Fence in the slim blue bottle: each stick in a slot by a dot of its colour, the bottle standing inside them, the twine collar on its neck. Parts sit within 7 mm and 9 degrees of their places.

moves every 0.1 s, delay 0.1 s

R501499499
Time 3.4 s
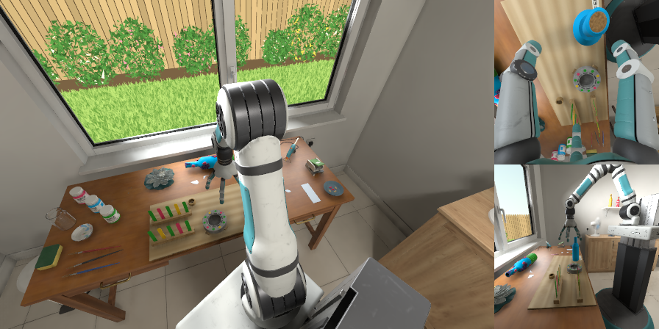C544 R479670396500600500426500432158t500410647i585472647m553573647r447573647l415472647e503540323

Ri502499499l498499499
Ri510497495l490497495
Ri519494489l481494489
Ri518494489l482494489
Ri516495489l484495489
Ri512496491l488496491
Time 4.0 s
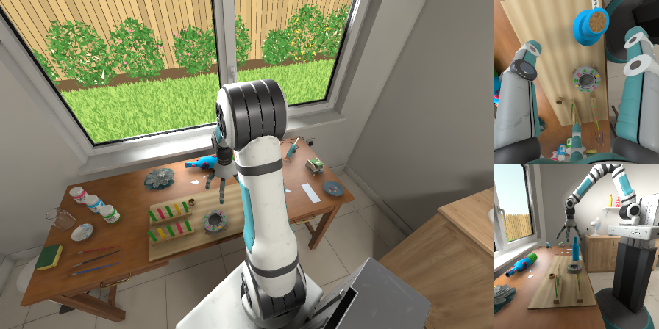C544 R479670396500600500426500432158t500410647i605466635m553573647r447573647l395466635e503540323

hold
hold
R499499499500499500500
R489499499500495500500t500504500m498497500r502497500
R478500499500490500500t500507500m496494500r504494500
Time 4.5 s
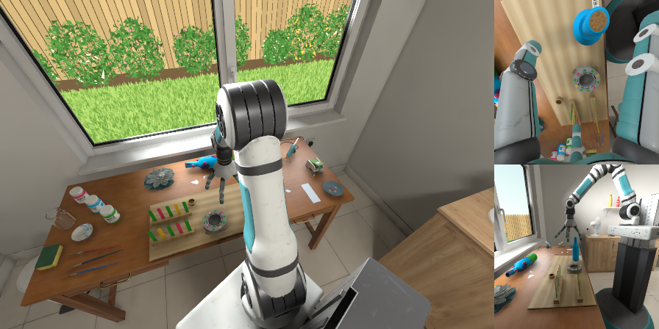C544 R477670396500600500428500430158t500411647i613463629m552572647r448572647l387463629e502540324

R467505499500484500500t500510500m494492500r506492500
R460511499500479500500t500510500m494492500r506492500
R457514499500475501500t500509500m494492500r506492500
R458514499500472501500t500507500m494491500r506491500
R460514499500472501500t500505500m494491500r506491500
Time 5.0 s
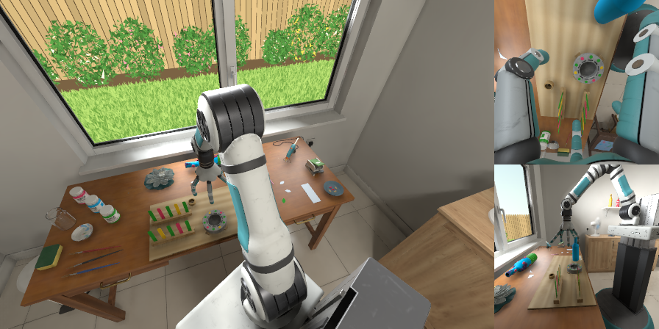C544 R458675395501600500457500410134t500425647i613463629m544561647r456561647l387463629e494544328

R460514499501472501500t500505500m494491500r506491500
R460515499501472501500t500506500m493491500r506491500
R459516499500473501500t500507500m493491500r507491500
R459518499500474501500t500508500m493491500r507491500
R461518499500477501500t500508500m493491500r507491500
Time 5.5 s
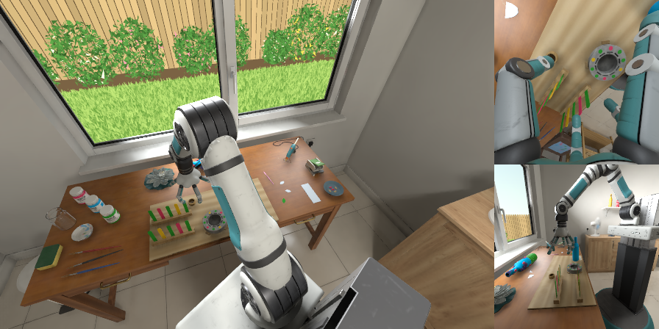C544 R436684395500600500509500400106t500434647i613463629m534547647r465547647l387463629e482552333

R468515499500482500500t500508500m493491500r507491500
R477512499500488500500t500508500m493491500r507491500
R488507499500494501500t500509500m493490500r507490500
Rt500510500m493490500r507490500
Rt500510500m493490500r507490500
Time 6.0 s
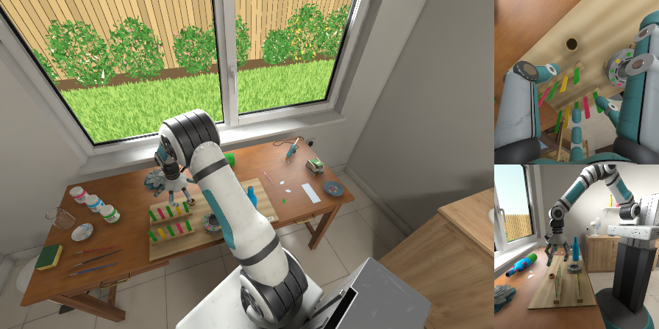C544 R422691394500600499533499406071t500449647i613463629m523532647r477532647l387463629e472561336

Rt500511500m493490500r507490500
Rt500511499m493490499r507490499
Rt500511499m493490499r507490499
R502498500t500511500m493490500r507490500
Rt500511500m497496500r503496500
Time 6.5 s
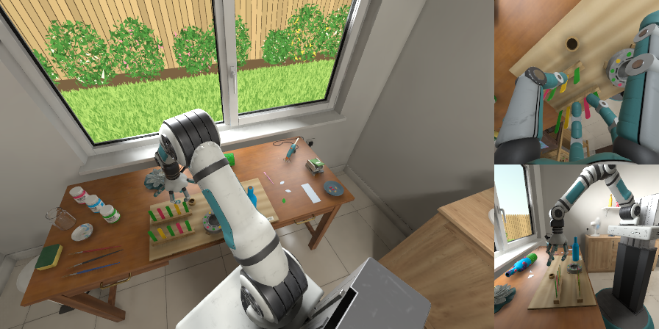C544 R422691395500600500533500406040t500464646i613463629m514519647r486519647l387463629e472561336

Rt500511500m497496500r503496500
Rt500511500
Rt500505500m499498499r501498499
Rt500507496i499501501m495493496r506493496l501501501
Rt500501500i500501500m499499500r501499500l500501500
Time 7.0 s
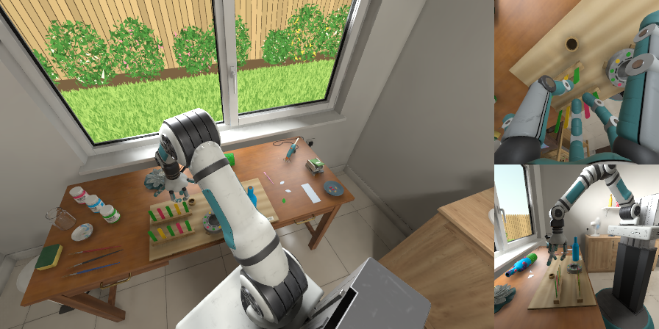C544 R423691395500600500533500406019t500479646i613463629m510513646r490513646l387463629e472561336

R502505500t500503501i500500499l500500499
R502517501t500504498i498500501m498498498r502498498l502500501
R501525501t500499501i501499499m500500501r500500501l499499499
R500525501t500501501m498497501r502497501
R501518500t500501502
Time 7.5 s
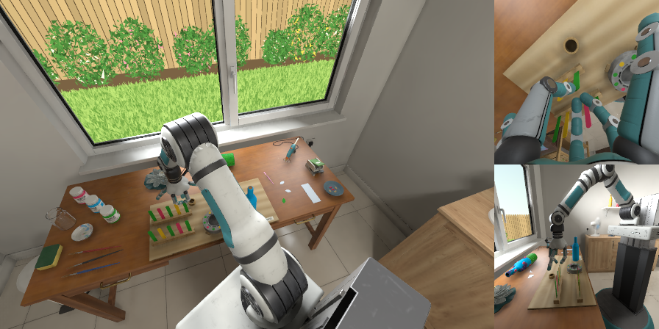C544 R423700395500600499533499406015t500482646i613463629m508512646r492512646l387463629e470566340

R501510500t500504500m497496500r503496500
R501504500t500505500m497495500r503495500
Rt500505500m496495500r504495500
Rt500505500m495494502r505494502
Rt500505500m495495501r505495501
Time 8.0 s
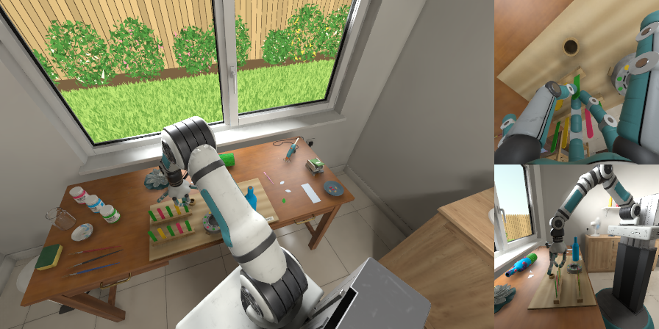C544 R423703395500600499533499406005t500489647i613463629m507507650r493507650l387463629e469568341

R501499500t500505500m497498497
Rt500505500
Rt500503498i499500501m494494497r506494497l501500501
Rt500506495i496501504m491491496r508491494l504501504
R501494500t500510492i494502505m489487493r511487491l506502505
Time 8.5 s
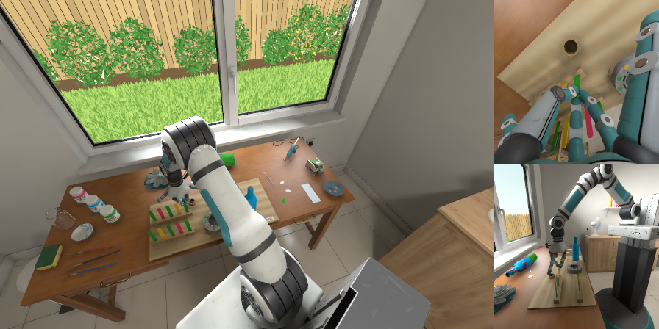C544 R423703395500600499533499406002t500491647i613463629m507507651r494506651l387463629e469568341

R501483500t500511493i494502505m489487492l506502505
R501470500i494502505m489488492r511488492l506502505
R502460500i494502505l506502505
R506459498500504500500t500510494i494502505l506502505
R513465497500511500500i494502504l506502504
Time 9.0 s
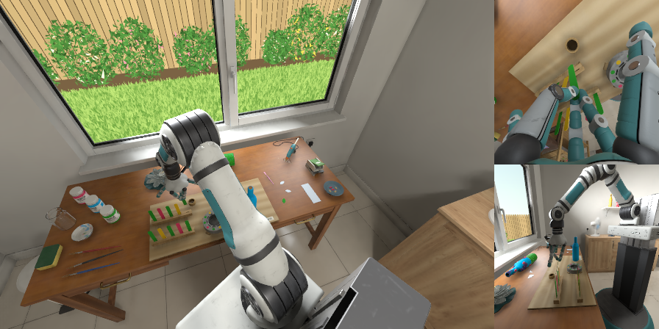C544 R423688395500600500531500405000t500492646i603466638m505504650r494504650l397466638e474559335

R523475495499520500500i495502504l505502504
R535486493498529500500
R541494492498535500500i496501502l504501502
R541498492498537500500i500500499l500500499
R539501492498538500500
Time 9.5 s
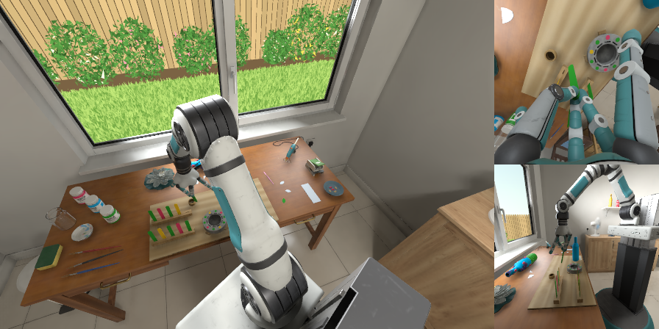C544 R441681391499600498477498403000t500492646i595469643m505504650r494504650l405469643e484549331

R538504492498538500500
R538508492498537500500
R539510491498537501500
R538514492499537501500
R537520492499535501500
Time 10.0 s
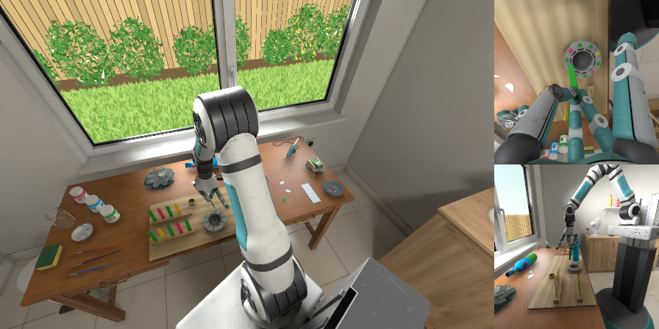C544 R461686387495600497419494442000t500492646i595469643m505504650r494504650l405469643e493545330

R529523493499527500500
R516522496500516500500
R506516499500508500500
hold
R501500499
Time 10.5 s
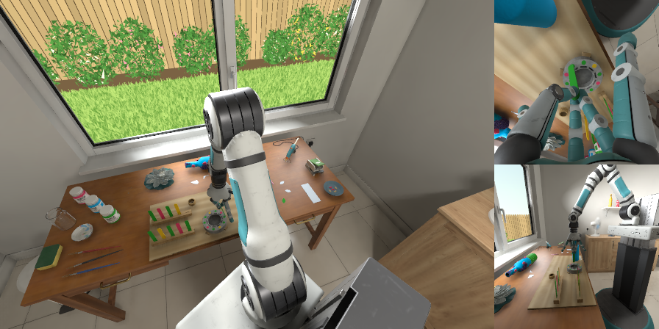C544 R469695386493600497406493468000t500492646i595469643m505504650r494504650l405469643e495548334

hold
hold
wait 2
R500499499
hold
hold
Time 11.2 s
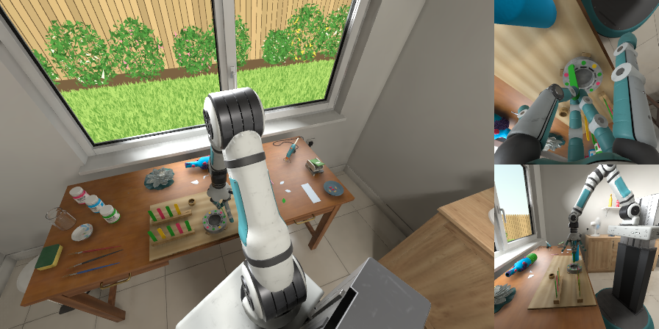C544 R469695385494600497406493467000t500492646i595469643m505504650r494504650l405469643e495548334

hold
R501500499499502506500
R502500498497504512500
R504500499497505514500
R503500499497504512500
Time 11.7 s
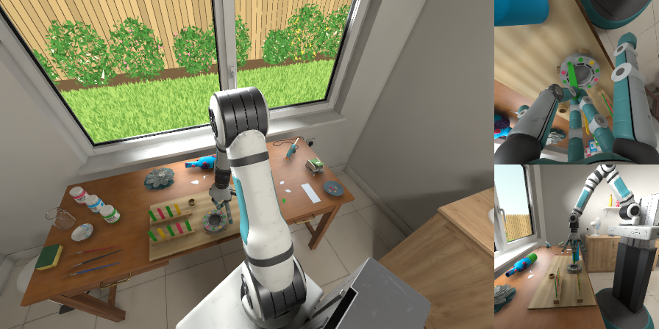C544 R469695385480598495406479472000t500492646i595469643m505504650r494504650l405469643e499548336

R502500499498502507500
R501499500499501503500
hold
R501499499
hold
hold
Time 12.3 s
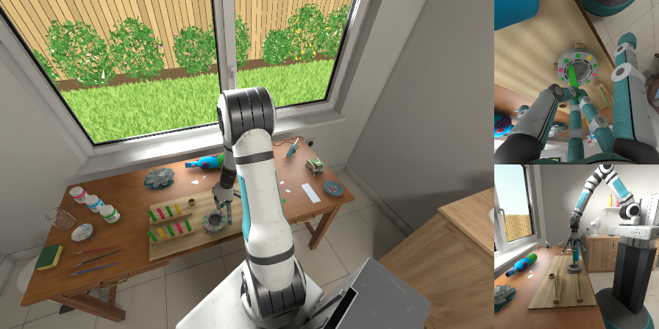C544 R469695385473596493407472475000t500492646i595469643m505504650r494504650l405469643e500549337

R502500500
R502502500
R502504500
R501505499
hold
R500503499
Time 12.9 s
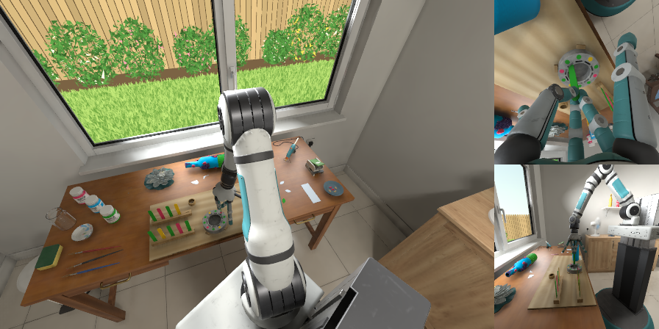C544 R469696385473596493407472475000t500493645i595469643m505505650r494504651l405469643e500549338

hold
hold
R501499498
R501496498
R500496499
hold
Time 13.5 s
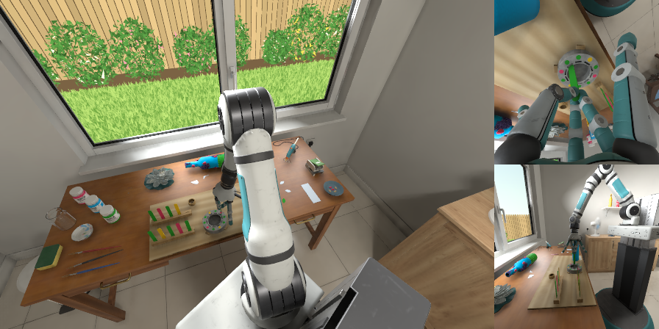C544 R469696385473596493407473475000t500492646i595469643m505505650r494504651l405469643e501549338

hold
hold
R502500500
R503501500
R502503500
R501505499
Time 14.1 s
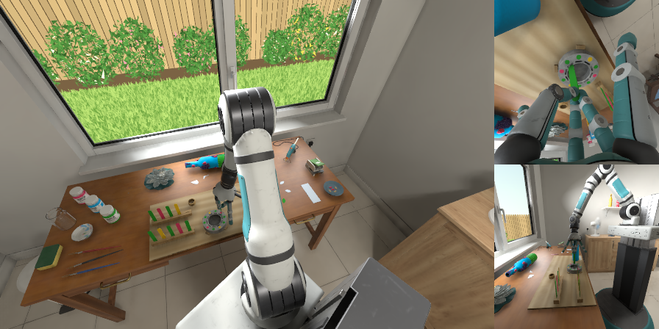C544 R470696385473596493407473475000t500492646i595469643m505505650r494504651l405469643e501549338

hold
hold
R501499500
hold
R500500500
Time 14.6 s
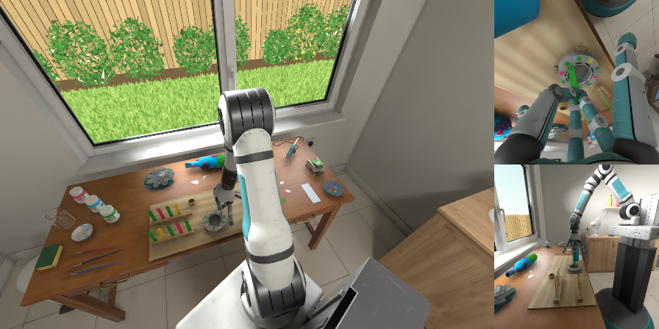C544 R470697385473596493407473475000t500492646i595469643m505504650r494505651l405469643e501550339

R500504499
R500509499501500499500t500507496i504499497m492491494r509491494l496499497
R500510499t500502499i501500499m497497498r503497498l499500499
R500508499500500499500t500499500i501500500m500501500r499500500l499500500
Rm500500499r499501499
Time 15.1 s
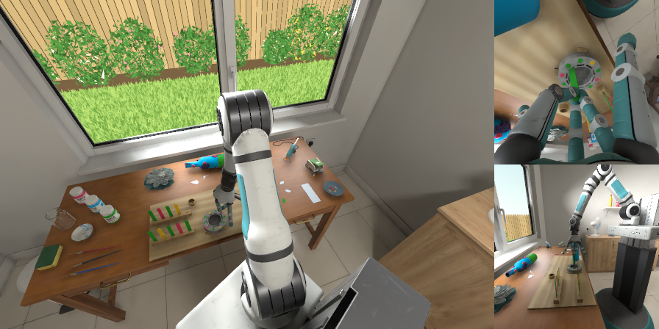C544 R469701385474596494407474475000t500492646i594470644m506505651r494505651l406470644e500551341

R500500500t500499500m501502498r497503499
Rt500499500m503504500r497504500
Rt500497500i504499498m504506500r497505499l496499498
Rt500492500i508497495m504507498r497506497l492497495
Rt500491500i512496491m503506497l488496491
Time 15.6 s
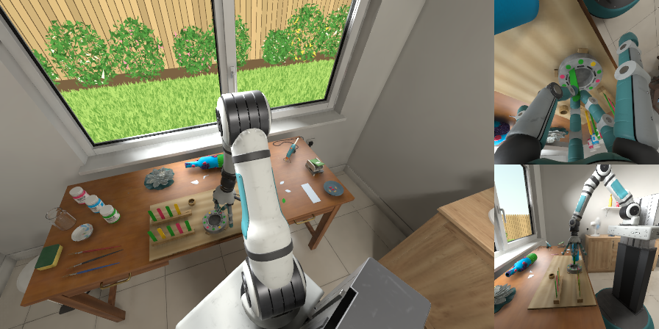C544 R469702385475597494407474475009t500489646i597469642m509510650r490510650l403469642e499552341

Rt500494501i508497494m501504498r499504498l492497494
Rt500499501i507498495m501502499r500502499l493498495
Ri506498495l494498495
R501498499r501500500
R501488499
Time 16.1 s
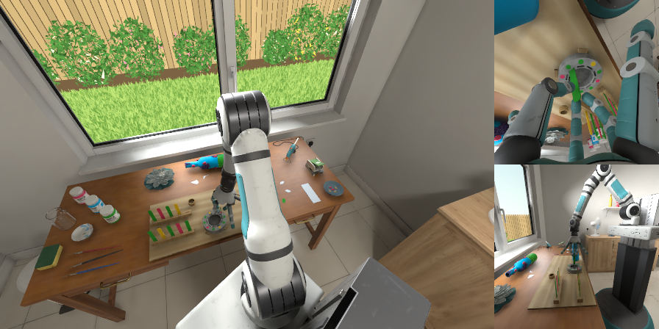C544 R469702385475597494407474475019t500483647i608465634m510514647r489513647l392465633e499552341

R501476499i504499496l496499496
R499466500500503500500m499500500
R494463500500507499500
R481470501500514497500i503499497l497499497
R468479502500522496500i503499497
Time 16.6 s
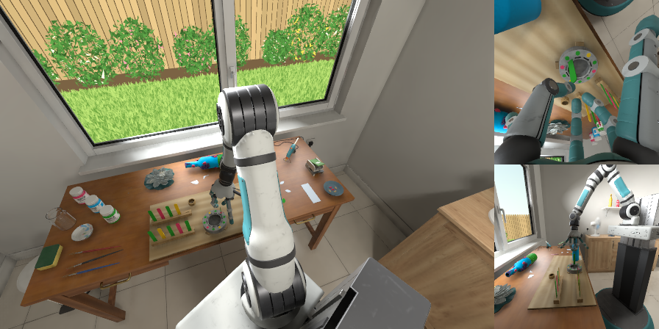C544 R467687386476597496405475482018t500483647i610464632m510514647r490513647l390464632e500544330

R462487503500525496500i504499496
R464492503500526496500i503499497
R467496503499527496500
R467497503498527496500
R467499504498527496500
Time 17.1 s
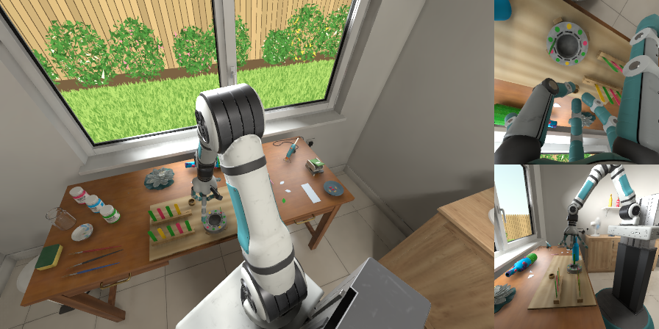C544 R448682388484599505405484528018t500483647i611464631m510514647r490513647l389464631e491544326

R467500504498528496500
R464502504497531496500
R461504504496533496500
R458507505496534496500
R455511505496534497500
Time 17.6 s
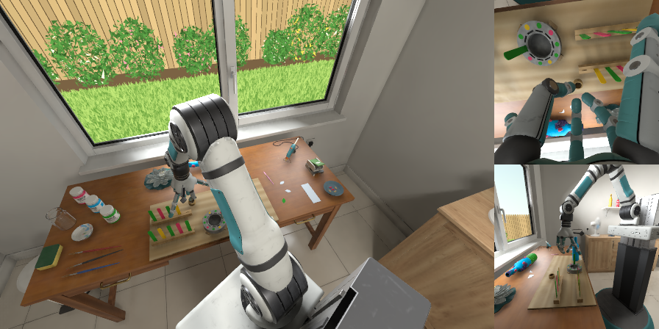C544 R428684390496600505434494575018t500483647i611464631m510514647r490513647l389464631e477553330

R460514504496529498500
R474516503497520499500
R488512502499511501500
R497505500500504501500
hold
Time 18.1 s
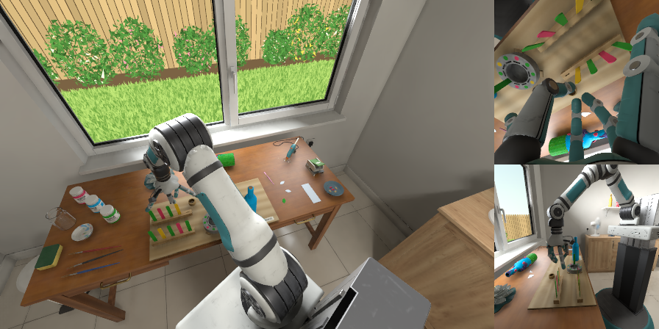C544 R413691391501600500468500595018t500483647i611464631m510514647r490514647l389464631e468563335

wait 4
R502499500
hold
hold
hold
R502511500
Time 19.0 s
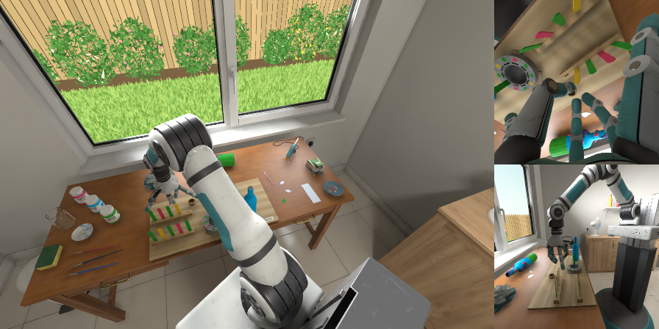C544 R413691391500600500467500595018t500483647i611464631m510514647r490514647l389464631e468563335

R502522501t500502500i501499498m499498500r502498500l499499498
R502526501t500506500m497495500r504495500
R501522500
R501514499t500506500m497495500r504495500
R501507500t500506499m496495499r504495499
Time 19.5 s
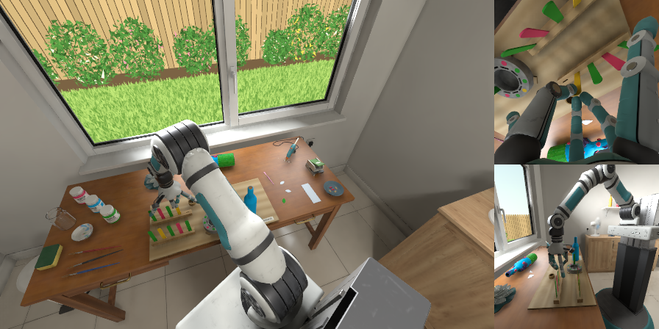C544 R414702392501600500467500595007t500489647i609464633m508510647r493509648l391464633e465569338

Rt500506500i504499496m496495500r505494502l496499496
Rt500505500m495494502r505494501
Rt500502498m496496498r504495496
Rt500506495i502500498m494494493r506493491l498500498
R501498499t500511492i498501502m492492489r508491489l502501502
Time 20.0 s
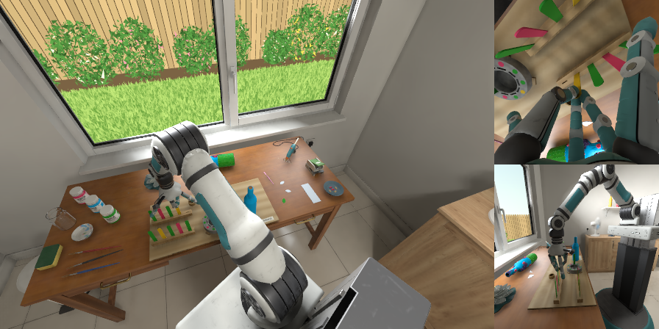C544 R414703392500600500467500595001t500492647i608465633m506506649r494506649l392465633e465570339

R501488499t500511493i496501504l504502504
R502475500t500510494i495501504m492491492r509490492l505502504
R502463500t500509495i495501503m492490493l505501503
R503457499i496502503l504501503
R511462496500499500500i496502503l505501503
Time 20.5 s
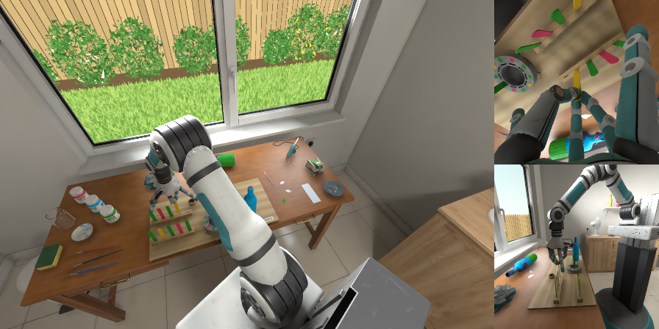C544 R414689392500600501467499595000t500494646i601467639m506507647r494507648l399467639e469562334

R522471493501497501500i495502503l505502503
R538482488502494501500l503501502
R551490484503492501500l503501502
R557498481503491502500i496501502l504501502
R559503481504490502500i496501502l502501501
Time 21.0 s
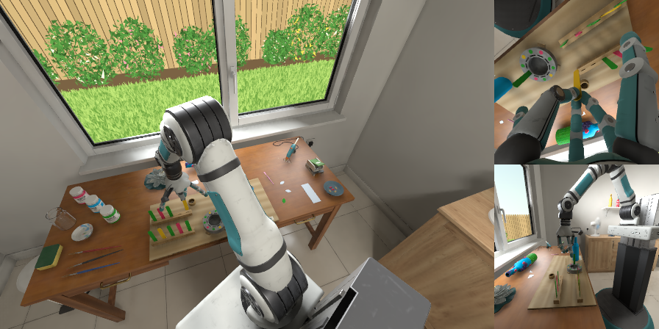C544 R435681385497600505457494590000t500494646i595469642m506507647r494507648l404469643e483547325

R558508481504490502500
R556512482503490501500i497501502l502501501
R552519483503491501500
R544523485503493501500
R528523490502495501500
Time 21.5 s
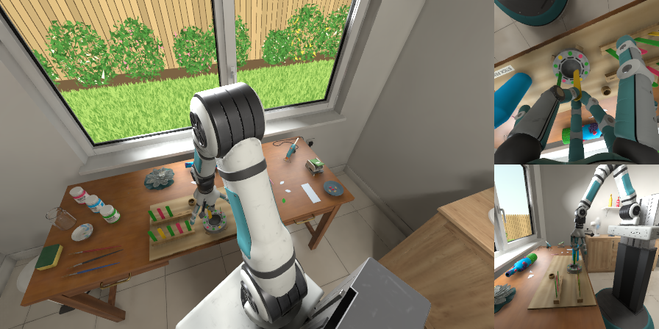C544 R462689376492599510442487581000t500494646i591470645m506507647r494507648l407470644e494541322

R513520496i500500499l502500501
R505512499500499500500
hold
R501500499i498500501m491490493
hold
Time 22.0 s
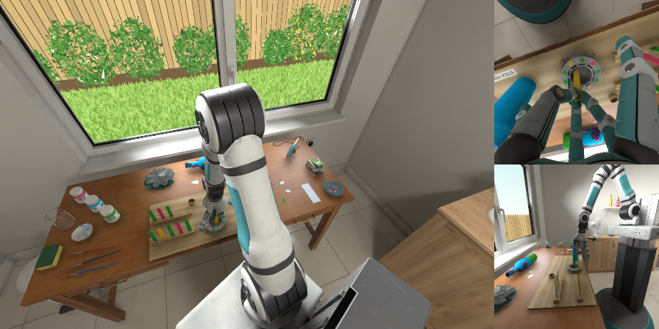C544 R466695375491599511440486579000t500494646i591470644m506507647r494507648l409470645e494543326

hold
R503500497
R506501494
hold
R503500498
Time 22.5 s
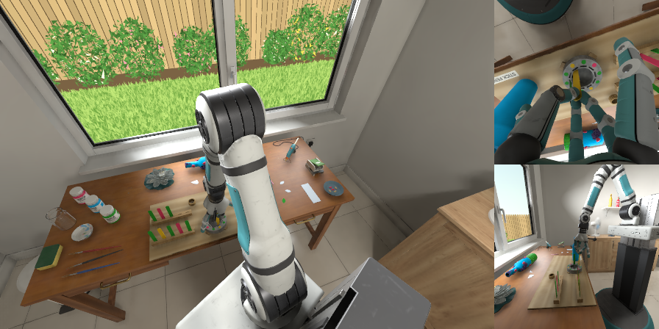C544 R467695373491599511440486579000t500494646i589471645m506507648r494507648l409470645e494543325

R501500500
R501501500
R501503500
R501505499
hold
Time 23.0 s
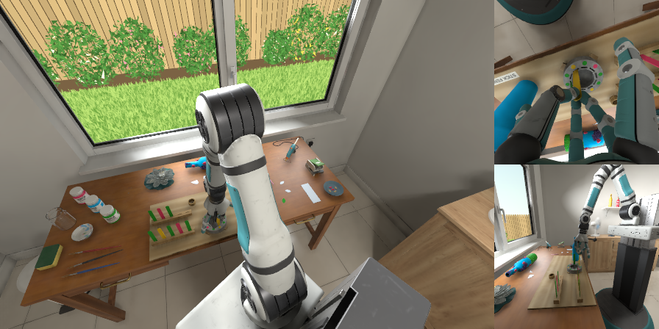C544 R467697373492599511440486579000t500494646i589471645m506507648r494507648l409470645e494543327

hold
hold
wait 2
R500505501499500499500
R499509502497500498500t500507496m493493494r507492494
R498510502497500498500t500502499m498498498r502497498
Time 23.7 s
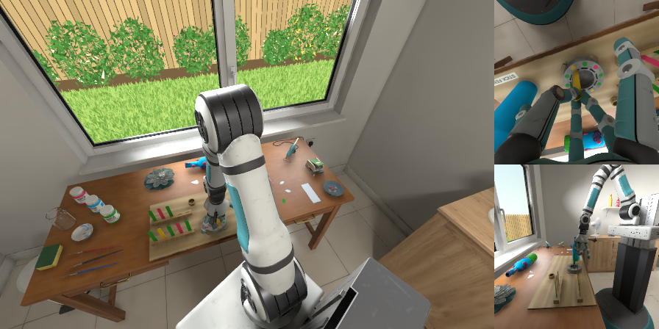C544 R467699374493599510440488579000t500494646i589471645m506507648r494507648l409470645e492545329

R499508502498500498500t500499500m500501500r500501500
hold
Rt500499500m501500500r500500499
R501499500m500500499r500500499
Rt500497499m501502499r499502499
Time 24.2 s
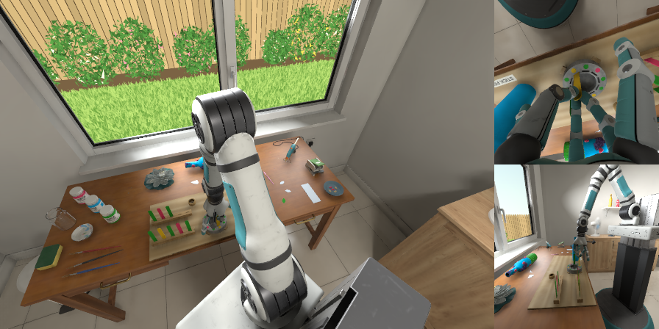C544 R467702374495600507440491579004t500492646i589471645m507509648r493509648l409470645e491547331

Rt500492499i508498496m503505499r497505499l493498496
Rt500490500i513496492r497505499l487496492
Rt500494501i516495490l487496492
Ri513496491m501502500r499502500l488496491
Ri511497492l491497492
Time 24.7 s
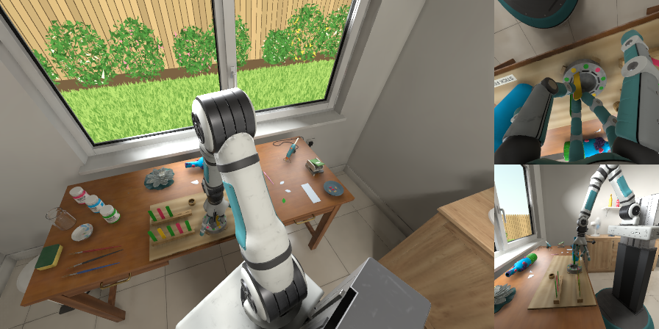C544 R466702374495600507440491579018t500483646i602467638m510513647r490513647l397466638e491547331

R501493499i508498493l492498493
R501483499i506498495
R500474500
R500469500
R493473498499502500500
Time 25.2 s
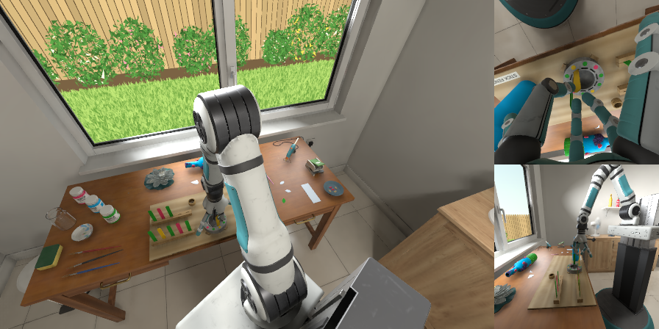C544 R466694374495600507440491579018t500483646i613463629m510514647r490514647l388464630e495542324

R481483496499505499500
R466493495498509499500
R452498493497513498500
R447502492496515498500
R448504492496515498500
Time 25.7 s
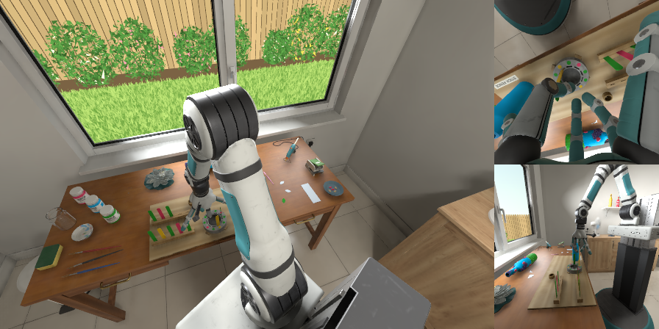C544 R449688372499600504453496588018t500483646i613463629m510514647r490514647l388464630e486544322

R457506493497512499500
R470506495498508500500
R484504497
R494502499499501501500
hold
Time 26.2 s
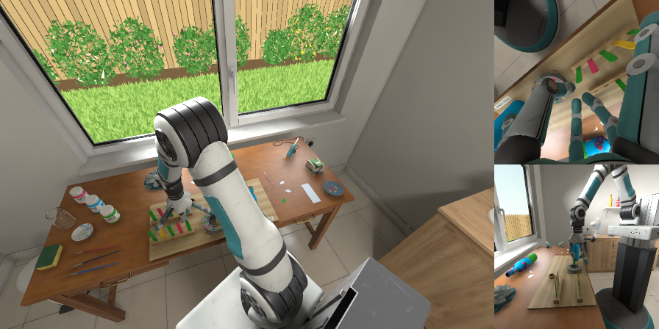C544 R432691369501600500467500595018t500483646i613463629m510514647r490514647l388464630e477549324

hold
R502499500
R502505500
R501517500
R500525501t500503500m498497500r502497500
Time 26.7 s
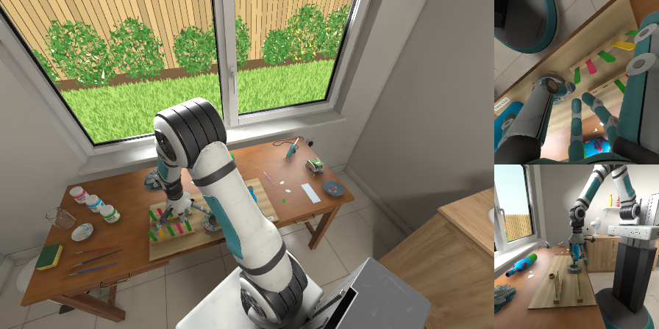C544 R432692369501600500468500595018t500483646i613463629m510514647r490514647l388464630e477549324

R500525501t500505500m497496500r503496500
R501518500m497496500r503496500
R502510499t500505500m496495499r504496499
R502505499t500505500m496495499r504496499
Rt500505500m496495500r503496500
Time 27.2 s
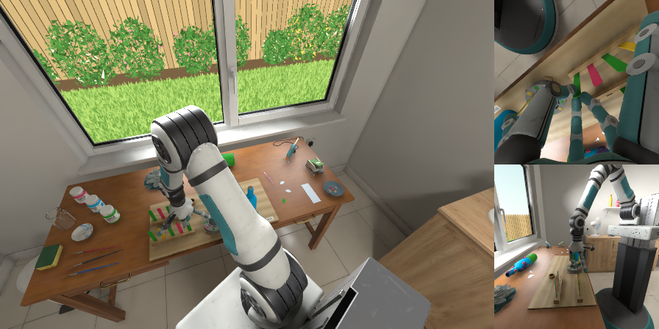C544 R432703369501600500468500595008t500488646i613463629m507510647r493510647l388464630e472555329

R501499500t500505500m495495502r504496501
Rt500500499m495495501r505495502
Rt500503498m496496496r504497497
Rt500507495i497501502m494493492r506494493l504501503
Rt500512493i494502505m492491490r508492490l506502505
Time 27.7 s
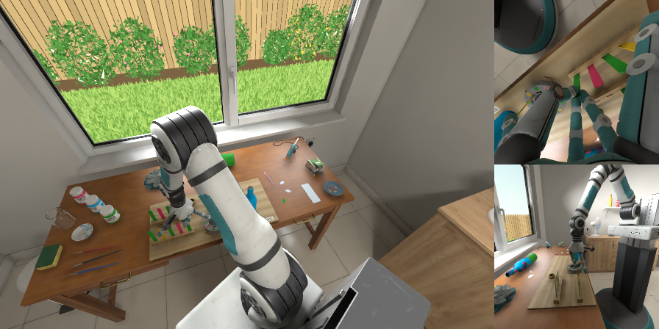C544 R432703369500600500468500595002t500491647i613463629m506506650r494506651l388464630e472555329

R501493500i494502505l506502505
R501481500i494502505l506502505
R501467500i494502505l506502505
R501457500i494502505r508491493l506502504
R508457501501502500500t500509495i494502504m491490492l506502504
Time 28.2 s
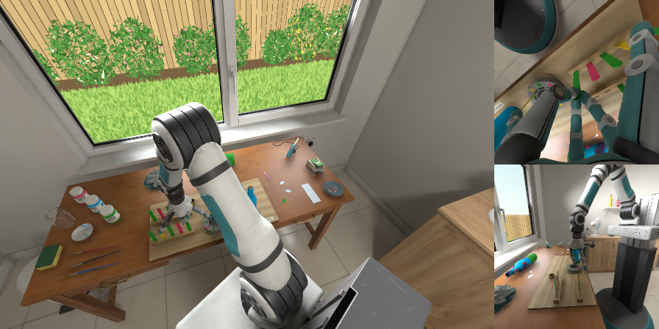C544 R432696369500600500468500595000t500493646i605466636m506506648r494507647l396466636e475551326

R519465502502505501500i494502504l507502504
R534479504503509501500i494502504l507502504
R548495506505514501500i494502504l507502504
R553512507506516501500l507502503
R549525506505514501500
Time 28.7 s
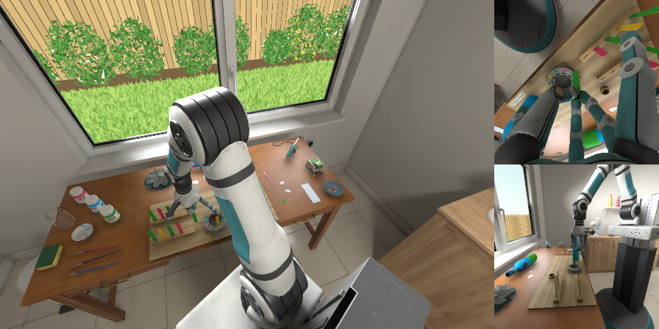C544 R448682371499600506484494598000t500494646i595469643m506506648r494507647l407470643e490540318

R535529504504511501500
R518527501503507500500
R507518499
R502507499501501500500
R501500500
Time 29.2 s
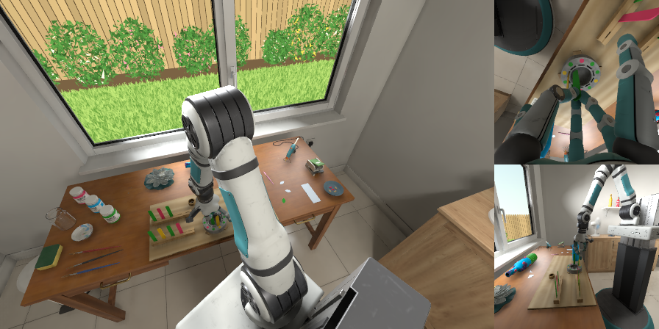C544 R460695373499599511498489599000t500494646i593470644m506506648r494507647l411471644e489544324

R501499500
hold
R501500498
R501500495
R502501494
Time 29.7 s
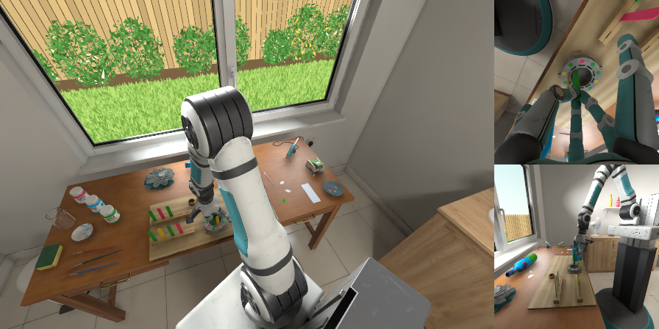C544 R460695372499599512498488599000t500494646i593470644m506506648r494507647l411471644e489544324

hold
R501503499r509491492l500500501
R501505500
R501504499
hold
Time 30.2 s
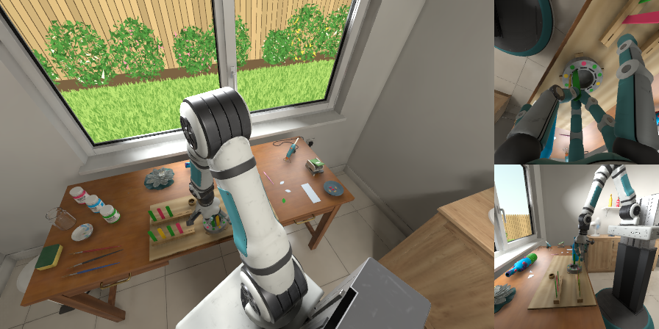C544 R460697371499599512498488599000t500494646i593470644m506506648r494507647l410471645e488544325

R501500499
hold
hold
R501504501499500500500
R501509502497500500500t500506497m493493495r507493495
R501510503t500502499m498497498r502498498
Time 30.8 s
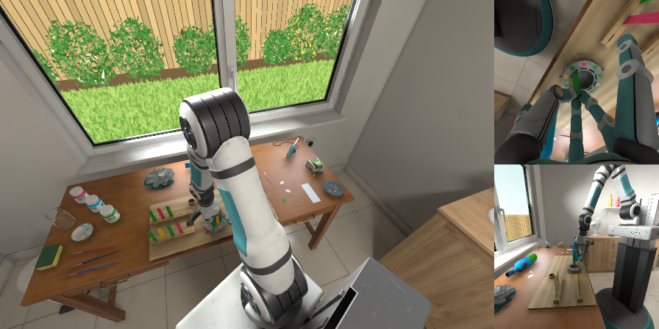C544 R460699371499599511498489599000t500494646i593470644m506506648r494507647l411471645e487546327

R501508503498500500500t500499500m500501500r500501500
hold
Rm500500499r500500499
Rt500499499m500500499r500500499
Rt500497499m502502499r499502499
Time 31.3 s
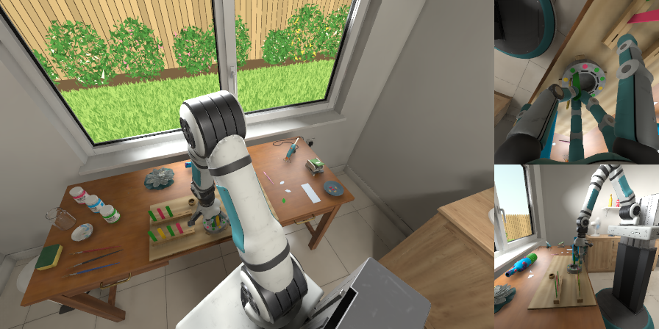C544 R460701372499600508498492600004t500492646i593470644m507508648r493509647l411471645e486548329

Rt500492500i506498496m504505500r497505500l492497496
Rt500491501i511497493m503506500r497505500l487496492
Rt500495501i511496492m502505500l484495489
R501498500i510497492l485495489
R500487499i509497493m500501499
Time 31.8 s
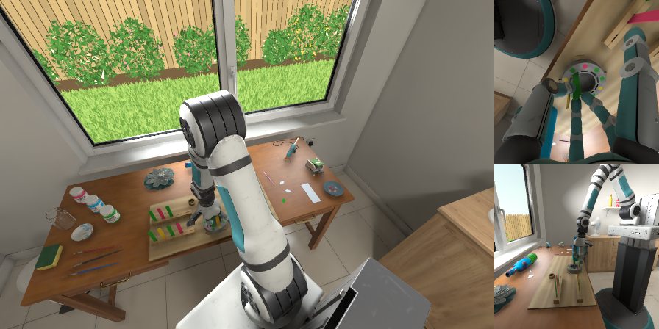C544 R460701372499600508498492600017t500483646i602467638m510513647r490513647l400467639e486548329

R497476499i508497493l493498495
R484469496l496499497
R467468494499499500500i503499497
R452475492498493499500
R444484490497487499500
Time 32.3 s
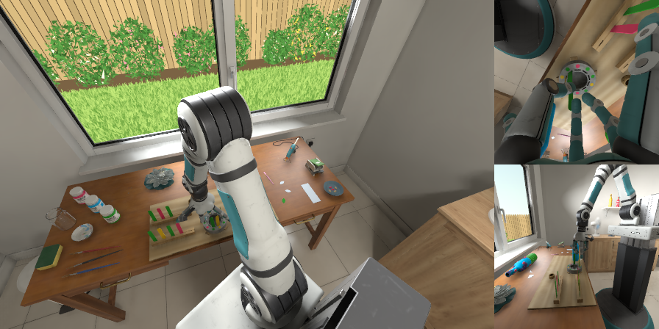C544 R452689371499600508498492600018t500483646i612463630m510514646r490514647l388464630e488542321

R442495490495483499500l499500499
R447503491495482500500
R463511494496486500500
R480514497498492500500l498499498
R493509499499496500500
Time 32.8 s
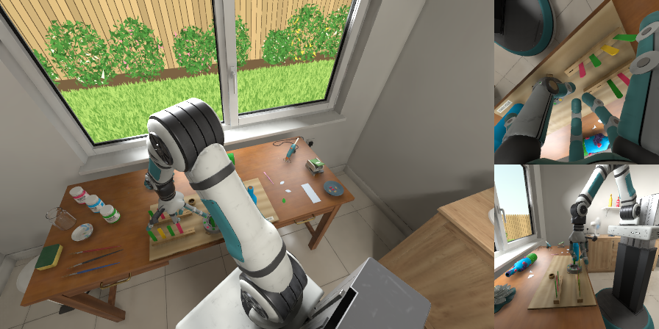C544 R424689366501600501469500595018t500483646i613463629m510514646r490514647l389464631e474550322

R499502499
R501500499500500501500l500500499
hold
hold
R501511501
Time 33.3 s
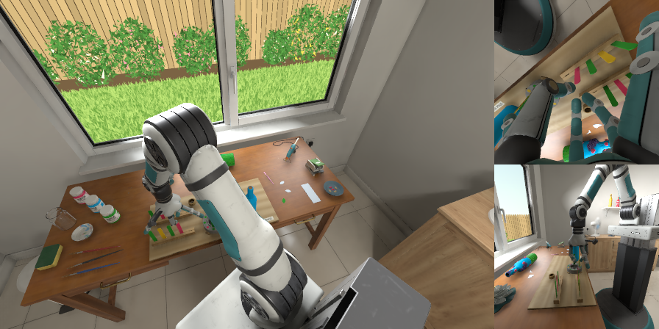C544 R422691366500600500467500594018t500483646i613463629m510514646r490514647l388464630e473551322

R501523501t500501500m499499500r502498499
R501526501t500505500m497497500r504496499
R501522500r504496500
R501514499t500505500m497496500r503496500
R501507500t500505500m497496500r503496500
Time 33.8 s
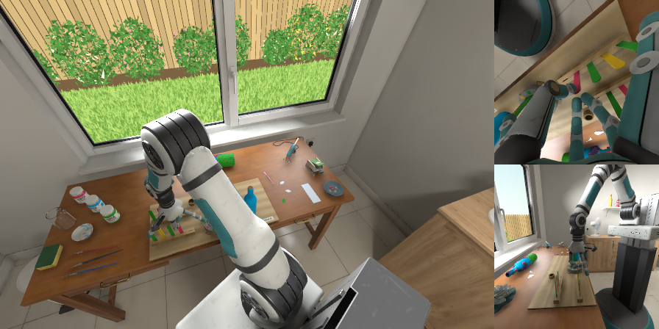C544 R422702366501600500467500595010t500488646i613463629m508512647r493511647l388464629e468557327

R501502500t500505500m497496500r503495500
Rt500505500m497495500r504495501
R501499500t500505500m496495501r505494501
Rt500501499m495494501r503497498
Rt500505496i499501501m496496495r505494494l500500501
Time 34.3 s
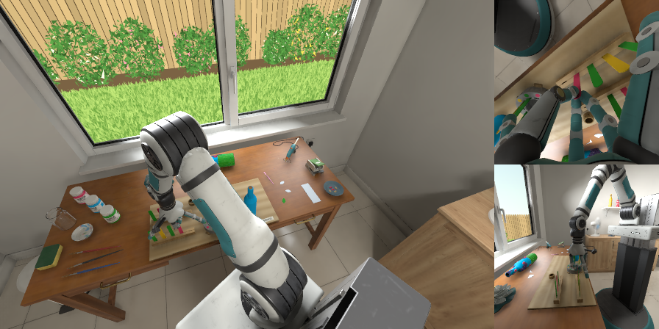C544 R422703366500600500467500595002t500493648i613463629m507508650r494507651l388464629e467557327

Rt500509494i495502504m493493492r507491492l502501503
R501497500t500512492i494502505m492492490r509490491l505502505
R501486500t500511493i494502505l506502505
R502473500i494502505l506502505
R502460499t500510494i494502505l506502505
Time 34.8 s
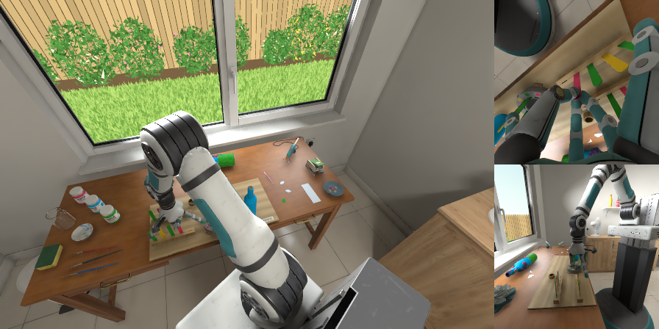C544 R422699366500600500467500595000t500494646i607466634m507507647r495506648l392465634e470554325

R504455501500502500500i494502504r508490493l506502505
R515462507500508500500i494502504l506502505
R529473515501516500500i493502504l506502504
R543485524503525501500i493502504
R554496529504531500500i493502504r508489492l502500501
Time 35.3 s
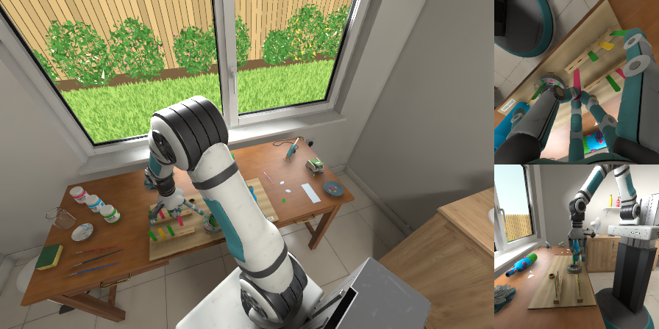C544 R428682369500600501479499598000t500494646i598468640m506507647r494506648l399468640e480545320

R558505530504535500500t500509495i494502503l503501502
R556511530504536499500i495502503l504501502
R552519528504533498500
R546525524504528498500
R530526515503519499500l503501501
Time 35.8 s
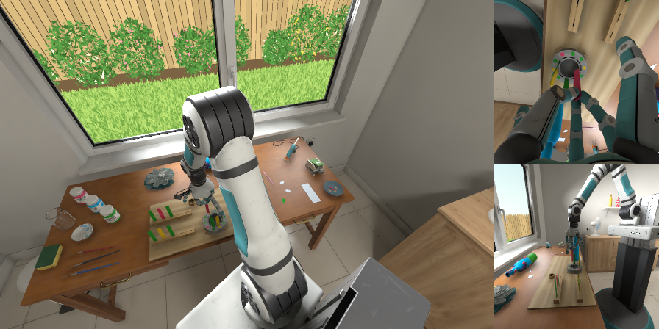C544 R459687386504600508545491589000t500493646i590471645m506507647r494506648l406470643e490545328

R514523507502511499500
R505514502l503501502
Rl503501501
R501500499500500500500
hold
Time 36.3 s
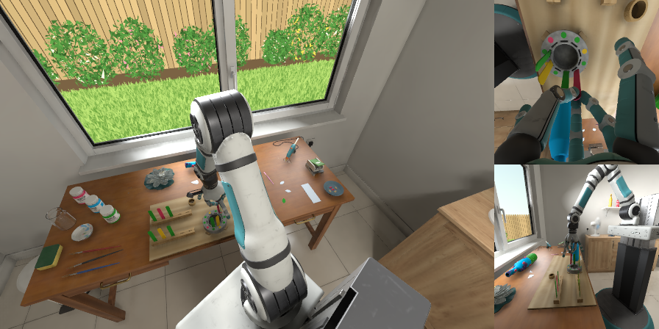C544 R465695389506599509557489582000t500493646i589471645m506507647r494506648l409471645e490549333

R500499500
hold
R501500498
R502501495
R502501496
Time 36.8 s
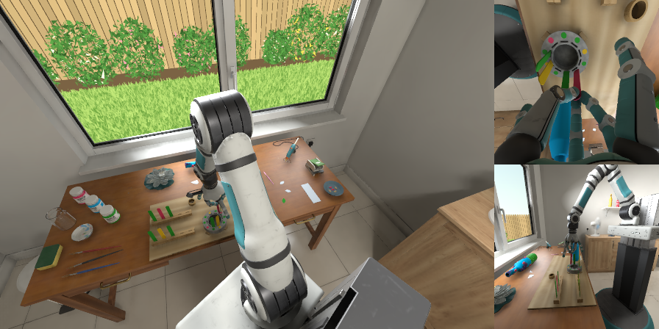C544 R465695389506599509557489581000t500493646i589471645m506507647r494506648l411471645e489549333

R502501499
R501503500
R501505500
hold
hold
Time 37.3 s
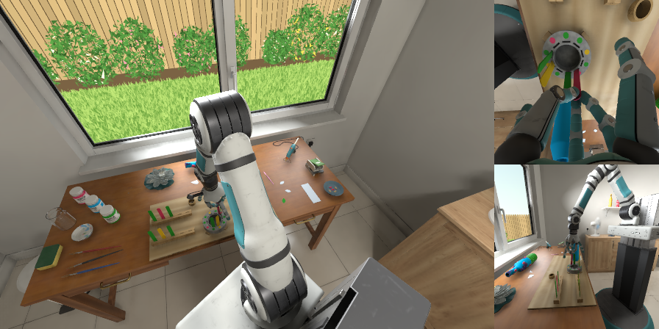C544 R465697388506599509557489581000t500493646i589471645m506507647r494506648l411471645e489549334

hold
Rm491491493r507490493
R501500500
R500505501499500500500
R500509502497500500500t500507496m493493495r506492495
R501510503497500500500t500502498m498498498r502497498
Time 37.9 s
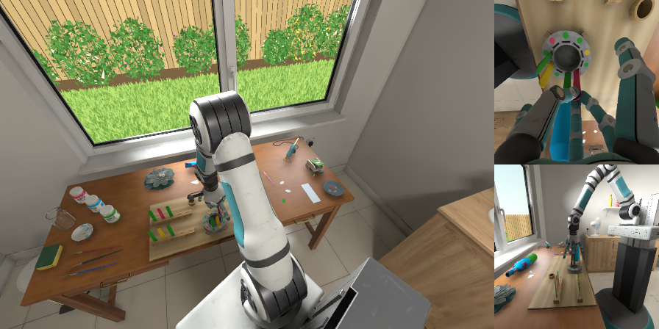C544 R465699389506600508557490582000t500493646i589471645m506507647r494506648l411471645e488551336

R501508502498500500500t500499500m500501500r500500499
Rm500501500r500501500
R501501499499500500500t500499500m500501500r499501500
Rm500501500
Rt500497500i502499499m501502499r498502499l498499499
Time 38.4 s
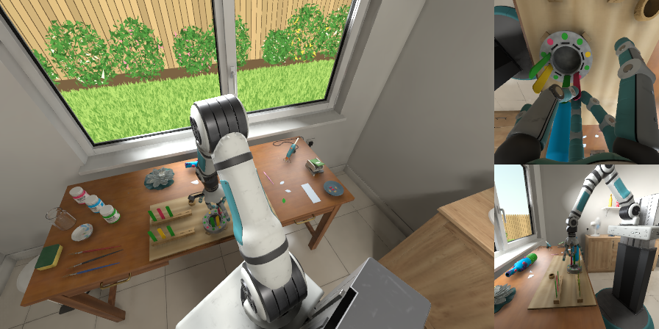C544 R465702389506600504557493582005t500491646i589471645m508509648r493508648l411471645e487553338

Rt500493500i509497495m503505499r497505499l491497495
Rt500492500i514495491r497506499l487496493
Ri515495490l483495490
Ri514495490m501502500l486495490
Ri510497492r500501500l490497492
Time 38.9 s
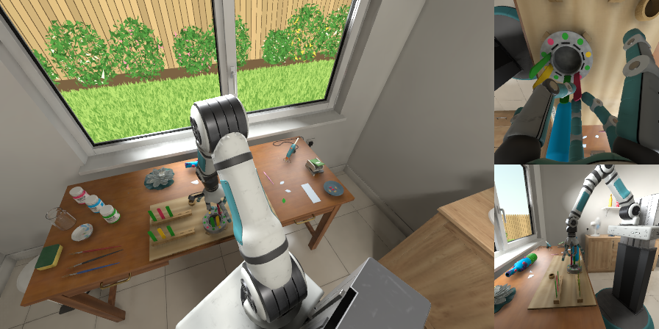C544 R465702389506600504557493582017t500484646i601467638m510513647r490513647l398467638e487553338

R501498500i507498495
R501489500500499500500l494498494
R499477499500498500500i502499498
R490465494500493501500
R479457487499486501500l496499496
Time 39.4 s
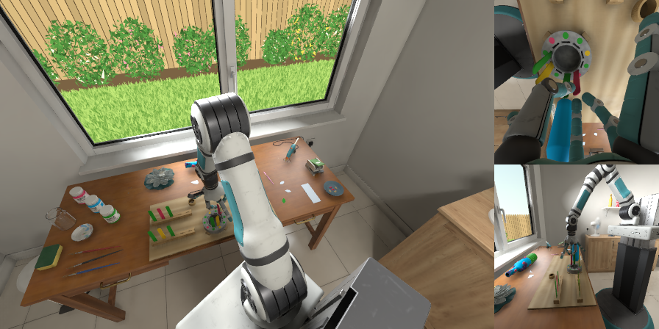C544 R465695389506600505555493583018t500483646i612464630m510514647r490514647l391465632e489548332

R466460481499480501500
R455470476498476501500l496499496
R448480473498474501500
R446488472498473502500
R446496472497473501500
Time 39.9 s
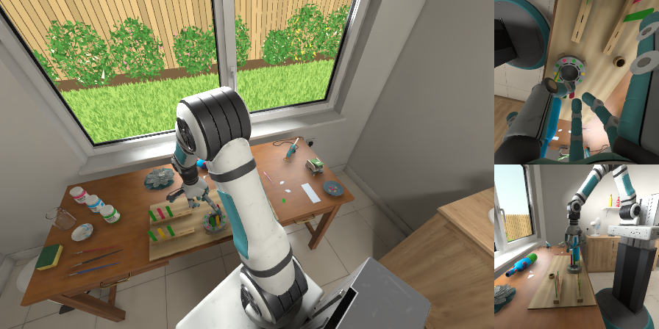C544 R442679378503600504516495599018t500483646i612463629m510514647r490514647l390465632e485543320

R447503472497474501500
R451514474497477501500
R457523477498480501500
R471526484499485501500
R486523492499491501500
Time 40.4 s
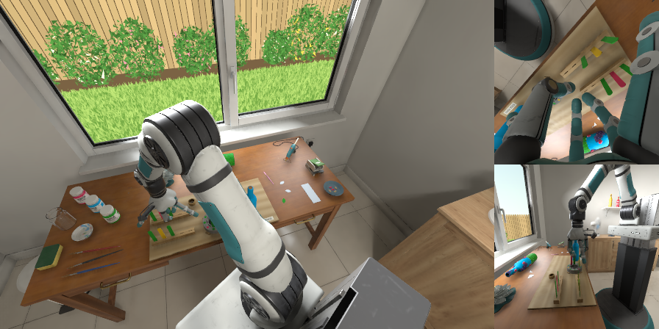C544 R415685364501600501473500596018t500483646i612463629m510514647r490514647l390465632e471551320

R497514498499496501500
hold
R502500500
hold
R501500500
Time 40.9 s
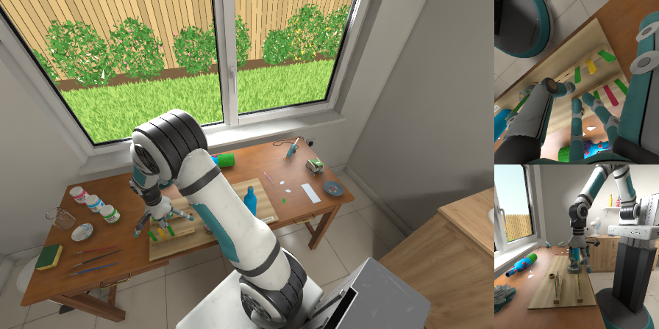C544 R413691363501600500468500595018t500483646i612463629m510514647r490514647l390465632e468553321

R500509500
R500520500m499499500r501498500l497499497
R500525500t500504500m497496500r503496500
R501523499r503495500
R501516499t500505500m497496499r504495499
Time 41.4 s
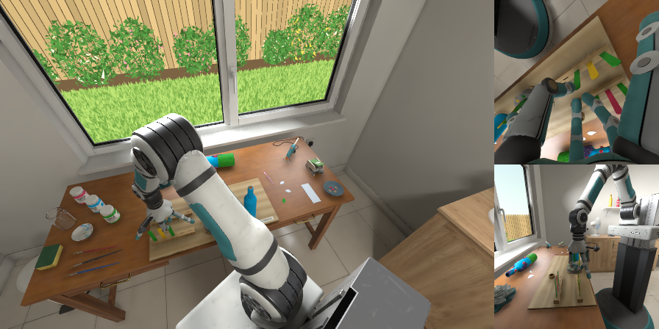C544 R413699363501600500468500595014t500485646i612463629m509512647r491512647l390465632e464558324

R501509500t500505500m496496499r504495499
Rt500504500m497496500r504495499
Rt500505500m497496500r504495501
R502499500t500505500m496495501r505495501
Rt500501500m495495502
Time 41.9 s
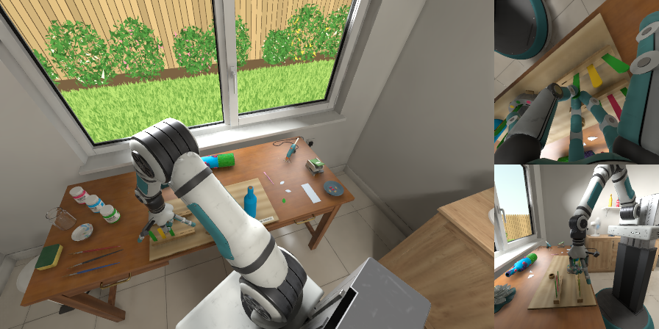C544 R413703363501600500468500595003t500490647i612463629m507508647r494507648l390465632e463560325

Rt500504497i499501502m495496496r505495495l498499498
Rt500508494i496502504m493493492r507492491l501500501
R501499500t500511493i494502505m492492490r508491490l504501503
R501489500i494502505l506502505
R501477500i494502505m492491493r509489494l506502505
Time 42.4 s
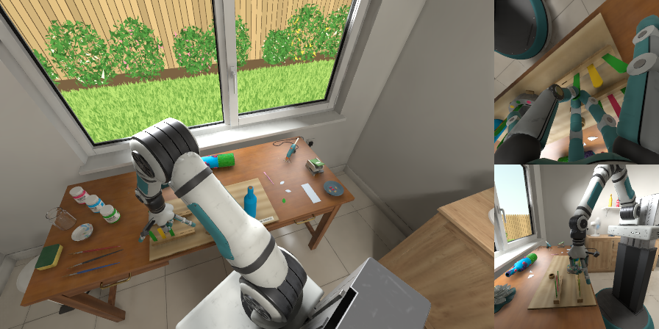C544 R413703362501600500468500595000t500493646i608465633m506506647r494506648l393466635e464559325

R501465499i494502505l506502505
R502458499i494502504l504501503
R508461504500501500500i494502504
R518469511501503501500i493502504l501500501
R532480519501505501500i493502504r509489492
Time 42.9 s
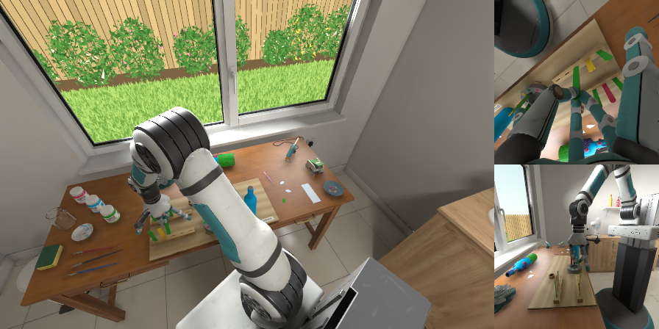C544 R415684364500600501469499595000t500493646i600468640m507506647r495505649l399467639e473549319

R545489526502507501500i493502504
R551497530503509500500i493502503
R552502530503510500500
R552508530503510500500
R552512530504510501500
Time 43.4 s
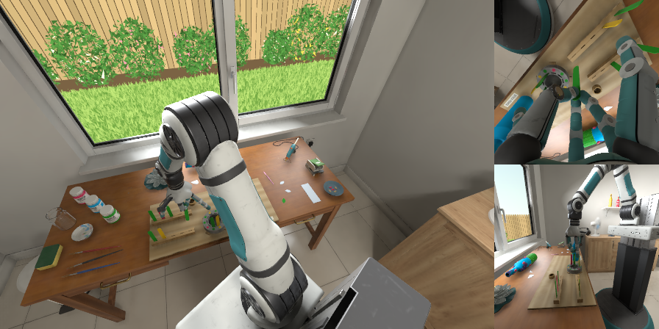C544 R436681377499600504482496598000t500493646i590471644m507506647r495505649l400468640e484544322

R548517528504510501500
R543522524503508500500
R529524516502505499500
R514522507501503499500
R504513501
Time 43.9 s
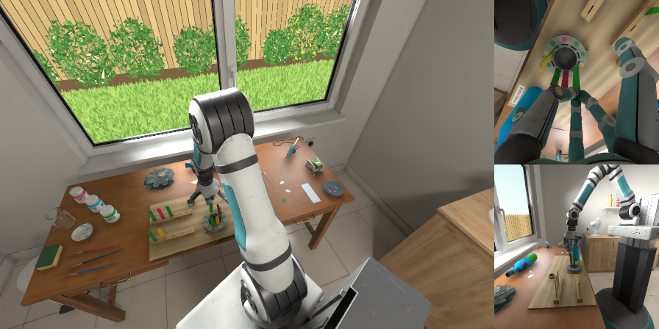C544 R459692391499600509498491600000t500493646i589471645m507506647r495505649l400467640e489549333

R501504500
R501500499
hold
hold
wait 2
R500499499
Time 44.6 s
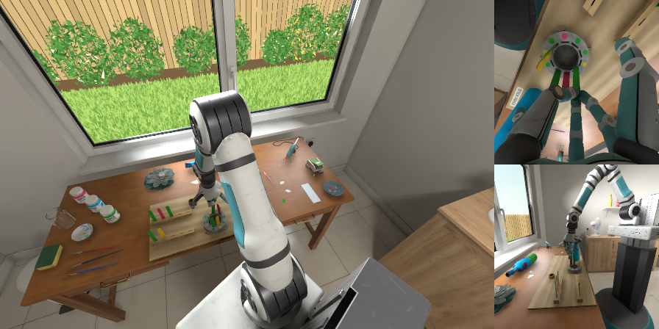C544 R460695391499600510498490600000t500493646i589471645m507506647r495505649l400467640e489549333

hold
hold
hold
R505500504
R509501508t500508495i500500501r510488491l501500500
R508501506
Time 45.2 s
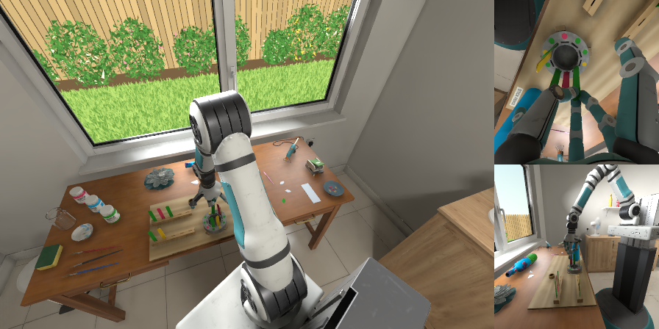C544 R461695392499600510498490600000t500493646i589471644m507506647r495505649l400468640e490550335

Rl502501501
R501500499l504502503
R500501499l505502503
R500503500
R501504500l501500500
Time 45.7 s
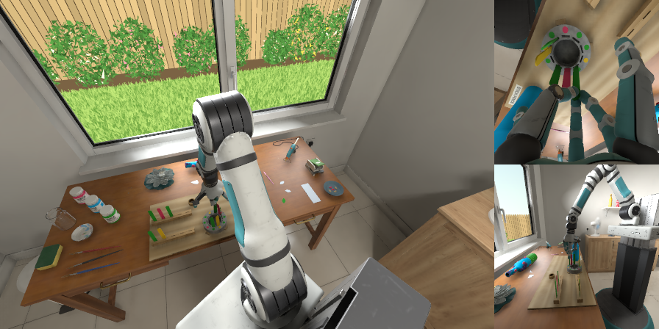C544 R462696393499600510498490600000t500492646i589471645m507506647r495505649l404469642e490550335

R501503499l501500500
R501501499l502500501
hold
Rl503501501
R501500500
R499504498501500498500
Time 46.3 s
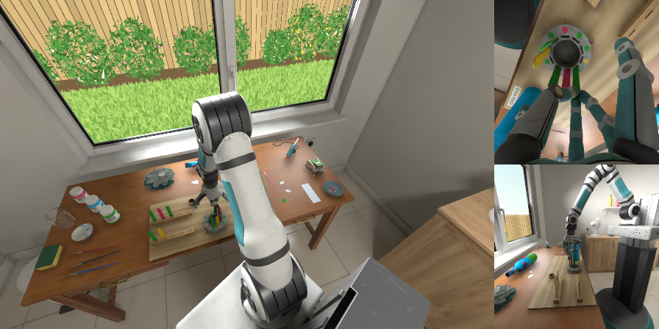C544 R462697393499600510498490600000t500492646i589471645m507506647r495505649l409470645e489551336

R496509497503500496500t500506497m494494495r507491494l501500500
R495509497503500496500t500502499m498498498r503497498l499500500
R497507498502500497500t500499500m500501500r500500499
R499504498502500498500r499501499
R500501499501500499500m500501500
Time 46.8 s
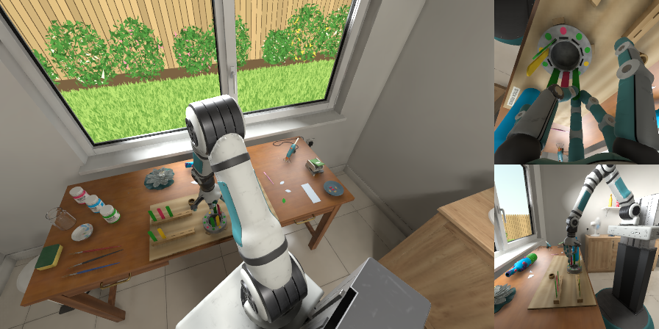C544 R460701392505599513498487599002t500491646i589471645m507507648r494506649l409470644e485553337

Rt500499500m500501500r499501499
Rt500497500m502502500r499502499
Rt500492500i508497496m503505500r496506499l493498496
Rt500492500i513496492m503506499r496507499l487496492
Rt500495500i516495489m501505499r497506499l483494489
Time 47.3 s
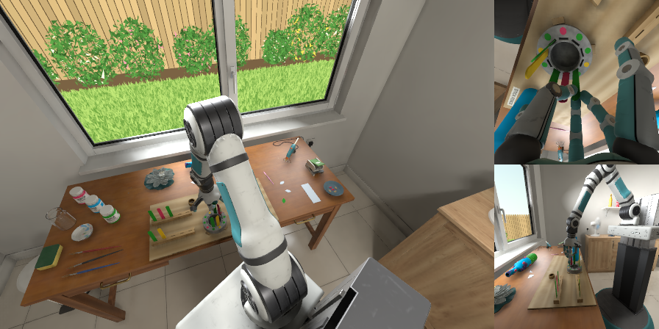C544 R460702392506599514497486599011t500486646i593470644m510510647r492509647l406470643e485553337

Rt500499500i514495489
Ri511496491r500501500l491497492
Rl495498495
R501491499i504499497l496499496
R500479499i503499498
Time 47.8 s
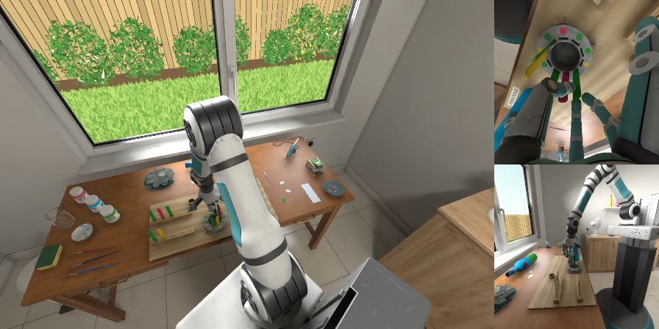C544 R460701392506599514497486599018t500483646i610464631m510514647r490514647l390464631e485553336

R492466499499498500500
R480458499498495501500
R465460498497493501500
R453468497496492501500
R444478496495492501500
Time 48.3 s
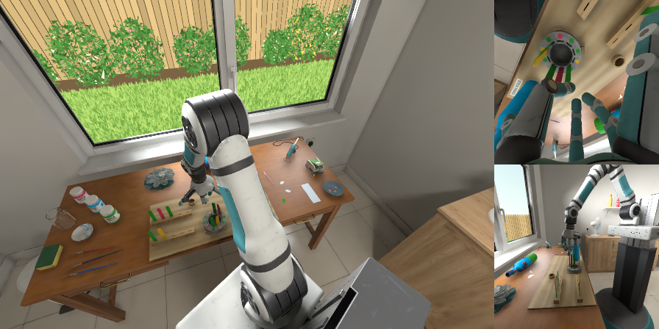C544 R448683391504599511490489599018t500483646i613463629m510514647r490513647l388464629e485547327

R441486496495491501500
R441495496496491502500
R441502496496491502500
R446513497496492501500
R453522497497493501500
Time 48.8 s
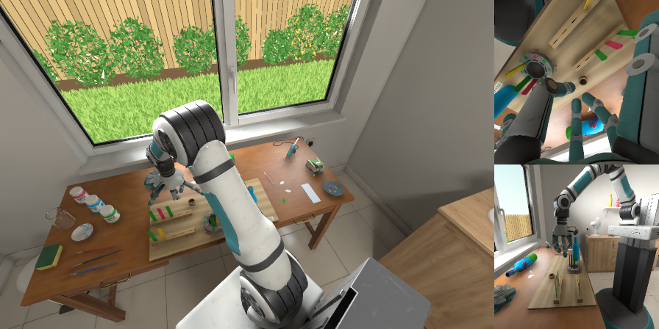C544 R416679389501600503474497596018t500483646i613463629m510514647r490513647l388464629e471557330

R468525498498495501500
R484523499498497501500
R496515500
R501506500
hold
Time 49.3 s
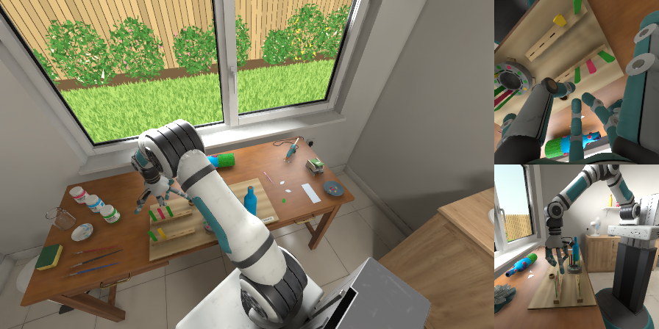C544 R404691388501600500468501595018t500483646i613463629m510514647r490514647l388464629e464566333

hold
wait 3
R502498501
hold
hold
R501511500
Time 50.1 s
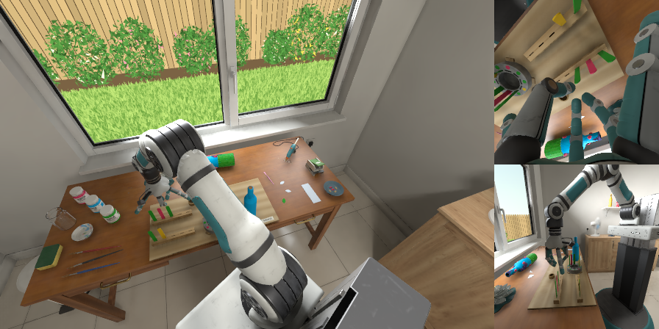C544 R404690388501600500468500595018t500483646i613463629m510514647r490514647l388464629e464566334

R501523500t500501500m499499500r501499500
R501527499t500504500m497496500r503496500
R501522500
R501515499t500504500m497496500r504496500
R501508500t500504501m497496500r504496500
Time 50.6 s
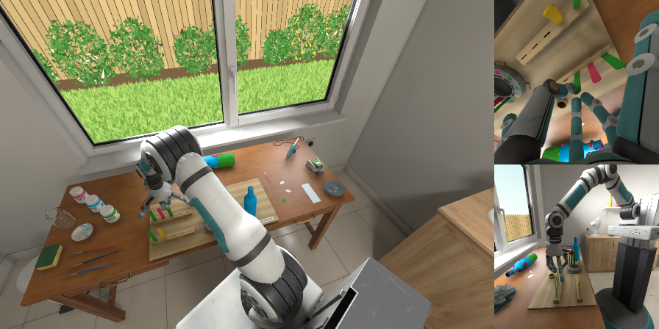C544 R404702388501600500468501595011t500486646i613463629m508511647r492510647l388464629e460572337

Rt500504501m497496500r504495500
Rt500505500m496495499r505494501
Rt500506499m495494501r505494501
Rt500503498m495495500r505495499
Rt500506496i498501502m494495495r506494493l502501502
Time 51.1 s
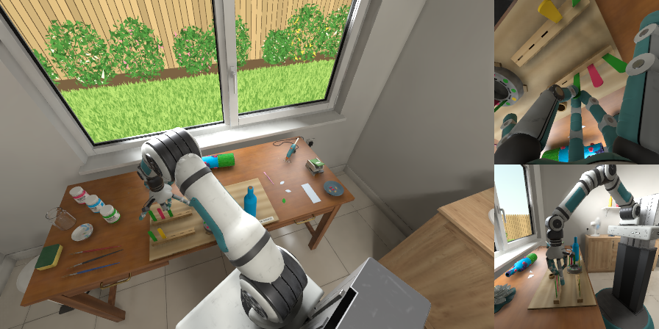C544 R404703388501600500468500595002t500492647i613463629m507507650r494507651l388464629e460573337

Rt500510493i495502505m492492491r508491490l505501504
R502497500t500512493i493502506m492492491r509491490l506502505
R502487500i494502506r509490492l506502505
R501475500i494502505l506502505
R501462499t500509495i494502505l506502504
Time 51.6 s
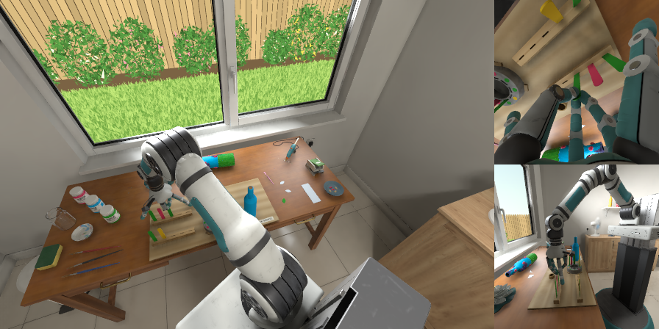C544 R404700388501600500468500595000t500493646i607465635m506507648r494506648l394466635e462570335

R503454499500499500500i494502504r509489492l506502504
R514456498501494501500m492490492l506502504
R527464497501489501500i498501501l507502504
R541469495501484501500i496502503l506502504
R551473493501479501500i494502503l506502503
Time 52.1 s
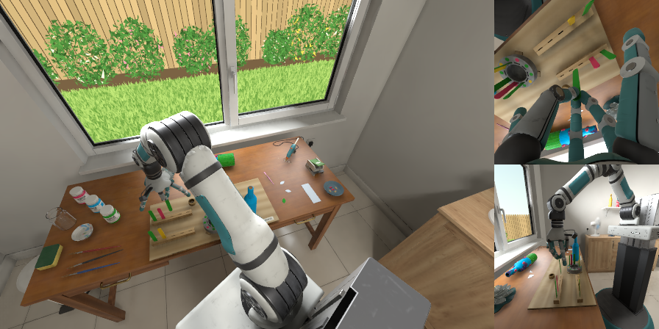C544 R412679387499600501457498590000t500493646i599468640m506506647r494506648l403469641e473554328

R558476492502476501500i495501503r510489492l505502503
R559480492502475501500l505502503
R560483492502474501500i497501501m491491493
R560486492501473502500
R561489492501475502500
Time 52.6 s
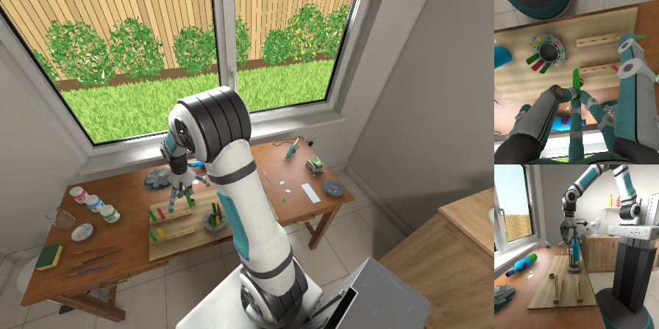C544 R442668383494600504421493561000t500493646i593470644m506507647r494506649l410471645e494539317

R560494492501477501500i497501501
R551502492501481501500
R540512494500486501500
R523527497500492500500
R509540499
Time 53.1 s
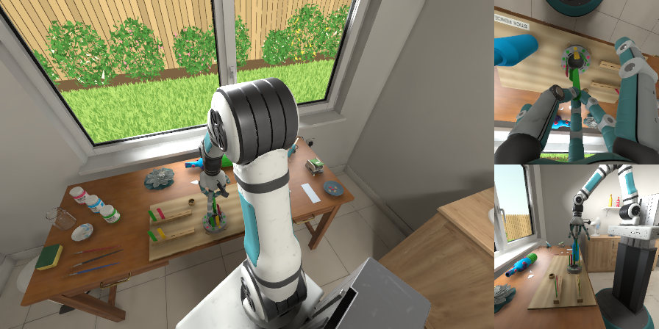C544 R467668380490599503406489532000t500493646i589471645m506507647r494506649l411471645e503535312

R502547500500499499500
R500547500
R500539500
R501528499
R502514499
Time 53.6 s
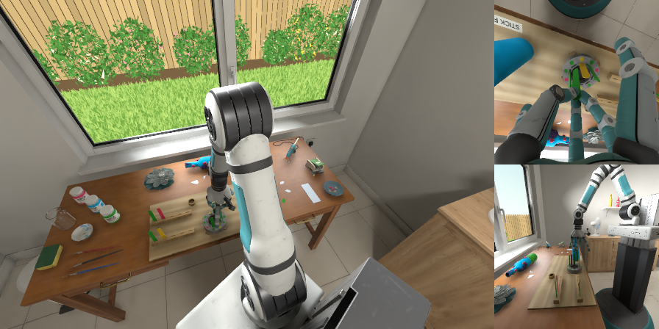C544 R469693380491600502405490529000t500493646i589471645m506507647r494506649l411471645e496544329

hold
Rt500508496m491491492r510488491
hold
hold
hold
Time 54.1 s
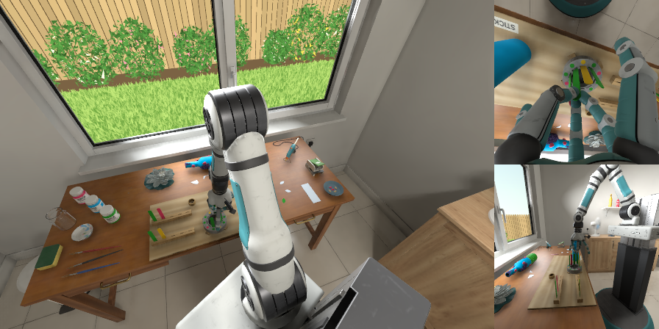C544 R469695380490600502405490529000t500493646i589471645m506506647r494506649l411471645e496545330

R500499499
R499499499
hold
hold
hold
R503501500
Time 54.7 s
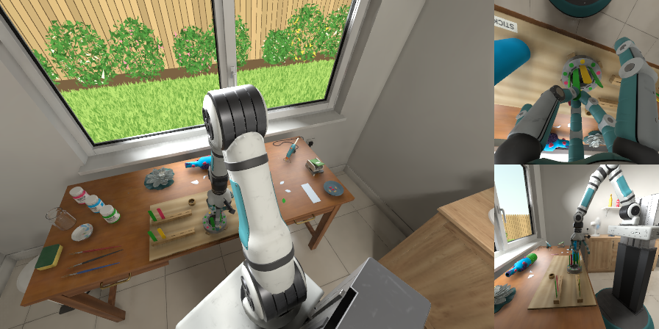C544 R469695380491600502405490529000t500493646i589471645m506507647r494506649l411471645e496545330

R504503501
R503505501
R501505500
hold
hold
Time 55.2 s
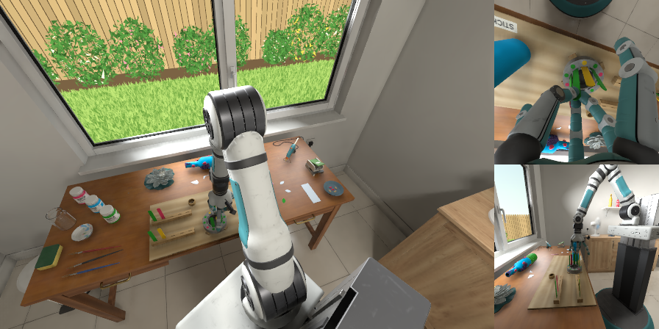C544 R469697380491600502405490529000t500493646i589471645m506507647r494506649l411471645e495546332

R501499499
hold
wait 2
R501505499501500500500
R500509498t500506497m493493495r508491494
R500510498501500500500t500502499m498498498r503497498
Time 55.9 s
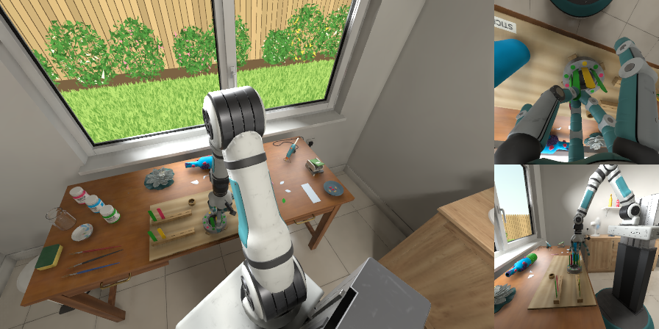C544 R469699380491600503405490529000t500493646i589471645m506507647r494506649l411471645e495547333

R500508499501500499500t500499500m500501500r500500499
R501504499r499501499
R501500499501500500500t500499500m500500499
R501499499m500501499r500501499
Rt500497499i502500499m502502499r499502499l498499499
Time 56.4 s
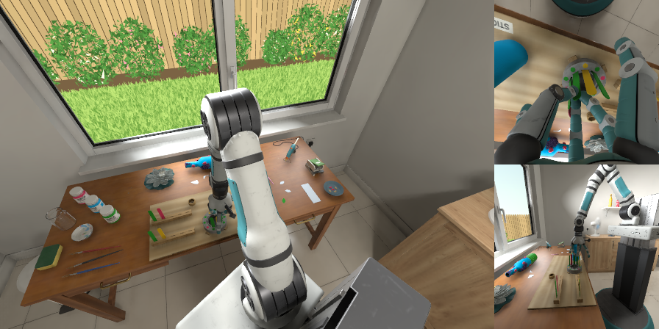C544 R469702379491600504405490529004t500491647i589471645m507508647r493508648l411471645e494548335

Rt500493499i509497495m503505500r497505499l491497495
Rt500492500i513496493m503505500r497506499l487496492
Ri517494490l485495490
Ri514495490m501502500l487496491
Ri510497492r500501500l491497493
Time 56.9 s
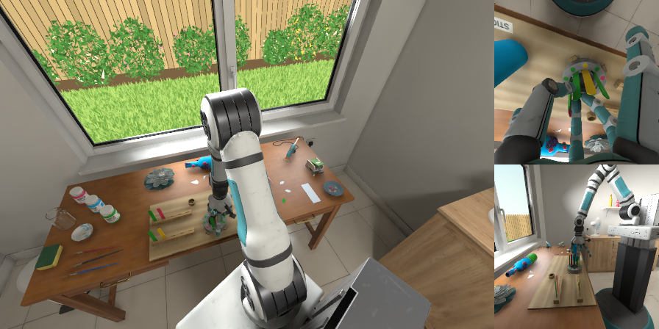C544 R469702379491600504405490529017t500483647i604466636m510513647r490513647l397467637e494548335

R501498499i506498495l493497494
R501488499l495498496
R501477500i502499498
R499471499500501500500
R495470498500502500500
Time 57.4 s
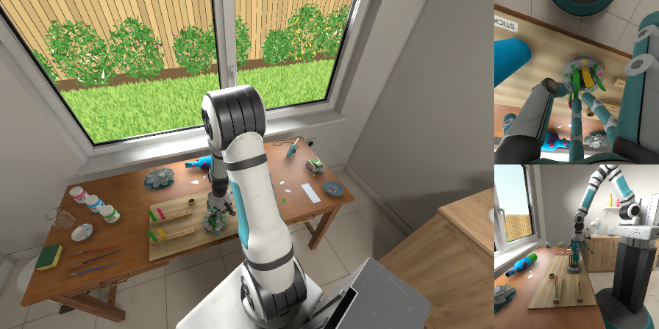C544 R469694379491600505405490529018t500483647i612464630m510513647r490514647l387463629e496544328

R481478494499506500500i502500498
R466488489499511499500
R453495486499517498500i503499497
R446498483499522498500
R443500482498526499500
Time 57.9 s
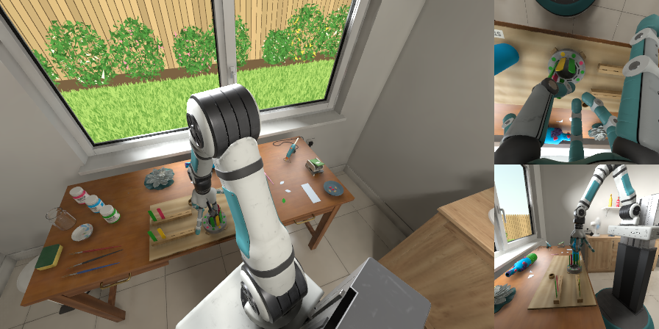C544 R453687375495600505413493548018t500483647i611464631m510513647r490514647l387463629e492542322

R442501482497528499500
R441501482497529499500
R441502481498529499500
R443503482498526500500
R447504483497522500500
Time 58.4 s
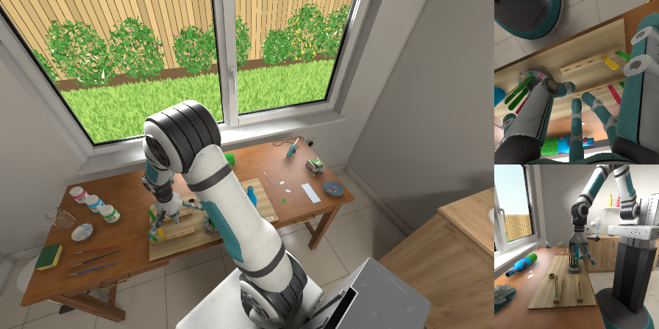C544 R421688364500600503448498585018t500483647i612464630m510513647r490514647l387463629e475548320

R458504487498516501500
R472504491499510501500
R486502496499505501500
hold
R501499500
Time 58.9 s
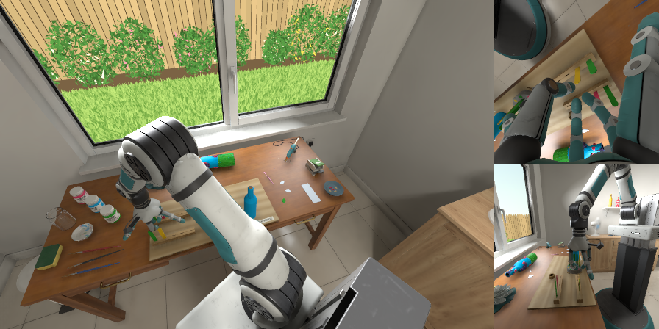C544 R404691359501600500467500595018t500483647i612464630m510513647r490514647l387463629e464556320

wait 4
R502499500
hold
hold
R502511500
R501523500t500502500i501500499m498499500r501498500
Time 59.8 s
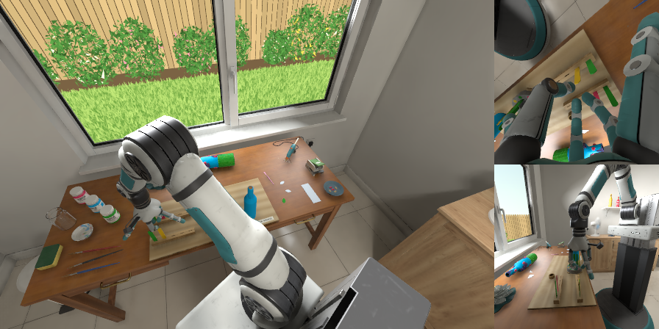C544 R404691359500600500467500594018t500483647i612464630m510513647r490514647l387463629e463556320

R501527501t500505500m497496500r503496500
R501522500t500505500m497496500r503496500
R501514500t500505500m497495500r504495500
R501508500t500505500m496495500r504495500
Rt500505500m496495500r504495500
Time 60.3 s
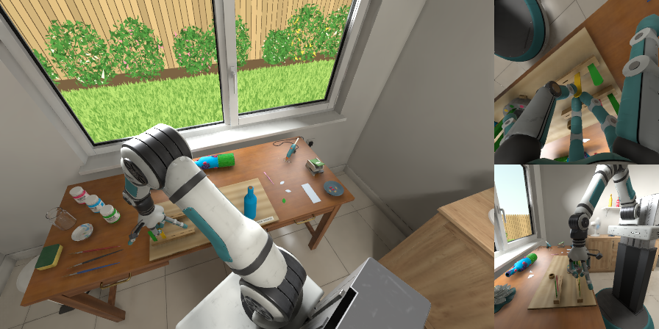C544 R404702359500600500467501594009t500488647i611464631m508510647r493510647l387463629e459562323

Rt500505500m495494501r505494501
Rt500503500m495495501
Rt500504497i501499499m495495495r505495495l501500501
R502497499t500508494i498500501m493492491r507492491l504501503
R502487499t500511492i495502504m491491489r509490490l507502506
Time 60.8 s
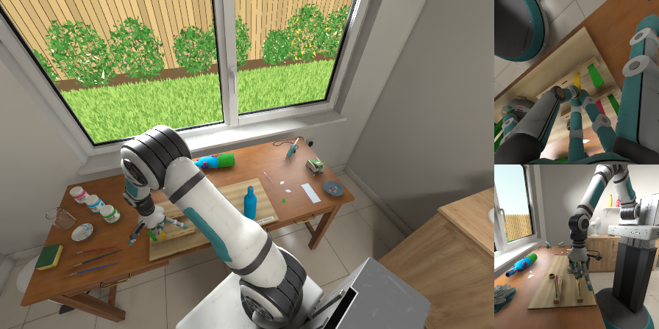C544 R404703359500600500467500594001t500492647i611464631m506506650r494506650l388463630e459562323

R501474500i494502505m492491491l506502505
R501462500i494502505r508491492l506502505
R503456501t500508495i494502505l506502505
R513462506501498500500i494502504l506502505
R525472514501496500500i494502504m492491493l506502504
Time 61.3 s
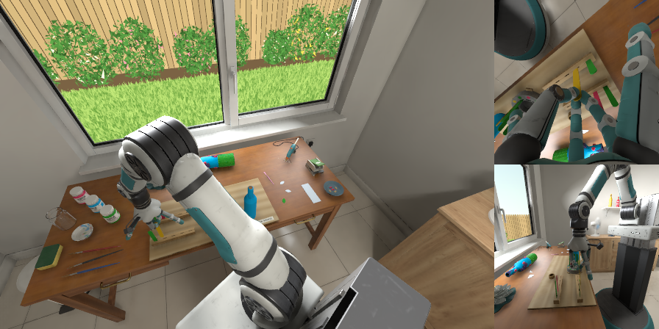C544 R404686360500600500467500594000t500493645i603467638m506506647r494506647l397466637e468552318

R539483523501494500500
R549492528502492501500i495502503l502501501
R555499530503491501500l503501502
R556503531503491501500i496501502l504502503
R555508531503490501500i497501502
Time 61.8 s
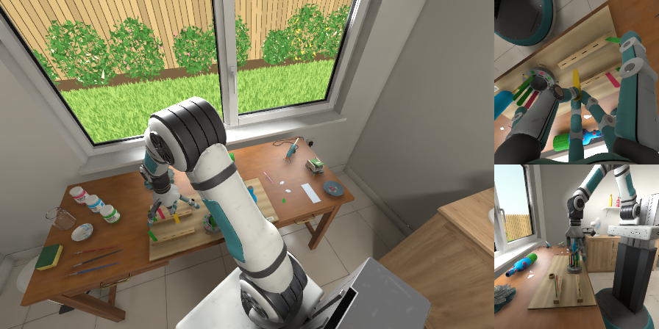C544 R425681372498600503456496590000t500493645i596469642m506506647r494506647l402468641e479546320

R553512530503490501500i497501502l501501501
R550518528503492501500
R544523524503493501500i499500500l498499499
R529524515502495500500
R513520507501498500500r509490493l497499498
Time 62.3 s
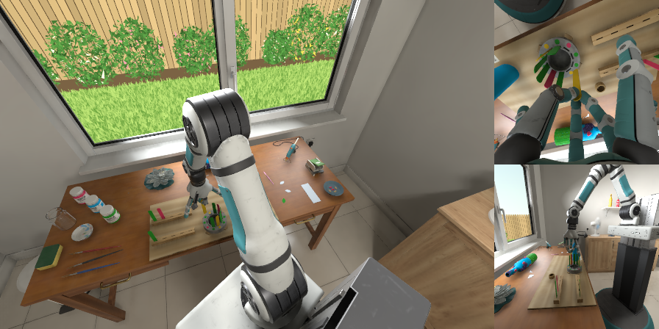C544 R451689387494600507442491581000t500493645i592470644m506506647r494506647l404469643e488547329

R504512502i498501500l497499498
hold
hold
hold
hold
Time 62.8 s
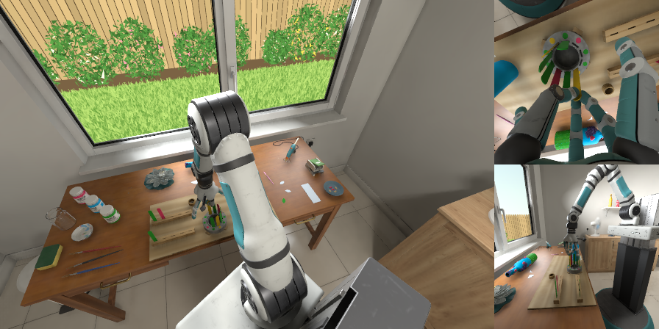C544 R455695389494600508440490580000t500493645i589471644m506506647r494506648l401468640e488549333

hold
hold
R500500499
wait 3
R501499502
R502499504
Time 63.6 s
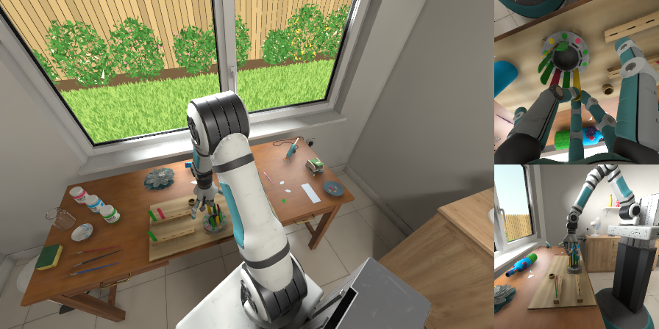C544 R455695390494600508440490580000t500493645i590471644m506506647r494506648l400468640e488550333

R502500503
R501501500
R501504499
R501505499
R501503500
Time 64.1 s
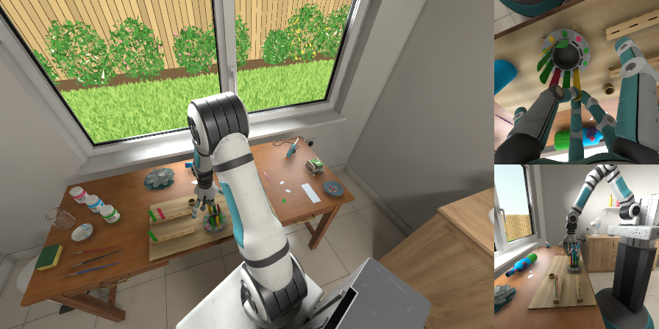C544 R455697390494600508441490580000t500493645i590471644m506506647r494506648l400468640e487551335

hold
Ri499500501m492492494r510490492
hold
R501500499
R500505499501499499500m492491493
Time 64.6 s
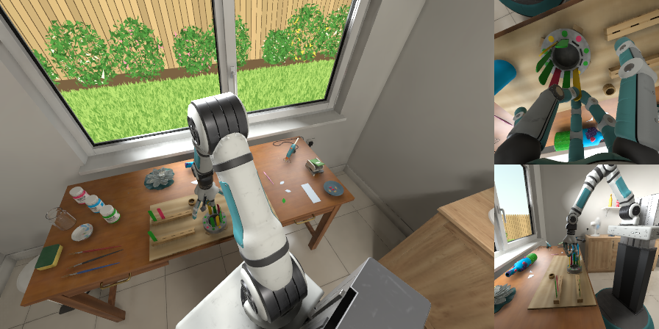C544 R455697390494600508441490580000t500493645i589471645m506507648r494506648l400468640e487551335

R499509498t500506497m494493495r507492494
R499509498501500498500t500502499m498498498r502497498
R499507499t500499500m500501500r500501500
R500504499m500501500r500501500
R501501499501500500500t500499500
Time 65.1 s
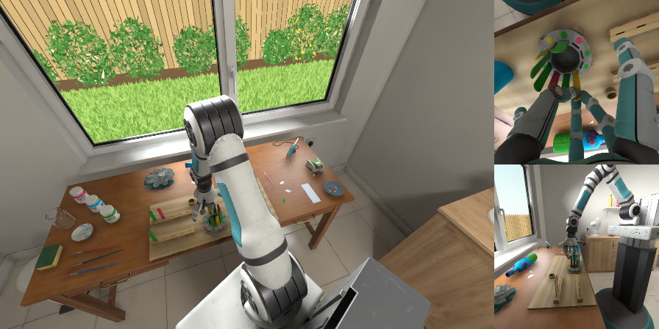C544 R454701390497600509440491579004t500492646i589471645m507508648r493508648l400468640e485553337

Rm500501499r500500499
Rt500497499m501502499r499502499
Rt500492500i508497496m503505499r496506499l496499497
Rt500491500i513496492m503506499l494498496
R501499500t500494501i513496492m502504500l490497491
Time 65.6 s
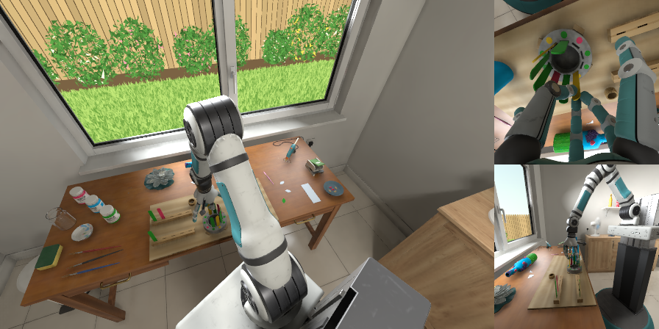C544 R454701390497599510440490579011t500487645i592470644m509511647r491511647l400468640e485553336

Rt500498501i513496491r499502500l491497493
Ri510497493m500501500l492497493
R501498500i508497494
R500489499i506498495l497499497
R499479498500501500500i504499496
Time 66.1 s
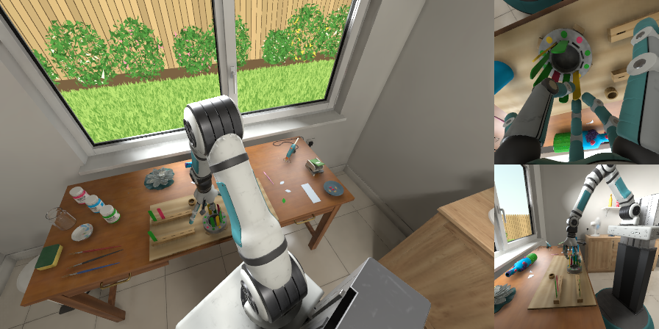C544 R454700390497599510440490579018t500483647i610464632m510514647r490514647l388464630e485552335

R488474492499502500500
R474473485498504500500
R459477482498506499500
R450482482497508499500
R444488486497509500500
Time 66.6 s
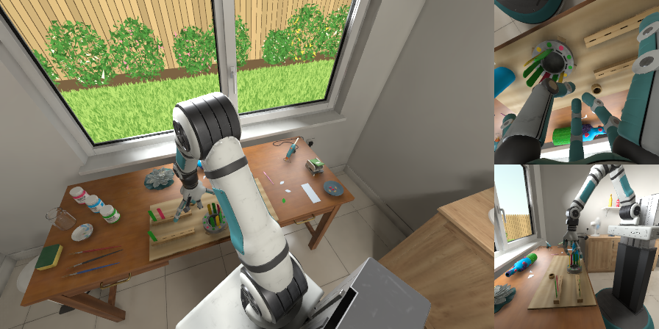C544 R437687383499600507447493585018t500483647i612464629m510514647r490514647l387463629e481548327

R442491491497509500500
R442495496497509500500i500500501
R441498502497509500500
R445503508497508501500i501500500
R451507512497507501500
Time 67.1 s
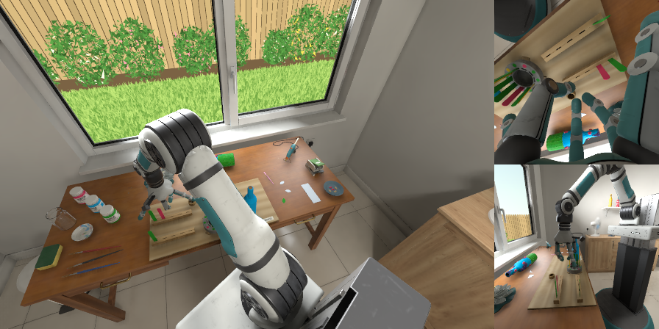C544 R406686382501600502462498593018t500483647i613463629m510514647r490514647l387463629e466559329

R465511511498505501500
R479512508499503501500
R492507504
hold
R502500500
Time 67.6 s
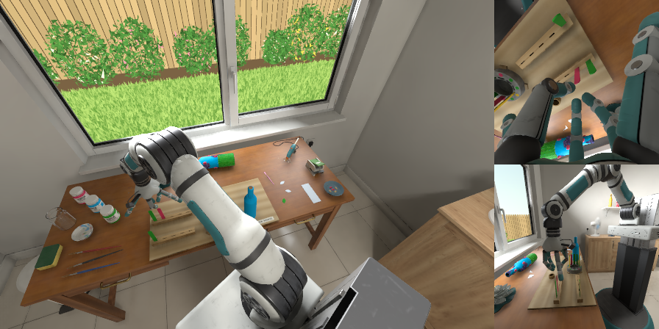C544 R395690385500600500467501595018t500483647i612464630m510514647r490514647l387463629e459569332

hold
hold
hold
R502498500
hold
R502499501
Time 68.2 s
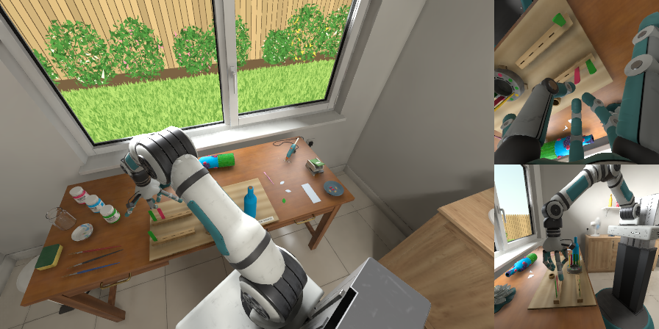C544 R395690385500600500467500595018t500483647i612464630m510514647r490514647l387463629e459569332

hold
R502499500
hold
R501504500
R501516500
R501524499t500503500m498497500r503497500
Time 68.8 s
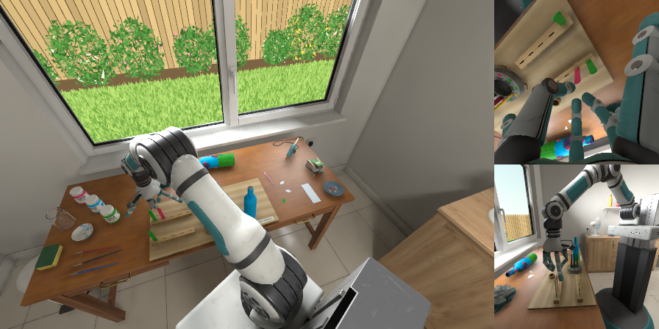C544 R395694385500600500467500595018t500483647i612464630m510514647r490514647l387463629e458571333

R501524499t500505500m497496500r504495500
R501519500t500505500m497496500
R501512500t500505500m497495500r504495499
R501505500t500505500m497495500r504495499
Rt500505500m496495499r504494501
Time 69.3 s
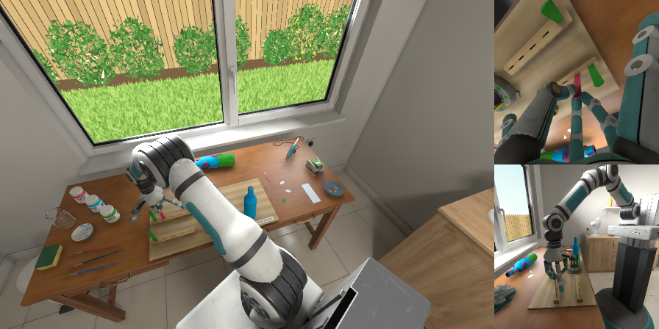C544 R395703385500600500467500595007t500489647i612464630m508509647r493509647l387463629e456576335

Rt500505500m495494502r505494502
Rt500502499i500500499m495495501
Rt500505496i499500501m495495494r505495494l502501502
R501494500t500509493i496501503m492491489r507492490l506502505
R501482500t500512493i494502505m492492489r508492490
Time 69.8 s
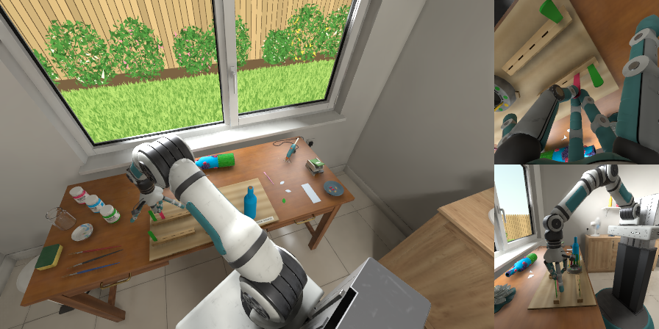C544 R395702385500600500467500595000t500492646i610465632m506506649r494505648l389464631e456575335

R502468500t500510494i493502505l506502505
R502457500i494502505l506502505
R508457499500503500500t500507496i494502504r507490493l506502505
R521466496501508500500i494502504l506502504
R536477493501514500500i494502504l506502504
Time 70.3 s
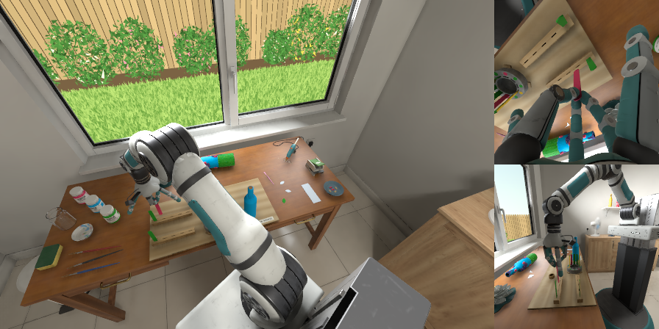C544 R397685385500600500471500596000t500494645i601467639m506507647r494507647l397467638e461566331

R551487491502520500500i493502504l507502504
R560495489503525500500i494502504l507502504
R564501488503529500500l507502504
R563505488503530500500i497501502m492491493l507502503
R563509489503530499500i499500500
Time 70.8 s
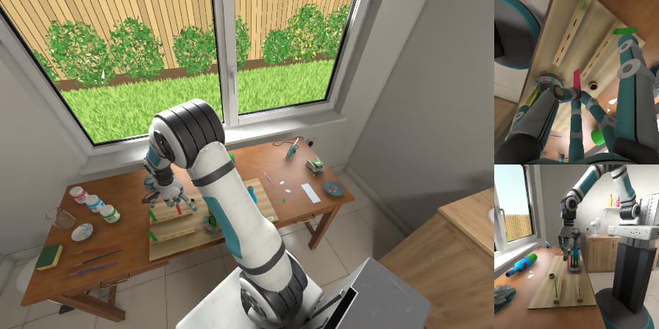C544 R429682379500600506520494598000t500494645i593470644m506507647r494507647l408470644e479547323

R560514489502528499500
R555520490502524499500
R544523492502518499500i498501501
R526524495501511499500
R511519497500506499500
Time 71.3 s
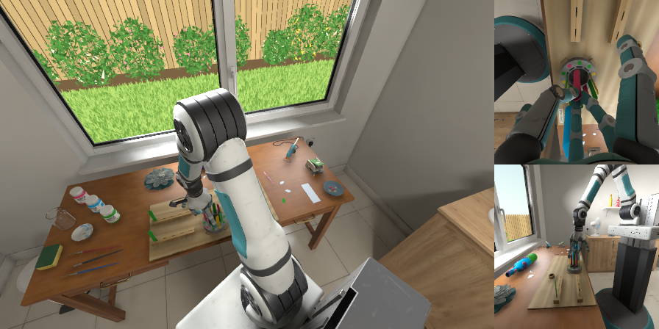C544 R454692375504600508556491583000t500494645i591471644m506507647r494506647l411471645e485545325

R504509499
hold
hold
hold
R500499497
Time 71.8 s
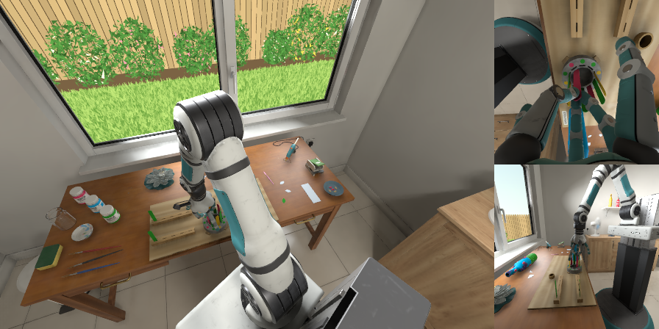C544 R455695375505600508557491581000t500494645i590471645m506507647r494506647l411471645e485546326

R500500495
R501501496
R501501498
R501503499
R501505500
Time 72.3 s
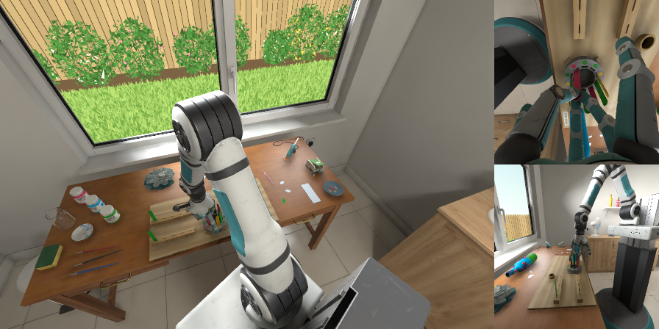C544 R455696373505600508557490582000t500494645i590471645m506507647r494506647l411471645e484546326

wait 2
Ri499500500m491491493r508491493
hold
R501500500
R501505501m493491493
R501509501499500500500t500506497m494493495r506493495
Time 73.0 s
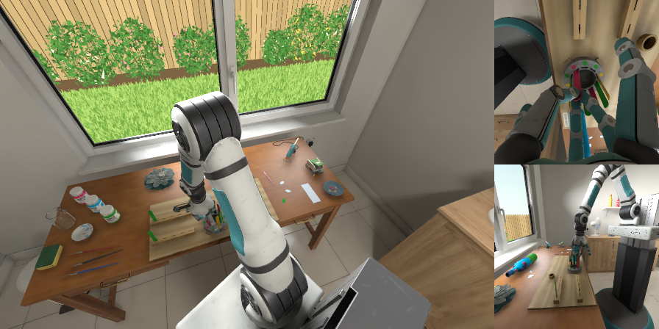C544 R455697373505600508557490581000t500494645i589471645m506507647r494507647l411471645e483548327

R501510501498500499500t500502499m498498498r502498498
R501507501t500499500m500501500r499500500
R501504501499500500500r499500500
Rt500499500m500500499r500500499
Rm500501499r500501499
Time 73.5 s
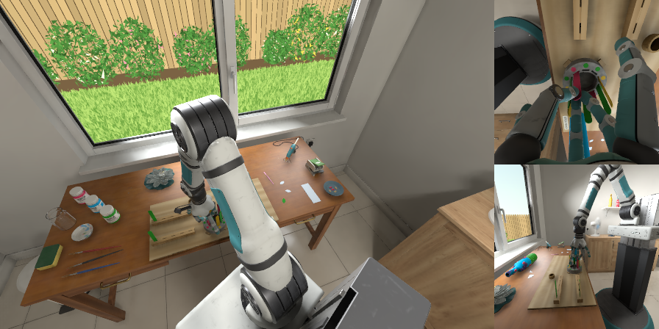C544 R455701374506600506557492582004t500492646i589471645m507509648r493508648l411471645e482550330

R501499499t500497499i503499499m502502499r498503499l497499499
Rt500492500i510497495m503505500r497505500l490497495
Rt500491501i513496492m503505500r497505500l487496493
Rt500494501i513496492r498504500l487496492
R500499499i512496491m501502500l488496492
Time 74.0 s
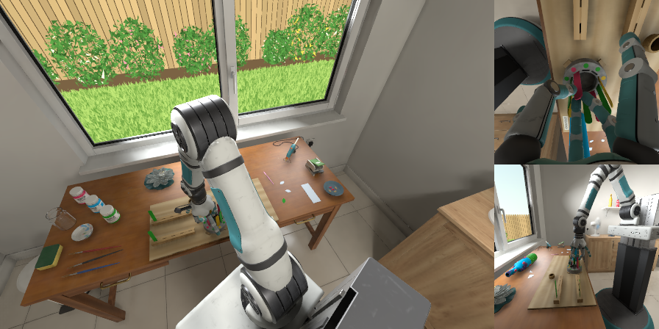C544 R455701374506600506557492582016t500484646i599468640m510513647r490512647l401468640e482550330

Ri510496492l490497492
Ri505498496m499500500l492497493
hold
Ri503499497
R501494500
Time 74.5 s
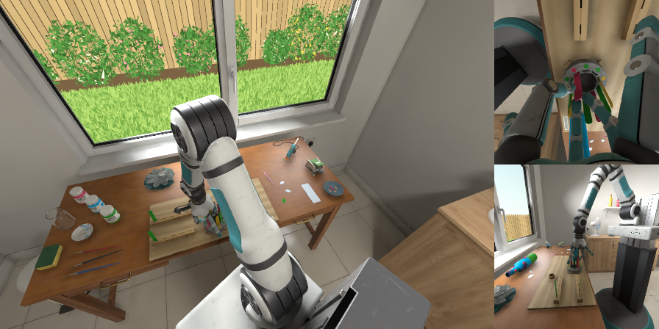C544 R454701373506600506557492582018t500483646i610464632m510514647r490514647l388463630e481550330

R501483500
R501473499i501500499
R500469499500499500500i501500499
R492474497500496500500
R479484493499492501500
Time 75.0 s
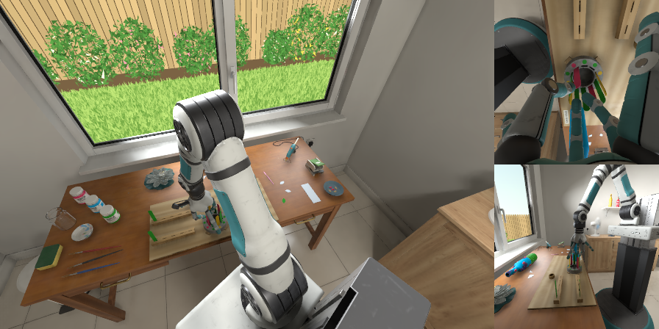C544 R454690373506600506556492582018t500483646i612463629m510514647r490514647l388463629e486544323

R464492489499486501500
R453496486498480501500
R446499484498475501500
R444501484498472501500
R444501483497471501500
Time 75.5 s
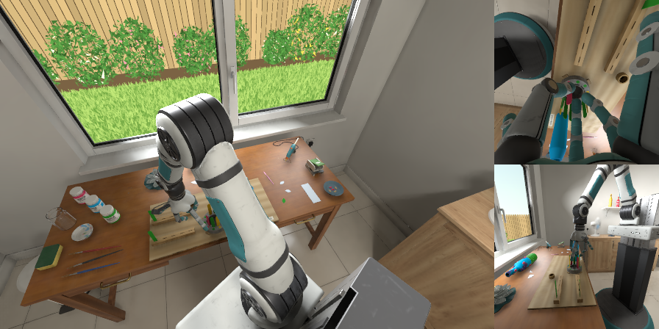C544 R430687367503600505524495597018t500483646i613463629m510514647r490514647l388463629e476547320

R445502483497471501500
R447503484497473501500
R449504485498476501500
R458504488498482501500
R471504491499488501500
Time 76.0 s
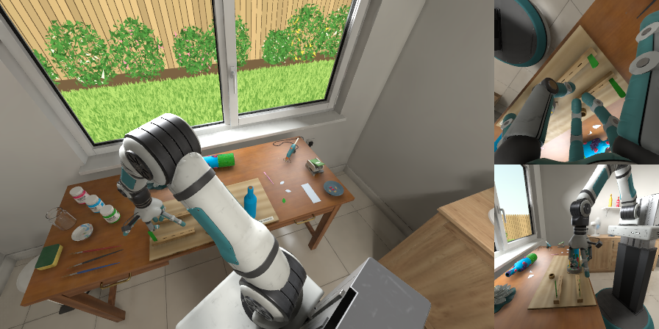C544 R401689358501600501475499597018t500483646i613463629m510514647r490514647l388463629e462557318

R484503495499494501500
R494500498
R500499500500500501500
hold
hold
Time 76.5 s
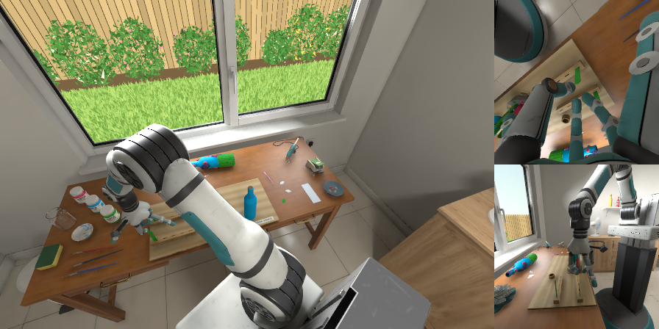C544 R394690356500600500467500595018t500483646i613463629m510514647r490514647l388463629e460559318

hold
hold
R502499500
hold
R502499501
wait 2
R501511499
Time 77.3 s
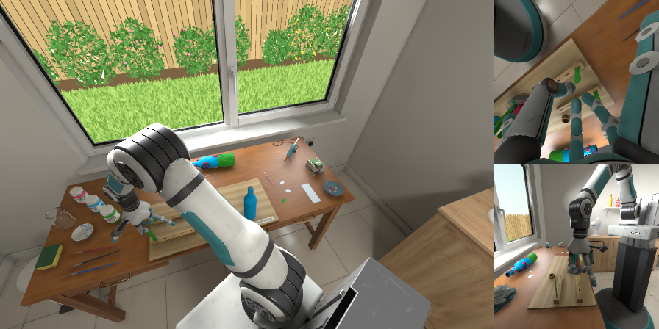C544 R395690356500600500468500595018t500483646i613463629m510514647r490514647l388463629e460559318

R500523499t500501501m499498500r502498500
R500527500t500504501m497495500r503496500
R500522500t500505500r503496500
R501514500t500506499m496495499r504495499
R501507500t500506499m496495499r504495499
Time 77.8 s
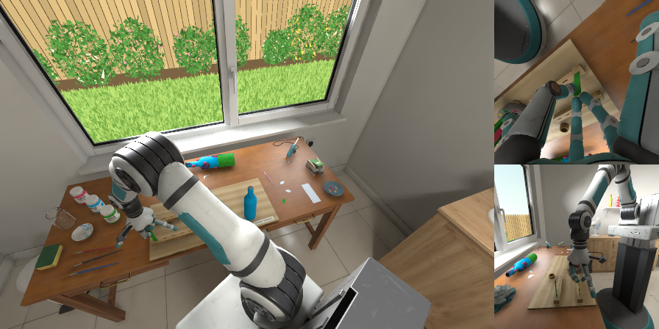C544 R394702356500600500468500595010t500487647i613463629m507510647r492511647l388463629e455564321

R502503500t500505500m496495501r504495500
Rt500504500m495494502r504495501
Rt500501500r505495502
Rt500504497i499500501m495495494r504496496l501501501
R501497499t500508494i495502505m493492490r506493491l504502504
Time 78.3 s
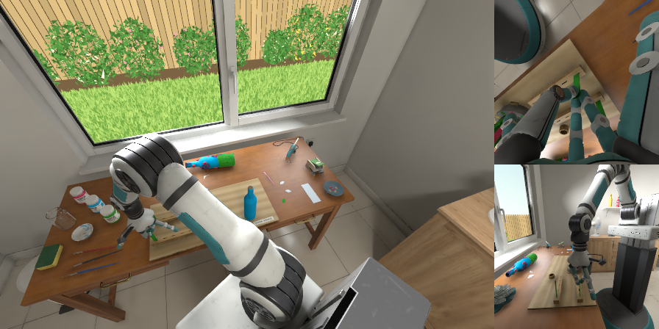C544 R394703356500600500468500595001t500491647i613463629m506506651r494506650l388463630e454566321

R501488499t500512493i494502505m492491489r508492490l506502505
R501476500t500510494i494502505l506502505
R502466500i494502505l506502505
R502462501t500508495i494502505l506502505
R507469503500498500500i494502505l506502504
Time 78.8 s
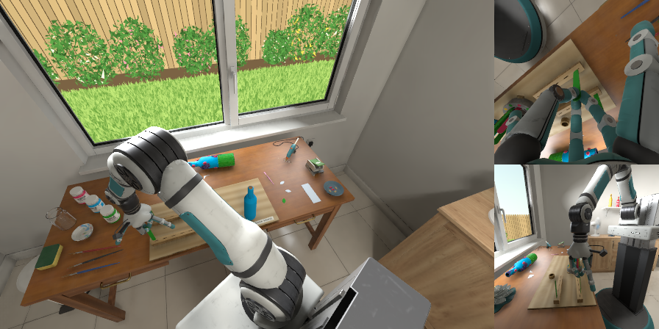C544 R394690356500600500468500595000t500494645i604466636m506507648r494507647l396466637e460558318

R515480507500495500500i494502504l506502504
R529490514501489500500l506502504
R541497520501484501500l507502504
R549501524502479501500i496501502l507502504
R553502525502475501500i495501503m492491493
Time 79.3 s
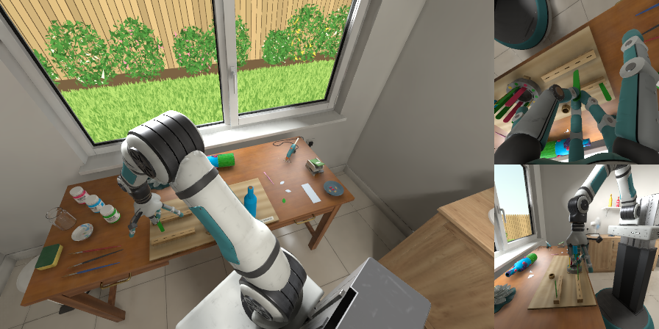C544 R411686364498600502446498584000t500494645i598468641m506506648r494507647l406469643e470551320

R554504526502472502500i495502503l505502502
R555506526502471502500
R554507526502472502500
R553507525502474502500
R549509523501478502500i498500501r508491493
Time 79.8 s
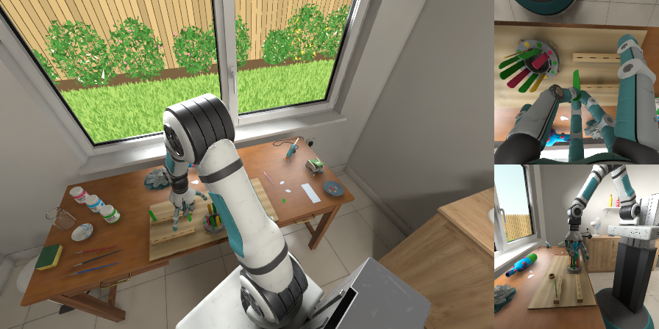C544 R439689379493600503412492547000t500494645i593470644m506507648r494507647l411471645e483547326

R542510520501482501500
R528512513501488500500
R514512506501494500500
R505507502
hold
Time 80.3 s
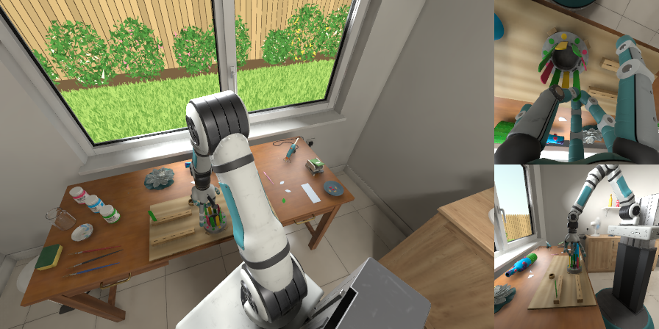C544 R451695385491600502405490529000t500494645i592470644m506507648r494507647l411471645e488549332

hold
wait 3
R500500499
hold
hold
hold
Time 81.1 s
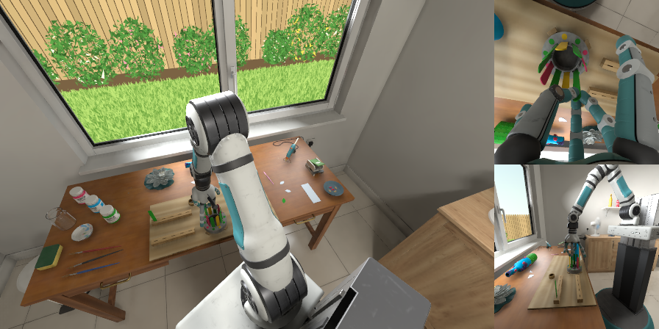C544 R451695385491600502405491529000t500494645i592470644m506507648r494507647l411471645e487549333

R502500501
R502501501m492492494r509491492
R502503501
R501505500
hold
hold
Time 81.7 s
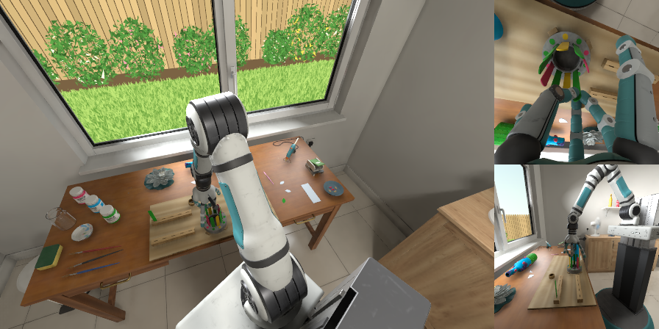C544 R452697385491600502405491529000t500494645i592470644m506507648r494507647l411471645e487550334

hold
hold
R501497500
R501494500
R501494500
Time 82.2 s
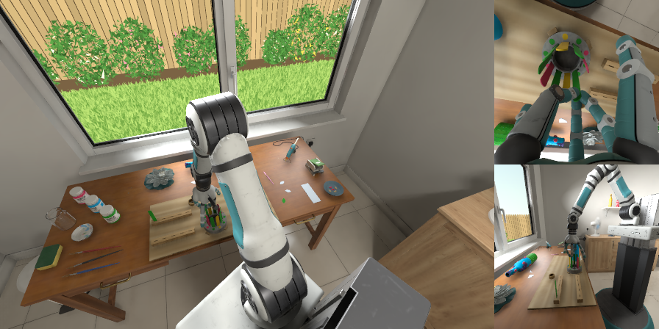C544 R452696385491600502405491529000t500494645i592470644m506507648r494507647l411471645e487550333

hold
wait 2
R500500499
R498501498
R499503499
R500505500
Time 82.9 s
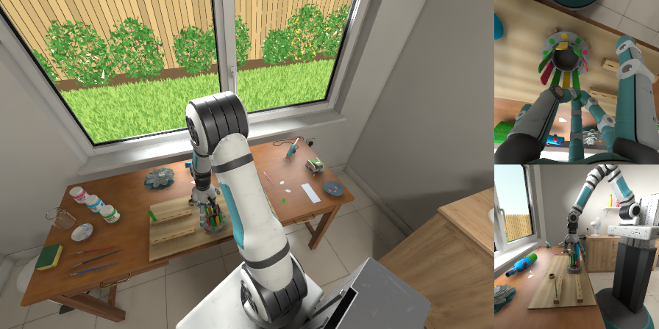C544 R451696385491600502405491529000t500494645i592470644m506507648r494507647l411471645e487550333

hold
R501501499t501507496r509490492
hold
hold
R501504500t501507496m492490493
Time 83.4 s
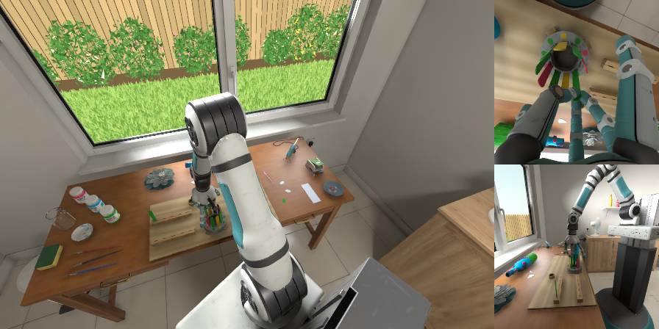C544 R451697385491600502405491529000t500494645i592470644m506507648r494507647l411471645e487551334

R500509500t501505497m494493495r507492494
R500510500500500499500t500502499m498498498r502497498
R500507500t500499500m500501500r500501500
R501504499m500501500r500501500
Rt500499500m500501500r500501500
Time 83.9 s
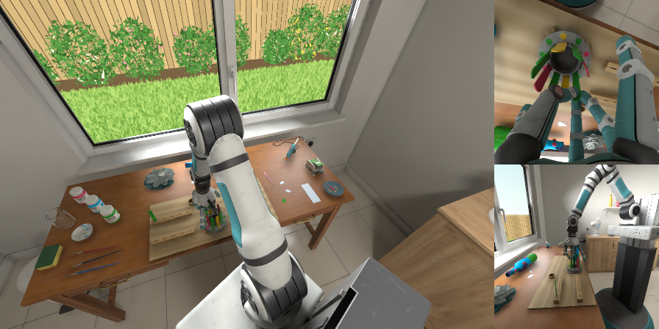C544 R451701385492600502405492529003t500492646i592470644m507508648r493508647l411471645e485553336

Rm500501499r500500499
Rt500497499i501500499m501502499r499502499l498499499
Rt500492500i508498495m504506499r497505499l491497496
Rt500492501i513496492m503505499l487496493
Ri513496492l487496492
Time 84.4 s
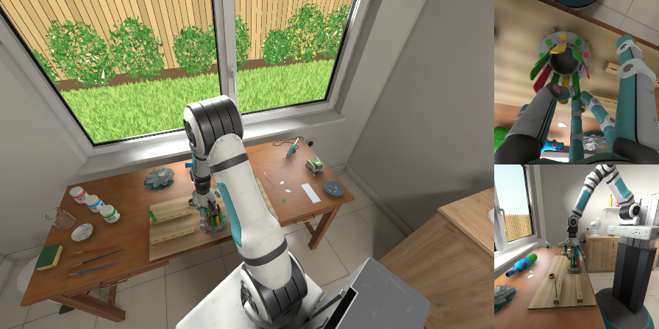C544 R451702385492600502405491529012t500487645i595469642m509511647r492511646l406470643e485553336

R501497500i512496491m500502500l488496491
R501488500i509497493l489496491
R501477500i507498494l492497493
R499470499l495498496
R495470499499502500500l497499498
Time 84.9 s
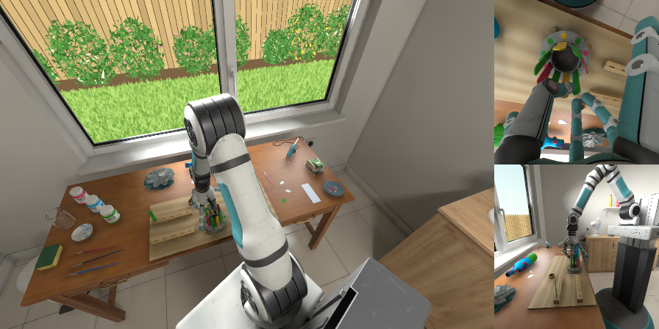C544 R451697385492600502405491529018t500483646i610464631m510514647r490514646l390464632e486550334

R482479499499506500500
R467489498500511499500
R452496497499518498500
R443498497499523498500
R440499497499527498500
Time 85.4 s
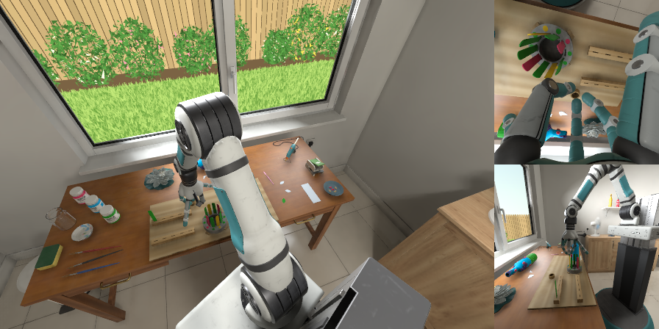C544 R434687384494600503413494549018t500483646i613464629m510514647r490514646l387463629e479551329

R440500497499529499500
R440501497498529499500
R441502497498528499500
R444503497498525499500
R449504498499521500500
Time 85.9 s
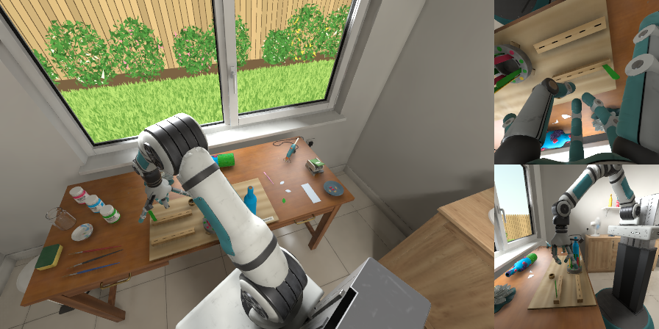C544 R401688383500600501449499586018t500483646i613464629m510514647r490514646l387463629e462565330

R461504498499515500500
R474504499499509501500
R488502500500504501500
hold
hold
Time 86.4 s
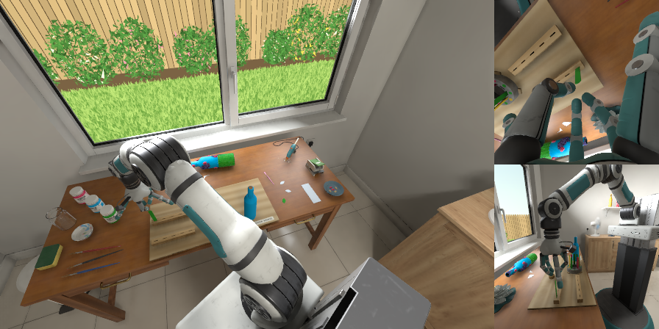C544 R386691382501600500467500594018t500483646i613464629m510514647r490514646l387463629e455573331

R502499500500500501500
hold
R501501500
R501511500
R500522500t500501500m499498500r501499500
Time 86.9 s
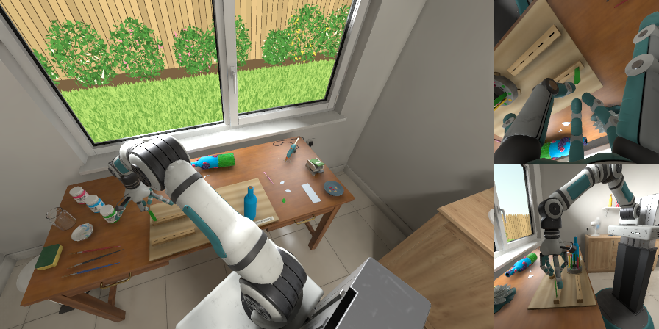C544 R385691382500600500467500595018t500483646i613464629m510514647r490514646l387463629e455573331

R500525500t500505500m497495500r503496500
R500522500
R502515499t500505500m496495499r503496500
R502507499t500505500m496495499r503496500
R501501500t500505500m496495500r503496500
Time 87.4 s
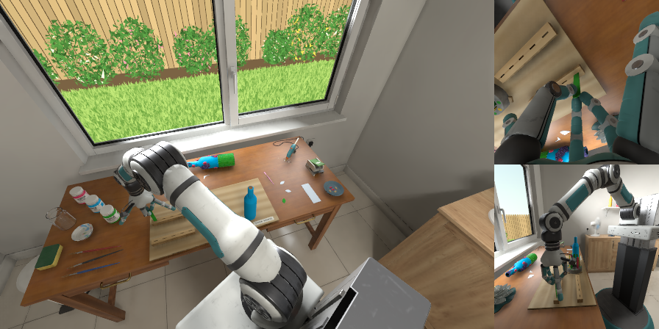C544 R385703382500600500467500594007t500489647i613464629m507509647r493510647l387463629e452580333

R501500500t500505500m496495502r504496500
Rm495495501r505494502
Rt500503498m496496497r504495499
Rt500506495i498500502m494493492r506494493l502501502
Rt500511492i494502505m492491490r508492489l505502505
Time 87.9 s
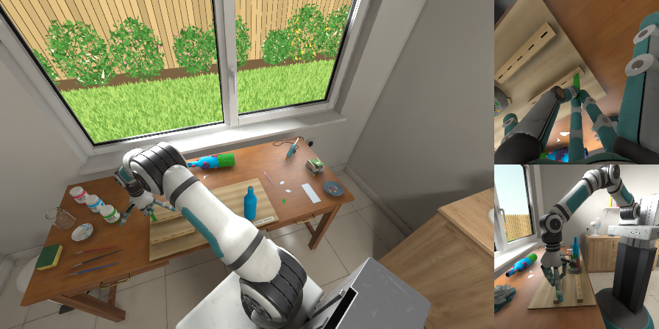C544 R385703382500600500467500594001t500492647i613464629m506506650r493507651l387463629e452580333

R502499500i493502506m492491491r508492490l507502506
Ri494502505l507502506
Rt500508495i494502505r507491493l506502505
Ri494502505l506502505
Ri494502504
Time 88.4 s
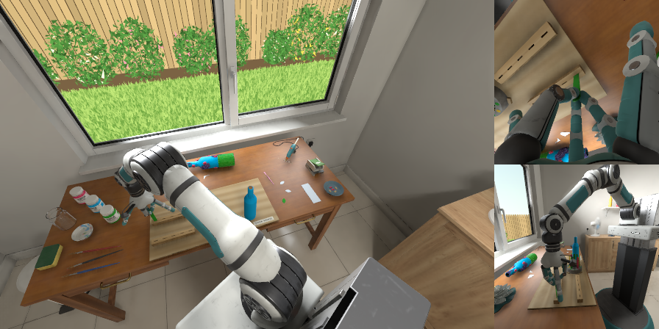C544 R385703382500600500467500594000t500494645i604466637m506507647r494507647l396466637e452580333

hold
R502492500
R502481500i496501502l501500501
R501468500i495502503
R501459500i494502503
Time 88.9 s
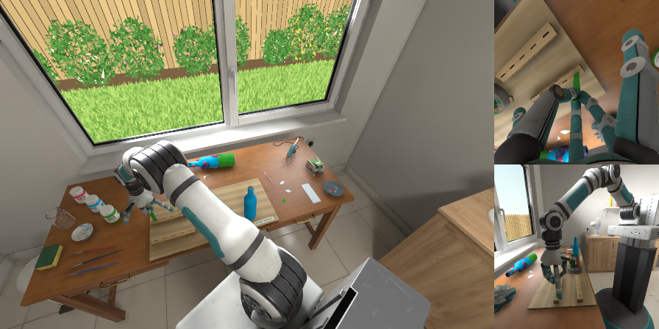C544 R385698382500600500467500594000t500494645i597468641m506507647r494507647l399467640e454576332

R507458500500504500500
R519467499500510500500i496501502
R534478498501519500500i496501502r508492493
R548486498502529500500
R557492498502536500500
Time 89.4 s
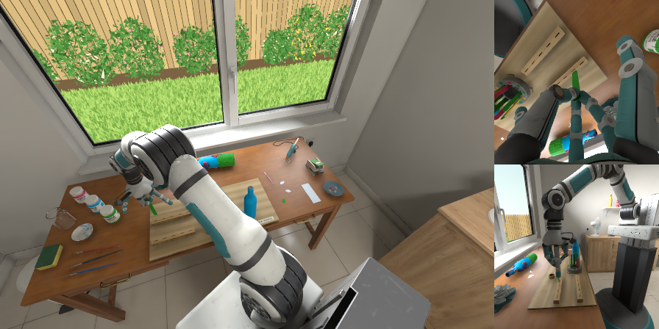C544 R395681381500600502488498599000t500494645i590471645m506507647r494507647l401468641e464560327

R558498497502538500500
R556502497502539499500
R554504498502540499500
R554507498502540499500
R555510497502540498500
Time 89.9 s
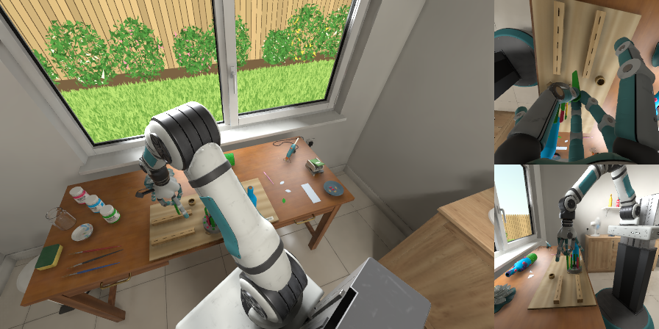C544 R422681380502600505551495586000t500494645i589471645m506507647r494507647l401468641e475550325

R555514497501537498500
R552519498501533498500
R540522499501526498500
R523522499501516499500
R509516499500507499500
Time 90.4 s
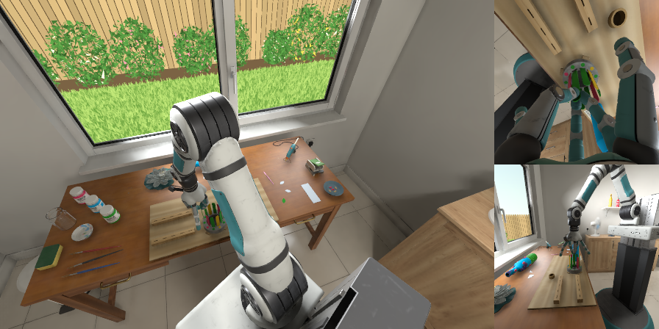C544 R450692379508600504593491536000t500494645i589471645m506507647r494507647l402468641e482549329

R503507499
hold
hold
hold
hold
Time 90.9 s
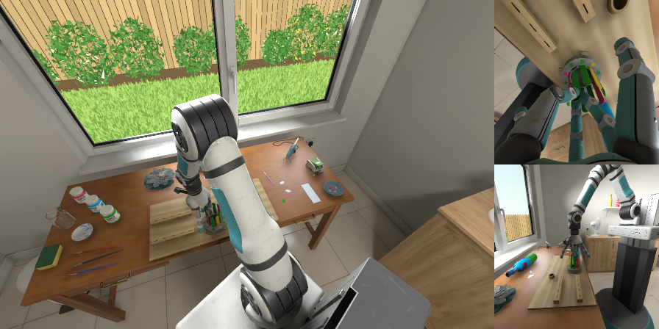C544 R451695379509600503594491532000t500494645i589471645m506507647r494507647l402468641e482550330

R498500500
R496500501
R497501501
R499501500
R501503499
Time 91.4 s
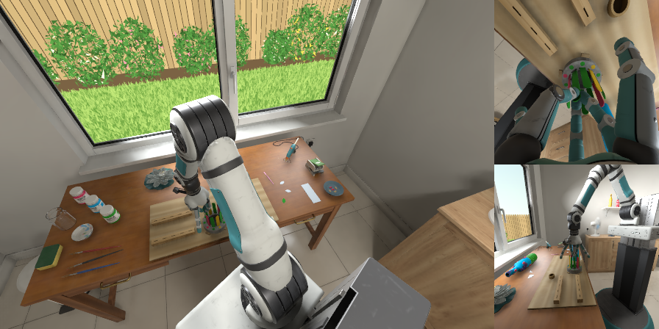C544 R450695379509600503594491532000t500494645i589471645m506507647r494507647l402468641e481550330

R501505500
hold
R501501500
hold
hold
R502504499501500501500
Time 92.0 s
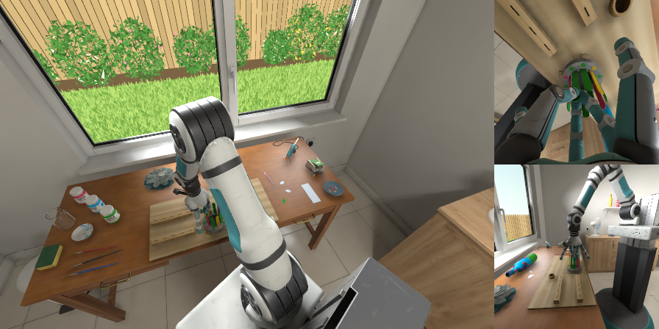C544 R450697379509600503594491533000t500494645i589471645m506507647r494507647l402468641e480551331

R503509499501500502500t500506497m494493495r506494495
R503509499501500502500t500502499m498498498r502498498l499500500
R502507499t500499500m500501500r500501500
R502504499500500501500
Rt500499500m500500499r500500499
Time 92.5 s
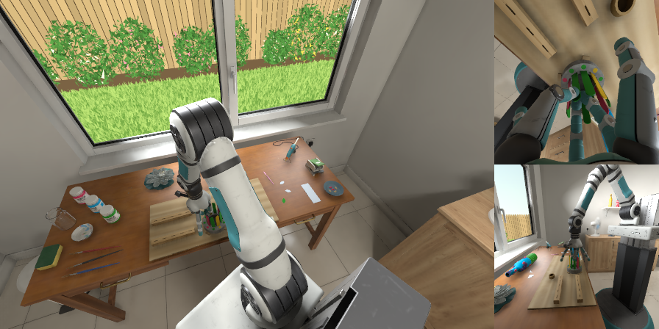C544 R450701379507600505594492532003t500493646i589471645m507508648r493509647l402468641e480553332

Rm500500499r500500499l501500501
Rt500497500m502502500r498502500
Rt500492500i508497496m504506500r497505500l496499497
Rt500491501i513496492l493498494
Rt500494501i513496492l491497493
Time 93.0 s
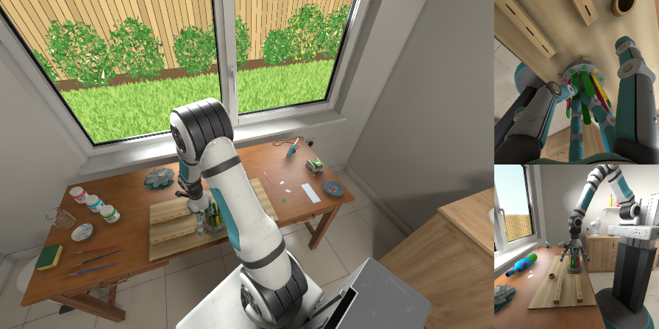C544 R450701379506600505594493532015t500485646i595469642m510512647r490512647l400468640e480553333

R501498500t500499501i513496491m500501500r500501500
R501489500t500497500i512496491m501503499r499503499
R503478500t500494500i509497493m503505499r497505500l496499497
R515467502t500490500i506498495m505508500r494508500l496499496
R528460506499500501500t500491500m505507500r494507500l496499496
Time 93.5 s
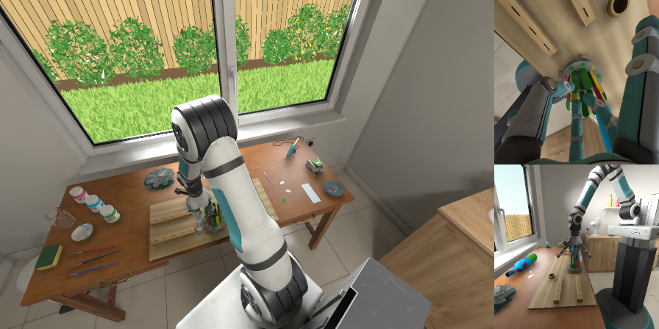C544 R453693380506600505594493532028t500478646i612464630m513518646r487518646l392465634e485548328

R539458509m504505500r496505500l495499496
R545461511499500502500
R549465512498500502500l498499498
R551467512498500501500
R552469513499500501500
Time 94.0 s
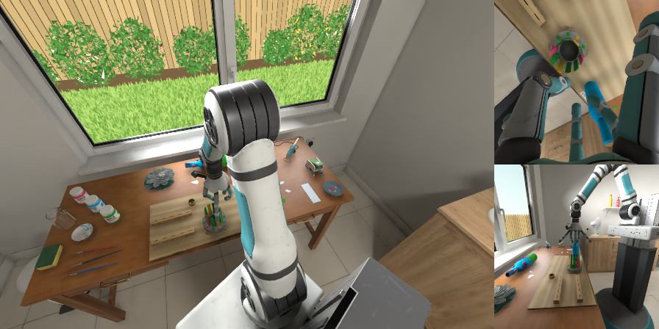C544 R473674385502600502595497533040t500472646i613463629m516522646r483522646l387464629e499539320

R553471513499500501500
R553475512498500501500
R550480512
R538491509
R525500506
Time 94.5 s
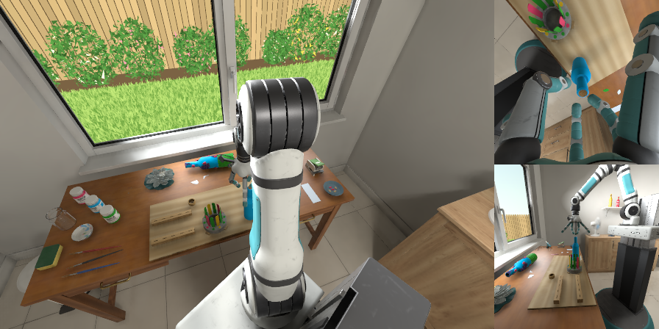C544 R502661392500600500594500533040t500472646i613463629m517523646r483522646l387463629e511535313

R513503503
R504501501500500500500
hold
hold
hold
hold
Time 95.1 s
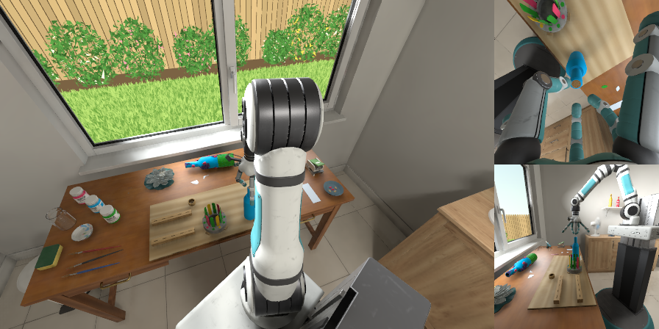C544 R505662393500600500594500533040t500472646i613463629m517523646r483522646l387463629e512535314

R500500499
hold
R500499499
R500499499
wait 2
R499509500
R498519500t500501500m499499500r501499500
R499526500t500505500m497496500r503496500
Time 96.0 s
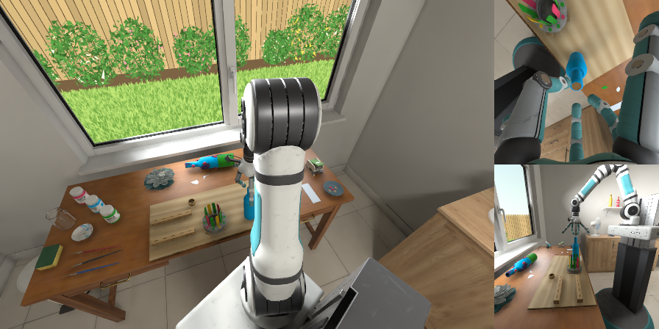C544 R504666393500600500594500533040t500472646i613463629m516523646r483522646l387463629e512536317

R500527500
R501525499t500505500m497496500r503496500
R501519499t500505500m497496500r503496500
R500510499t500504500m497496500r503496500
Rt500505500m497496500r503496500
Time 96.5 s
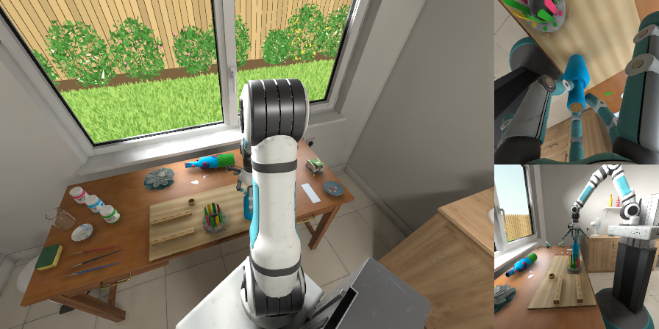C544 R504678393500600500594500533025t500480647i613463629m512517647r488517647l387463629e511540325

Rt500499500m497496500r501500500
Rt500506497m497496497r504495497l501500501
Rt500517490i497501502m491487491r510487491l505502504
Rt500526483i494502505m487482485r514481485l506502505
Ri494502505m487482486l506502505
Rt500525484i494502505m486482486r514481486l506502505
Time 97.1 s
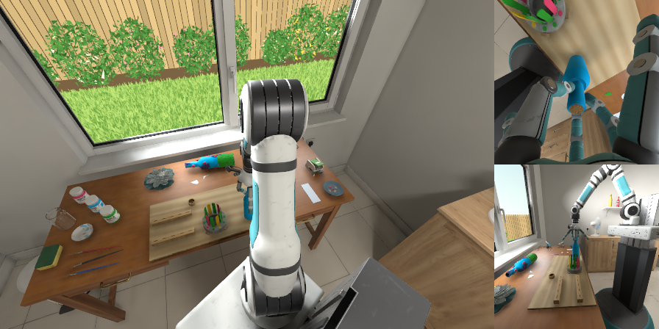C544 R504678393500600500594500533021t500482646i609465633m511515646r489515646l392465633e511540325

Rt500525484i494502505m486481486l506502505
Rt500525483i494502505r514480485l506502504
Ri494502504m486480485l506502504
Rt500526482i494502504r515479484l506502504
Rm485480484l507502504
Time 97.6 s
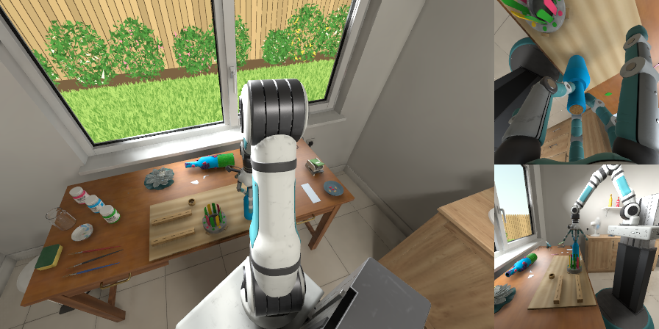C544 R504678393500600500594500533020t500482646i600468640m511515646r489515646l400468639e511540325

R501498499t500527481i495502503m485479484l507502504
Rl507502504
hold
Ri497501501l504501502
hold
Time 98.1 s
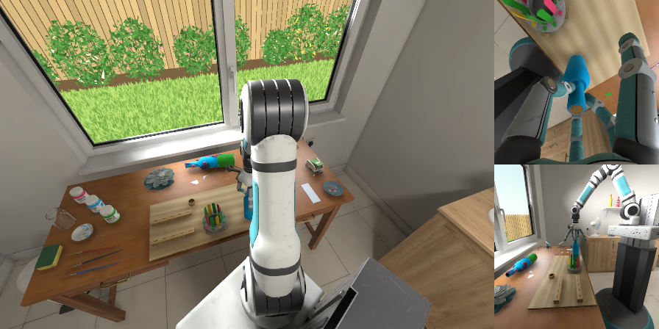C544 R504678393500600500594500533020t500482645i594470643m511515646r489515646l409470644e511540325

Ri497501501
R501492499i497501501
R501483499
R499472499
R495461498
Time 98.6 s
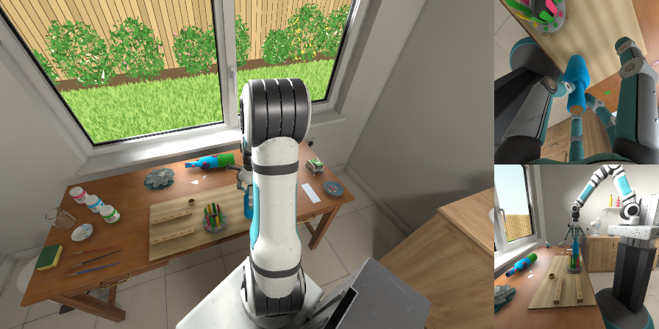C544 R504674392500600500594500533020t500482645i590471645m511515646r489515646l411471645e511539322

R488455496
R479455494
R471458492
R466461491
R463465491
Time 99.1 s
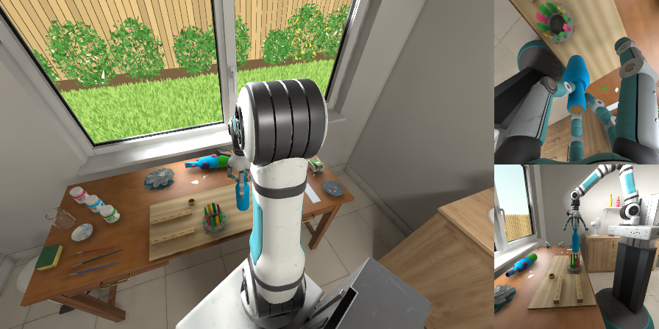C544 R493651390500600501594500533020t500482645i589471645m511515646r489515646l411471645e511533308

R460470490
R457475489
R455480489
R456490489
R461503490
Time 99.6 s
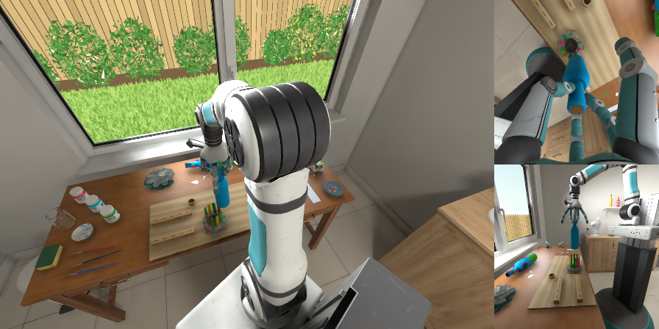C544 R468638384501600500594499533020t500482645i589471645m511515646r489515646l411471645e508532301

R472512493
R486516496
R496513498
R500505499
hold
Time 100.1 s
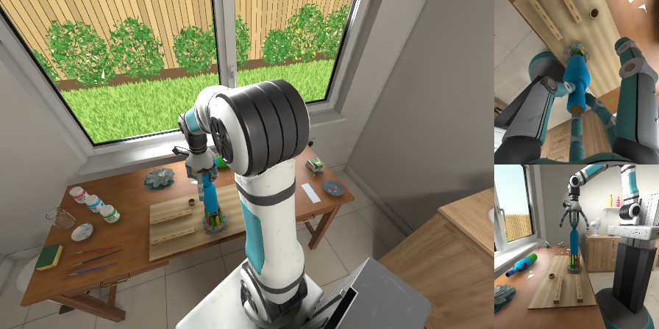C544 R460644382500600500594500533020t500482645i589471645m511515646r489515646l411471645e504533304

hold
hold
hold
R502499500
hold
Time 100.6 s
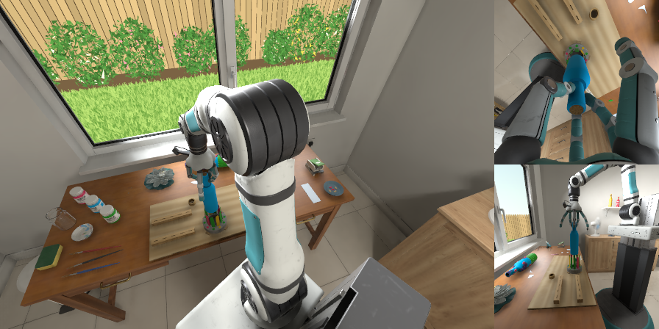C544 R460644382500600500594500533020t500482645i589471645m511515646r489515646l411471645e504533305

hold
hold
R501500500
R501503500
R501511499
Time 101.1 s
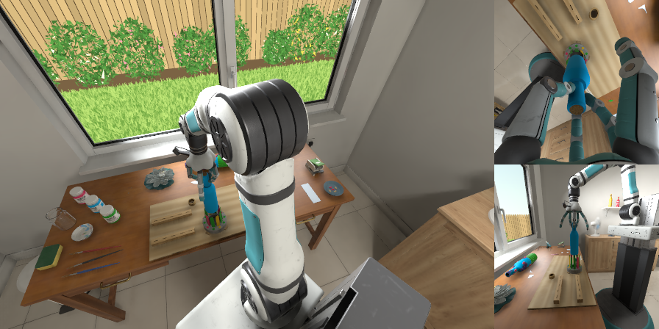C544 R460645382500600500594500533020t500482645i589471645m511515646r489515646l411471645e504533305

R501518499
R501524500
R501528499
R501530499
R501529499
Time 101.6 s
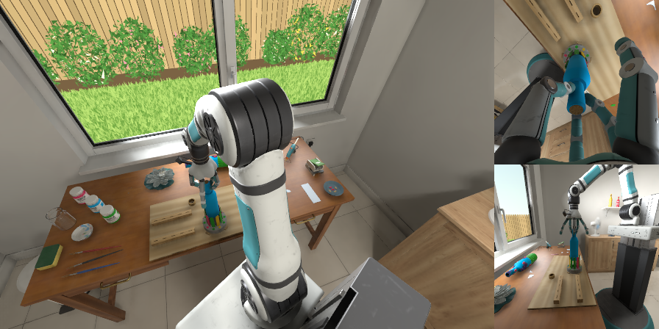C544 R459658382500600500594500533020t500482645i589471645m511515646r489515646l411471645e501535310

R501525499
R501521499
R501517499
R502514500
R501511500
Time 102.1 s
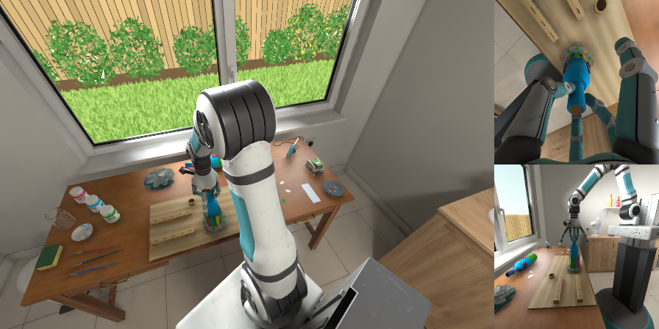C544 R459671382500600500594500533020t500482645i589471645m511515646r489515646l411471645e497538317

R501509499
R501507499
R501506500
hold
Rt500526482m485478483r515478484
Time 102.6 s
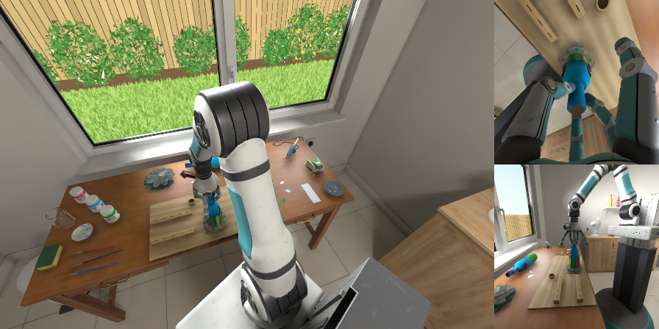C544 R459676382500600500594500533020t500482645i589471645m511515646r489515646l411471645e495540321

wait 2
R501500499t500514492m492488493r508488493
R501501499t500501500m499500500r501500500
Rt500499500m500501500r500501500
Rm500501500r500501500
Rt500500499m500500499r499500499
Rt500499499i502499499m501501499r499501499l498500499
Rt500495500i503499499m503504500r497504500l497499499
Rt500491500i513496493m505507500r495507500l487496493
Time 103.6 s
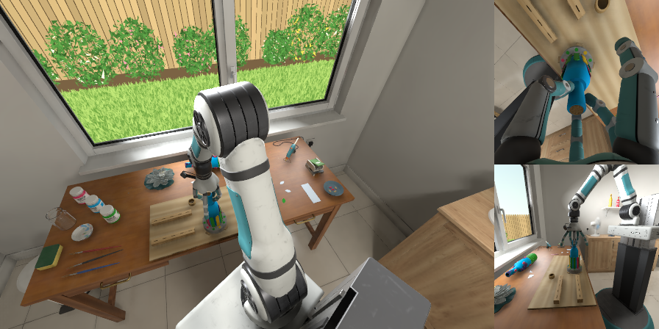C544 R459676382500600500594500533026t500479645i590471644m512517646r487517646l410471645e495540321

Rt500493501i516495490r496505501l485495491
Ri515495490m502503501l484495489
R501499500i511496491l488496491
Rt500499500i507497494m501501500r499501500
R501490500t500495500i505498496m503504500r497504500l496499496
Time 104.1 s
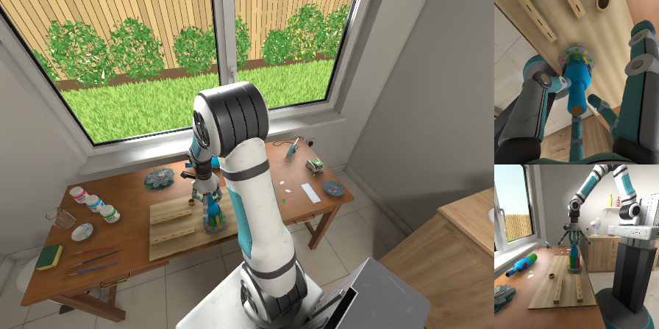C544 R459677382500600500594500533040t500472646i608465634m517523647r483523647l392465634e495540321

R501476500l496499496
R501463499
R501456499t500499500l497499498
R497462503
R492476508499498500500l497499497
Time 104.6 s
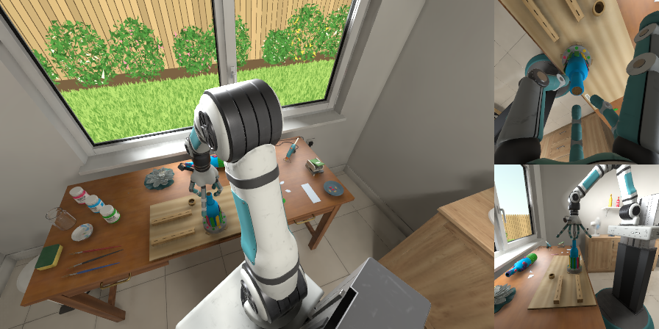C544 R459660382500600501594500533050t500467646i613463629m519527647r481526647l389464631e500536312

R482498516499495500500
R472519525500493500500
R466534530500491500500
R465541530500489500500
R466545529501487500500
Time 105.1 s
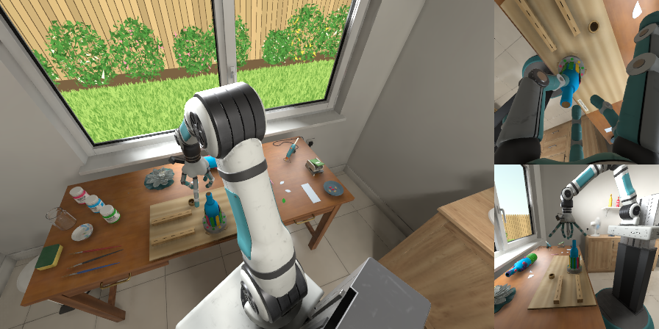C544 R446667394500600499590500544050t500467646i613463629m519527647r480527647l387463629e488546327

R467547528501487501500
R468549527501487501500
R470551526501488501500
R476552522501490501500
R482553516501492501500
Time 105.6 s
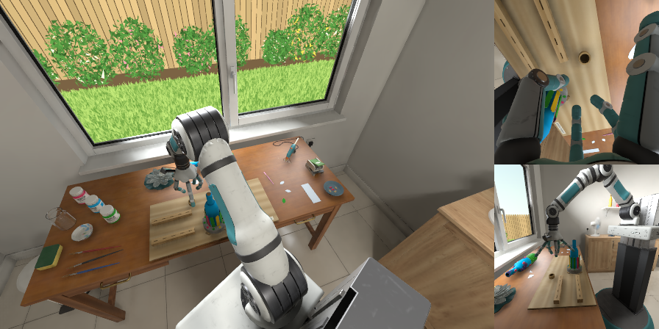C544 R428694408501600499577500563050t500467646i613463629m519527647r480527647l387463629e473569345

R490546509501495501500
R497534503
R501518500
R501506499
hold
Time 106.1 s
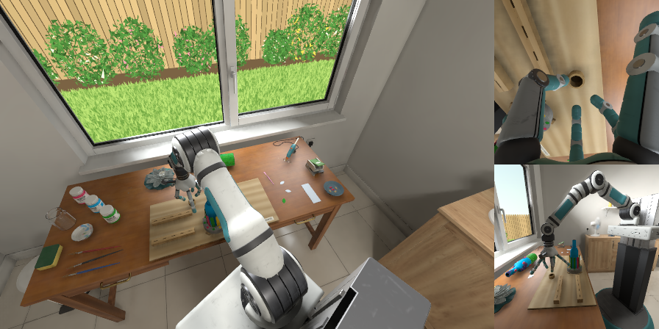C544 R425712412500600500573500568050t500467646i613463629m519527647r480527647l387463629e469581350

hold
R502508499
R502516499t500501500m499498500r501498500
R502523499t500505500m497496500r503496500
R501524500m497496500
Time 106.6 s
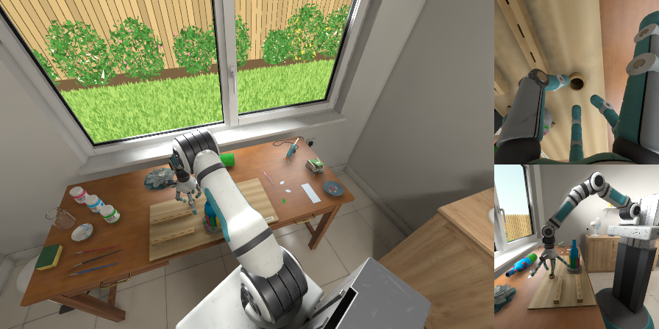C544 R425717412500600500573500568049t500467646i613463629m519526647r481526647l387463629e468585352

R501522500t500505500m497496500r503496500
R501516500t500505500m497495500r503496500
R501508499t500504500m497496500r503496500
Rt500505500m497495500r504496500
Rt500501500m498498500r504495500
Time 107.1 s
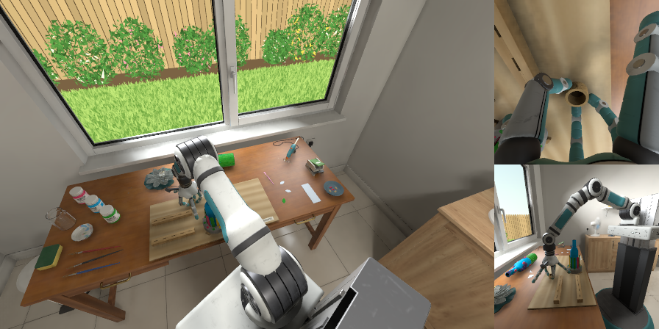C544 R425726411500600500573500568035t500475647i613463629m515521647r485521647l387463629e467590353

Rt500503498m498497498r502497498l501500501
Rt500508496i498501502m495494496r504494496l504501504
Rt500510495i494502505m494493495r505494495l506502505
Ri494502505m495494496l506502505
Ri494502505l506502505
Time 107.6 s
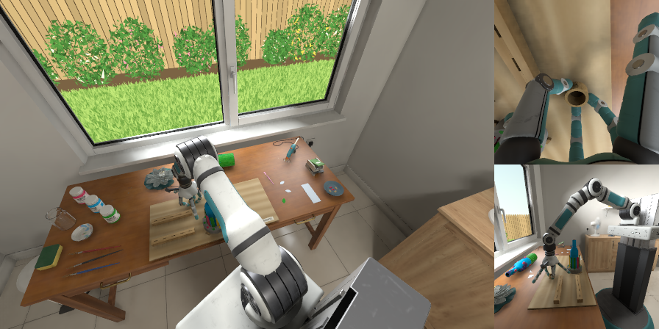C544 R425726411500600500573500568032t500475646i611464631m514519646r486519646l390464632e467590353

Ri494502505l506502505
Ri494502505l506502505
Ri494502504l506502504
R501497500i494502504l504502503
R501487500
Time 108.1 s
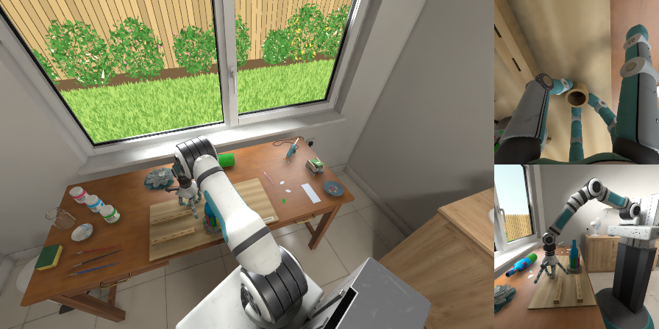C544 R425726411500600500573500568032t500476646i600467639m514519646r486519646l400467640e467590353

R501473500i495502503l504501502
R502457499l503501502
R504446496
R511441491i496501502m495493497l503501501
R518441485t500510495m495493496r505493496l501500501
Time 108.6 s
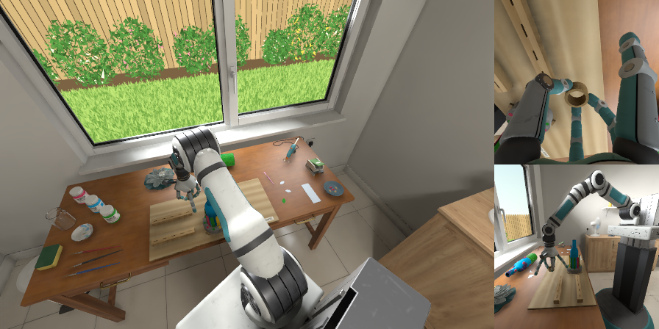C544 R425709411500600501573500568032t500476646i595469643m514519646r486519646l403469642e470578349

R523443481t500511495m494492496r506492496l501500500
R527446478t500512494i497501501m493491495r507492495l502500501
R530449475l499500499
R532450473i498501501l501501500
R534452472l501501501
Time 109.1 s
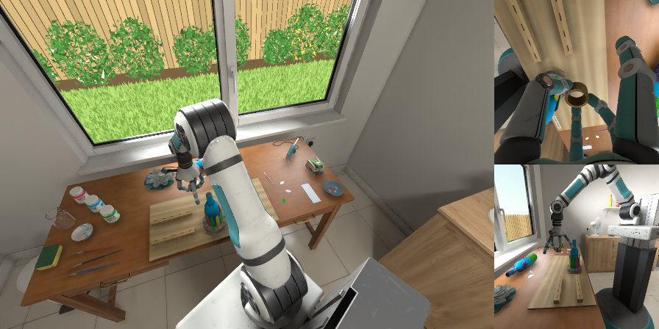C544 R439676399499600501573500568031t500476646i590471645m514519646r486519646l405469643e486548330

R535455472
R535460471l503501501
R533466473l501500500
R526480479
R517494486m493490495l502500501
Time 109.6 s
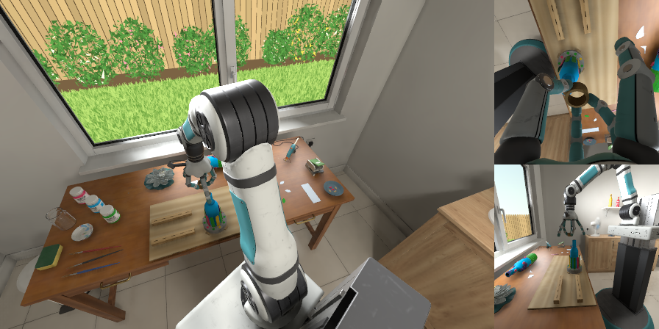C544 R456655385499600501573500568031t500476646i589471645m514519646r486519646l408470644e501535311

R509500493
hold
hold
hold
R500502500
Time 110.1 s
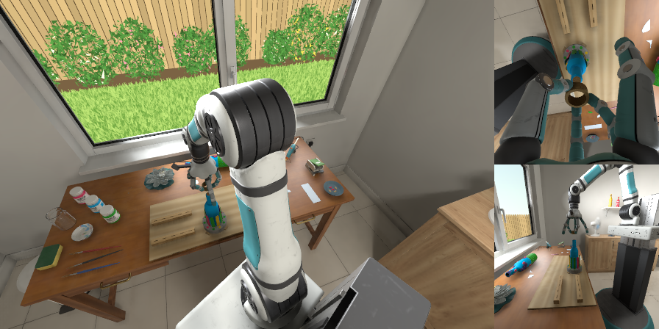C544 R460655382500600500573500568031t500476646i589471645m514519646r486519646l410471645e502535309

R500507500
R501515499
R501521499
R501521500
R501518500
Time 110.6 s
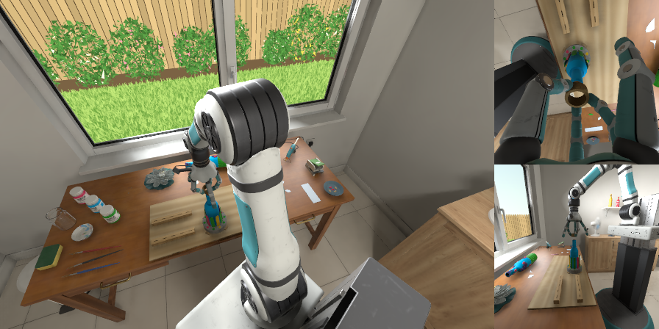C544 R459662382500600500573500568031t500476646i589471645m514519646r486519646l410471645e499537314

R501518499
R501520499
R501523500
R501525500
R502521499
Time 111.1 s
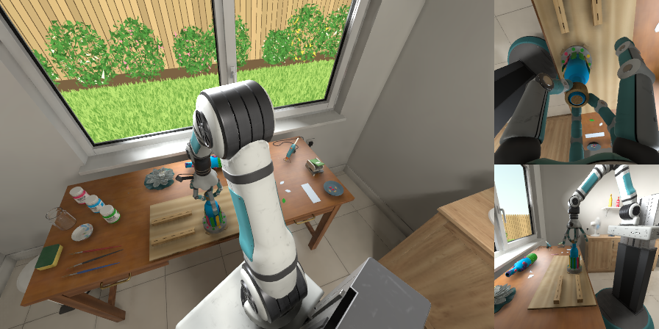C544 R459674382500600500573500568031t500476646i589471645m514519646r486519646l410471645e495540321

R502515499
R501507499
hold
hold
hold
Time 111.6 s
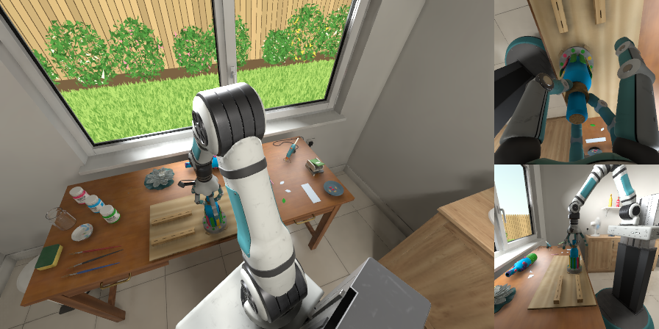C544 R459680382500600500573500568031t500476646i589471645m514519646r486519646l410471645e494541323

R501500500t500506498m496495498r503496498
Rt500499500m500499500r500499500
R501500500m500501500r500501500
Rm500501500r500501500
Rt500500499m501501499
Rt500499500r499501500
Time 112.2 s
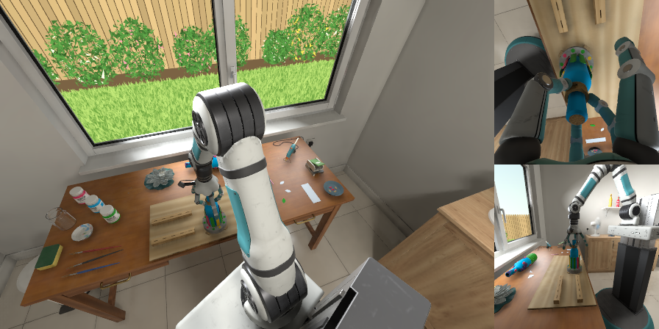C544 R459680382500600500573500568035t500474646i589471645m515520647r485520647l410471645e494542323

Rt500495500i502500499m503504500r497504500l498500499
Rt500494500i512496493m504506500r496505500l488496493
Rt500495500i516495490m503505500l484495490
R501498499i515495490l484495489
R501487499i512496491l489496492
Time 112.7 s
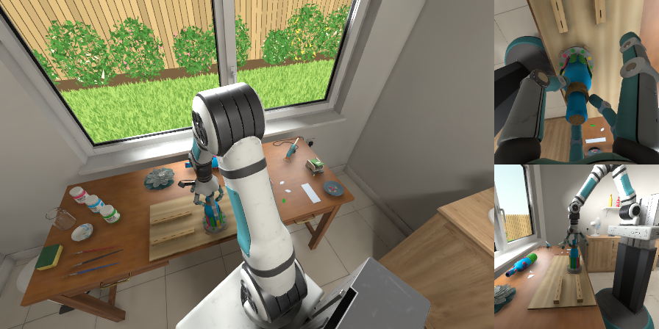C544 R459680382500600500573500568047t500468646i601467638m519525646r482525647l398467638e494542323

R501474500t500498501i509497493m501502500r499502500l492497493
R501459500t500495501i506498495m503504500r497505500l495498495
R502448499t500491500m505507500r495508500
R510447493t500491500m505508500r494508500l498500498
R521453485i502499498
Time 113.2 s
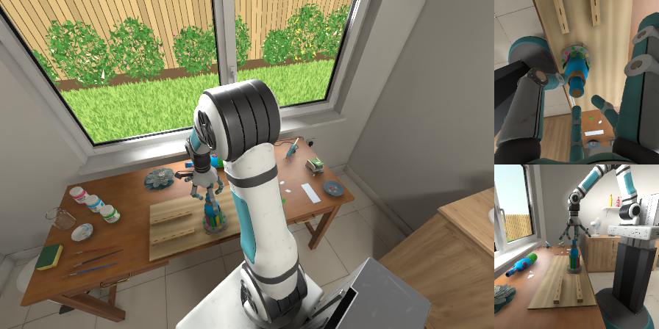C544 R460664382500600500573500568057t500463647i612464630m521529646r479529647l389464630e499536313

R534463476m502503500
R545472469
R549482465i501500499
R548491466
R537502474
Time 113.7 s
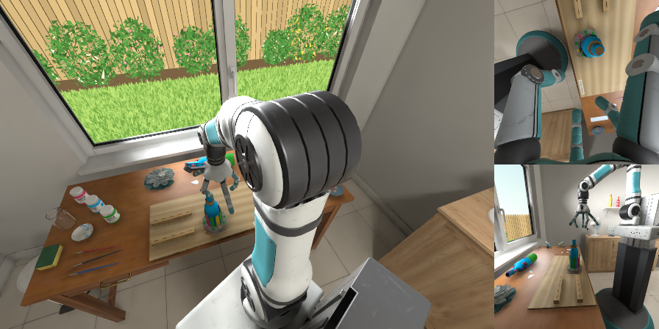C544 R480645367499600501573500568070t500457647i613463629m525535646r475535647l388464629e516530284

R523509484
R511509493
hold
hold
hold
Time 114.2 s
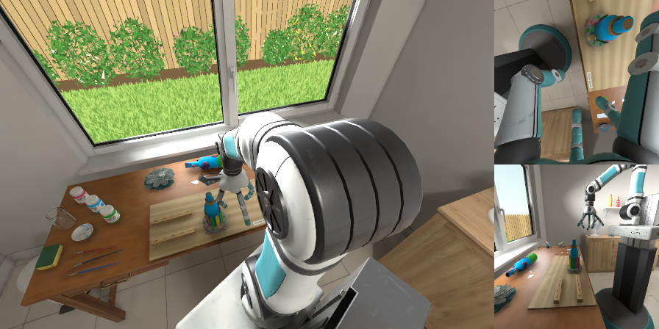C544 R489647361500600500573500568070t500457647i613464629m525535646r475535647l388464629e517531280

hold
hold
hold
hold
hold
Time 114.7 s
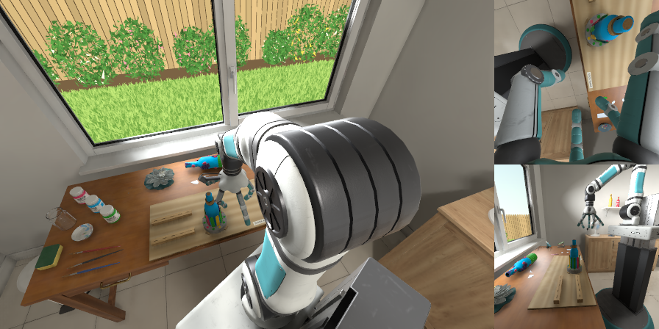C544 R489647361500600500573500568070t500457647i613464629m525535646r475535647l388464629e517531280

hold
hold
hold
hold
hold
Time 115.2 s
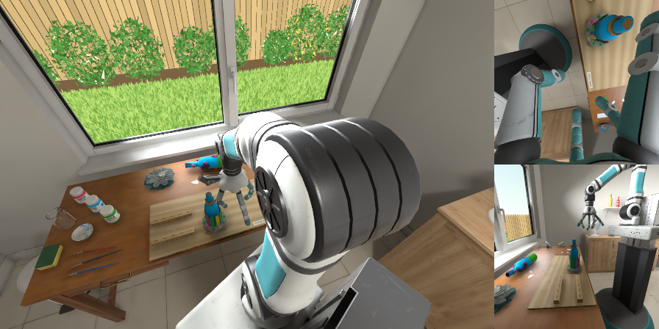C544 R489647361500600500573500568070t500457647i613464629m525535646r475535647l388464629e517531280

done
